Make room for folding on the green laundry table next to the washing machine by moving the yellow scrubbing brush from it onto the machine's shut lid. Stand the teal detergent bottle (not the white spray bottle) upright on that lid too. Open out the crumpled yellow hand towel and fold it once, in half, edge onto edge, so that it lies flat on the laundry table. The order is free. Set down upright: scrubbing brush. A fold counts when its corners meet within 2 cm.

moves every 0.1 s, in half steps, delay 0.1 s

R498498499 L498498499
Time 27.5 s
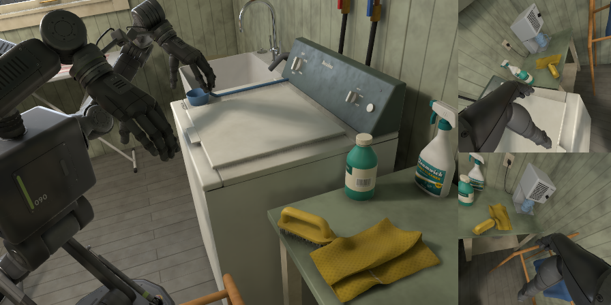C532 R456574386500600500588500452096t515488623i521606624m504606625r487607622l472604602e379554347 L464585483500600500412500548096t515512623i521394624m504394625r487393622l472396602e411573556

L500496497497498500500
L507490490489494504500
R497498498 L523482479477484511500
L544470468463472517500
L565456459446462522500e508468479
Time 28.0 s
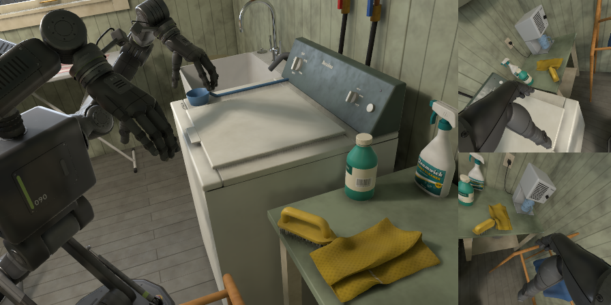C532 R456574386500600500588500452096t515488623i521606624m504606625r487607622l472604602e379554347 L469582478493598484407500537096t515512623i521394624m504394625r487393622l472396602e412570554

L588440455433452527500e513462472
L608428458424442528500e519460467
L627418467419436529500e526460462
L637414480418436527500e531464458
L639412493421438523500e533468455
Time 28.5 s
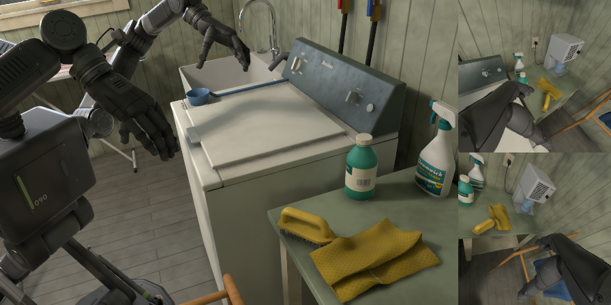C532 R456574386500600500588500452096t515488623i521606624m504606625r487607622l472604602e379554347 L498562467495564423402483492096t515512623i521394624m504394625r487393622l472396602e417559545

L631416505424442518500e532472457
L615424513433448513500
L594438517444458508500
L565454516459470505500
L534472511476484502500
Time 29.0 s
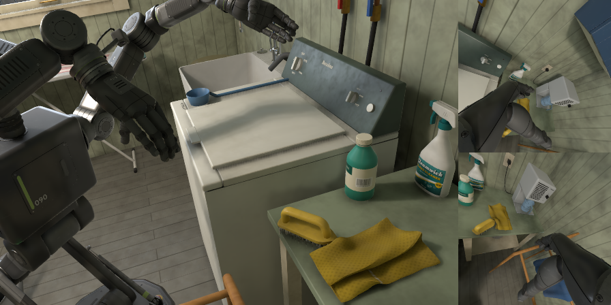C532 R456574386500600500588500452096t515488623i521606624m504606625r487607622l472604602e379554347 L528544468526517405414460469096t515512623i521394624m504394625r487393622l472396602e425554535

L510486503490492500500
L498494499
hold
hold
hold
hold
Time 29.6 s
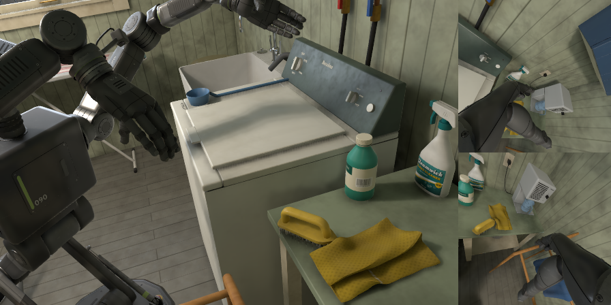C532 R456574386500600500588500452096t515488623i521606624m504606625r487607622l472604602e379554347 L530542469529513405415458468096t515512623i521394624m504394625r487393622l472396602e425554534

hold
L494496498
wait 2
L496496499
hold
L496500505498500499500t500495501i500505501m500505500r500505500l500503502
L498512513496500499500t500490501i500510501m500511500r500511500l500508504
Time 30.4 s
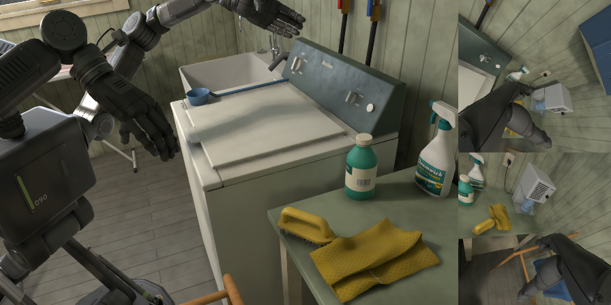C532 R456574386500600500588500452096t515488623i521606624m504606625r487607622l472604602e379554347 L529542469529513405415458468096t515512623i521395624m504394625r487393622l472396602e425554534

L499528532491500498500t500489501i500512501m500512500r500512500l500509504e503544540
L499546552484500498500t500487500i500512500m500512500r500512500l501508504
L502562568477500498500t500488500i500511500m500512500r500512500l501506503
L503574580474500498500t500495500i500499500m500503500r500506500l500506502
L504578582472500497500t500489500i500505500m500504500r500507500l500509502
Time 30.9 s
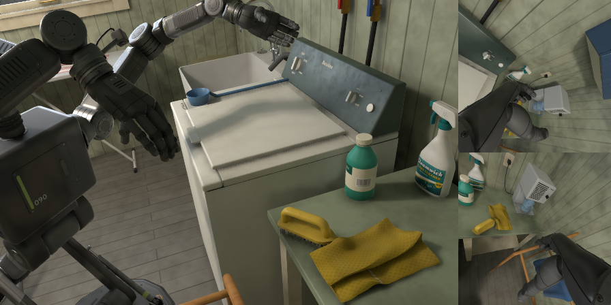C532 R456574386500600500588500452096t515488623i521606624m504606625r487607622l472604602e379554347 L530553481529499404414455474066t515494624i521413626m504412625r488412622l473407608e425572549

L504580582472500497500t500498500i500501500r500501500l500503501
L502580578474500498500t500497500i500503500m500505500r500503500l500500499
L503578570478500499500m500501500r500502500l499498499
L508580553484502501500t501484499i500508500m500503500l499500499
L515582531498502503500t500499500i500501500l499495499
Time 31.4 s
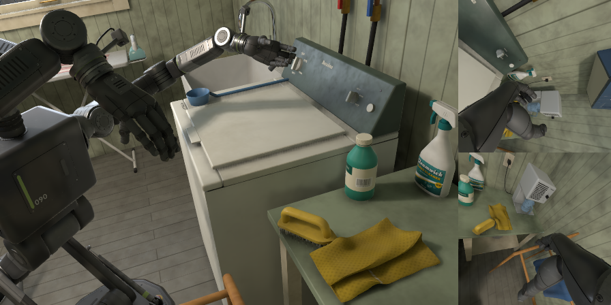C532 R456574386500600500588500452096t515488623i521606624m504606625r487607622l472604602e379554347 L532574502529477407414452485059t515489624i521414626m504416625r488417622l473417611e428612555

L516578505512504507500t500499500i500501500l499497498
L516574482526508509500t499508500i500499500e514498491
L517568467536508509500l500499499e525496483
L518570456539508511500
L514564448539504511500l499497499
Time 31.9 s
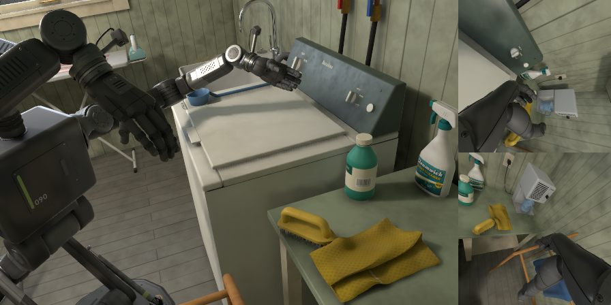C532 R456574386500600500588500452096t515488623i521606624m504606625r487607622l472604602e379554347 L538595499525497403416449480056t515488624i521417626m504418625r488417622l473418611e433616550

L506550438537500510500l499497499
L496540428537498510500
L491532418539496511500
L487528416540494510500
L489528414538492509500
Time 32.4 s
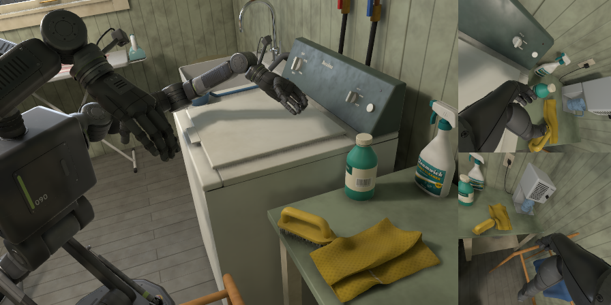C532 R456574386500600500588500452096t515488623i521606624m504606625r487607622l472604602e379554347 L538609482524532408422451462057t515489624i521417626m504418625r488417622l473418611e442618542

L491530414538492509500
L491530414538494509500
L490528413538494509500
L489528414537494510500
L488528412539494511500
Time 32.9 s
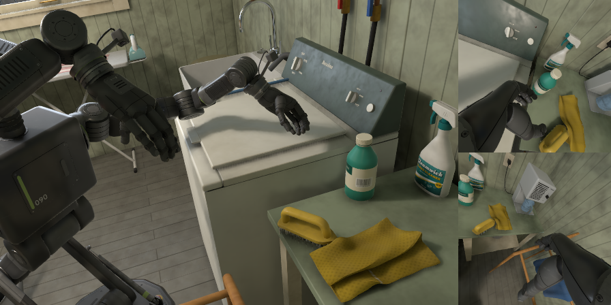C532 R456574386500600500588500452096t515488623i521606624m504606625r487607622l472604602e379554347 L536619460525563427428462442057t515489624i521417626m504418625r488417622l473418611e455619524

L490530413538494509500e543480412
L490530413538494509500e538474409
L489530414538494509500
L488532412537494510500
L489534410537492510500
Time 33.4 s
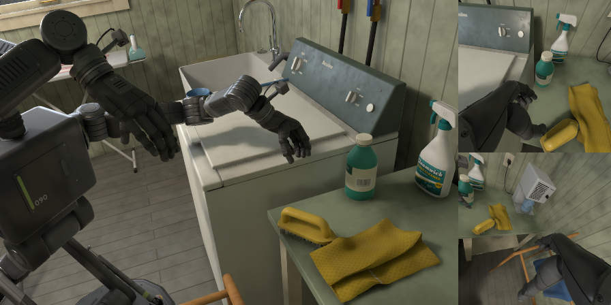C532 R456574386500600500588500452096t515488623i521606624m504606625r487607622l472604602e379554348 L533629438522586455434479428057t515489624i521417626m504418625r488417622l473418611e464614497

L491532414537494510500
L491528421534494508500
L492524434528496506500
L493516455519496504500
L495508474513498502500
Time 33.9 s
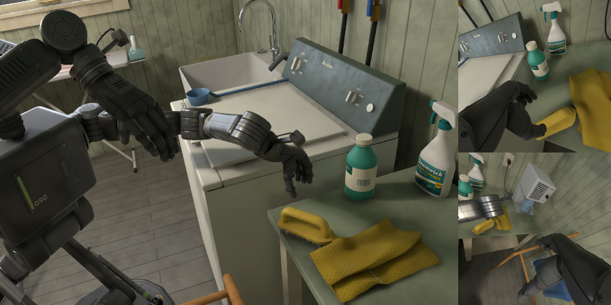C532 R456574386500600500588500452096t515488623i521606624m504606625r487607622l472604602e379553348 L531637419517597484439497421057t515489624i521417626m504418625r488417622l473418611e464610469

hold
hold
hold
hold
L498504499
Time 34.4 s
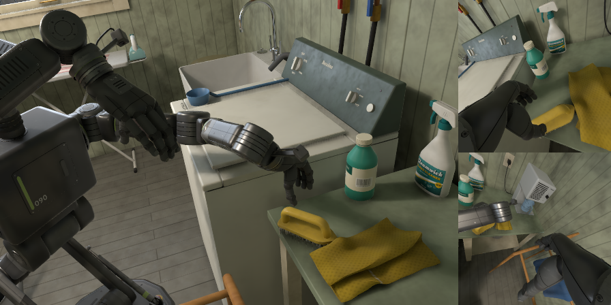C532 R456574386500600500588500452096t515488623i521606624m504606625r487607622l472604602e379553348 L531638418517598488440500420057t515489624i521417626m504418625r488417622l473418611e463609467

L498512499
L500526497
L500536497
L500544497
L500544497e497518500
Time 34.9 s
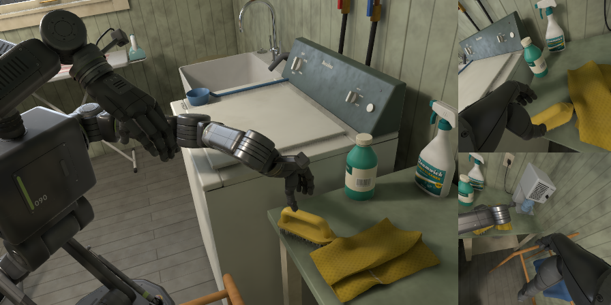C532 R456574386500600500588500452096t515488623i521606624m504606625r487607622l472604602e379553348 L532645417516598488440500420057t515489624i521417626m504418625r488417622l473418611e463613466

L498544499
L500538500
L500530500
L498518499
L498506499
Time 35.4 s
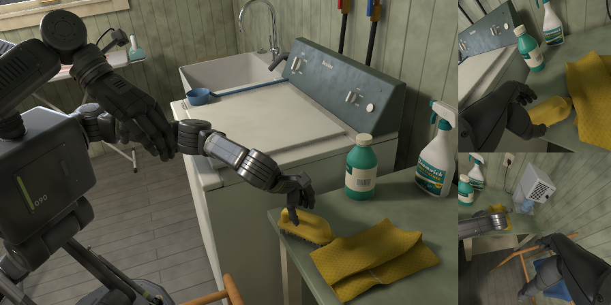C532 R456574386500600500588500452096t515488623i521606624m504606625r487607622l472604602e379553348 L532655417516598488440500420057t515489624i521417626m504418625r488417622l473418611e462618466

hold
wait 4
L499496502
hold
hold
hold
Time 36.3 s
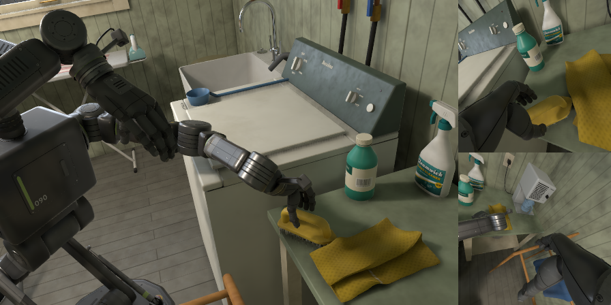C532 R456574386500600500588500452096t515488623i521606624m504606625r487607622l472604602e379553348 L532656417516598488440500420057t515489624i521417626m504418625r488417622l473418611e462618466

Lt500495500i500504500m500505500r500505500l499496498
Ll499496498
Lt500495500i500504500m500505500r500505500l499496498
Lt500496500i500505500m500505500r500505500l499496498
Lt500496500i500505500m500505500r500505500l499496498
Lt500496500i500506500m500505500r500505500l499495498
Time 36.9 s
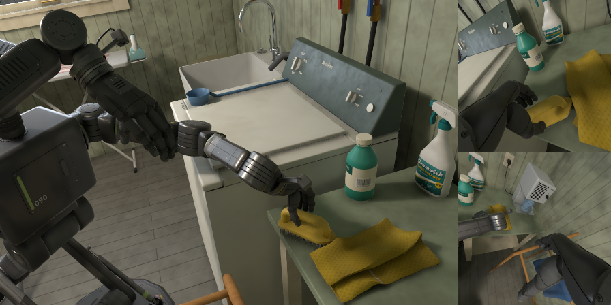C532 R456574386500600500588500452096t515488623i521606624m504606625r487607622l472604602e379553348 L532656417517598488440500420042t515482624i521424626m504426625r488425622l473418611e462618466

Lt500496500i500507500m500505500r500505500l499492498
Lt500496500i500507500m500505500r500505500
Lt500496500i500507500m500505500r500505500
Lt500496500i500507500m500505500r500505500
Lt500496500i500507500m500505500r500505500
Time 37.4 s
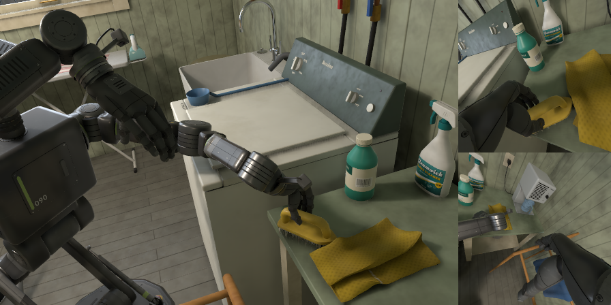C532 R456574386500600500588500452096t515488623i521606624m504606625r487607622l472604602e379553348 L532656417517598488440500420028t515476624i521434626m504433625r488433622l472410609e462618466

Lt500496500i500507499m500505500r500505500
Lt500501500i500501499m500505500r500505500
L497498500m500505500r500505500
Lt500497499i500504499m500500499r500507500
Lt500490498i500506499m500500499
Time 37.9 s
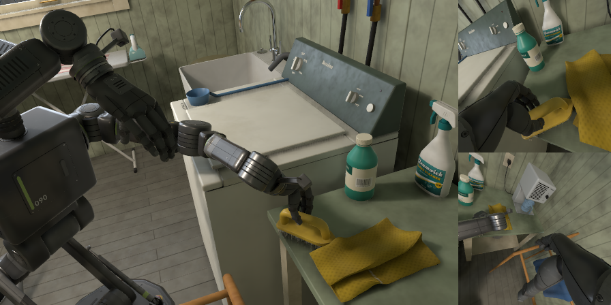C532 R456574386500600500588500452096t515488623i521606624m504606625r487607622l472604602e379553348 L532656417517598488440500420024t515477625i521438625m504439626r488440622l472410609e462618466

Lt501486497i500507498m500500499r500502499
Lt500485497i500507498m500502499r500502499
hold
Lt500487497r500502499
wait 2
L492492504
L486482509
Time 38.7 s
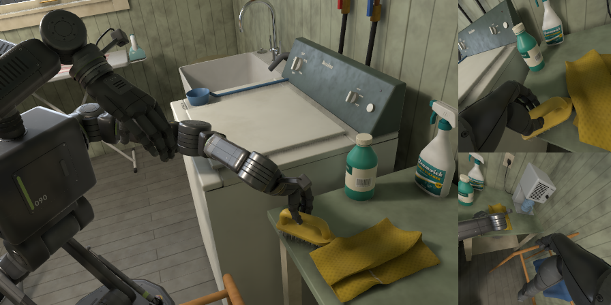C532 R456574386500600500588500452096t515488623i521606624m504606625r487607622l472604602e379553348 L532656417517598488440500420022t516475624i521438625m504439625r487441622l472410609e462618467

L484464515500502500500
L486446522500506500500
L499426529500510500500
L512412531500512500500
L521400533500516500500e507446525
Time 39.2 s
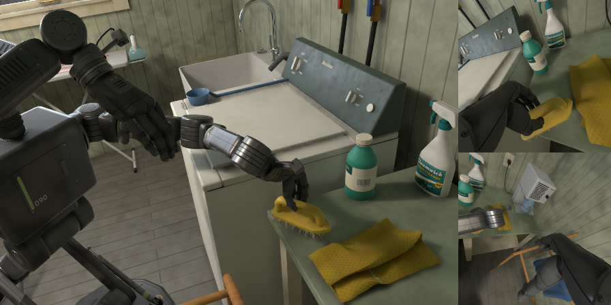C532 R456574386500600500588500452096t515488623i521606624m504606625r487607622l472604602e379553348 L531644422516598487436500423022t516475624i522438626m504439625r487441622l472410609e464613475

L526396532500518500500e505440521
L528394536500518500500e503440517
L529400539500518500500
L522416551498518499500
L514438565498520499500
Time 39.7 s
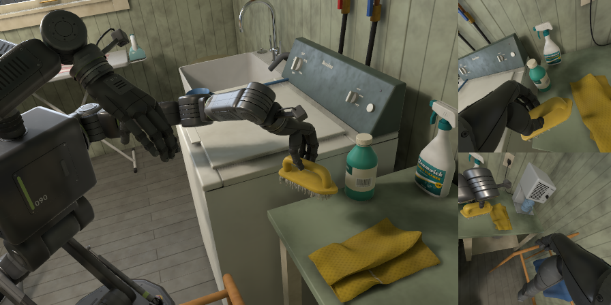C532 R456574386500600500588500452096t515488623i521606624m504606625r487607622l472604602e379553348 L538618432513598484424500435022t516475624i522438626m504439625r487441622l472410609e465599481

L505464584500520500500
L499484599501520498500
L494498610500522500500e486518609
L491500610500522500500e478516608
L489500609500520500500e471516600
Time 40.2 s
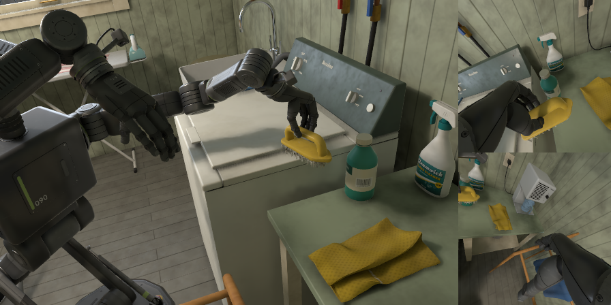C532 R456574386500600500588500452096t515488623i521606624m504606625r487607622l472604602e379553348 L540613456510598482413500450022t516475624i522438626m504439625r487441622l472410609e463601506

L489500609500520500500e467516592
L491500613500522500500t499488498i499508498e465510588
L491502613500522500500
L491502610500522500500
L491498610500522500500
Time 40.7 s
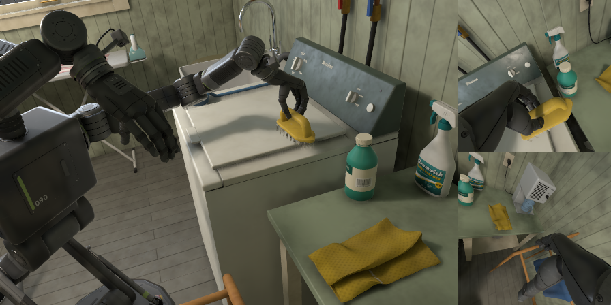C532 R456574386500600500588500452096t515488623i521606624m504606625r487607622l472604602e379554347 L538614486506598480405500468022t515475625i521439626m504439625r487441622l472410609e453604529

L491500613500520500500
L491500610500520500500
L492502608500522500500
L491504603500520500500
L491510586500516500500
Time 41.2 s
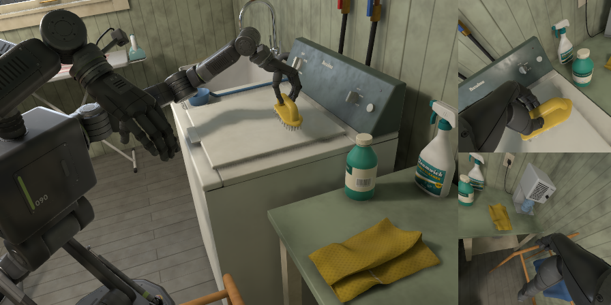C532 R456574386500600500588500452096t515488623i521606624m504606625r487607622l472604602e379554347 L537615515502598479401500487022t515475625i521439626m504439625r487441622l472410609e444605541

L494518562501512498500
L495524536501508498500
L496526515
L498522503
L496514499
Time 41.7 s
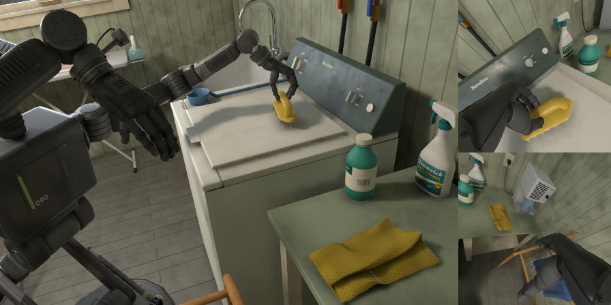C532 R456574386500600500588500452096t515488623i521606624m504606625r487607622l472604602e379554347 L536622527501598479400500495022t515475625i521439626m504439625r487441622l472410609e440606545

L496504499
hold
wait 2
L498500499t500494499i500504499m500501500r500501500
Lt500499500i500500501m500500501r500500501
Lt500501500i500499500m500499500r500499500l500499500
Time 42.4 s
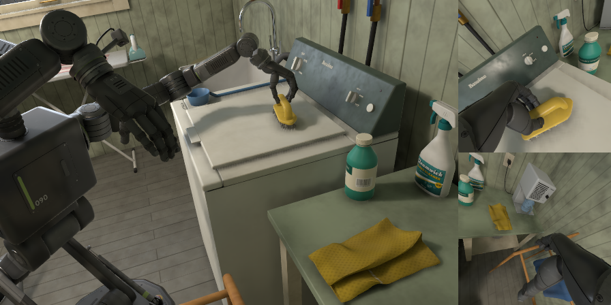C532 R456574386500600500588500452096t515488623i521606624m504606625r487607622l472604602e379554347 L536623527501598479400500495023t515476625i521438626m504438625r487440622l472410609e440606545

Lt500502500i500498500m500498500r500498499l500498499
Li500498499m500497499r500497499l500497499
Lt500502500i500497500m500497500r500496500
Lt500507499i500489499m500490500r500492500l500492497
Lt500511499i500484499m500485500r500487500l500490495
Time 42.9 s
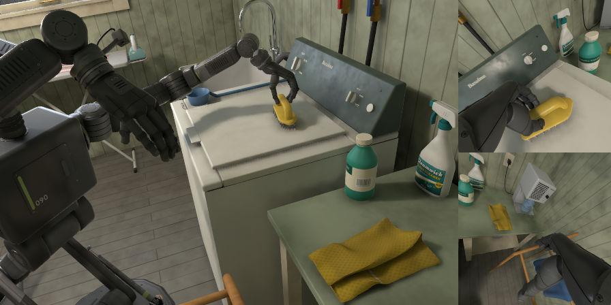C532 R456574386500600500588500452096t515488623i521606624m504606625r487607622l472604602e379554347 L536623527501598479400500495032t515480625i521433626m504433625r487435622l472406608e440607545

Lt500515499i500482499m500483500r500483500l501492496
Lt500516500i500482500m500482500r500479500l500493496
Lt500517500i500483500m500482500r500482501l500494497
Lt500517499i500483500m500481500r500480500
Lt500513498i500485499m500483500r500485499
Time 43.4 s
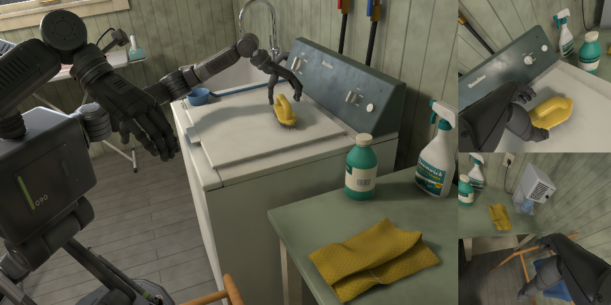C532 R456574386500600500588500452096t515488623i521606624m504606625r487607622l472604602e379554347 L536623527501598479400500495086t515505624i521404625m504404625r487406623l472397603e440607545

Lr500489499
Lr500493499
hold
Lt500501500
hold
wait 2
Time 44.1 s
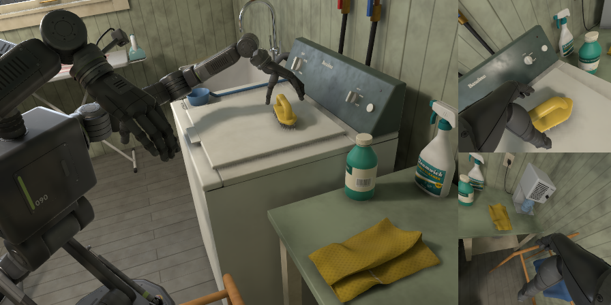C532 R456574386500600500588500452096t515488623i521606624m504606625r487607622l472604602e379554347 L536623527501598479400500495096t515513623i521394624m504394625r487393621l472396602e440607545

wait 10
L497492498
L496482499
L497466500
L497448500e516482485
L502438494498500499500
L508434486499496494500
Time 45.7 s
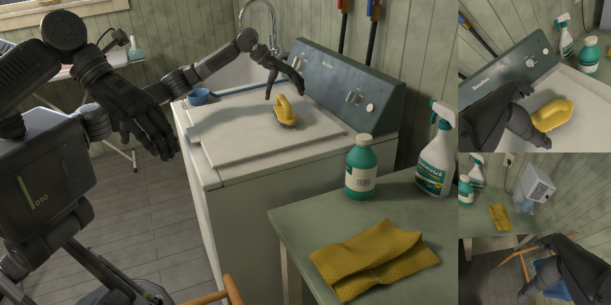C532 R456574386500600500588500452096t515488623i521606624m504606625r487607622l472604602e379553347 L536615527501598479400500495096t515513623i521394624m504394625r487393621l472396602e443603542

L519440467498492489500
L534446448497488480500
L546454432496484475500
L552462424496480472500
L556466417494480471500
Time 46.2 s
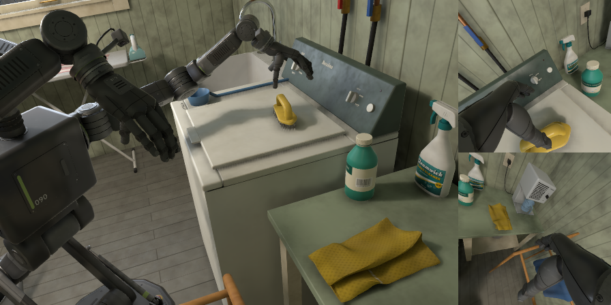C532 R456574386500600500588500452096t515488623i521606624m504606625r487607622l472604602e379554347 L546602515518596477402515484096t515513623i521394624m504394625r487393621l472396602e449602535

L556468414494480471500
L555466416494478471500e528498456
L555466416495478469500
L557464416495480469500
L559468414495480469500
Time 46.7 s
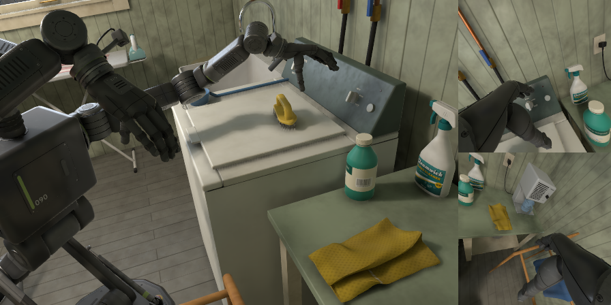C532 R456574386500600500588500452096t515488623i521606624m504606625r487607622l472604602e379554347 L562594493546586479414538465096t515513623i521394624m504394625r487393621l472396602e457602521

L559466414495478469500
L556468414495478469500
L552468419494480471500
L549472427495482474500
L540476440497484478500
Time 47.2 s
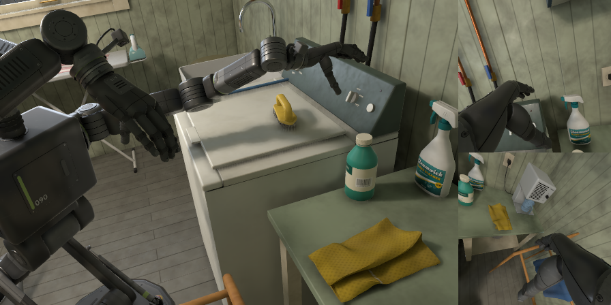C532 R456574386500600500588500452096t515488623i521606624m504606625r487607622l472604602e379553347 L578585471570570485434555449096t515513623i521394624m504394625r487393621l472396602e465599496

L528480456497488483500
L512488477498494489500
L502492491
hold
L497498500
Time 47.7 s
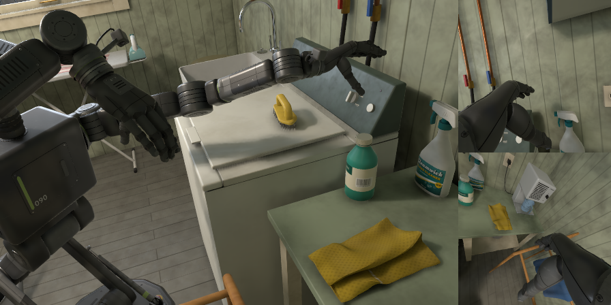C532 R456574386500600500588500452096t515488623i521606624m504606625r487607622l472604602e379553348 L584582463578562489444561444096t515513623i521394624m504394625r487393621l472396602e465596485

hold
hold
hold
hold
hold
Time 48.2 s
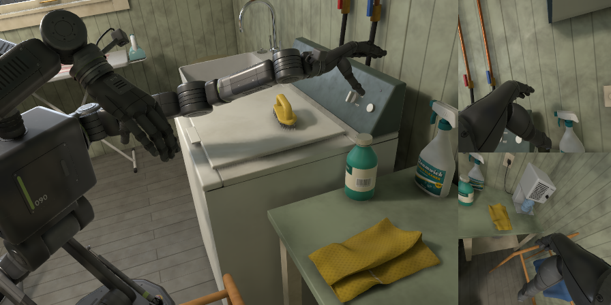C532 R456574386500600500588500452096t515488623i521606624m504606625r487607622l472604602e379553347 L585582463578562489444561444096t515513623i521394624m504394625r487393621l472396602e465596485

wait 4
L496496499
L494494498
L494490498
L494486495500502500500
L492482494499504502500
L490478493499506502500
L490474493499506502500e500494490
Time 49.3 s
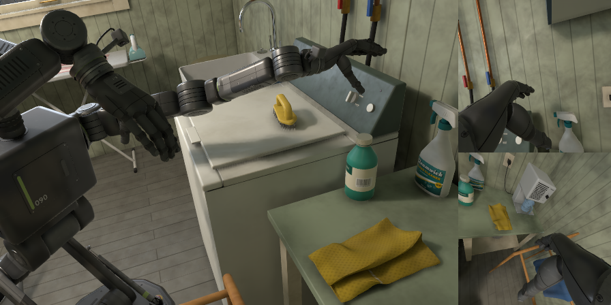C532 R456574386500600500588500452096t515488623i521606624m504606625r487607622l472604602e379553348 L584580462577562487442560444096t515513623i521394624m504394625r487393621l472396602e465594485

L490472493499506502500e498496486
L490470493499508502500e500492487
L489466494497508500500e498492489
L486466495497510500500e502494491
L486464495497510500500e498494489
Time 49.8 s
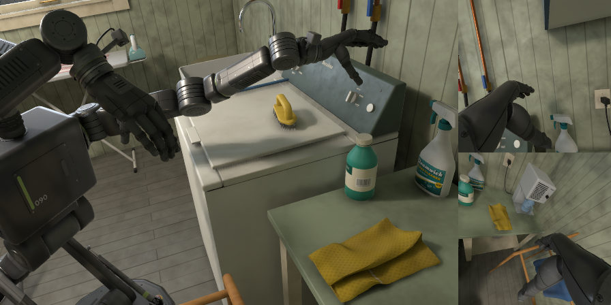C532 R456574386500600500588500452096t515488623i521606624m504606625r487607622l472604602e379553348 L582573461575563481438558447096t515513623i521394624m504394625r487393621l472396602e465593483

L488464499498510499500e498494489
L487464500498512499500e500494490
L486468502499512502500e498492489
L488468503499512502500e497488488
L488472506497514500500e498490489
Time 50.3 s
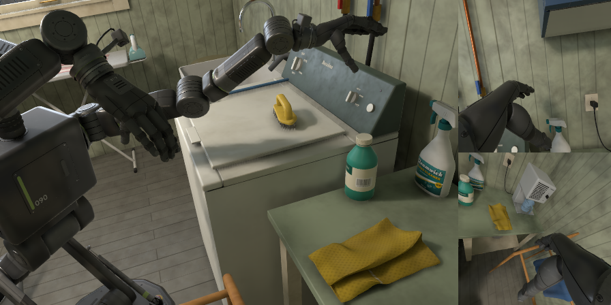C532 R456574386500600500588500452096t515488623i521606624m504606625r487607622l472604602e379554348 L580565460572564472432557454096t515513623i521394624m504394625r487393621l472396602e464591480

L490476507497514500500e496492489
L490478510497514498500e498494489
L491486508498514499500e496496489
L491488508497516498500e499496492
L493496510498516499500e497494490
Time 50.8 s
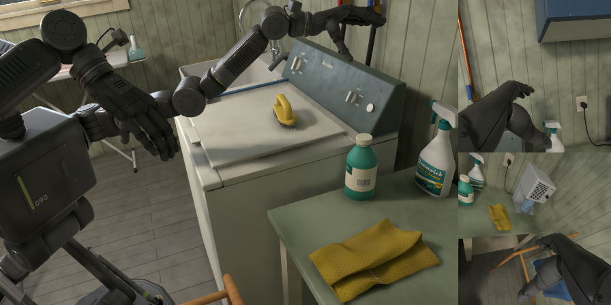C532 R456574386500600500588500452096t515488623i521606624m504606625r487607622l472604602e379553348 L578560462568563462427556462096t515513623i521394624m504394625r487393621l472396602e464590478

L496502509497516498500e497498490
L496504505498514496500e498498489
L498512503498514496500e500500490
L498516499498516496500e498498489
L500522497497516498500e499494492
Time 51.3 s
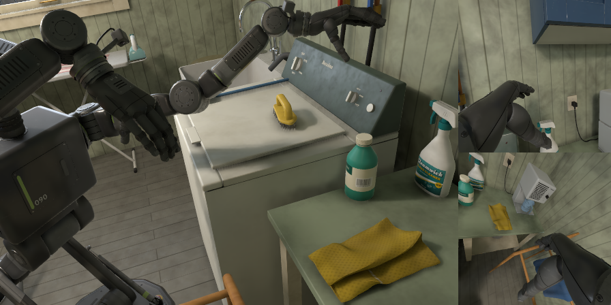C532 R456574386500600500588500452096t515488623i521606624m504606625r487607622l472604602e379553347 L578562464563560451423557471096t515513623i521394624m504394625r487393621l472396602e463590475

L500526493497514498500e498496489
L498526489498514496500e500500490
L499530484498514496500e499502492
L500532480498514496500e498502493
L501534476498512496500e500498490
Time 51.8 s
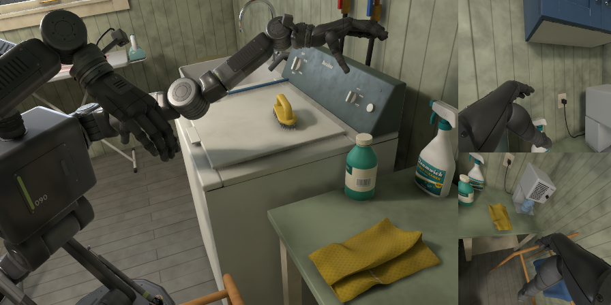C532 R456574386500600500588500452096t515488623i521606624m504606625r487607622l472604602e379553348 L579570461557557441422559480096t515513623i521394624m504394625r487393621l472396602e463590472

L499534474498512496500e497504490
L498534469499512494500e500504490
L497530470499512494500e498502493
L495530466498510496500e500502490
L495524466498510496500e499502494
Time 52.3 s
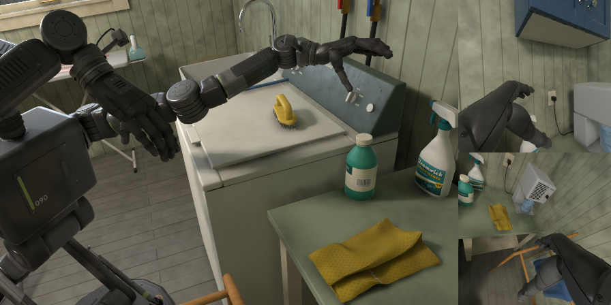C532 R456574386500600500588500452096t515488623i521606624m504606625r487607622l472604602e379554348 L579579453553553434422562488096t515513623i521394624m504394625r487393621l472396602e462590468

L495524466498508496500e499502494
L494522468498508496500e499502494
L493518470498508496500e496502495
L493518472498506496500e501504496
L493514475498506496500e501506498
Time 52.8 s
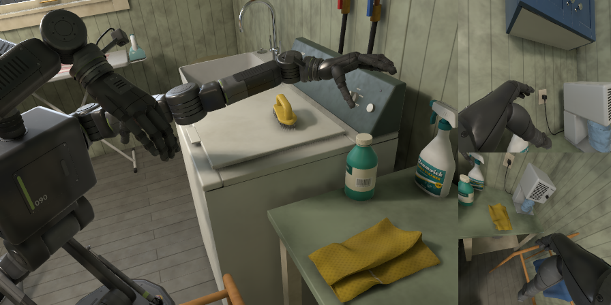C532 R456574386500600500588500452096t515488623i521606624m504606625r487607622l472604602e379553348 L579586445549550429424565492096t515513623i521394624m504394625r487393621l472396602e462591466

L493510480e501506496
L493508482498504499500e500502500
L492504487
L493502492
L495498496
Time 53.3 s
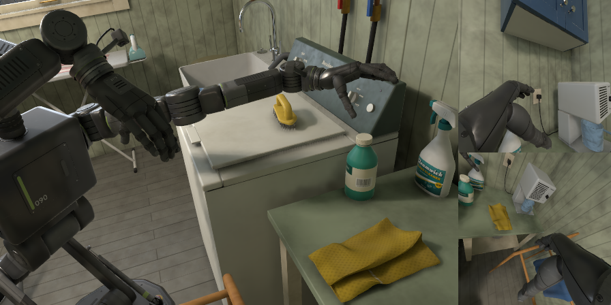C532 R456574386500600500588500452096t515488623i521606624m504606625r487607622l472604602e379554348 L578589440548548426425566494096t515513623i521394624m504394625r487393621l472396602e461591464

hold
hold
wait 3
L494496498
hold
hold
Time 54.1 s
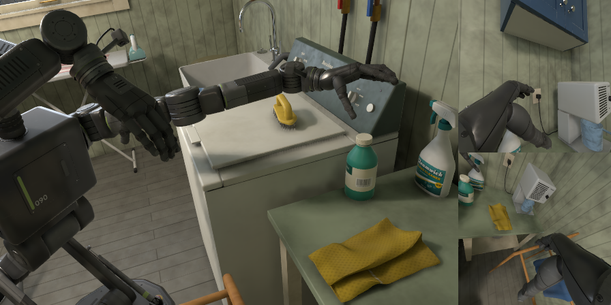C532 R456574386500600500588500452096t515488623i521606624m504606625r487607622l472604602e379553348 L578589440548548427425566494096t515513623i521394624m504394625r487393621l472396602e461591464

hold
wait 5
L493504502500498503500
L488514509500494507500
L480528517496490515500
L474538525495484521500
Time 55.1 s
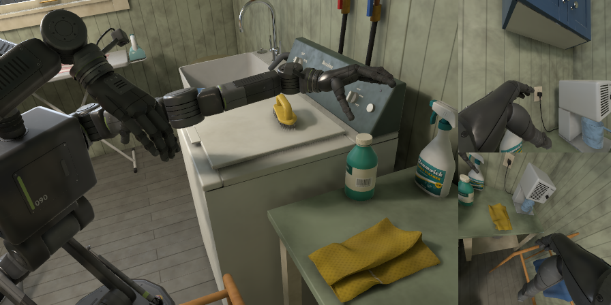C532 R456574386500600500588500452096t515488623i521606624m504606625r487607622l472604602e379554348 L576592442548550428422561490096t515513623i521394624m504394625r487393621l472396602e459591459

L470548530494480525500e479496447
L468552533494480528500e479490457
L468554536493480530500e480478470
L471554539495478531500e480468480
L475556537495478531500e484466491
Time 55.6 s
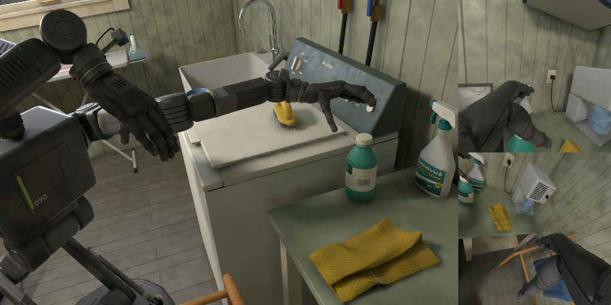C532 R456574386500600500588500452096t515488623i521606624m504606625r487607622l472604602e379553348 L569607452548558434413539471096t515513623i521394624m504394625r487393621l472396602e454586448

L479554535494478528500e492462504
L489550532493476527500e496462515
L500548530494474525500e502472521
L510540530493472522500e506488522
L512544531493472522500
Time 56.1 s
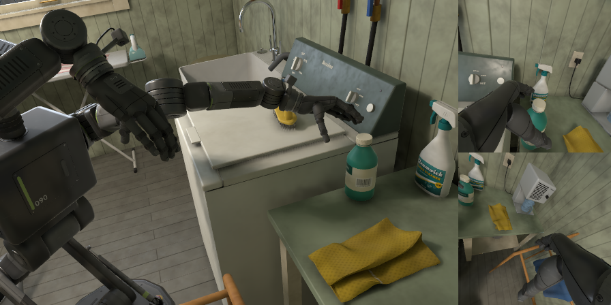C532 R456574386500600500588500452096t515488623i521606624m504606625r487607622l472604602e379553348 L568621460547565440415515450096t515513623i521394624m504394625r487393621l472396602e453579451

L513544527493474522500
L512536524494476518500
L510524517495482514500
L503514512497488508500
L500504507499494504500
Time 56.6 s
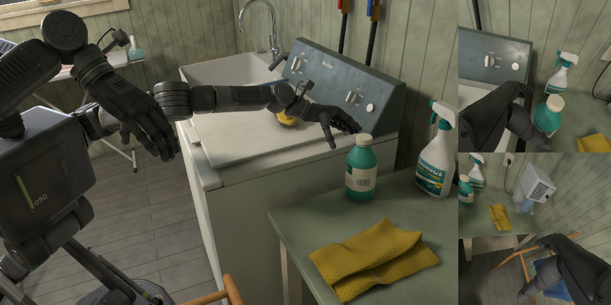C532 R456574386500600500588500452096t515488623i521606624m504606625r487607622l472604602e379553347 L572630466548569446425501434096t515513623i521394624m504394625r487393621l472396602e456583454

hold
hold
hold
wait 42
L499504494
L506512489
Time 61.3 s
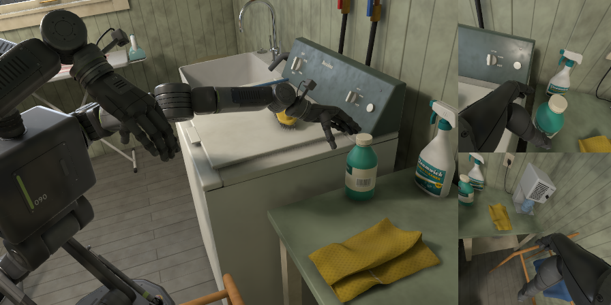C532 R456574386500600500588500452096t515488623i521606624m504606625r487607622l472604602e379553348 L572631466548570446425500434096t515513623i521394624m504394625r487393621l472396602e456584454

L511524481
L517530477
L520540473
L523542472
L522542474
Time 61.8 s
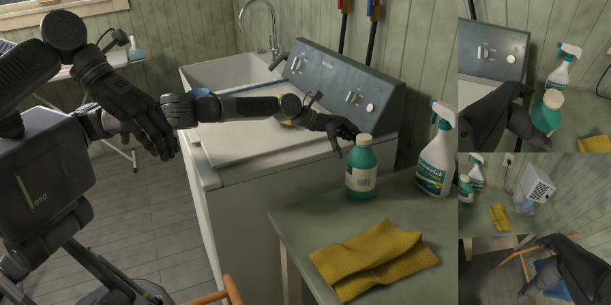C532 R456574386500600500588500452096t515488623i521606624m504606625r487607622l472604602e379553348 L577640461547570446425500434096t515513623i521394624m504394625r487393621l472396602e459595456

L519536474
L513526480
L506516485
hold
L497500498
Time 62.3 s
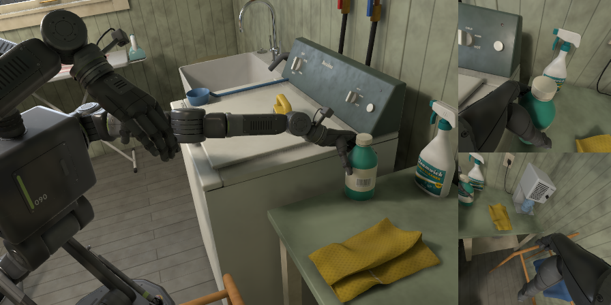C532 R456574386500600500588500452096t515488623i521606624m504606625r487607622l472604602e379553347 L581648456547570446425500434096t515513623i521394624m504394625r487393621l472396602e461605461

L496496499
hold
hold
Lt500495501i500501500m500502500r500502500l500501500
Lt500489502i500505501m500506500r500506500l500503502
Li500505501
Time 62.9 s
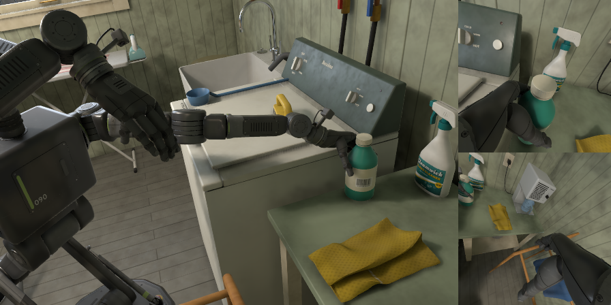C532 R456574386500600500588500452096t515488623i521606624m504606625r487607622l472604602e379553347 L581648456547570446425500434096t515508624i521396625m504396625r487396621l472397603e461605461

Lt500492501i500508501m500506501r500506500
Lt500495500m500506500r500506500l500502501
Lt500496500i500499500r500506500l500503502
Lt500496500i500497500m500504500r500506500
Lt500498500m500505500r500506500l500503501
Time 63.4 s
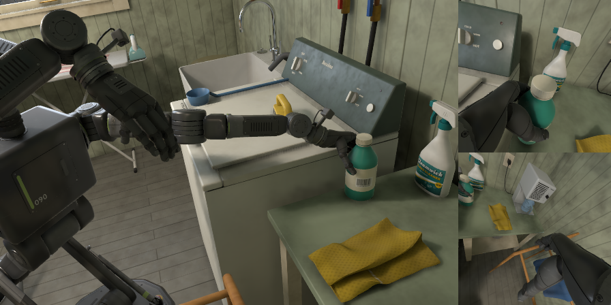C532 R456574386500600500588500452096t515488623i521606624m504606625r487607622l472604602e379553347 L581648456547570446425500434082t515499624i521399625m504404625r487406621l472402605e461605461

Lt500493500i500508501m500502500r500502500l500505502
Lt501481500i500514502m500505500
Lt501470498i499518502m500507500
Lt501470498i499514501m500508500r500501500
Lt501470497i499514501m500510500r500503500l500498500
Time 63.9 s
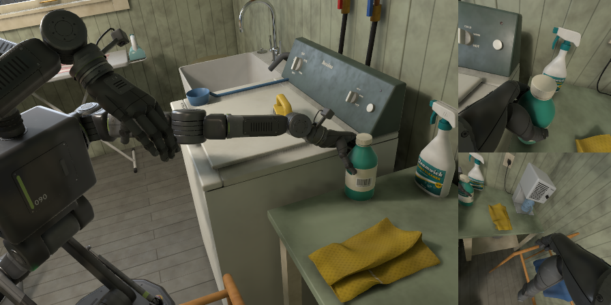C532 R456574386500600500588500452096t515488623i521606624m504606625r487607622l472604602e379553347 L581648456547570446425500434077t515496625i521405626m504405625r487407621l473410609e461605461

Lr500506501
Lr501506501
hold
L493488500
L492476501
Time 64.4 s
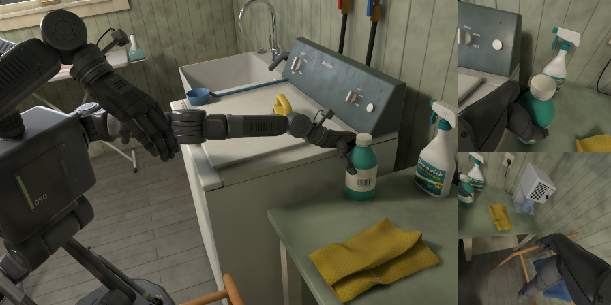C532 R456574386500600500588500452096t515488623i521606624m504606625r487607622l472604602e379553347 L581648456547570446425500434076t516496625i521406626m504405625r487409622l473408608e461604460

L488452499
L483430500e490448480
L476410499e485432476
L469402502500504500500
L461398506500508500500
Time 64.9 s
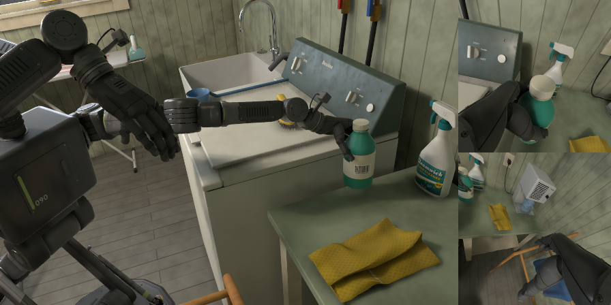C532 R456574386500600500588500452096t515488623i521606624m504606625r487607622l472604602e379553347 L577631456547570446424500434076t515496625i520406626m504405625r487409622l473408608e458590455

L454400508500510500500
L444402511500514500500
L436410515500518500500e462410501
L426428522500522500500e459406515
L416448530500524500500e460416517
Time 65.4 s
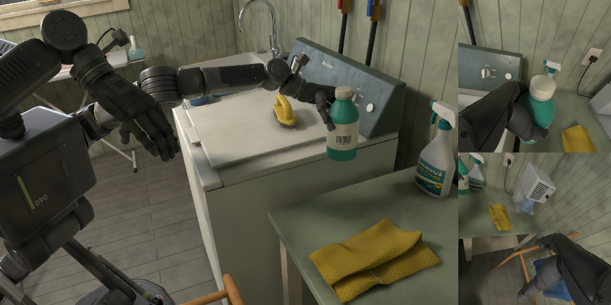C532 R456574386500600500588500452096t515488623i521606624m504606625r487607622l472604602e379553348 L563608460539569439416500445076t515496625i520406626m504405625r487409622l473408608e448567453

L407472538500526500500e463430520
L401488543501530498500e465438527
L399496545502532501500e471446536
L398498547502532501500e473452540
L396498547500530500500e475456544
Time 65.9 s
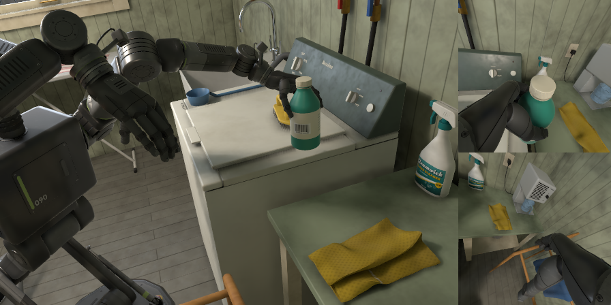C532 R456574386500600500588500452096t515488623i521606624m504606625r487607622l472604602e379553348 L537606471523570432405500469076t515496625i520406626m504405625r487409622l473408608e439550460

L394498549500530500500e478462546
L396496547500532500500e480466550
L397498548502532501500e484470553
L397498548500532503500e482474554
L398498547500532503500t501470497i500513501r500504500e482478554
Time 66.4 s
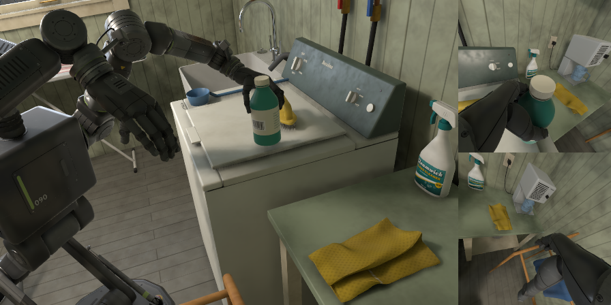C532 R456574386500600500588500452096t515488623i521606624m504606625r487607622l472604602e379553348 L510606483504569428400500495076t515496625i520406626m504405625r487409622l473408608e432541473

L401500546500530500500e485482551
L409502542500528500500e487486548
L426510532502522501500e496494539
L448518524500516503500e503500530
L470524513e511506523
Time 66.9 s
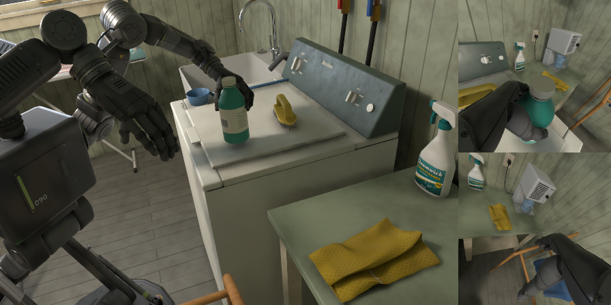C532 R456574386500600500588500452096t515488623i521606624m504606625r487607622l472604602e379554348 L489609492488569429401501517076t514496625i521406626m504405625r487409622l473408608e429537483

L488528506
L496522502
L497514500
L497504500
L497498500
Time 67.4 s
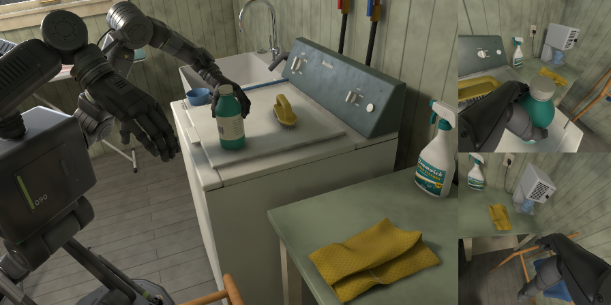C532 R456574386500600500588500452096t515488623i521606624m504606625r487607622l472604602e379554347 L488615493487569429402500518076t514496625i521406626m504405625r487409622l473408608e432539485

hold
hold
L497498498t502472498i500511501m501509500
Lt501488500i500505501m500504500r500502500
L496498499t499500500i499500500m499500500r500499500
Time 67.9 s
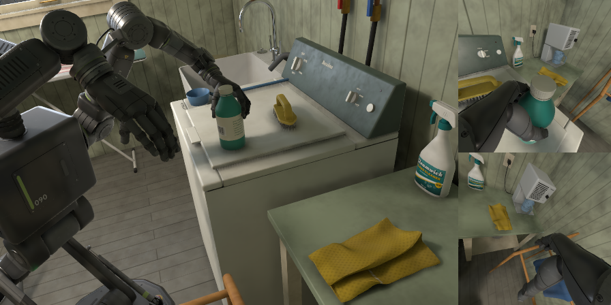C532 R456574386500600500588500452096t515488623i521606624m504606625r487607622l472604602e379554347 L488615493487569429402500518076t515497625i521406626m504405625r487409622l473408608e432539485

Lt499501500i500499500m500499500l500499500
Lt499501500i500498500m500498500r500498500
Lt500501500i500498500m500497500r500497500l500497499
Lt500503500i500497500m500496500r500496500l500496498
Lt500511499i500494500m500491500r500490500l500491496
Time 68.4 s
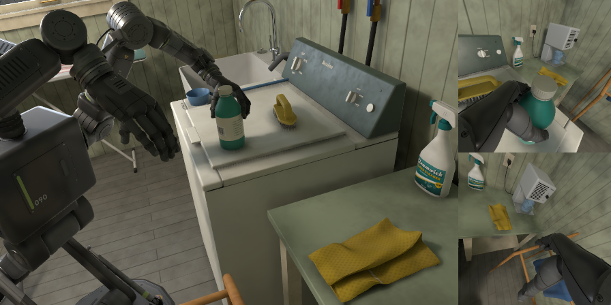C532 R456574386500600500588500452096t515488623i521606624m504606625r487607622l472604602e379554348 L488615493487569429402500518084t515500624i521402625m503402625r487405622l473405607e432539485

Lt500512499i500492499r501491500
Lr501492500
Lm501498500r500495500l499495497
Lr500497500
hold
hold
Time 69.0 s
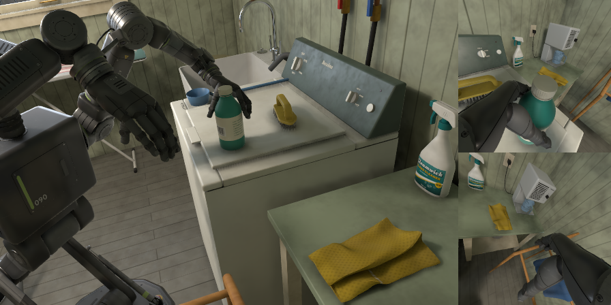C532 R456574386500600500588500452096t515488623i521606624m504606625r487607622l472604602e379554348 L488615493487569429402500518096t514512623i521395625m504394626r487393622l473399604e432539485

hold
Li500498499
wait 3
Li500496499
hold
hold
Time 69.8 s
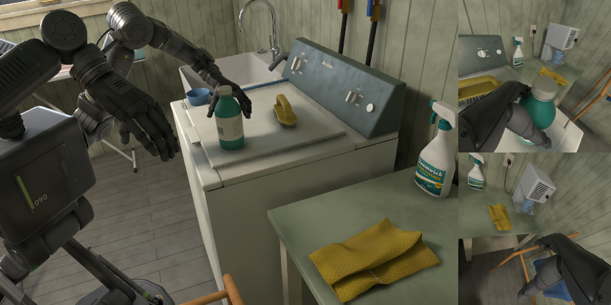C532 R456574386500600500588500452096t515488623i521606624m504606625r487607622l472604602e379554347 L488615493487569429402500518096t515512623i521393624m504394626r487393622l473399604e432539485

Li500501500
hold
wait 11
R498500499 L498490503
R500502500501500498500 L500482507e505504494
R504506501 L501468516e510508487
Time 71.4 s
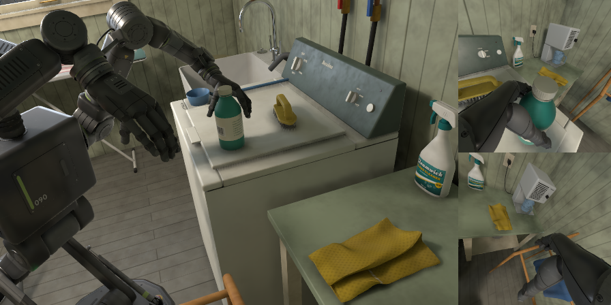C532 R457574386500600500588500452096t515488623i521606624m504606625r487607622l472604602e380554347 L488613494487569429402500518096t515512623i521395624m504394626r487393622l473399604e432539485

R507510500501500498500 L502454524e504504495
R512512501502502497500 L502440531
R512514504 L503432537
R512516504502500497500 L504432538e500498513
R513518502504500498500 L507434538501502498500e510506507
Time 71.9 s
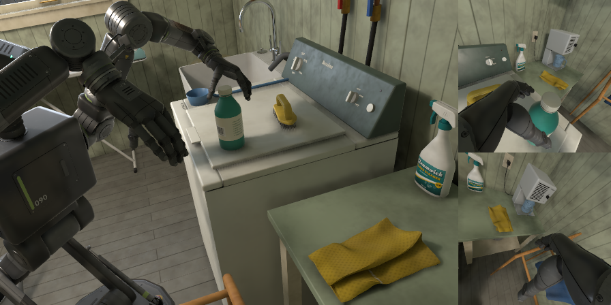C532 R460578387502600502588499452096t515488623i521606624m504606625r487607622l472604602e382556347 L490599503487569429402500518096t515512623i521395624m504394626r487393622l473399604e431539486

R520520500505502496500 L520440530505504496500
R526524502505502494500 L538450523510506493500
R532528504505502494500 L559462518517510487500
R537532507506502492500 L575474513523512482500
R541534508508502493500 L587482510527514480500
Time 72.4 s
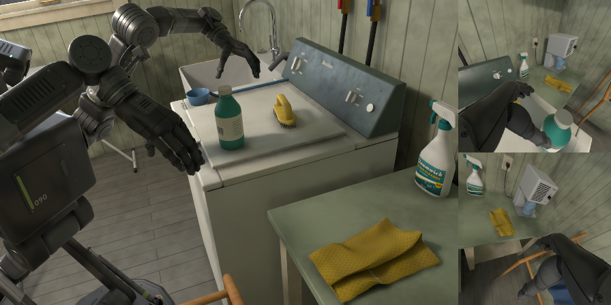C532 R468585388507600506587497450096t515488623i521606624m504606625r487607622l472604602e385560347 L502588509489578439403505525096t515512623i521394624m504394626r487393622l473399604e436543489

R542536507509502492500 L591484505527514480500
R542538507509504492500 L586492494528514479500e537536520
R542540507507504490500 L581500481528516479500
R542540507507502490500 L573512459528516479500
R542542507509502492500 L565526439525514479500
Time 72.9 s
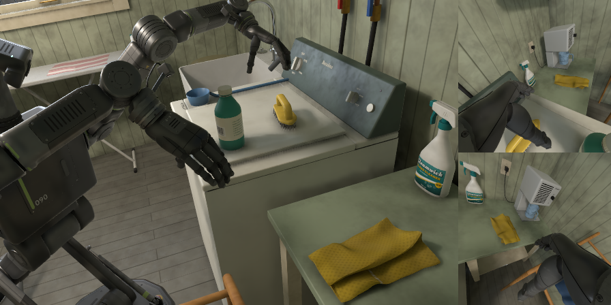C532 R481596391514598513585494448096t515488623i521606624m504606625r487607622l472604602e391567348 L526588507497592462410514541096t515512623i521394624m504394626r487393622l473399604e446552491

R545546506509504492500 L560536422525514479500
R545546506509504492500 L556544417527514480500e517524440
R544546508507502490500 L555546416527514480500
R543546509508502489500 L553544415527514480500
R543548509508504489500 L550544415527514480500e512530447
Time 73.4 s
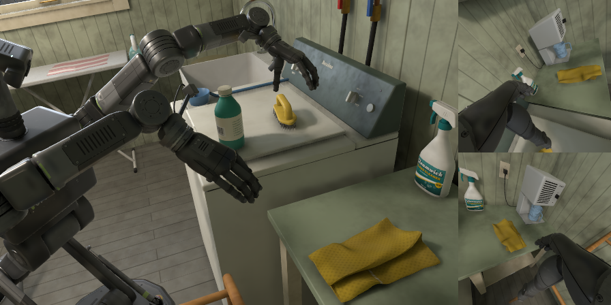C532 R494609393522596520583492446096t515488623i521606624m504606625r487607622l472604602e397576351 L542600487510598485419517557096t515512623i521394624m504394626r487393622l473399604e451560475

R544550508509504492500 L545548412527514480500
R544550508508502493500 L538548411524514481500
R542552507506502492500 L532552407523512482500
R541554508507502490500 L526552405522512484500
R541556508507504490500 L521554404522512484500e500540440
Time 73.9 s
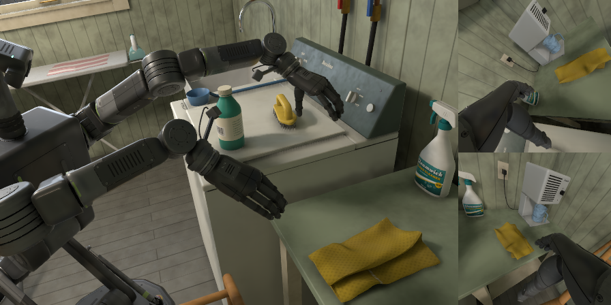C532 R507623395529592525582490443096t515488623i521606624m504606625r487607622l472604602e403587356 L553614463525597504430515570096t515512623i521394624m504394626r487393622l473399604e451569459

R540556507506504492500 L521554404522512484500e496540448
R538556509508502493500 L520556405522512484500e497534460
R540554507508502493500 L519554410522512484500e504526478
R536548505506502492500 L519544417519512484500e504524488
R525536506505502494500 L513534435514508488500e509524494
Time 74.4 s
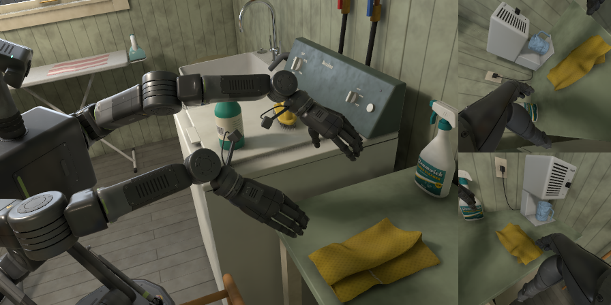C532 R518637397535589530580489441096t515488623i521606624m504606625r487607622l472604602e408598364 L559628440540590519440510579096t515512623i521394624m504394626r487393622l473399604e451576449

R515524504 L507524458509506492500e511522498
R507510500 L502506477e509514502
R500506500501502498500 Le506512502
L497496498501500498500
hold
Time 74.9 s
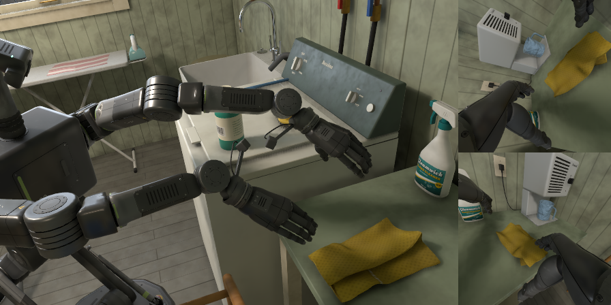C532 R521641398537587531579488439096t515488623i521606624m504606625r487607622l472604602e409601367 L561632434544587522442509581096t515512623i521394624m504394626r487393622l473399604e451578449

hold
hold
R496496499
R494494498 L497496500
L497496500
hold
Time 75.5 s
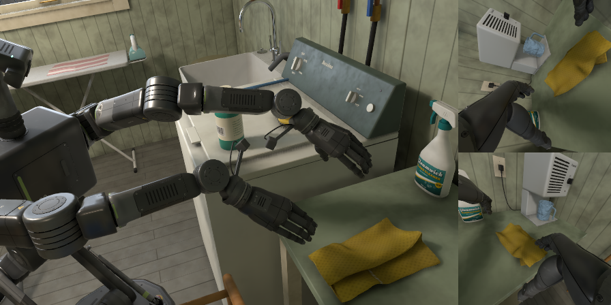C532 R521641398537587531579488439096t515488623i521606624m504606625r487607622l472604602e409600366 L561632434544587522442509581096t515512623i521394624m504394626r487393622l473399604e451578449

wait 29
Li499500500m500510501r500505501l499497499
Li497500500m500536491r500529499l500512504
Li495500500m501555469r501560477l504543501
Lm502548455r502558451l507562477
Li497500500m502525464r504532450l506547455
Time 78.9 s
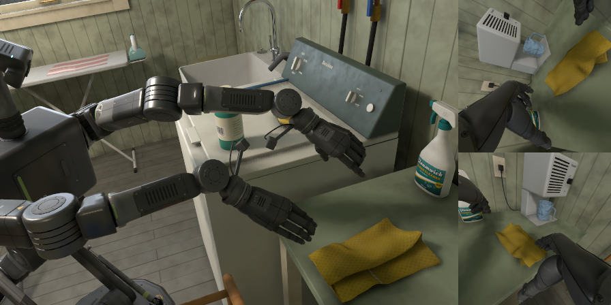C532 R521641398537587531579488439096t515488623i521606624m504606625r487607622l472604602e409600366 L561632434544587522442509581076t515512623i516394624m505449597r488453599l475442603e451578449

Lr502508470l504519458
Lm500502493r500501491l501501480
Lm500501494r500500498l500498494
Lr500500498l500499497
Ri498500500m500487500r500495501 Lr500500498
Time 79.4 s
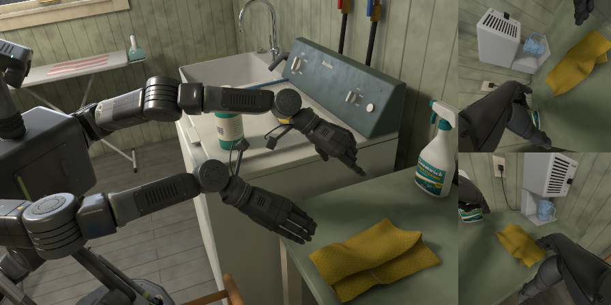C532 R521641398537587531579488439096t515488623i521606624m504606625r487607622l472604602e409600366 L561632434544587522442509581072t515512623i515394624m506457575r490460569l478461561e451578449

Ri496500500m500461491r500472499l501485506 Lr500500498
Ri495500500m501444468r501440477l505454502 Lr500500498
Rm502454454r502442452l507437477
Ri498500500m502477460r505467448l506453454
Rm501494479r503492468l504482458
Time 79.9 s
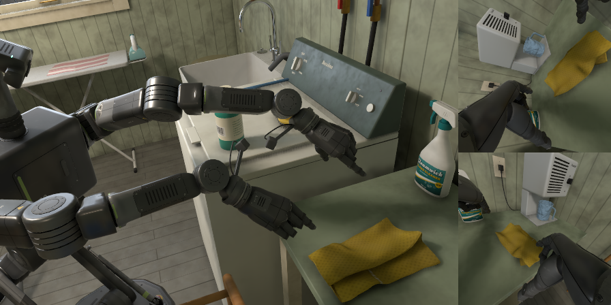C532 R521641398537587531579488439071t515488623i516604624m506545582r490540578l478539582e409600366 L561632434544587522442509581072t515512623i515394624m506457574r490460566l478461560e451578449

Rr500499492l500499479
Rr500500498l501500496
R496496499r499500498l501500497
R496494499
R496494499l500501498e502504497 L496494502e503506502
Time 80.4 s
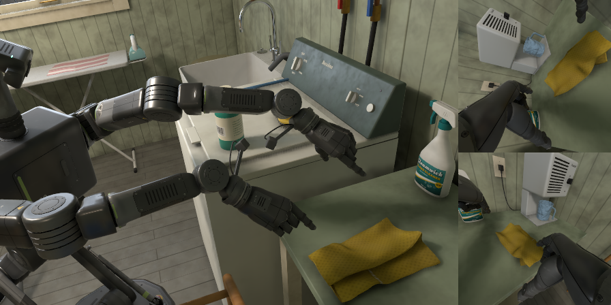C532 R521641398537587531579488439072t515488623i515606624m506544575r490540567l479538560e409600366 L561632434544587522442509581072t515512623i515394624m506457574r490460566l478461560e451578449

Re505510494 Le503508500
Re506514492 L496496499e502512497
R497490500e506512492 L497490498e500512493
Re508516489 Le500516493
Re510520487 Le502518491
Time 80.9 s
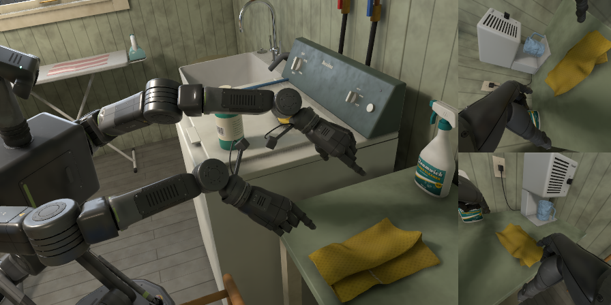C532 R520640398537587531579488439072t515488623i515606624m506544575r490540567l479539560e411603363 L561632434544587522442509581072t515512623i515394624m506457574r490460566l478461560e451580447

Re511522486 L496494499e502520491
Re511522486 Le502520491
Re511526486 Le503524490
Re511524488 Le503526490
Re511526488 Le504528491
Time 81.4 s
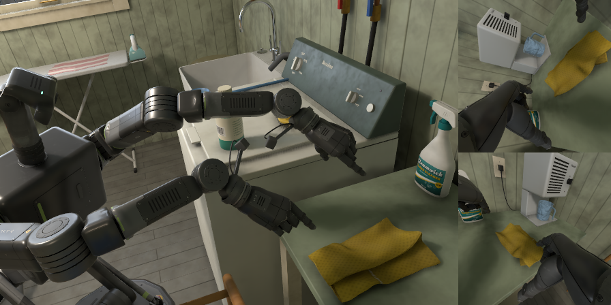C532 R520640398537587531579488439072t515488623i515606624m506544575r490540567l479539560e413609359 L561632434544587522442509581072t515512623i515394624m506457574r490460566l478461560e450585444

Re514528488 Le504530491
Re514530488 L497496500e506532492
Re513528490 Le506532492
R497496500e513526492 Le506530492
R497496500e511524496 L496494499e506526495
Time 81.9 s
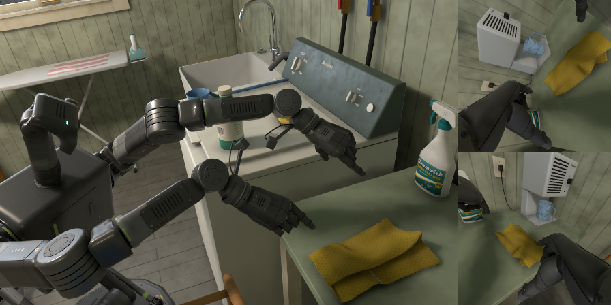C532 R521640398537587531579488439072t515488623i515606624m506544575r490540567l479539560e416615355 L561632434544587522442509581072t515512623i515394624m506457574r490460566l478461560e450591442

R496500499e511522496 Le508526496
Re508520496 L497500500e510524497
R498502499 L497502500e511520498
L497500500e508516499
hold
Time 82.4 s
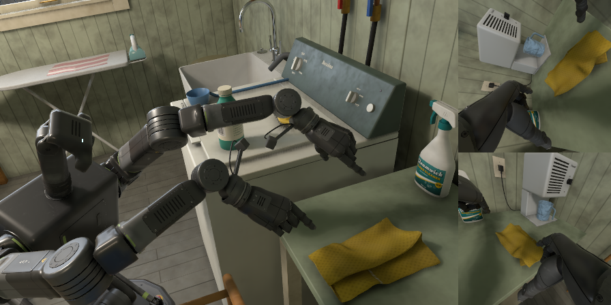C532 R521641398537587531579488439072t515488623i515606624m506544575r490540567l479539560e418619354 L561632434544587522442509581072t515512623i515394624m506457574r490460566l478461560e451595441

hold
R496498499
hold
hold
R502506497t500502501i500498501 L504508495t500493502i500502501
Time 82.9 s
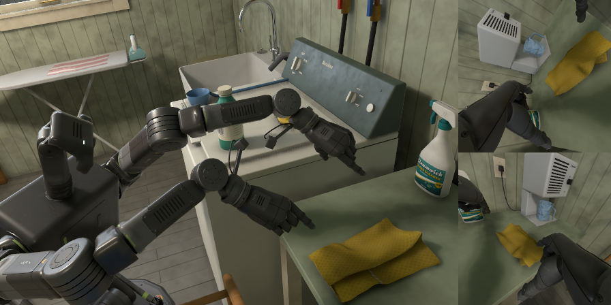C532 R520641398537587531579488439072t515488623i515606624m506544575r490540567l479539560e418619354 L561632434544587522442509581072t515512623i515394624m506457574r490460566l478461560e451596441

R505512496t500507501i500493501 L509518492501502498500t501488502i500508502e515512506
R511522496501502498500t500512501i500488501 L521532485504504495500t501485501i500511502e520514513
R518528493t500514501i500488500 L530542480504506491500t500489500i500512501e527518517
R522534494501504498500 L535552473504506491500t500491499i500511500e534528518
R524540491501504498500i500492500 L537560473504506491500t500490500i500510500e540538517
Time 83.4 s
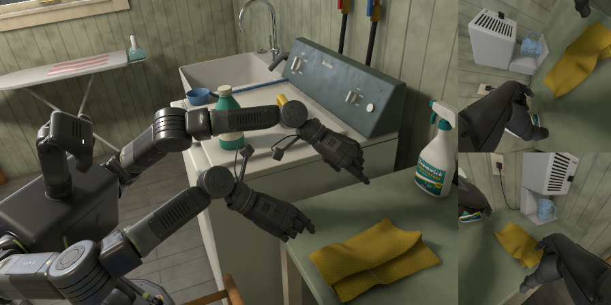C532 R524647396538587531578488438048t515503626i516590625m506544575r490540567l479539560e419623356 L568642430549584523446509583047t515495625i515409626m506457574r490460566l478461560e456599444

R524538491501504496500t500503498i500488500 L540556473506508489500t500493500i500510500e541550508
R523538489501504496500t500508499i500488500 L540558473506508489500t500494500i500509500e540566497
R520534493t500511500i500496500 L537554473506508489500i500504500e536574489
R519532491501504498500t500501500i500499500e506518515 L532550477504506491500t500497500i500503500e534574488
R514522495t500509500i500488499m500500498r500501498l500500499e508522516 L521534481505504494500i500504500l501500499e525562493
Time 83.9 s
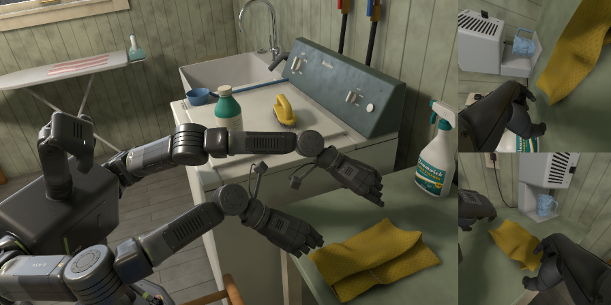C532 R531657394541586531575487436034t515512624i516579626m506544575r490540567l479539560e422629358 L579656423557579523452510587033t515486624i515420626m506457574r490460566l478461560e464613443

R508512496t499500500i500498500m500500499r500501500l501500500e506518515 L511522488504504495500t501490499i501512498m500500498r500499498l501500498e518544499
R501502498t500504500 L502504494t500498500i500503500m500499500r500499500l501500500
Rt500501500m500500501 Lt500501500i500497500
Lm500500501r500500501l500500501
R497500498
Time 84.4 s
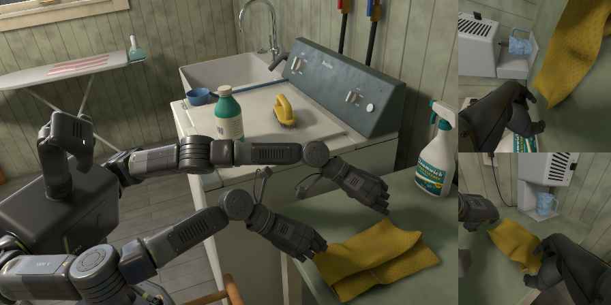C532 R533659394542586530575486435029t515516624i516577626m506543574r490541566l479539560e423630360 L581659422559577523453509588029t515484624i516423625m506456574r490459566l479461560e466618443

R497502498 L496500499
R497510498 L496510499
R497520500 L496522499
R497534500 L496536499
R497540500 L496540499
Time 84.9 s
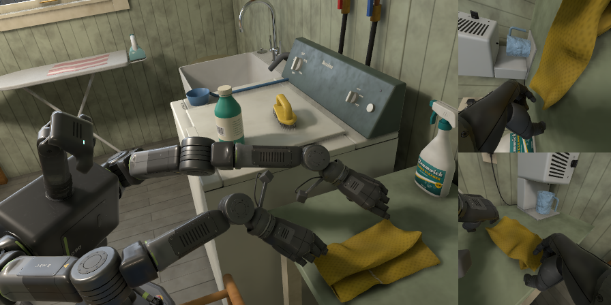C532 R533664394542586530575487435029t515516624i516577626m506543574r490541566l479539560e423632359 L581664421559577523453509588030t515484624i515422625m506457574r490459566l479461560e466619442

R498538499 L496536499
R497530498 L496528502
R496518499 L494518501
R496512499i499500500 L496510502
hold
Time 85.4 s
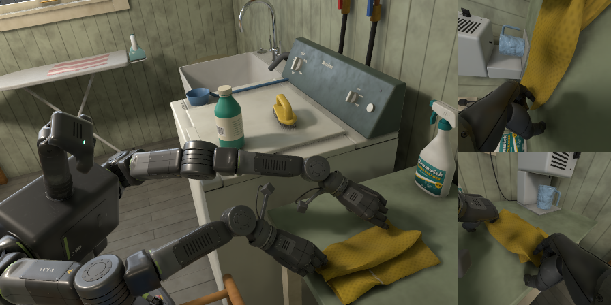C532 R533671394542586530575486435029t515516624i515577625m506543574r490541566l479539560e423636358 L581671421559577523453510588031t515484624i515421625m506457574r490459566l479461560e467621441

L496504502
Li500501500
hold
Rt500503500i500497500 Lt500496500i500503500
Rt500505500i500495500 Lt500495500i501505500
R497498500t500505500i500495500 Lt500495500
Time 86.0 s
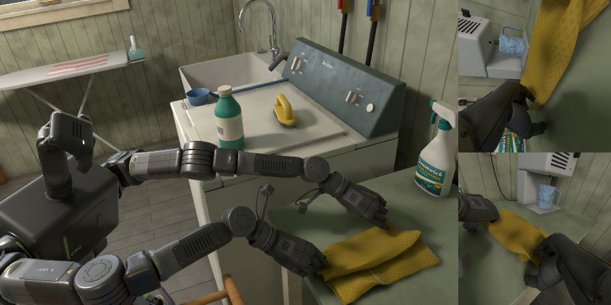C532 R533671394542586530575486435027t515517625i515576626m506543574r490541566l479539560e423636358 L581671421560577523453510588029t515483624i514421625m506457574r490459566l479461560e467622441

Rt500505500i500495500 Lt500496500i501505500
Rt500504500i500494500 Lt500496500i500505500
Rt500504500i500494500 Lt500496500
Rt500504500i500494500 Lt500496500i500504500
Rt500504500i500493500 Lt500496500i500505500
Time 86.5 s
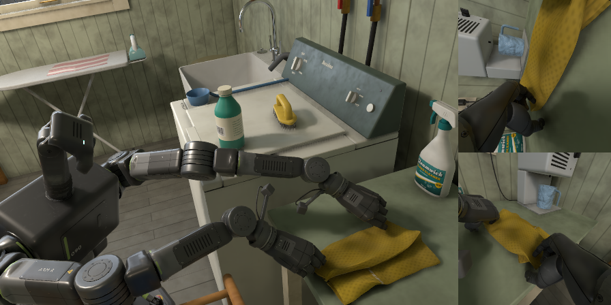C532 R533671394542586530575486435018t515524625i515571626m506543574r490541566l479539560e423636358 L581672421559577523453509588020t515476624i515427625m506457574r490459566l479461560e467622441

Rt500505500i500493500 Lt500496500
Rt500505500i500492499 Lt499496500i500505500
Rt499505500i500491499 Lt499496500i500505500
Rt499504500i500492499 Lt500496500i500506500
Rt500505500i501493500 Lt500496500i500506500
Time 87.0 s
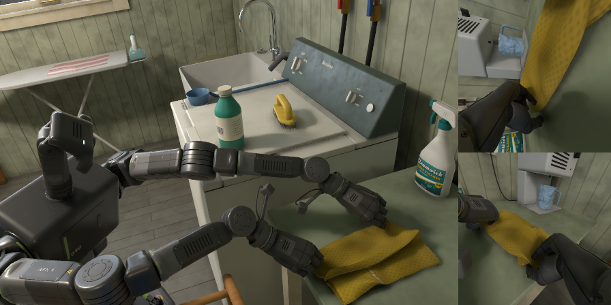C532 R533671394542586530575486435007t515531625i515563626m506543574r490541566l479539560e423636358 L581672421559577523453509588012t515471624i515431626m506457574r490459566l479461560e467622441

Rt500505500i500496500 Lt500496500i500506500
Rt500506499i500498499 Lt500496500i501507500
Rt500506500 Lt500496500i501507500
Rt500505500 Lt500496500i501507500
Rt500504500 Lt500495500i501508499
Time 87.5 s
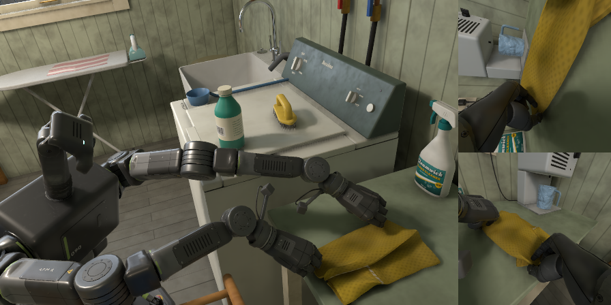C532 R533671394542586530575486435000t515538625i516561626m506544574r490541566l479539560e423636358 L581672421559577523453509588002t515465625i515439626m506457574r490459566l479461560e467622441

Rt500506500 Lt500495500i501508499
Rt500507499 Lt500495500i501508499
Lt500494499i501503499
Ri500497499 Lt500492499
Rt501516493i503483494m500500498r500500498l500500499
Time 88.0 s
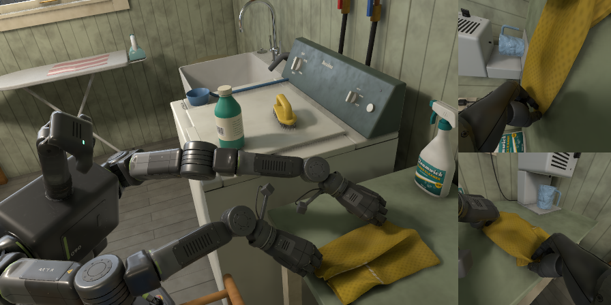C532 R533671394542586530575486435000t516542625i515562626m506544574r490541566l479539560e423636358 L581671421559577523453509588000t515461625i516442627m506457574r490459566l479461560e467622441

Rt503530485i506469486m500500497r500500497l500500497 Lt500491497i502511497
Rt505538477i508460478m500500497 Lt502478490i505527490m500500497r500500497l500500498
Rm500500497r500500497l501500497 Lt504465480i508539479
Ri508462478m500500497r500500497 Lt505461476i509542474m500500497r500500497l501500497
Rm500500497l501501498 Lt505460476m500500497r500500497
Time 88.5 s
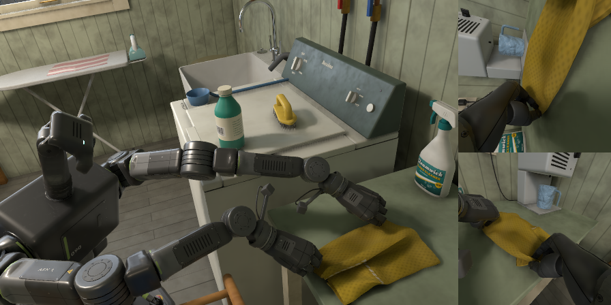C532 R533671394542586530575486435000t516545624i516561625m506544571r490540563l479539556e423636358 L581672421559577523453509588000t516459625i516444626m506457572r490460564l479461558e467622441

Rm500500497r500500497l500500498 Lm500500497r500500497l501499498
Rm500500497l500500498 Lm500500497r500500497l500500498
Rm500500497r500501497l500500498 Lm500500497r500500497l500500498
R497498500m500500497r500501497l500501498 L496498502m500500497l500500498
R496490502501498498500m500500497l500501498 L496490505497500500500m500500497r500499497l500499498
R495480506504494498500r500501498 L496480509494502501500m500500497l500499498
R493466512504490498500m500501498l500501499 L496462515492502501500l500499498
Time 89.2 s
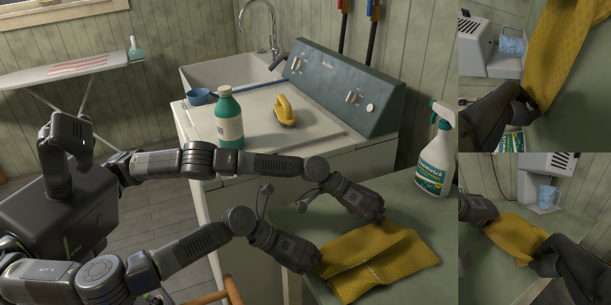C532 R533670394542585531575486436000t516545624i516561625m506544564r490541557l479540552e423636358 L581671422559578522454510588000t516458625i516444626m506456565r490459558l479460553e467620442

R491458516505486496500r500501499 L495450516490504503500m500499498r499499499l500499498e506496515
R490460513505488496500r499501499l500501499 L495452514492504501500e503500510
R494472508504492498500 L496468509494502501500r500499499e507504510
R498484503r500501499 L496484505r500499499e507506508
Rr500501500 Le505510504
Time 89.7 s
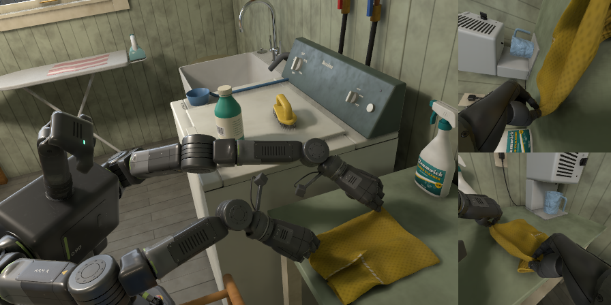C532 R532662398541583538581487442000t516545624i516561625m506545563r490542556l478542551e422633356 L581661425558580516456515588000t516458625i516444626m506455563r490458556l478458551e467618445

hold
hold
hold
R496498499 L496498499
hold
R496494502501498498500 L496492502498502499500
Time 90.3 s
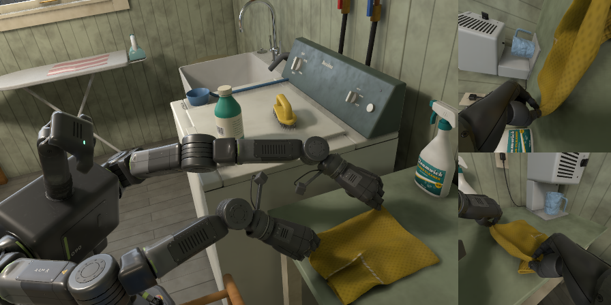C532 R532662398540583538581487442000t516545624i516561625m506545563r490543556l478542551e422633356 L581661425558580516455515588000t516458625i516444626m506455563r490458556l478458551e467618444

R494488508501494498500 L495486506496502499500
R493478517504490498500 L495474514493502500500e506504509
R491464526507486498500 L495462521489504502500
R489454532507484498500 L495452526488504503500
R487450538507480498500 L496446532486504502500
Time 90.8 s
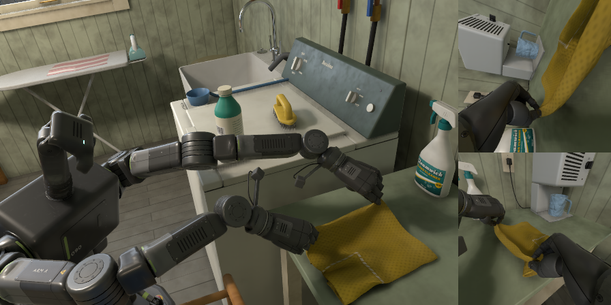C532 R531657402539581544585487449000t516545624i516561625m506545563r490543556l478542551e422631356 L581656428558581509458521588000t516458625i516444626m506455563r490458556l478458551e468615448

R487450540508478496500e502486511 L495444531484506501500
R489452534508480496500e500484513 L495448531484506501500
R491460528507486498500e499488514 L495456524489504502500
R492472521507490498500e502492511 L495470516492502501500e510510520
R494484511504494498500 L497482508
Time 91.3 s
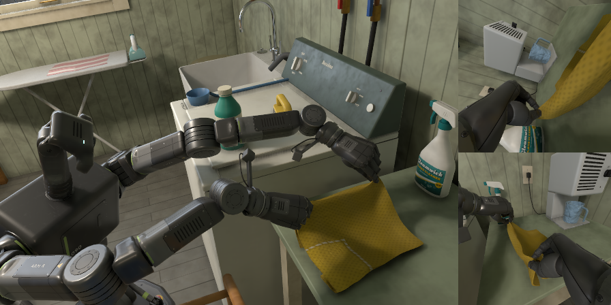C532 R529646412533577554592488462000t516545624i516560625m506545563r490543556l478542551e421627358 L581643435556582497461530587000t516458625i516444626m506455563r490458556l478458551e469612456

hold
R496496499500498500500 L496496499
hold
hold
hold
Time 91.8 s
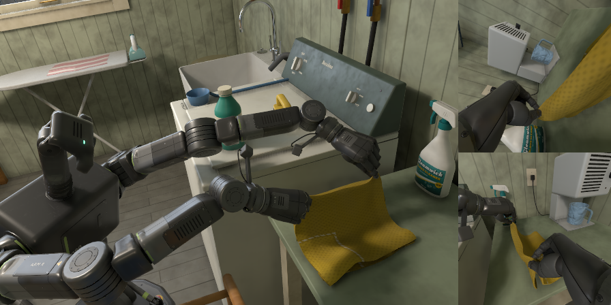C532 R529644413532577556593488464000t516545624i516560625m506545563r490543556l478542551e421627359 L581642435556583496461531586000t516458625i516444626m506455563r490458556l478458551e470613457

hold
hold
hold
hold
hold
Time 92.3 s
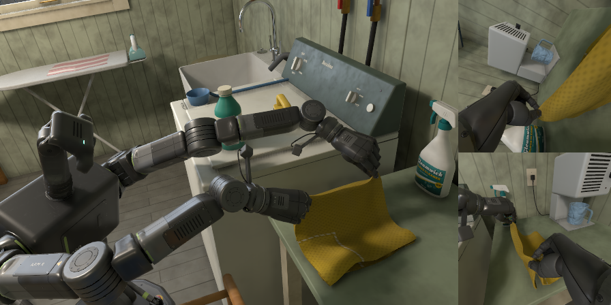C532 R529644413532577556593488464000t516545624i516560625m506545563r490543556l478542551e421627359 L581642435556583496461531586000t516458625i516444626m506455563r490458556l478458551e470613457

hold
hold
hold
hold
hold
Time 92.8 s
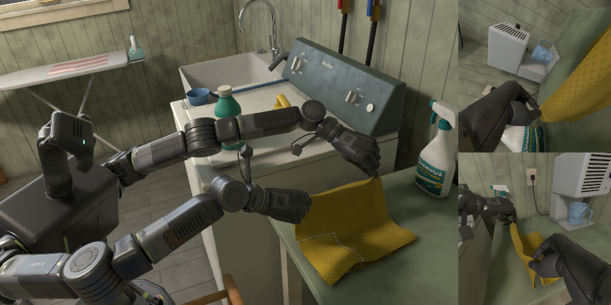C532 R529644413532577556593488464000t516545624i516560625m506545563r490543556l478542551e421627359 L581642435556583496461531586000t516458625i516444626m506455563r490458556l478458551e470613456

hold
hold
hold
hold
hold
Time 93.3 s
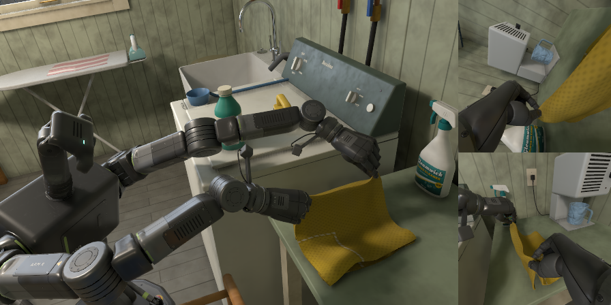C532 R529644413532577556593488464000t516545624i516560625m506545563r490543556l478542551e421627359 L581642435556583496461531586000t516458625i516444626m506455563r490458556l478458551e470613456

hold
hold
hold
hold
hold
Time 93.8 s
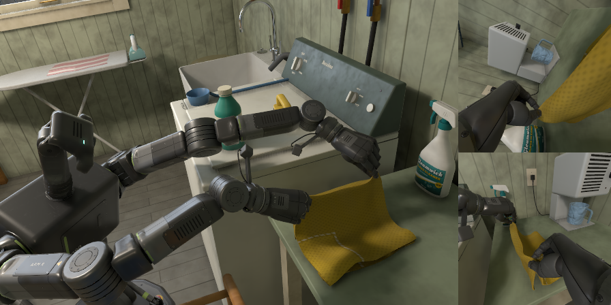C532 R529644413532577556593488464000t516545624i516560625m506545563r490543556l478542551e421627359 L581642435556583496461531586000t516458625i516444626m506455563r490458556l478458551e470613457

hold
hold
hold
hold
hold
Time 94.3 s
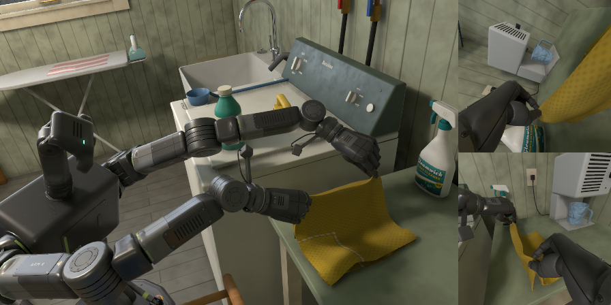C532 R529644413532577556593488464000t516545624i516560625m506545563r490543556l478542551e421627359 L581642435556583496461531586000t516458625i516444626m506455563r490458556l478458551e470613457

hold
hold
hold
hold
hold
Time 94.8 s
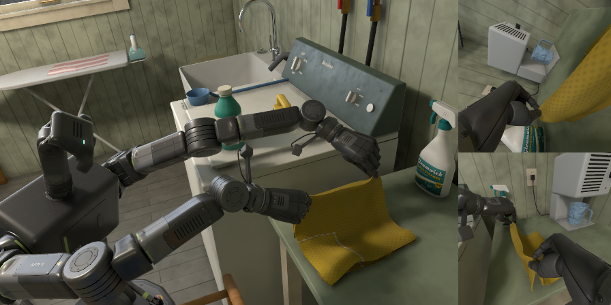C532 R529644413532577556593488464000t516545624i516560625m506545563r490543556l478542551e421627359 L581642435556583496461531586000t516458625i516444626m506455563r490458556l478458551e470613457

hold
hold
hold
hold
hold
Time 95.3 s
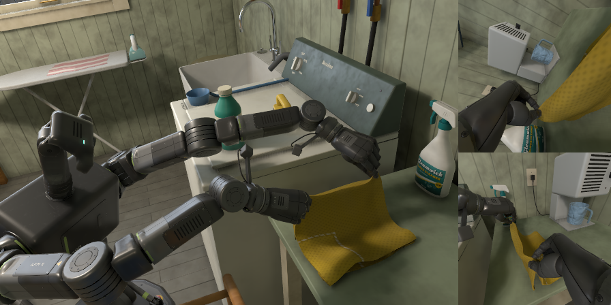C532 R529644413532577556593488464000t516545624i516560625m506545563r490543556l478542551e421627359 L581642435556583496461531586000t516458625i516444626m506455563r490458556l478458551e470613457

hold
hold
hold
hold
hold
hold
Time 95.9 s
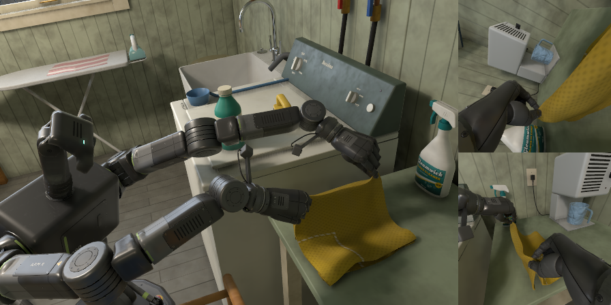C532 R529644413532577556593488464000t516545624i516560625m506545563r490543556l478542551e421627359 L581642435556583496461531586000t516458625i516444626m506455563r490458556l478458551e470613457

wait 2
R496502495498502499500 L496502495
R500508487497502500500 L498510486502498497500
R505518476495504504500 L502522474505496494500
R508526466492504504500 L505530464506496492500
R509536462489506504500 L507538460509494492500
R508540459489508504500 L505544459510492490500
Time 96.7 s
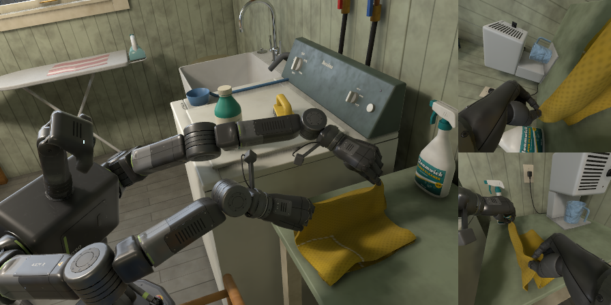C532 R531649407531580551592488462000t516545624i516560625m506545563r490543556l478542551e422629358 L583648430560580500460530587000t516458625i516444626m506455563r490458556l478458551e469616450

R509546462488508506500 L504550461511490488500
R507550463485510506500 L505554464511490488500
R508554466485510506500 L506558465511490488500e499538472
R507548468488508506500 L505554469511492488500e500532483
R505538474491506506500 L502542474509494492500e504528491
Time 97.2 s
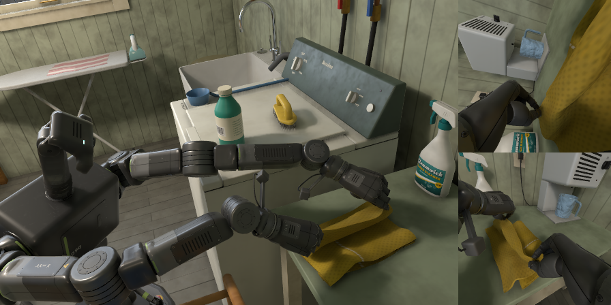C532 R534663397530587539589489456000t516545624i516560625m506545563r490543556l478542551e423633360 L586662420567573513455526586000t516458625i516444626m506455563r490458556l478458551e467623441

R500524483493506502500 L497528483506496495500e504522495
L496510492502498497500e504516498
Le503510502
R497498498499500502500
hold
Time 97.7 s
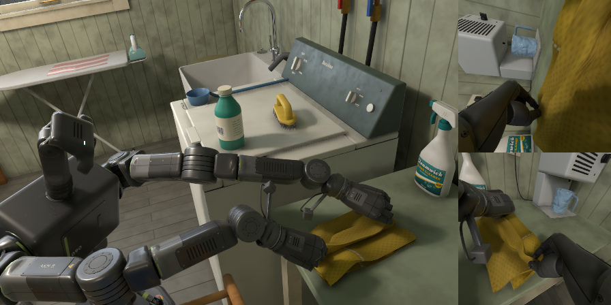C532 R535668394530589535588489454000t516545624i516561625m506545563r490543556l478542551e424634362 L586668417569571517454524585000t516458625i516444626m506455563r490458556l478458551e467624440

hold
hold
Rt504535478i507463479 Lt504462478i508540476r500499500
Rt502522487i505474487m500500502r500499502l500499501 Lt502475487i505527486m500500502r500500502l500501501
Rt500494498i501497497m500499504r500500504l501499503 Lt500504498i501500497m500503504r500501503l500501503
Rt498474501i499515500m500497508r500498507l501498507 Lt499526500i499479499m500501509r500502508l501503506
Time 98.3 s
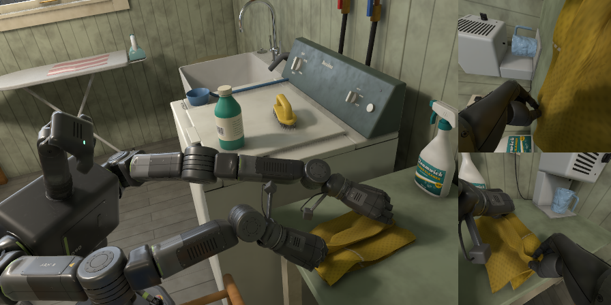C532 R535668394529589534588489454000t516544624i516560625m506545564r490542557l478541551e424634362 L586668417569571517454524585000t517459624i516444626m506455564r490457557l478459551e467624440

Rt498472501i499519501m500499509l501499505 Lt498529500i498475499r500501505l501502507
Rt499475501i499519501r500499503 Lt498525500i498477500m500499505
Rt500490500i500507500m500501504r500500502l500500502 Lt499509500i499492500m500500503r500500502
Rt500498500i500501500r500500502 Lm500500502r500500502l500500501
Rt500502500i500498500r500500502l500500502
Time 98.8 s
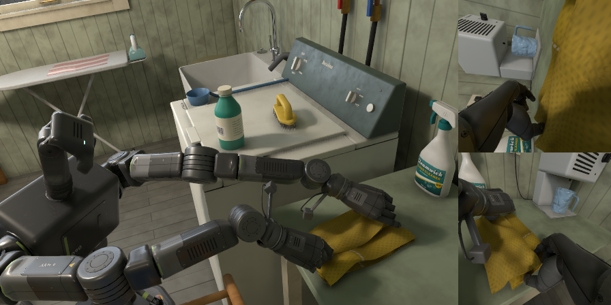C532 R535668394529589534588489454031t515515624i515579625m506544574r490541564l479540558e424634362 L586668417569571517454524585034t515487624i515419625m506457574r490459564l479461559e467624440

Li500501500r500500502
Rr500499501 Lr500501501
Rl500499501 Lr500501501
Lt500499500
Lt501499500
R494496501
R494490501 L494492501
R493484500501500498500 L493484502
R492472501 L491472506500500503500e502490511
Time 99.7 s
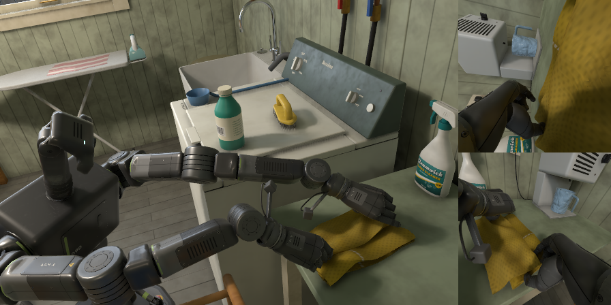C532 R535667394529589535588489454029t515516624i515578625m506544574r490540566l478539560e424633362 L586666418569571517454524585032t515486625i515420625m506456574r490460566l478461559e467624440

R489464504503498500500 L488466509501498506500e505486514
R485462514 L487464520501500508500e503490512
R480470520502498501500 L483470530502500511500e498490509
R475478531504496501500 L477478545504500515500e501488508
R470488540506496502500 L474484555506502519500
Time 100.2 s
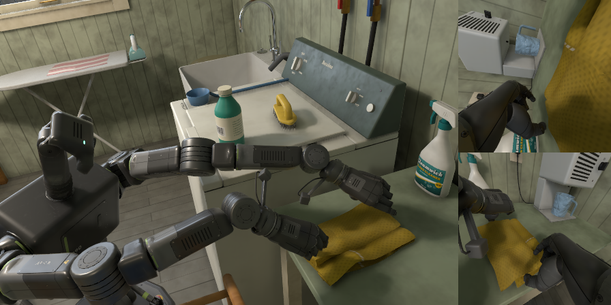C532 R531659399528588537589491455029t515516624i515577625m506544574r490540566l478539560e422629360 L583659424562576519452518586032t515486625i515420625m506456574r490460566l478461559e466618442

R468494543507496500500 L472492561505502521500
R472498541504496501500 L474498558505502521500
R477500531504496501500 L479498545504500515500
R483500523 L484496528503500510500
L489496512
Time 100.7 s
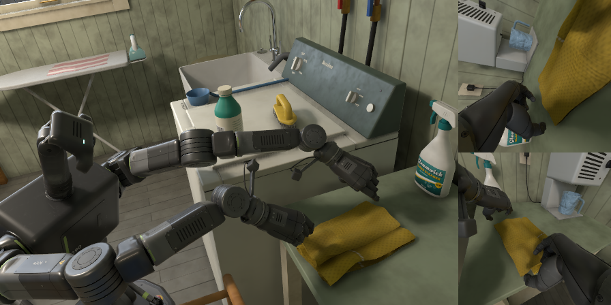C532 R526659408526587542590493457029t515516624i515577625m506544574r490540566l478539560e422628358 L578659437550584521451508587032t515486625i515420625m506456574r490460566l478461559e467614446

R493496502
L497498500
hold
R498500499 L497500500
R504510505 L498508503502500501500
R508522513502498501500 L497520508
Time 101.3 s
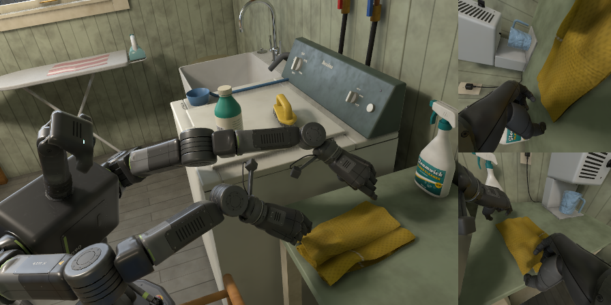C532 R526660409526587542590493458029t515516624i515577625m506544574r490540566l478539560e422628359 L578660437550584521451507587032t515486625i515420625m506456574r490460566l478461559e467615447

R511536518 L499536512
R513542517503498500500 L500542513499500502500
R508540513 L498540509e513522510
R504532505 L496532505e511516508
R499520502 L496518499e508512506
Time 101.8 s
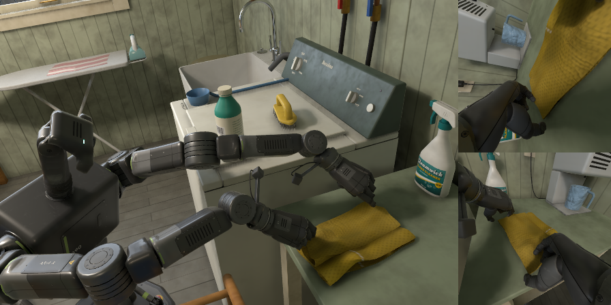C532 R529669413525586544591494459029t515516624i515577625m506544574r490540566l478539560e424634363 L579670440548585521451506587032t515486625i515420625m506456574r490460566l478461559e469618448

R497514500 L496510499
L496502499
R496502499
Li501501501
L497500500
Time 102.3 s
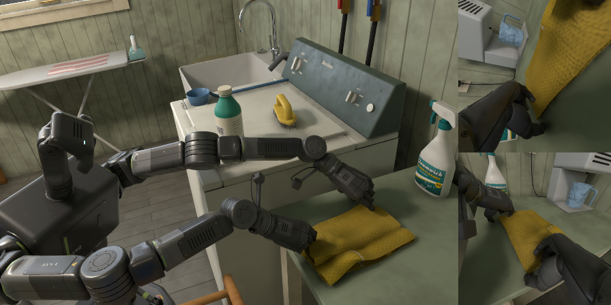C532 R529672413525586544591494459029t515516624i515577625m506544574r490540566l478539560e424636363 L579672440549585521451507587032t515486625i514420625m506456574r490460566l478461559e469618448

Ri500500501
Rt500502500i500498500 Lt500497500i501503500
R497500500t500505500i500495500 L497502500t500495500i501506500
R497502500i500495500 L497504500
Rt500504500 Lt499496500i500506500
Rt500504500i500495500 L496504502502500501500t500496500i501507500
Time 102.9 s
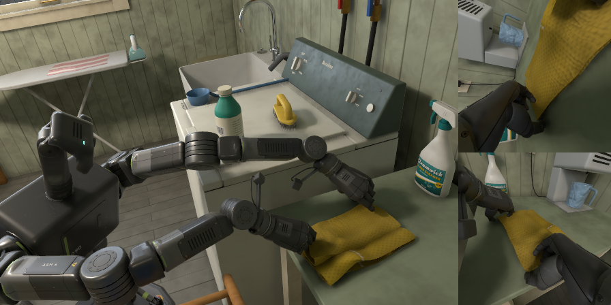C532 R529672413526586544591494459023t515520624i516575626m506544574r490540566l478539560e424636363 L579672440549585521451507587027t515481625i514422626m506456574r490460566l478461559e469619448

Ri500494500 Lt500496500
Rt499504500i499494500 Lt500496500i501508500
Rt499504500i499494500 Lt500496500i501509500
Ri499493499 Lt500496500i501509499
Rt499504500i500492499 Lt500496500i501506499
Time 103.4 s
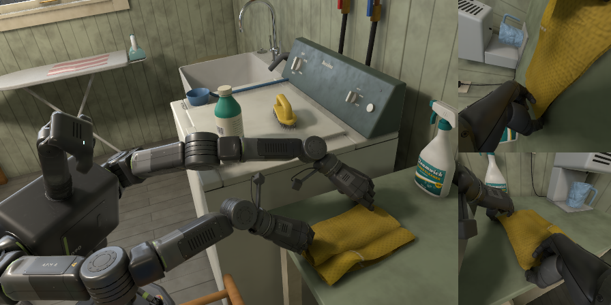C532 R529672413525586544591494459015t516525624i515568626m507544574r490540566l478539560e424636363 L579672440549585521451507587019t515475625i514426626m506457574r490460566l478461559e469619448

Rt500504500i501493500 Lt500495500
Rt500505500i501495500 Lt500495500
Rt499505500i500494500 Lt500495500i501503500
Rt499505500i500493500 Lt500496500
Rt499505500i500493500 Lt500495500
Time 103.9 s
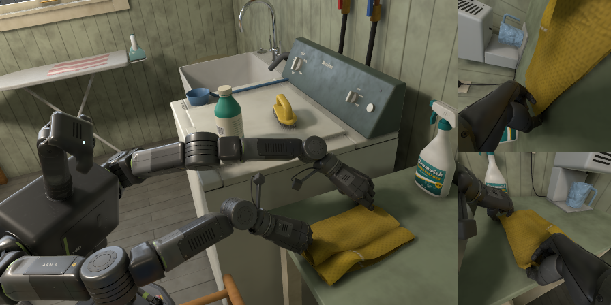C532 R529672413526586544591494459005t515531625i515560626m507544574r490540566l478539560e424636363 L579672440549585521451507587012t515469625i514426626m506457574r490460566l478461559e469619448

Rt500505500i501492499 Lt500495500
Rt500505500i501491499 Lt500495499
Rt500505500i501492499 Lt500494499
Rt500506500i501493499 Lt500494499
Rt500507499i501498499
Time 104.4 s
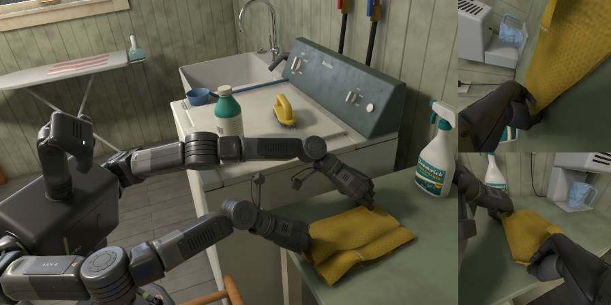C532 R529672413526586544591494459000t515536625i516554626m507544574r490540566l478539560e424636363 L579672440549585521451507587008t515464625i514426626m506457574r490460566l478461559e469619448

Rt500510497i501490497 Lt500496500
Rt502524490i505474489m500500497r500500498l501501498 Lt500496500
Rt504536481i508461478r500500497 Lt500495499
Rt505542476i509458473m500500497r500500497l501501497 Lt500492499
Rm500500497r500500497
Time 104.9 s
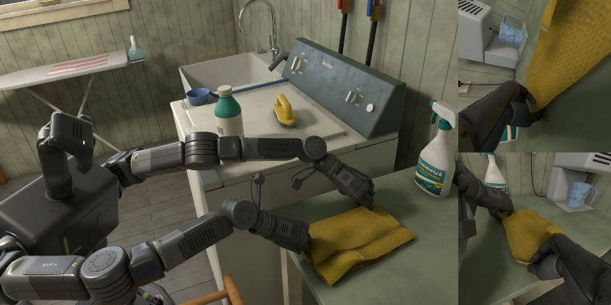C532 R529672413525586544591494459000t516538625i516553626m507544571r490540563l479540558e424636364 L579672440549585521451507587005t515461625i514426626m506457574r490460566l478461559e469619448

Rm500500497r500500497l501500498 Lt500493499
Rm500500497r500500497l500500498
Rm500500497r500500497l500500498 Lt500496499
Ri509458473m500500497l500500498 Lt502486494i503518496m500500499r500500499l501499499
Rm500500497r500501497l500501498 Lt504472486i505532490m500500497r500500497l501499498
Rm500500497l500501498 Lt506463477i508542482l501500497
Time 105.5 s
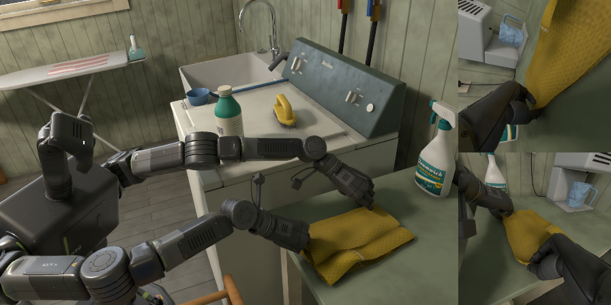C532 R529673413525586544591494459000t516538625i516553626m507544566r490540559l479540553e424636364 L578673440549585521451506587000t516448621i516438624m506457573r490460565l479461558e469619448

Rl500501498 Lt504472482m500500497r500500497l501500497
Rm500501498r500501499l500501498 Li506530485m500500497r500500497
Lm500500497r500500497l500500498
Rr499501499 Lm500500497r500500497l500500498
Rr499501499 L495498504t505473483m500500497r500500497l500500498
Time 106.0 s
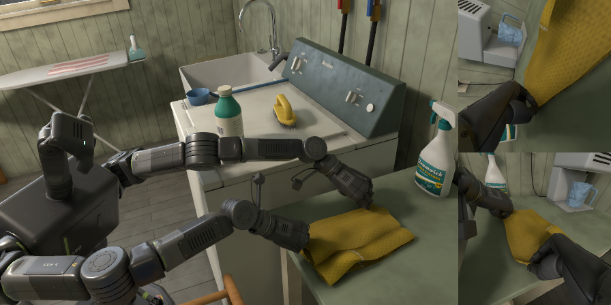C532 R529672413525586544591494459000t516538625i516553626m507545563r490542557l478542551e424636363 L579673440549585521451506587000t515446620i516438624m506456569r490460560l479461554e469619448

L492498507m500500497l500499498
Rr500501499 L490498513501498498500m500500497r500499498l500499498
L488500516501496498500i506531484m500500497
Rr500501500 L487500518501494498500m500500497r500499498l500499499
L486498519501494498500t504473483m500500497r499499499l500499499
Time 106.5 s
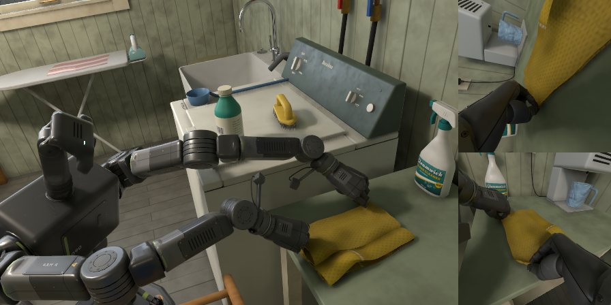C532 R529672413525586544591494459000t516538625i516553626m507545563r490543556l478542551e424636363 L577673444549584523449506586000t516445620i516438624m506455565r490459557l479459552e468616447

L487500518
L489500514501496498500r499499499
Lm500500499r500498499
hold
hold
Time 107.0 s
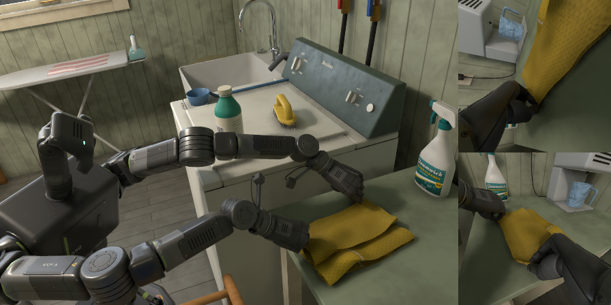C532 R529672413525586544591494459000t516538625i516553626m507545563r490543556l478542551e424636363 L575673447549583525447506584000t516445621i516438624m506455563r490457556l478459551e466614446

hold
L497494500t504474484i505531485
L497490500t502489493i503521492m500500502r500501502l500501501
L498482499t500516502i500502499m500503505r500502506l501502505
L497478498t500531504i499489501m500501507r500501506l501503506
L498480496502502501500i499487501m500500505r500501504l501501506
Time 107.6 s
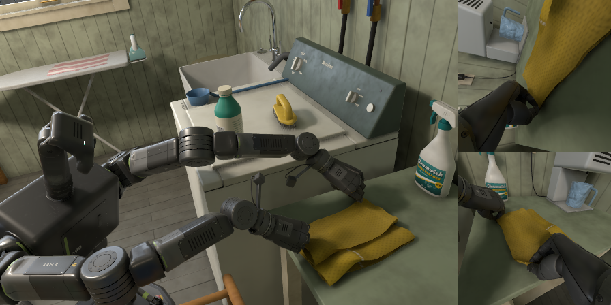C532 R529672413525586544591494459000t516538625i516553626m507545563r490543556l478542551e424636363 L575670447549584525447506584000t516459623i516438624m506457568r490459561l479461555e466613446

L501486496t499522502i499488502m500500503r500500502l500500504
L503492492499502502500m500500502r500500502
L503494492m500500504r500500502
L503494492500502500500r500500502
L502496494
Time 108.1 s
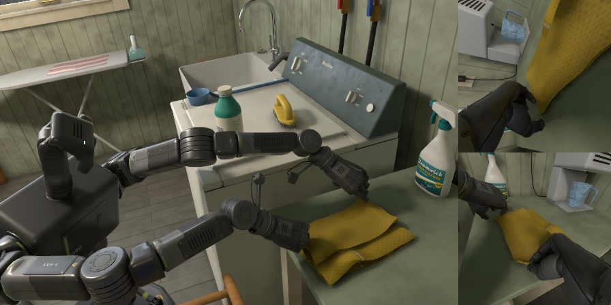C532 R529672413525586544591494459000t516538625i516553626m507545563r490543556l478542551e424636363 L577669445548584524448506585024t515480625i515425626m506456573r490459564l478461559e467615447

L502496494500502500500r500501501
L502498494499502502500r500501501
L500502493
L499506494
L498510496
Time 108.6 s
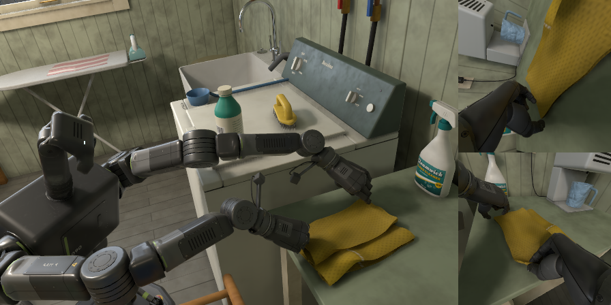C532 R529672413525586544591494459000t516538625i516553626m507545563r490543556l478542551e424636363 L578669443548585523449505586025t515481625i515425626m506456574r490460566l479461559e468617447

L498514499
L497512500
L496508499
L496502499
hold
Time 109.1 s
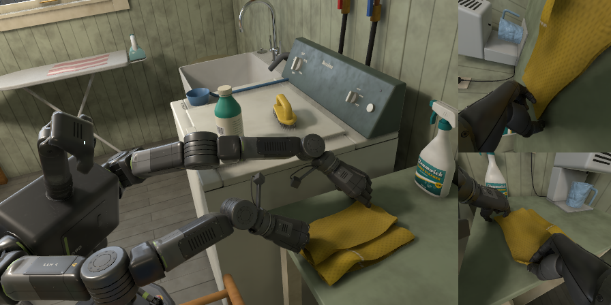C532 R529672413525586544591494459000t516538625i516553626m507545563r490543556l478542551e424636363 L578672443548585523449506586025t514481625i515425626m506456574r490460566l479461559e468618447

hold
L497500500t500494500i500506500
hold
Lt501494500i500506500
Lt501494500i500507500
Lt501494500i500507500
Lt501494500i501507500
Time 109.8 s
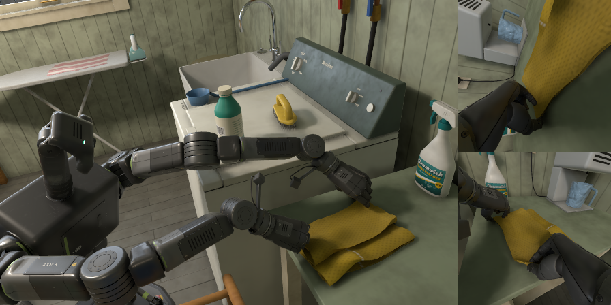C532 R529672413525586544591494459000t516538625i516553626m507545563r490543556l478542551e424636363 L578672443548585523449505586015t514474625i515432626m506456574r490460566l479461559e468618447

Lt501494499i501508499
Lt501493499i501509499
Li501509499
Li501508499
Lt500499499i501508499
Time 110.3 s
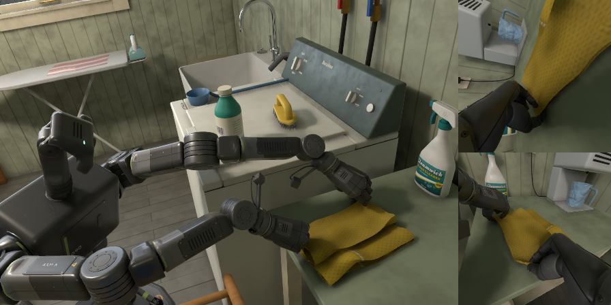C532 R529672413525586544591494459000t516538625i516553626m507545563r490543556l478542551e424636363 L578672443548585523449506586008t514470625i515439626m506456574r490460566l479461559e468618447

Lt501490498i502511497
Lt503474491i505525489m500500497r500499498l500500498
Lt505461482i507536479r500500497l501500497
L496502499t506462480i508534478m500500497
Lt506468483i506527482m500500497r500500497l501499497
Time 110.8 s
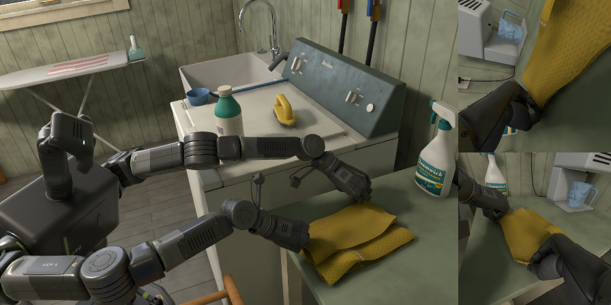C532 R529673413525586544591494459000t516538625i516553626m507545563r490543556l478542551e424636363 L578673443548585523449505586000t513460622i518452622m507456571r490460563l479461557e469618447

Lm500500497r500500497
Li506527482m500500497r500500497l500500498
Lt504503503i498492504m500500505r500500505l500501505
Lt505500503i499495504l500501505
Lt504498502i499497503
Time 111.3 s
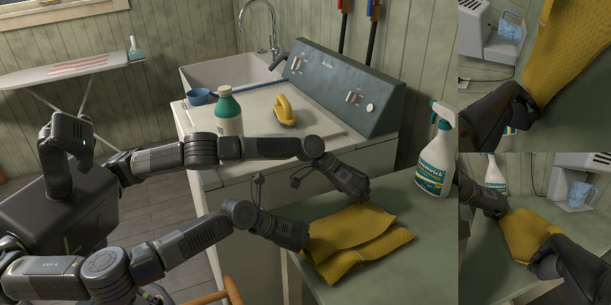C532 R529672413525586544591494459000t516538625i516553626m507545563r490543556l478542551e424636363 L578673443548585523449506586000t512461624i517451624m507456571r490460563l479461557e468618447

Lt502494500i500502500
Lt502492499i501503499
L497498500t502492499
Lt503483494i502513495m500500499r500500499l500500499
Lt505469485i505527486m500500497r500500497l500500497
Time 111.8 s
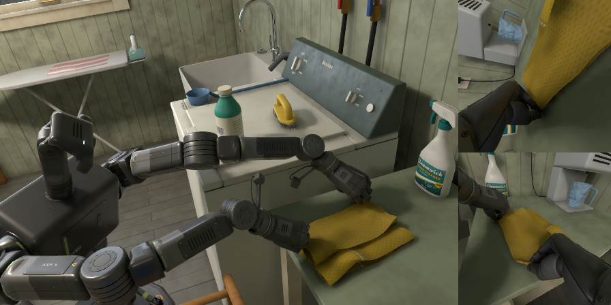C532 R529673413525586544591494459000t516538625i516553626m507545563r490543556l478542551e424636363 L578672443548585523449506586000t513459626i517450625m507456574r490460566l479461560e468618447

Lt508459475i509538475l501500497
Lt509459477i509538475m500500497r500500497
Li508536475m500500497r500500497l501499497
Lt511472485i505520485m500500497
R497498498 Lt511473485m500500497r500500497l500500498
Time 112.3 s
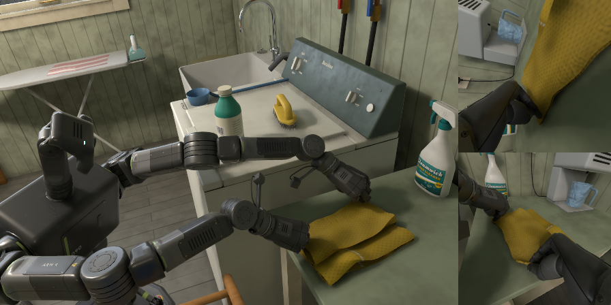C532 R529672413525586544591494459000t516538625i516553626m507545563r490543556l478542551e424636363 L578673443548585523449505586000t508445619i520468617m506454570r490460562l479461555e468618447

Li504518486m500500497r500500497l500500498
L497496498t512472484i505520484m500500497l500500498
Lm500500497r499499497l500499498
Li504518486
R497498500 Li504516487m500501498l500499499
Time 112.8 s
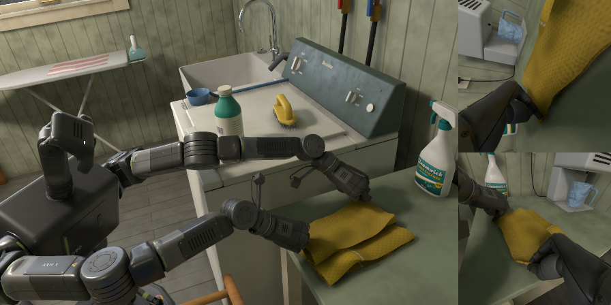C532 R529672413525586544591494459000t516538625i516553626m507545563r490543556l478542551e424636363 L578672443548585523449505586000t507443619i520469617m506451569r490459558l479460552e468618447

Lr500499499l500499499
Ll500499499
Rt505540478i509459475 Lt508514505i496480509m500504501r500500503l500500503
Rt503533484i507466481m500501499r500501499 Lt507515505i497479510m500505502r500501505l501501505
Rt502525489i505473487m500501498l500501499 Lt509495497i501500500m500505502r500501506l501502505
Rt501522492i504477490m500500499 Lt510481492i504515491m500502499r500500501l501500501
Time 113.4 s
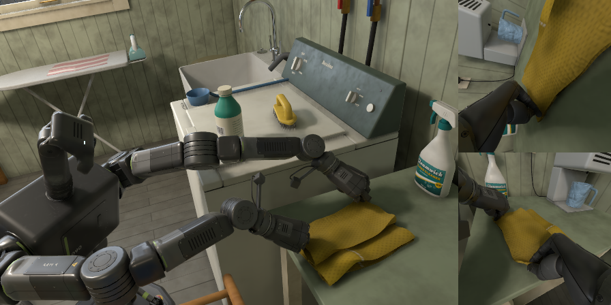C532 R529672413525586544591494459000t516538625i516553626m507545562r490543556l478542551e424636363 L578672443548585523449505586000t508450621i519459622m506454571r490459560l479460555e468618447

Lt511469483i506526481m500500497r500499498l500499498
Rl500499501 Lt511470483l500500498
R496498499t501522491m500500501 Lt511471484m500500497r500499497l500500498
Rr500499500 Lt512473485i504518486m500500497r500499497l500499498
Rl501500500 Li504516487m500500497l500499498
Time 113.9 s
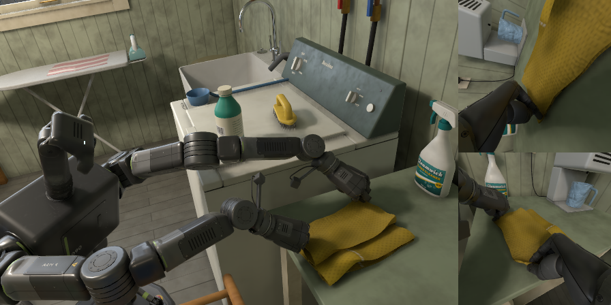C532 R529672413525586544591494459000t516538625i517553626m507545562r490544555l477542551e424636363 L578672443548585523449505586000t507444619i520469616m506452569r490458559l478460553e468618447

Lm500500498r500499498l500499498
Lt508513505i497480509m500501499l500500499
Lt507515505i497479510m500504501r500501503l501501503
Lt510485493i503508495r500502504
Lt512468481i507527479m500502499r500501502l501500502
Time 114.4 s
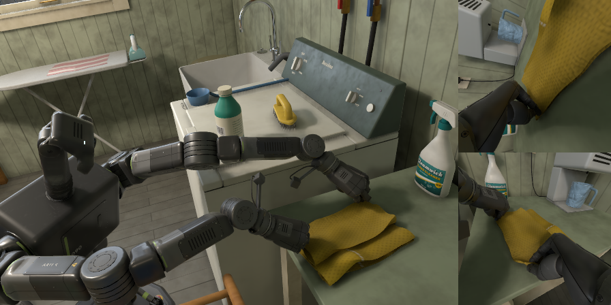C532 R529672413525586544591494459000t516537625i517553626m507545563r490543555l478542551e424636363 L578672443548585523449505586000t508449621i519460622m506454570r490459559l479460554e468618447

Lt511469482m500500497r500499498l500499499
Lt511472484i505522483r500499497l500499498
Li504516488m500500498l500500498
Lt512475486i503513490r499499498l500500498
hold
Lt507515506i497479510m501502500r500500501l500500501
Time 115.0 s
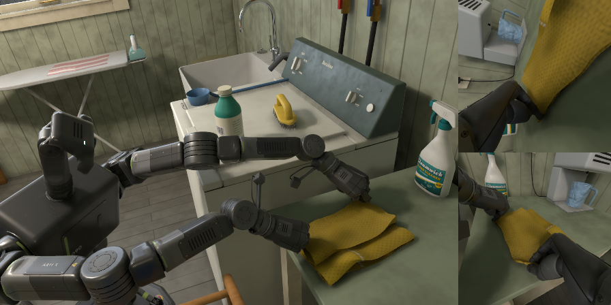C532 R529672413525586544591494459000t516537625i517553626m507545563r490543555l478542551e424636363 L578672443548585523449505586000t507442618i521470616m506451568r490457556l478459551e468618447

Lt507516505i497478510m501504502r500501504l501501504
Lt510486493i503508495m500504501
Lt511468481i507528479m500502499r500500501l501500501
Lt511469482m500500497r500499498l500499498
Lt511472484i506521483
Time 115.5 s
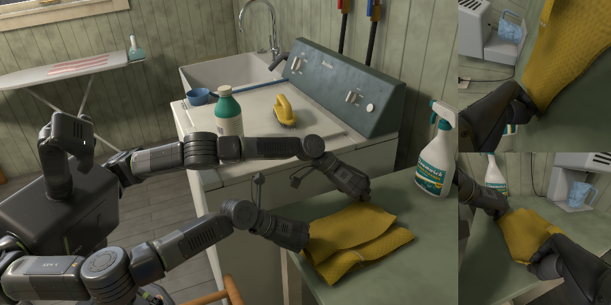C532 R529672413525586544591494459000t516537625i517553626m507545563r490543555l478542551e424636363 L578673443548585523449505586000t508443618i521471615m506453569r490458559l479459554e468618447

Lt511475486i503514489m500500498r500499497l500499498
Li502509493
Ll500500499
Lt507516506i496476512m500503500r500501501l500501501
Lt506517506m500504502r500502504l501502504
Lt505516505i497477510m500505503r500502506l501502505
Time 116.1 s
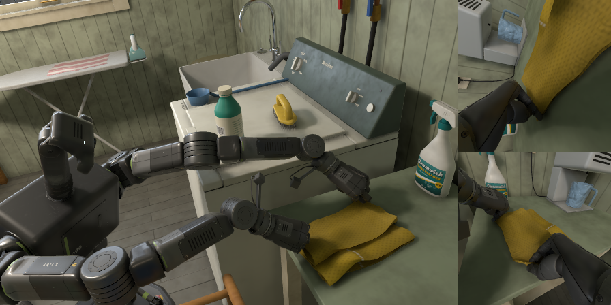C532 R529672413525586544591494459000t516537625i517553626m507545563r490543555l478542551e424636363 L578672443548585523449505586000t508447620i519463620m506453569r490458558l478459553e468618447

Lt509478489i505516489m500503500r500501503l501500502
Lt510471484i507526480m500500498r500499499l500499499
L496494499t509476488i505519487m500500498r500500498l500500499
L496488499t507503500i499492502m500501501r500500501l500501501
L497480500t504529505i496468508m500501501r500499503l500501504
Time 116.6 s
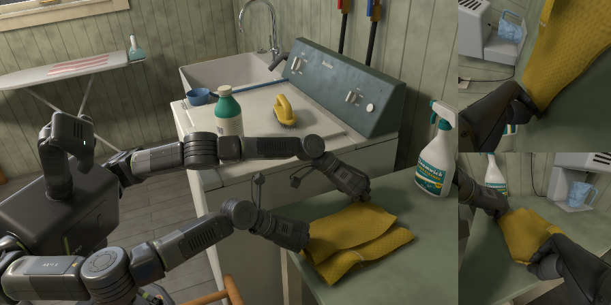C532 R529672413525586544591494459000t516537625i517553626m507545563r490543555l478542551e424636363 L578672443548585523449505586000t508445619i520466618m506454570r490459560l478460555e468617447

L497476500t503535505i495459508m500503504r500500504
L496480499t503532505i496463508l501500503
L497486498t505519502i498479503
L498492496t504507501i499494500r500500502
L498496499498500499500t503503500r500501501l500500501
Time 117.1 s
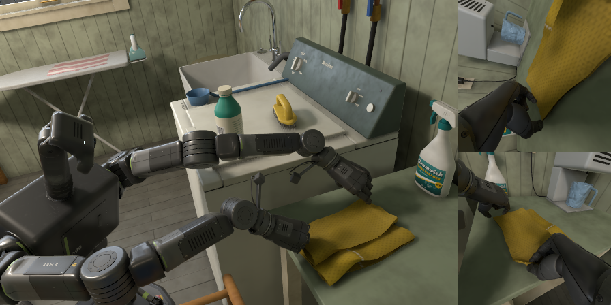C532 R529672413525586544591494459000t516537625i517553626m507545563r490543555l478542551e424636363 L578668443548585523449505586027t514482624i515424626m506457574r490459565l479461559e468617447

L497496498i500500499r500501501
L497496498
L498496496
L497498498498502499500
L498498499
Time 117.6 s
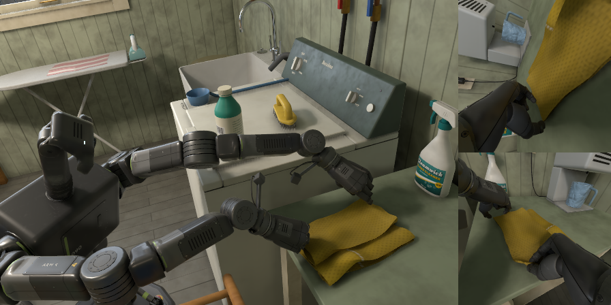C532 R529672413525586544591494459000t516537625i517553626m507545563r490543555l478542551e424636363 L578668442548585522449507586027t515483624i515424625m506457574r490460566l479461560e468617447

L498496499
L498498496
hold
L497502498
L497508498
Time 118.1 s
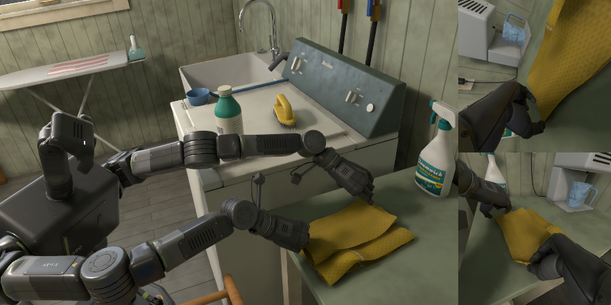C532 R529672413525586544591494459000t516537625i517553626m507545563r490543555l478542551e424636363 L579669442549585521450507586027t515483624i515424625m506457574r490460566l479461560e468617448

L496514499
L496516499
L496514499
L496510499
L496504499
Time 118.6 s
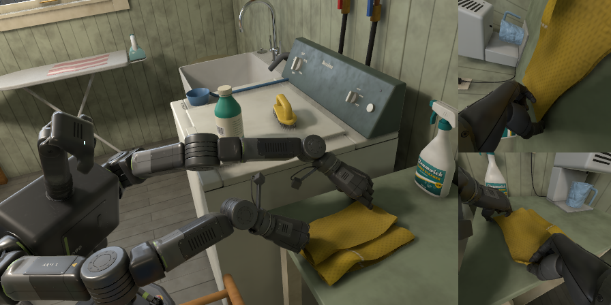C532 R529672413525586544591494459000t516537625i517553626m507545563r490543555l478542551e424636363 L578672442549585521450507586027t514483624i515424625m506457574r490460566l479461560e469619447

L497504500
Lt502500500
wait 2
Lt502495500i500504500
L498504499
L500504497i500505500
Li500505500
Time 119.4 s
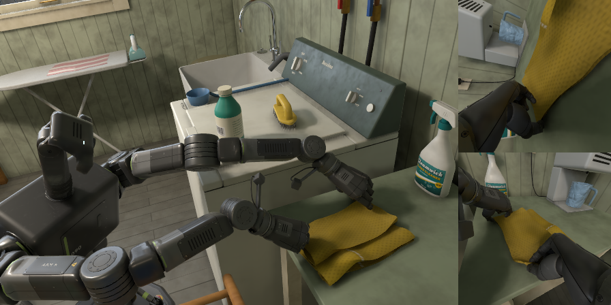C532 R529672413525586544591494459000t516537625i517553626m507545563r490543555l478542551e424636363 L579673441549584522450507586024t513480624i515426625m506457574r490460566l479461560e469619447

L498502499t502496500
L498502499i500505500
L498504499t502496500
L498504499i500505500
L498504499500500500500t502496500i501506500
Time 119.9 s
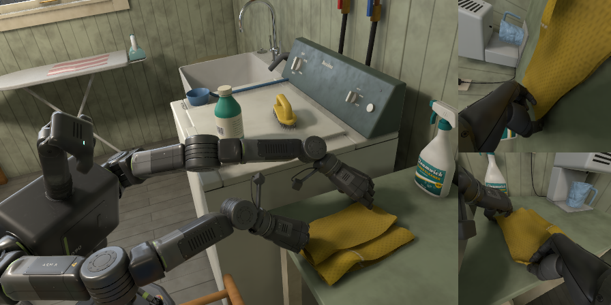C532 R529672413525586544591494459000t516537625i517553626m507545563r490543555l478542551e424636363 L579673441549584521450507586020t513478624i515430626m506457574r490460566l479461560e469620447

L498504499t502496500
L500504497i501506500
Lt501496500i500507499
L497504498t501496500i500507499
Lt501496500i501507499
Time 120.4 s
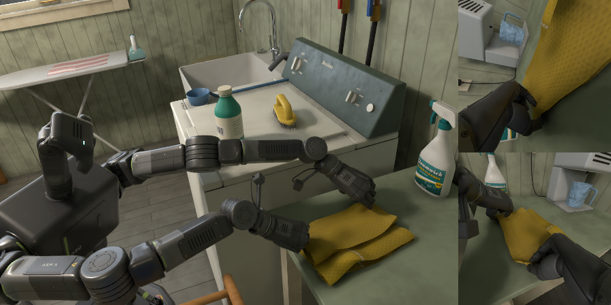C532 R529672413525586544591494459000t516537625i517553626m507545563r490543555l478542551e424636363 L580672440549584521450508586013t514474624i515435626m506457574r490460566l479461560e469620447

L498504499t501495500i501506500
Lt501495500i501506500
L497504500t501495500i501506500
Lt501495500i501502500
Lt501494500
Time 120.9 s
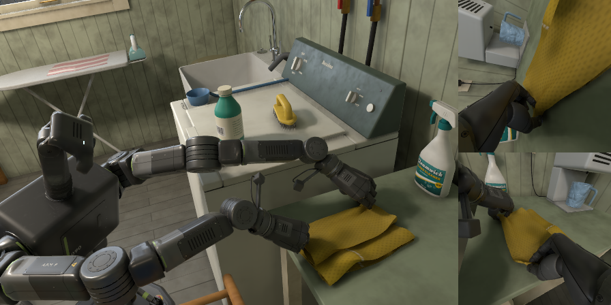C532 R529672413525586544591494459000t516537625i517553626m507545563r490543555l478542551e424636363 L580672439550584521450508586008t514470625i515439626m506457574r490460566l479461560e469621447

Lt500493500i500502499
Lt500492499
Lt501492499
Lt501491499
Lt501496499i500504499
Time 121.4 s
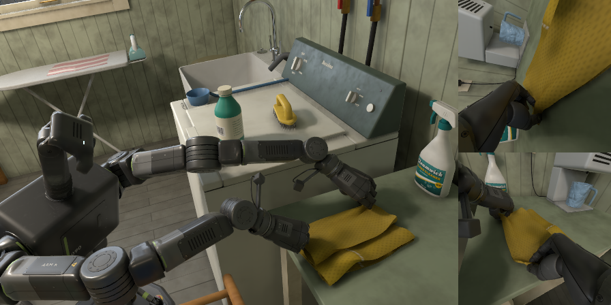C532 R529672413525586544591494459000t516537625i517553626m507545563r490543555l478542551e424636363 L580672439550584521450508586003t514465625i515438626m506457574r490460566l479461560e469621447

Lt503481493i504520493m500500498r500500499l500500498
L496506502t505467484i507534484m500500497r500500497
Lt506460478i508539478m500500497l501500497
Lt506463479m500500497r500500497
Li508536478m500500497r500500497l501499497
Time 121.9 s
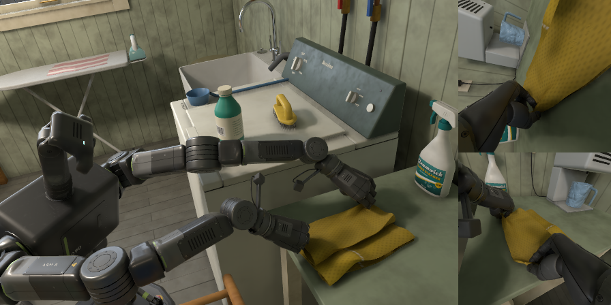C532 R529672413525586544591494459000t516537625i517553626m507545563r490543555l478542551e424636363 L580672439550584521450508586000t514459624i516443625m506456571r491460562l479461557e469621447

Lm500500497
R497494500 L496502505m500500497r500500497l500500498
R497488500501500498500 L496496505500500500500m500500497r500500497l500500498
R496476502504500495500 L496484505500500497500m500500497l500500498
R493464502505500494500 L495468504501500496500m500500497r499499498l500499498
R490452507508500493500 L493452502501500496500m500500497l500499498e494482505
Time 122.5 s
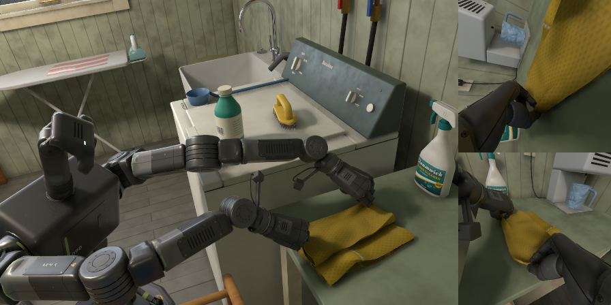C532 R529669414527585545591493459000t516537625i517553626m507545563r490543555l478542551e424634362 L580670440551584521450509586000t514459623i516443625m506456566r490460558l479460553e469619447

R490442510509500492500 L492440504500502493500e491474508
R489436514511500488500 L492434511499500492500m500499498r500499499l500499499e491470508
R490432517512498487500 L492432511500500490500l500499499
R489428519514498488500 L492428511500502490500r500499499
R489426519516500489500 L492428511498502489500r500499499
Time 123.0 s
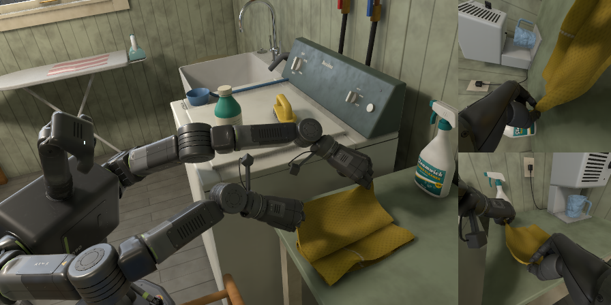C532 R528652418535577553590488458000t516537625i517553626m507545563r490543555l478542551e422628359 L579653442557580520452513587000t514459623i516443625m506455563r490458556l478458551e465610448

R487424520517500487500 L492426514498500489500i508537478r500498499
R486426522515500486500 L492426514500500490500
R486426522514500488500 L490426513500500490500e491474516
R488428523513500490500 L490428513500502490500
R488426523514500491500e495470514 L490428517500502490500
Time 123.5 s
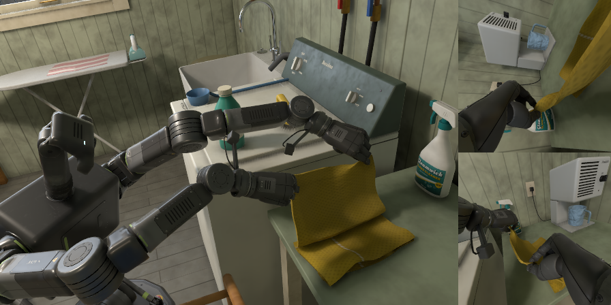C532 R525632424543565563589484456000t516537625i517553626m507545563r490543555l478542551e420622359 L578634446564574519454518587000t514459623i516443625m506455563r490457556l478458551e461601450

R488428523514502491500e491462516 L491428518500502490500
R487428525514502491500e494470518 L490428517500502490500
R485428526514500491500e497478518 L490430517502500491500
R487428525513500492500e495478521 L491428516502500491500
R488428523513502492500e491468526 L491428516500502490500
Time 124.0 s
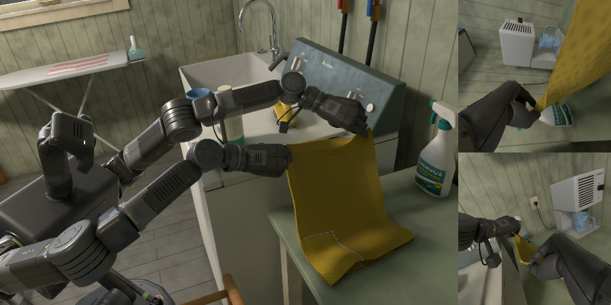C532 R523613431548554570587483454000t516537625i517553626m507545563r490543555l478542551e418613362 L577616450570569518456521587000t514459623i516443625m506455563r490457556l478458551e458595454

R488430523513502492500e490466527 L491430516500502490500
R488436523512502491500 L490438517500500493500
R490448517510500493500 L492448511499500494500
R492464511508500496500 L494466505501502496500
R495478504 L496480502
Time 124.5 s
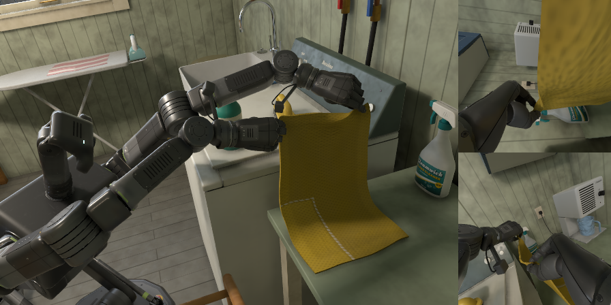C532 R522598437551544574585482451000t516537625i517553626m507545563r490543555l478542551e416607368 L575601454575564517459524588000t514459623i516443625m506455563r490457556l478458551e457593458

hold
hold
hold
hold
hold
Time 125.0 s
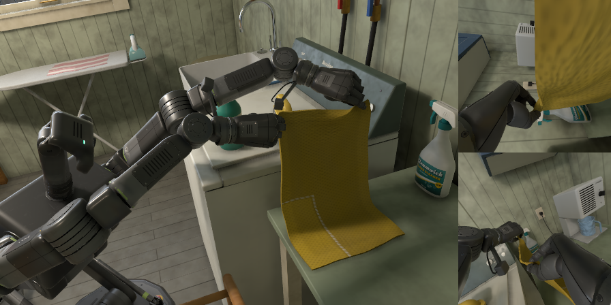C532 R522598437552543574585483451000t516537625i517553626m507545563r490543555l478542551e415606368 L576600454575564517459524588000t514459623i516443625m506455563r490457556l478458551e457593459

hold
hold
hold
hold
hold
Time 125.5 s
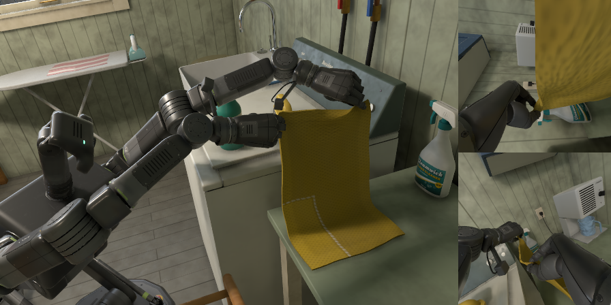C532 R522598437552543574585482451000t516537625i517553626m507545563r490543555l478542551e415606368 L576600454575564517459524588000t514459623i516443625m506455563r490457556l478458551e457593459

hold
hold
hold
hold
hold
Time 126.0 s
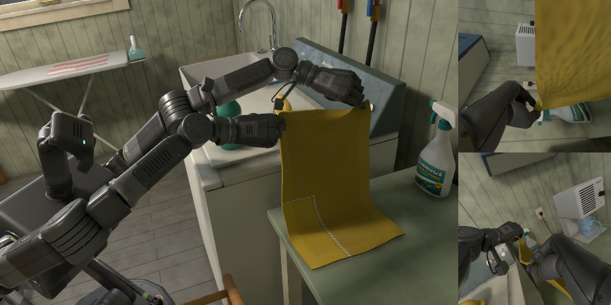C532 R522598437552543574585482451000t516537625i517553626m507545563r490543555l478542551e415606368 L576601454575564517459524588000t514459623i516443625m506455563r490457556l478458551e457593459

hold
hold
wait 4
R496504499 L494504501
R494514501497500500500 L492512504
R493528502495500504500 L491526506
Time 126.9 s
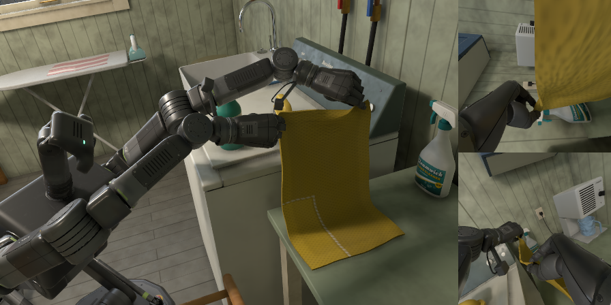C532 R521598437552544574585482451000t516537625i517553626m507545563r490543555l478542551e416607368 L575602454575564517459524588000t514459623i516443625m506455563r490457556l478458551e456592458

R492538504494500505500 L488536506
R490546503494500505500 L487546508
R490550503492500504500 L486552509e496504482
R490552503491500506500 L486554512e499508482
R492552504491500506500 L486554512e503512480
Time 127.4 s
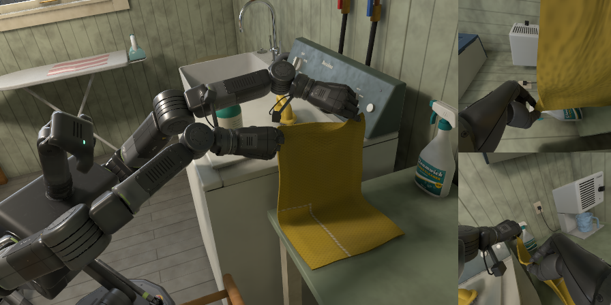C532 R520611438549550571586483452000t516537625i517553626m507545563r490543555l478542551e416609365 L573613457575564517459524588000t514459623i516443625m506455563r490457556l478458551e453591453

R492552504490500507500 L487550510e505514479
R492550501490500507500 L489550504
R496544492490500507500 L495546496
R502540484488500509500 L500542487502498501500e508512496
R505532479487500510500 L503532480e508510499
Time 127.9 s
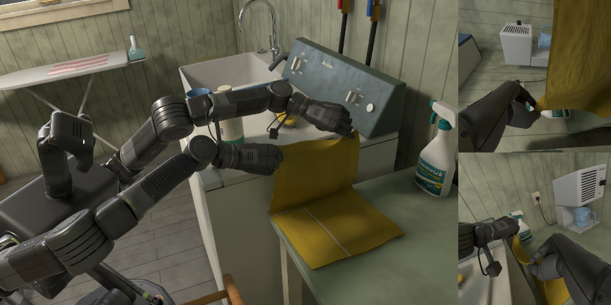C532 R519624438546560566587484453000t516537625i517553626m507545563r490543555l478542551e417612365 L572627458575564517459524588000t514459623i516443625m506455563r490457556l478458551e454593449

R505524479488500509500 L504524478502500501500e509510502
R503512482491500506500 L503514480502500501500e510510500
R501508488494500505500 L502510487
R499502494
hold
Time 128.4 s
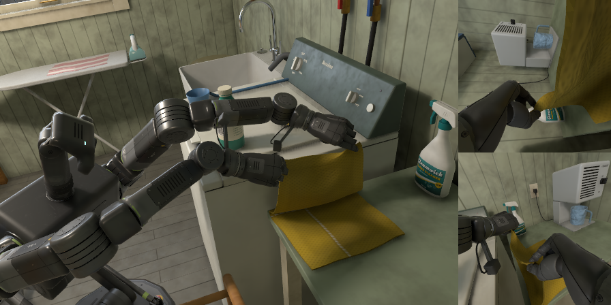C532 R521630434541568561588487455000t516537625i517553626m507545563r490543555l478542551e418613365 L573633454574564519458522588000t514459623i516443625m506455563r490457556l478458551e454595449

L496496499
hold
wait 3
R498504493497502500500 L499502494
R501512486 L501510486e509506502
R506522475495502504500 L506520472502498501500e511512498
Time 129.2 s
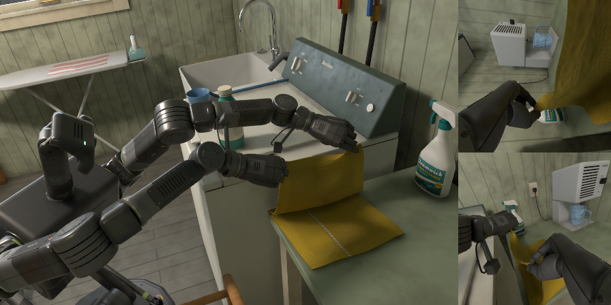C532 R521632432542569559588487454000t516537625i517553626m507545563r490543555l478542551e418613365 L573635452574564519458522588000t514459623i516443625m506455563r490457556l478458551e455595449

R509532464494502505500 L509528464e512516497
R512542457492504507500 L512538457e518524493
R513540455492504507500 L512536457500498500500e518524493
R512540457491504508500 L512538457e519528491
R512542457491504508500e512538494 L511540456500498503500e520532490
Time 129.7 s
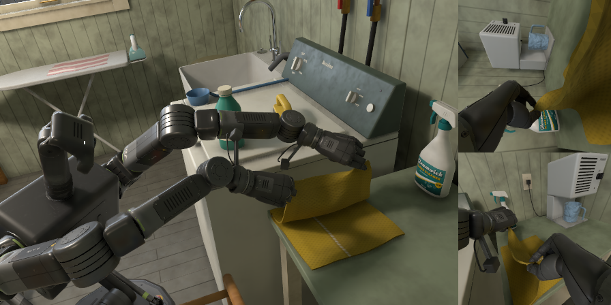C532 R525643422539575553587489452000t516537625i517553626m507545563r490543555l478542551e420618362 L577644442573565521456521587000t514459623i516443625m506455563r490457556l478458551e457599447

R511536458492504507500e512536494 L511534458e519532491
R510540460492504507500 L511534461e516532495
R512534464494504505500 L512532464500498500500e520534493
R511530468494504505500 L509530467e519534491
R507530470494504505500 L508530469e516536492
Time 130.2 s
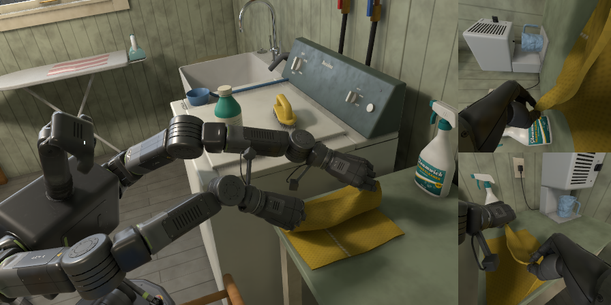C532 R529652411536581547586491450000t516537625i517553626m507545563r490543555l478542551e421624361 L581654432572566522455521587000t514459623i516443625m506455563r490457556l478458551e461606444

R508532469495504506500 L510530470e519538494
R511530468496504505500 L510528470500498500500e520536497
R509530472494504505500 L507528470
R509530472494504505500 L507528470502498501500
R509528472496504505500 L508528469
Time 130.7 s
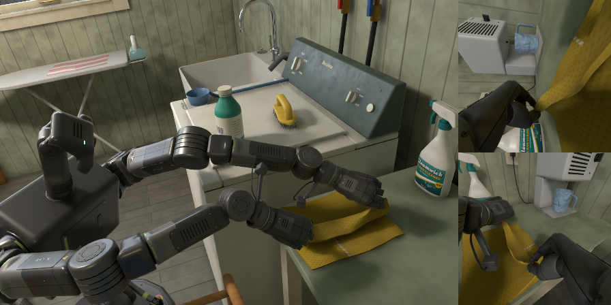C532 R532661403533585542585493447000t516537625i517553626m507545563r490543555l478542551e423628362 L584662424571566523453520586000t514459623i516443625m506455563r490457556l478458551e464614442

R509530472496502505500 L509528472
R507528473496502505500 L506526475e517544497
R504518481495502504500 L504518481e510536500
R500510487 L501510488500498500500e510530500
R498504493
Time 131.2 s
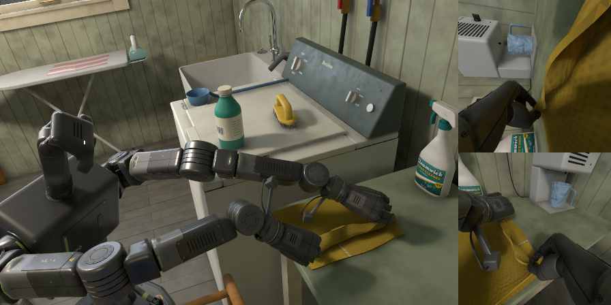C532 R534668398530587539584495446000t516537625i517553626m507545563r490543555l478542551e424632364 L587669418570567524452519586000t514459623i516443625m506455563r490457556l478458551e467623441

hold
hold
L494498501
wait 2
R496496499
hold
Rt501516494i502484494m500499502r500499502l500499501 L494496501t505473486i506529485m500500502r500501502l500501501
R496496499t500502498i500500498m500499506r500498506l501498505 Lt502494497i501509496m500500504r500503504l501502505
Rt499491499i497515500m500499510 L494496501t501512501i499492500m500501510r500501506
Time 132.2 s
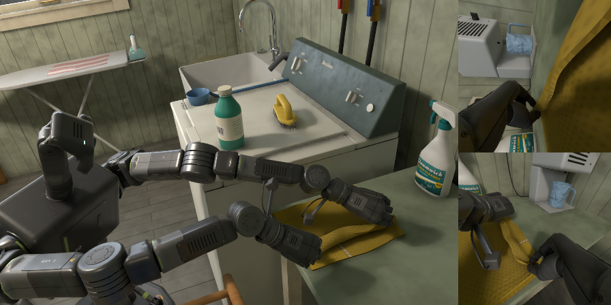C532 R534669397530587538584495446000t516537625i517553626m507544565r490542558l478541552e424632364 L587669418570567524452519586000t514460623i516443625m506455565r490458558l478459552e467623441

Rt499489499i498515499m500501507r500499508l501499507 Lt501515501i499489500r500501505l501502507
R496496499t499488500i498514499 Lt502516501i499488501
Rt500495500i500505499m500500502 L494496501t500508500i499494500m500500502r500500502
Ri500501500 Lt500501500i500499500m500500501r500500502
hold
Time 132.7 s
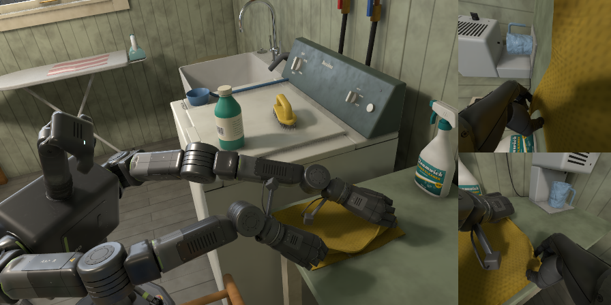C532 R534668397530587538584495446016t515526624i515569625m507544573r490541566l479540559e424632364 L587669418570567524452519586016t515475624i515432625m506456574r490459563l479461559e467623441

R496496499i500499500m500499501 L494496501r500500502
R496494499i500499500 L496494499
R498492496 L495492496498500499500r500501501
R500492490500502500500 L496492492497500498500r500501501
R501494481499504502500 L501494486495502494500
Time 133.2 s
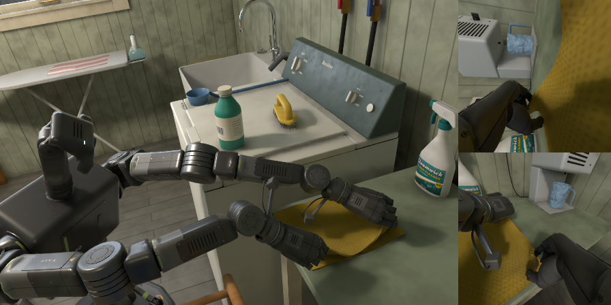C532 R535668396530587538584495445014t515526624i515568625m507543574r490541566l479540559e424632364 L587668417571567524452520586015t515474624i515432625m506456574r490460566l479461559e467623441

R505496474499504502500 L504496478493502492500
R507494470499504502500 L505494476493502492500
R506488472 L503486475493502492500
R497474480500504497500 L501472481
R487458490499506494500 L498456489
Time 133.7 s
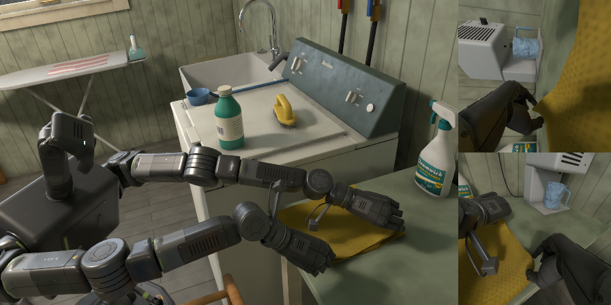C532 R537665390531588537582495443014t515526624i515568625m507543574r490541566l479540559e424632366 L590666411575564519455528585015t515474624i515432625m506456574r490460566l479461559e469627441

R476444499497510490500 L496442499498500503500
R467438508497514488500e485472469 L493434510498502506500e502504507
R468446509497512490500 L491444516
R477460508499508492500 L491460508
R488478503 L494478505499500502500
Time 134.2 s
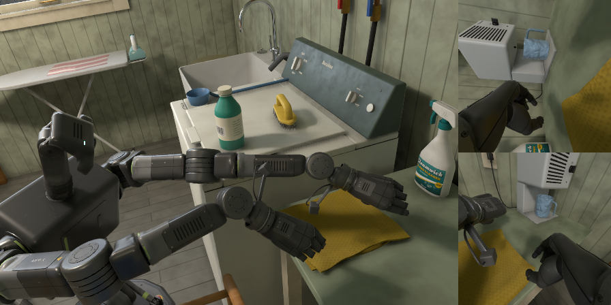C532 R532652391541586531575487436014t515526624i515568625m507543574r490541566l479540559e420624358 L589652412573566518455527585015t515474624i515432625m506456574r490460566l479461559e469626442

L493490502
R496498499500500500500
hold
hold
hold
hold
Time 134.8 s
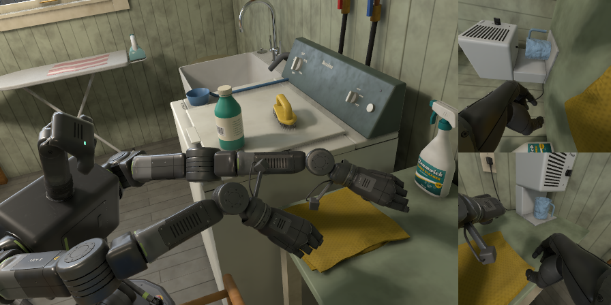C532 R531651391542585531575486435014t515526624i515568625m507543574r490541566l479540559e420623358 L589651412572567517455527585015t515474624i515432625m506456574r490460566l479461559e469626442

hold
L490498503
hold
hold
hold
hold
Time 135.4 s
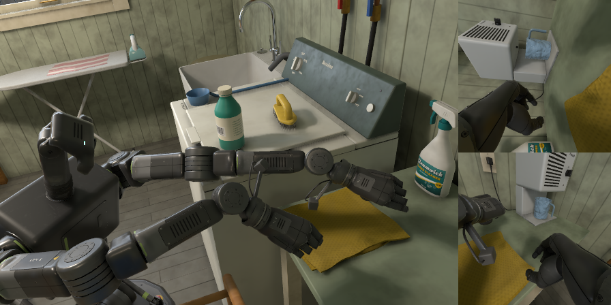C532 R531651391542585531575486435014t515526624i515568625m507543574r490541566l479540559e420623358 L589651412572567517455527585015t515474624i515432625m506456574r490460566l479461559e468625442

R498496496 L485496506498502503500
R498496493 L472496511496504509500e489468502
R498492489 L451494516494510515500e479440505
R496492485497500500500e503504502 L433496520490514520500e475426514
R497492483 L419500522488518526500e474428518
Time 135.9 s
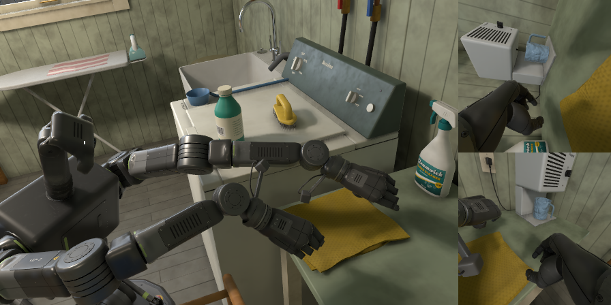C532 R531651389542586530575486435014t515526624i515568625m507543574r490541566l479540559e420623357 L581651415566574510458527587015t515474624i515432625m506456574r490460566l479461559e463612442

R499492482499500502500 L413502523487520530500e473438523
R499490482 L411502523489520532500e480450520
R497494483 L411506523491520533500
R499494484 L411508519492522534500
R498494486 L414510519495522534500
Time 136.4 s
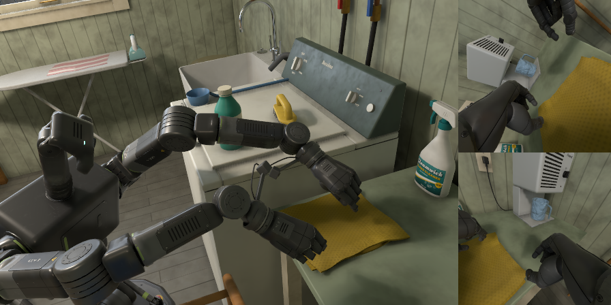C532 R532649385541586530575486436014t515526624i515568625m507543574r490541566l479540559e420623356 L557654420544589491467525591015t515474624i515432625m506456574r490460566l479461559e456597447

R497494488 L415512517497522535500e495492504
R497492488 L418514517498522533500
R498494489 L422516515499522532500
R497496490 L426518512501522533500
R498496493 L432522507502520531500
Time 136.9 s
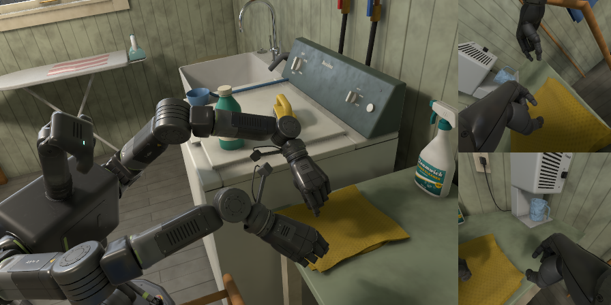C532 R532649382541586530575486436014t515526624i515568625m507543574r490541566l479540559e419623355 L536659423515598484480519596015t515474624i515432625m506456574r490460566l479461559e454594449

R498494493 L442524504504518528500
L450524500504516525500
R495496496 L460520500505512521500
L471514499504508515500
L480508497503506510500
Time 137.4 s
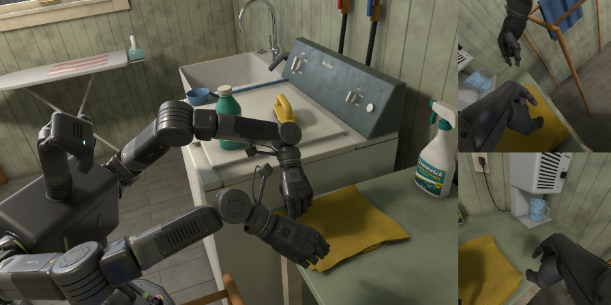C532 R532648381541586530575486435014t515526624i515568625m507543574r490541566l479540559e419622355 L524665424493599486489513599015t515474624i515432625m506456574r490460566l479461559e455596448

L490504497
L496500499
hold
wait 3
L500496497
hold
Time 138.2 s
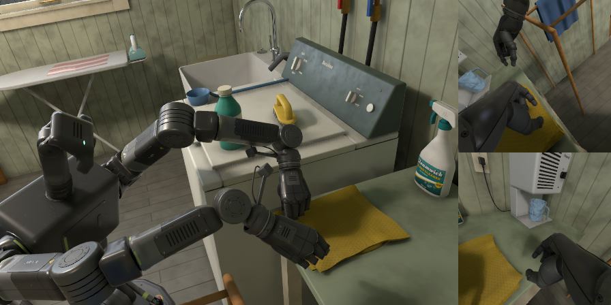C532 R532648381541586530575486435014t515526624i515568625m507543574r490541566l479540559e419622355 L523665424491599487491512599015t515474624i515432625m506456574r490460566l479461559e456597448

hold
L498498499
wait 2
L497500498
L496506495
L496514492
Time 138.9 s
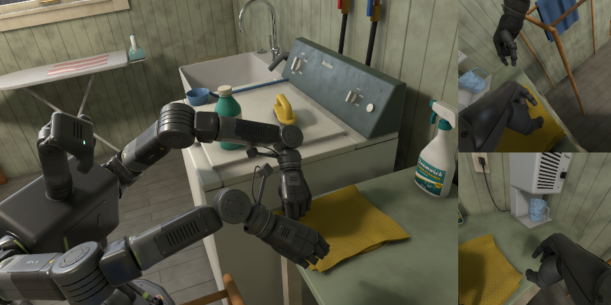C532 R532648381541586530575486435014t515526624i515568625m507543574r490541566l479540559e419622355 L523666423491599487491512599015t515474624i515432625m506456574r490460566l479461559e456597447

L497518490
L496514492
L495508496
L495502504
L494500508
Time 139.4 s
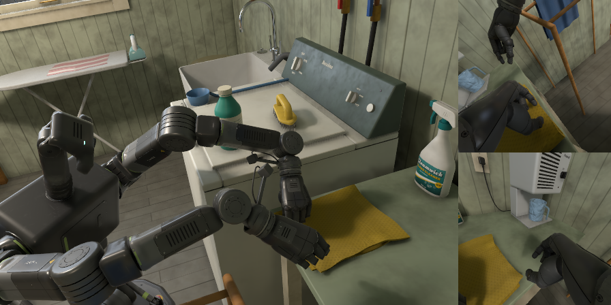C532 R532648381541586530575486435014t515526624i515568625m507543574r490541566l479540559e419622355 L522670422491599487491512599014t515474624i515432625m506456574r490460566l479461559e456598446

L493498510
L495498506
L495498504
hold
hold
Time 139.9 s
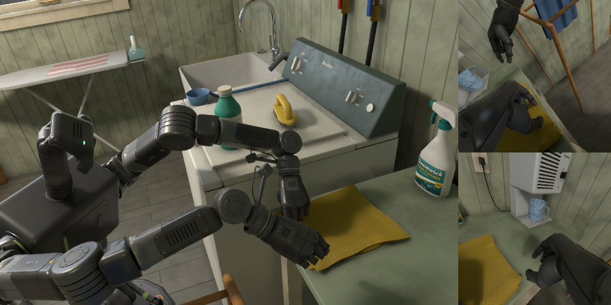C532 R532648381541586530575486435014t515526624i515568625m507543574r490541566l479540559e419622355 L522670424491599487491512599014t515473624i515432625m506456574r490460566l479461559e456598447

R498510503498500499500
R498526509496500499500 L498498499t501502500
R500548517491498498500 L498498499
R502558521490498497500e511542506
R500560520492498497500e513548502 Lt500502501
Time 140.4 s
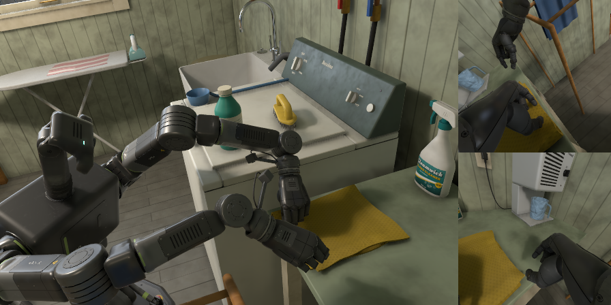C532 R533657384542587525576482437014t515526624i515568625m507543574r490541566l479540559e420627355 L522670424491599487491512599014t515474624i515432625m506456574r490460566l479461559e456598447

R499552514495498496500
R498538506
R498528503e506528502
R496522502e506530502
R497516500e505524504 Lt500501500
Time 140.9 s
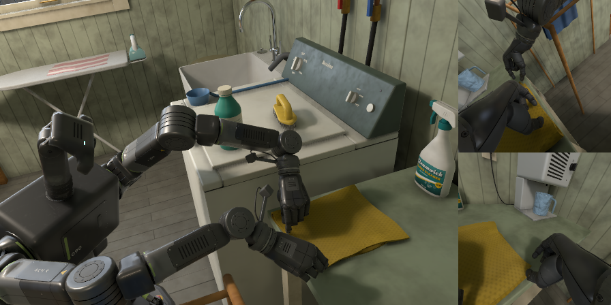C532 R533668386543587524576480438014t515526624i515568625m507543574r490541566l479540559e422634355 L522670423491599487491512599015t515474625i515432625m506456574r490460566l479461559e456598446

Re505516504
hold
R496498499
hold
hold
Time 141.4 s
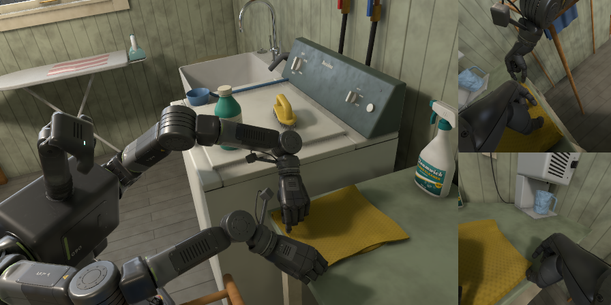C532 R533669386543587524576480438014t515526624i515568625m507543574r490541566l479540559e422636354 L522670424491599487491512599015t515474625i515432625m506456574r490460566l479461559e456598446

R497500500
R499504502
R499506502
R500504503
Lt499500500
R500500503
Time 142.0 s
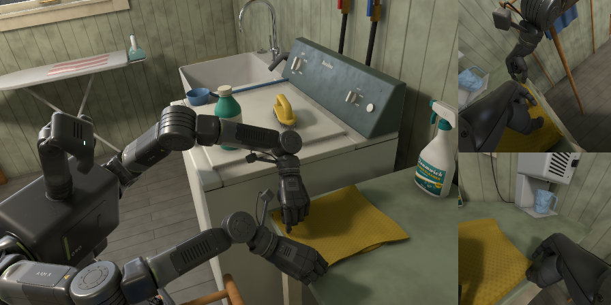C532 R534671387543587524576480438014t515526624i515568625m507543574r490541566l479540559e422637355 L522670423491599487491512599015t515474625i515432625m506456574r490460566l479461559e456598446

R500502500
hold
R496500499
R496500499
hold
hold
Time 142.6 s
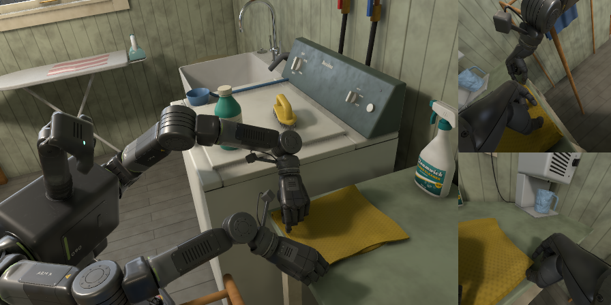C532 R534671387543587524576480438014t516526624i515568625m507543574r490541566l479540559e423637356 L522670424491599487491512599015t515474624i515432625m506456574r490460566l479461559e456598446

hold
R498500499t499500501 L497498500
hold
R497502500 L496498502
L496498502t500501500
Rt499499500 L496498505
L495498506
Rt498498500 L494498508t501502500
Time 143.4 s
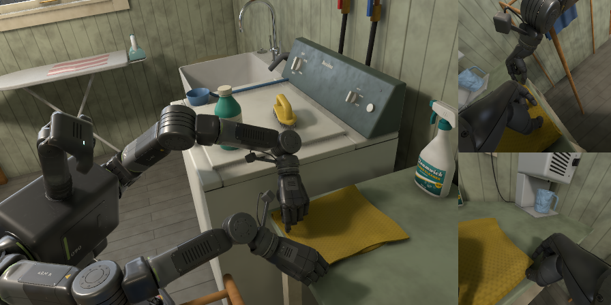C532 R534671387543587524576480438013t516527625i515568625m507543574r490541566l479540559e423637356 L521670425491599487491512599013t514473624i515432625m506456574r490460566l479461559e456598447

L495498506
L495498506
hold
Rt498498500 Lt501503501
hold
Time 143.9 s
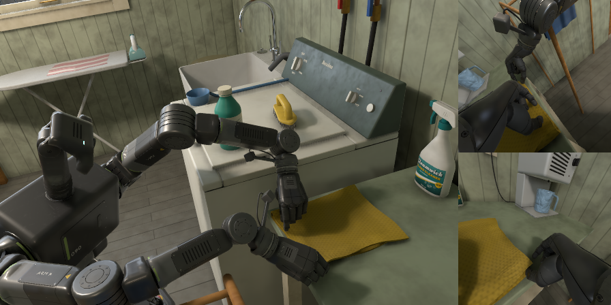C532 R534671387543587524576480438014t515527624i515568625m507543574r490541566l479540559e423637356 L521670426491599487491512599014t515473624i515432625m506456574r490460566l479461559e456597447

Lt501504501
Rt497498500
hold
Rt497497500 L496498502
L495498504
L494496505t500504501
L494496508
L495498506
L496498505
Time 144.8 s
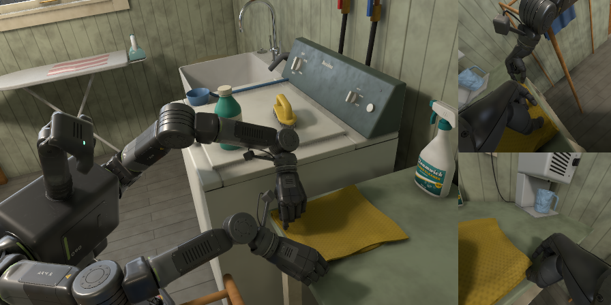C532 R534671387543587524576480438014t515527624i515568625m507543574r490541566l479540559e423637356 L520670427491599487491512599016t515475625i515432625m506456574r490460566l479461559e456597448

Rt497497501 L496498502t500502500
Lt500502500
Lt500501500
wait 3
Rt497496500
L497500500
Lt501500500
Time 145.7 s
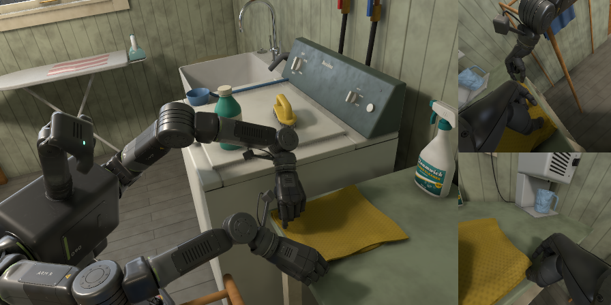C532 R534671387543587524576480438014t515527624i515568625m507543574r490541566l479540559e423637356 L520670428491599487491512599016t515475625i515432625m506456574r490460566l479461559e456597448

hold
hold
L498492499503500500500t500495500i500504500
L500488497504500501500
Rt496496501 L499482494510502500500t500495500i500504500e500500497
L500482493516502502500t500495500i500504500e500500497
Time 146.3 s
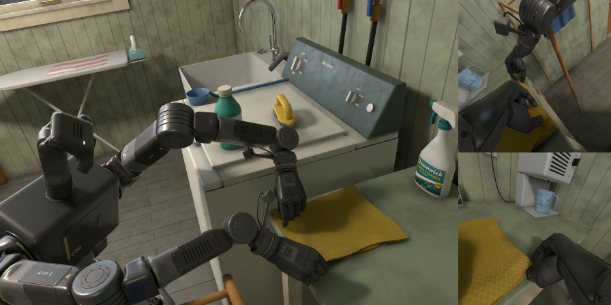C532 R534671387543587524576480438014t515526624i515568625m507543574r490541566l479540559e423637356 L520669428490599491491508599009t515470624i515436625m506456574r490460566l479461559e455596447

L507486488523502502500t500496500i500504500e502508491
L511498486530502503500t500496500i500504500e509520484
L510506487526502502500t500495500i501505500e512522487
L507508490517502500500t500495500i501505500e510518493
L501512496509502502500t500495500i501505500e512514501
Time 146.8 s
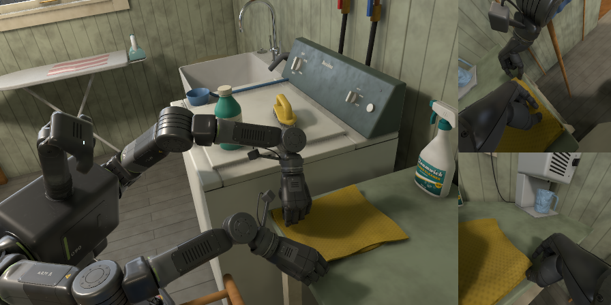C532 R534671387543587524576480438014t515526625i515568625m507543574r490541566l479540559e423637356 L523669426489599512493488599000t515463625i516443625m506456574r490460566l479461559e456599444

Rt497496500 L498512499t499495500i500505500e510508507
L497508500t499495500i500505500e507504508
L497504500t500494500i501505500
Li501506499
Li500503499
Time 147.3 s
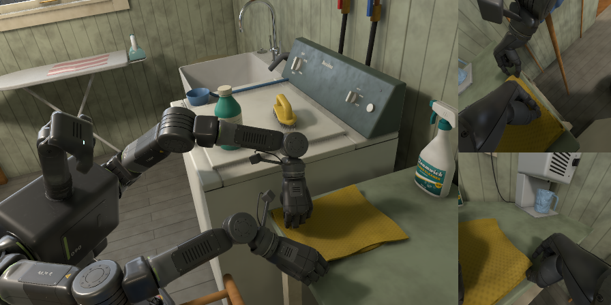C532 R534671387543587524576480438014t515526624i515568625m507543574r490541566l479540559e423637356 L523671426488598513494486599000t515458625i517447626m506456574r490460566l479461559e456599445

Lt502483493i503518493m500500499r500500499l500499499
Lt504466484i506532482m500500497r500500497l500500498
Rt498497500 Lt506455475i509540473l501500497
Lm500500497r500500497l501500497
Rt498497501 Lm500500497r500500497
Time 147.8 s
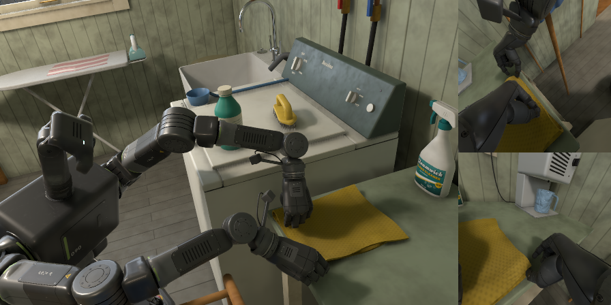C532 R534671387543587524576480438014t515526624i515568625m507543574r490541566l479540559e423637356 L523671426488598513494486599000t508449622i519463620m506455571r491460563l479461556e457599445

L498498499t512466480i506524481m500500497l500500498
Lt512469482i505522484m500500497r500500497l500500498
Li505521484m500500497l500500498
Li505522483m500500497r499500497l500499498
Lm500500497r499499498l500499498
hold
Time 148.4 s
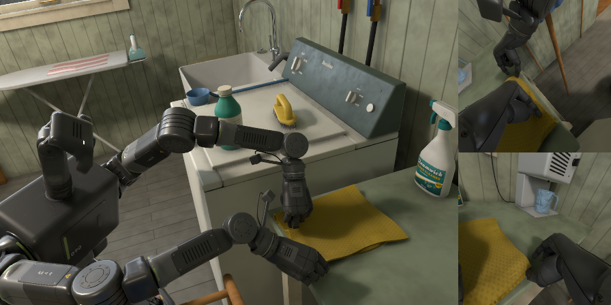C532 R534671387543587524576480438014t515526625i515568625m507543574r490541566l479540559e423637356 L523671426488598513494486599000t507445620i520465619m506451568r490460558l479460552e457599445

Lm500500498r500499499
L497492500t511478488i503514489m500502500r500500501l500500501
Rt498497500 L499484502t509500499i499495501m500503502r500500504
L498478503t506519504i496477507m500505504r500501508l500501505
L498480503t506522504i496475506m500503503
L498486506t506520504i496477506r500500504
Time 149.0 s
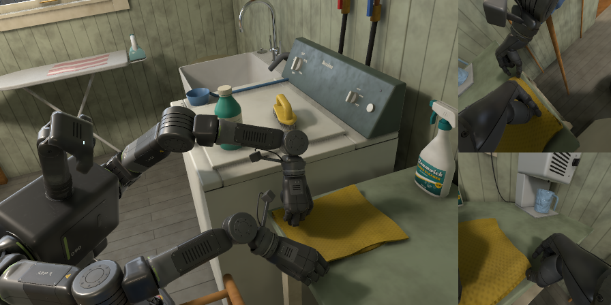C532 R534671387543587524576480438014t515526624i515568625m507543574r490541566l479540559e423637356 L523668426488598513494486599000t508450620i519459620m506455571r490460563l478461555e456598446

L498494506t507514503m500501501l500500502
L497498508t504505501
L495498506m500501501r500500501l501500502
L495496506m500501501
L496496505
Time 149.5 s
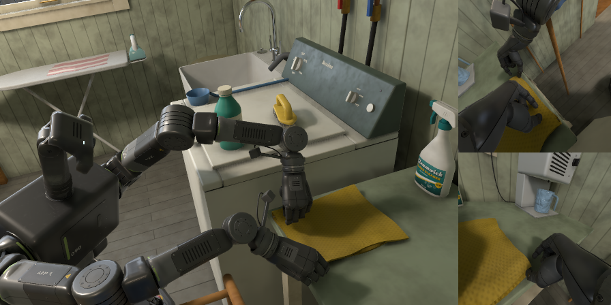C532 R534671387543587524576480438014t515526624i515568625m507543574r490541566l479540559e423637356 L523667428488598513494486599005t515467624i516439625m506456573r490460566l479461559e456597447

hold
hold
Rt498498500
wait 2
R497500500
R497498500
R496494499
R496490499
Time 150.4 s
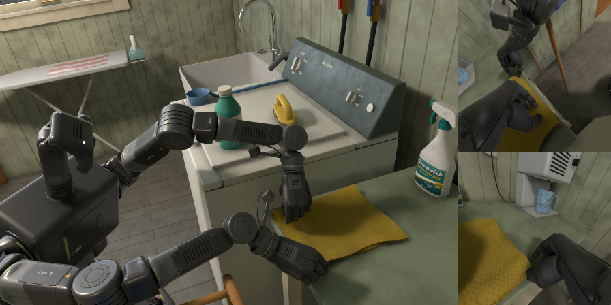C532 R534671387543587524576480438014t514526624i515568625m507543574r490541566l479540559e423637356 L523667428488598513494486599005t515467624i516439625m506456574r490460566l479461559e456597447

R494484495
R489478492
R487470483t501501500 L497498500
R489462477
R493462475t502502500
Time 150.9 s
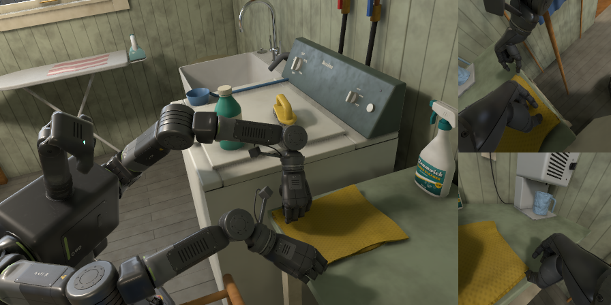C532 R532665384543587524576480438015t514525624i515568625m507543574r490541566l479540559e421634353 L523667429488598513494486599005t515467624i516439625m506456574r490460566l479461559e456597447

R494470481
R494482488
hold
hold
hold
R497488500t500495500i500505500 L497488498498498499500t500506500i499494500
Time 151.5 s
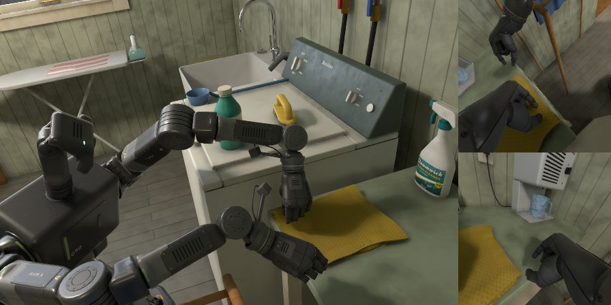C532 R532661382543587524576480438014t515526624i515568625m507543574r490541566l479540559e420632351 L523667429488598513494486599005t515467624i516439625m506456574r490460566l479461559e456597447

R496478499502500501500t500489500i500510500 L498474496495498496500t500511500i499489500
R493460500503500502500t500486500i500513500 L499454494493498492500t500516500i500484500e493484512
R490448500503502502500i500510500 L500440493492496491500t500516500i500483500e490478517
R484436501506502502500 L504424488490494490500i500489500
R483432500506502502500 L507414483488492489500t500506500
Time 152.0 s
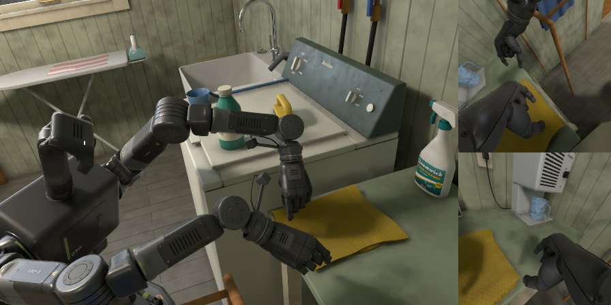C532 R530651382541587526576483437035t515512624i515582625m507543574r490541566l479540559e419627352 L524655427494600506490493599033t515486624i515419625m506456574r490460566l479461559e452592450

R480434497 L510414480488492486500
R480442500503502502500 L510422480489492484500
R484456501 L506442485491494488500
R489470502 L503460490495496494500e497494508
R493484500502500501500 L501480496
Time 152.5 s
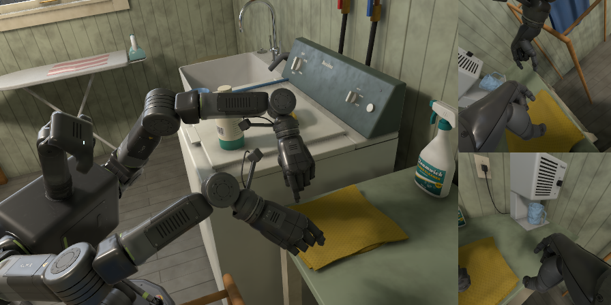C532 R527638382540587527575486436036t515512624i515582625m507543574r490541566l479540559e418620353 L527638422503600498484503599036t515488624i515418625m506456574r490460566l479461559e448587451

hold
R497498498
hold
hold
hold
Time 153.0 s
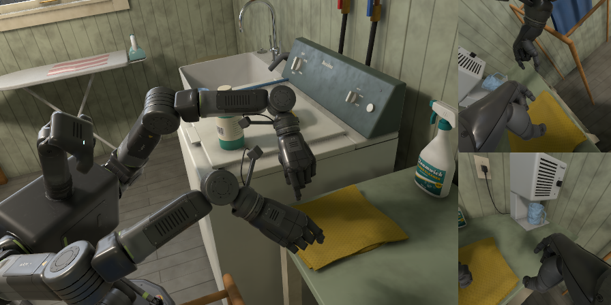C532 R527638382540587528575486435036t515512624i515582625m507543574r490541566l479540559e418620353 L527638422504600497483503599036t515488624i515418625m506456574r490460566l479461559e448587451

hold
hold
hold
hold
hold
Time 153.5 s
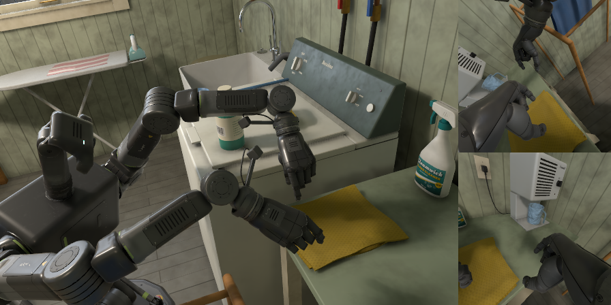C532 R527638382540587528575486435036t515512624i515582625m507543574r490541566l479540559e418620353 L527638422504600497483503599036t515488624i515418625m506456574r490460566l479461559e448587451

done
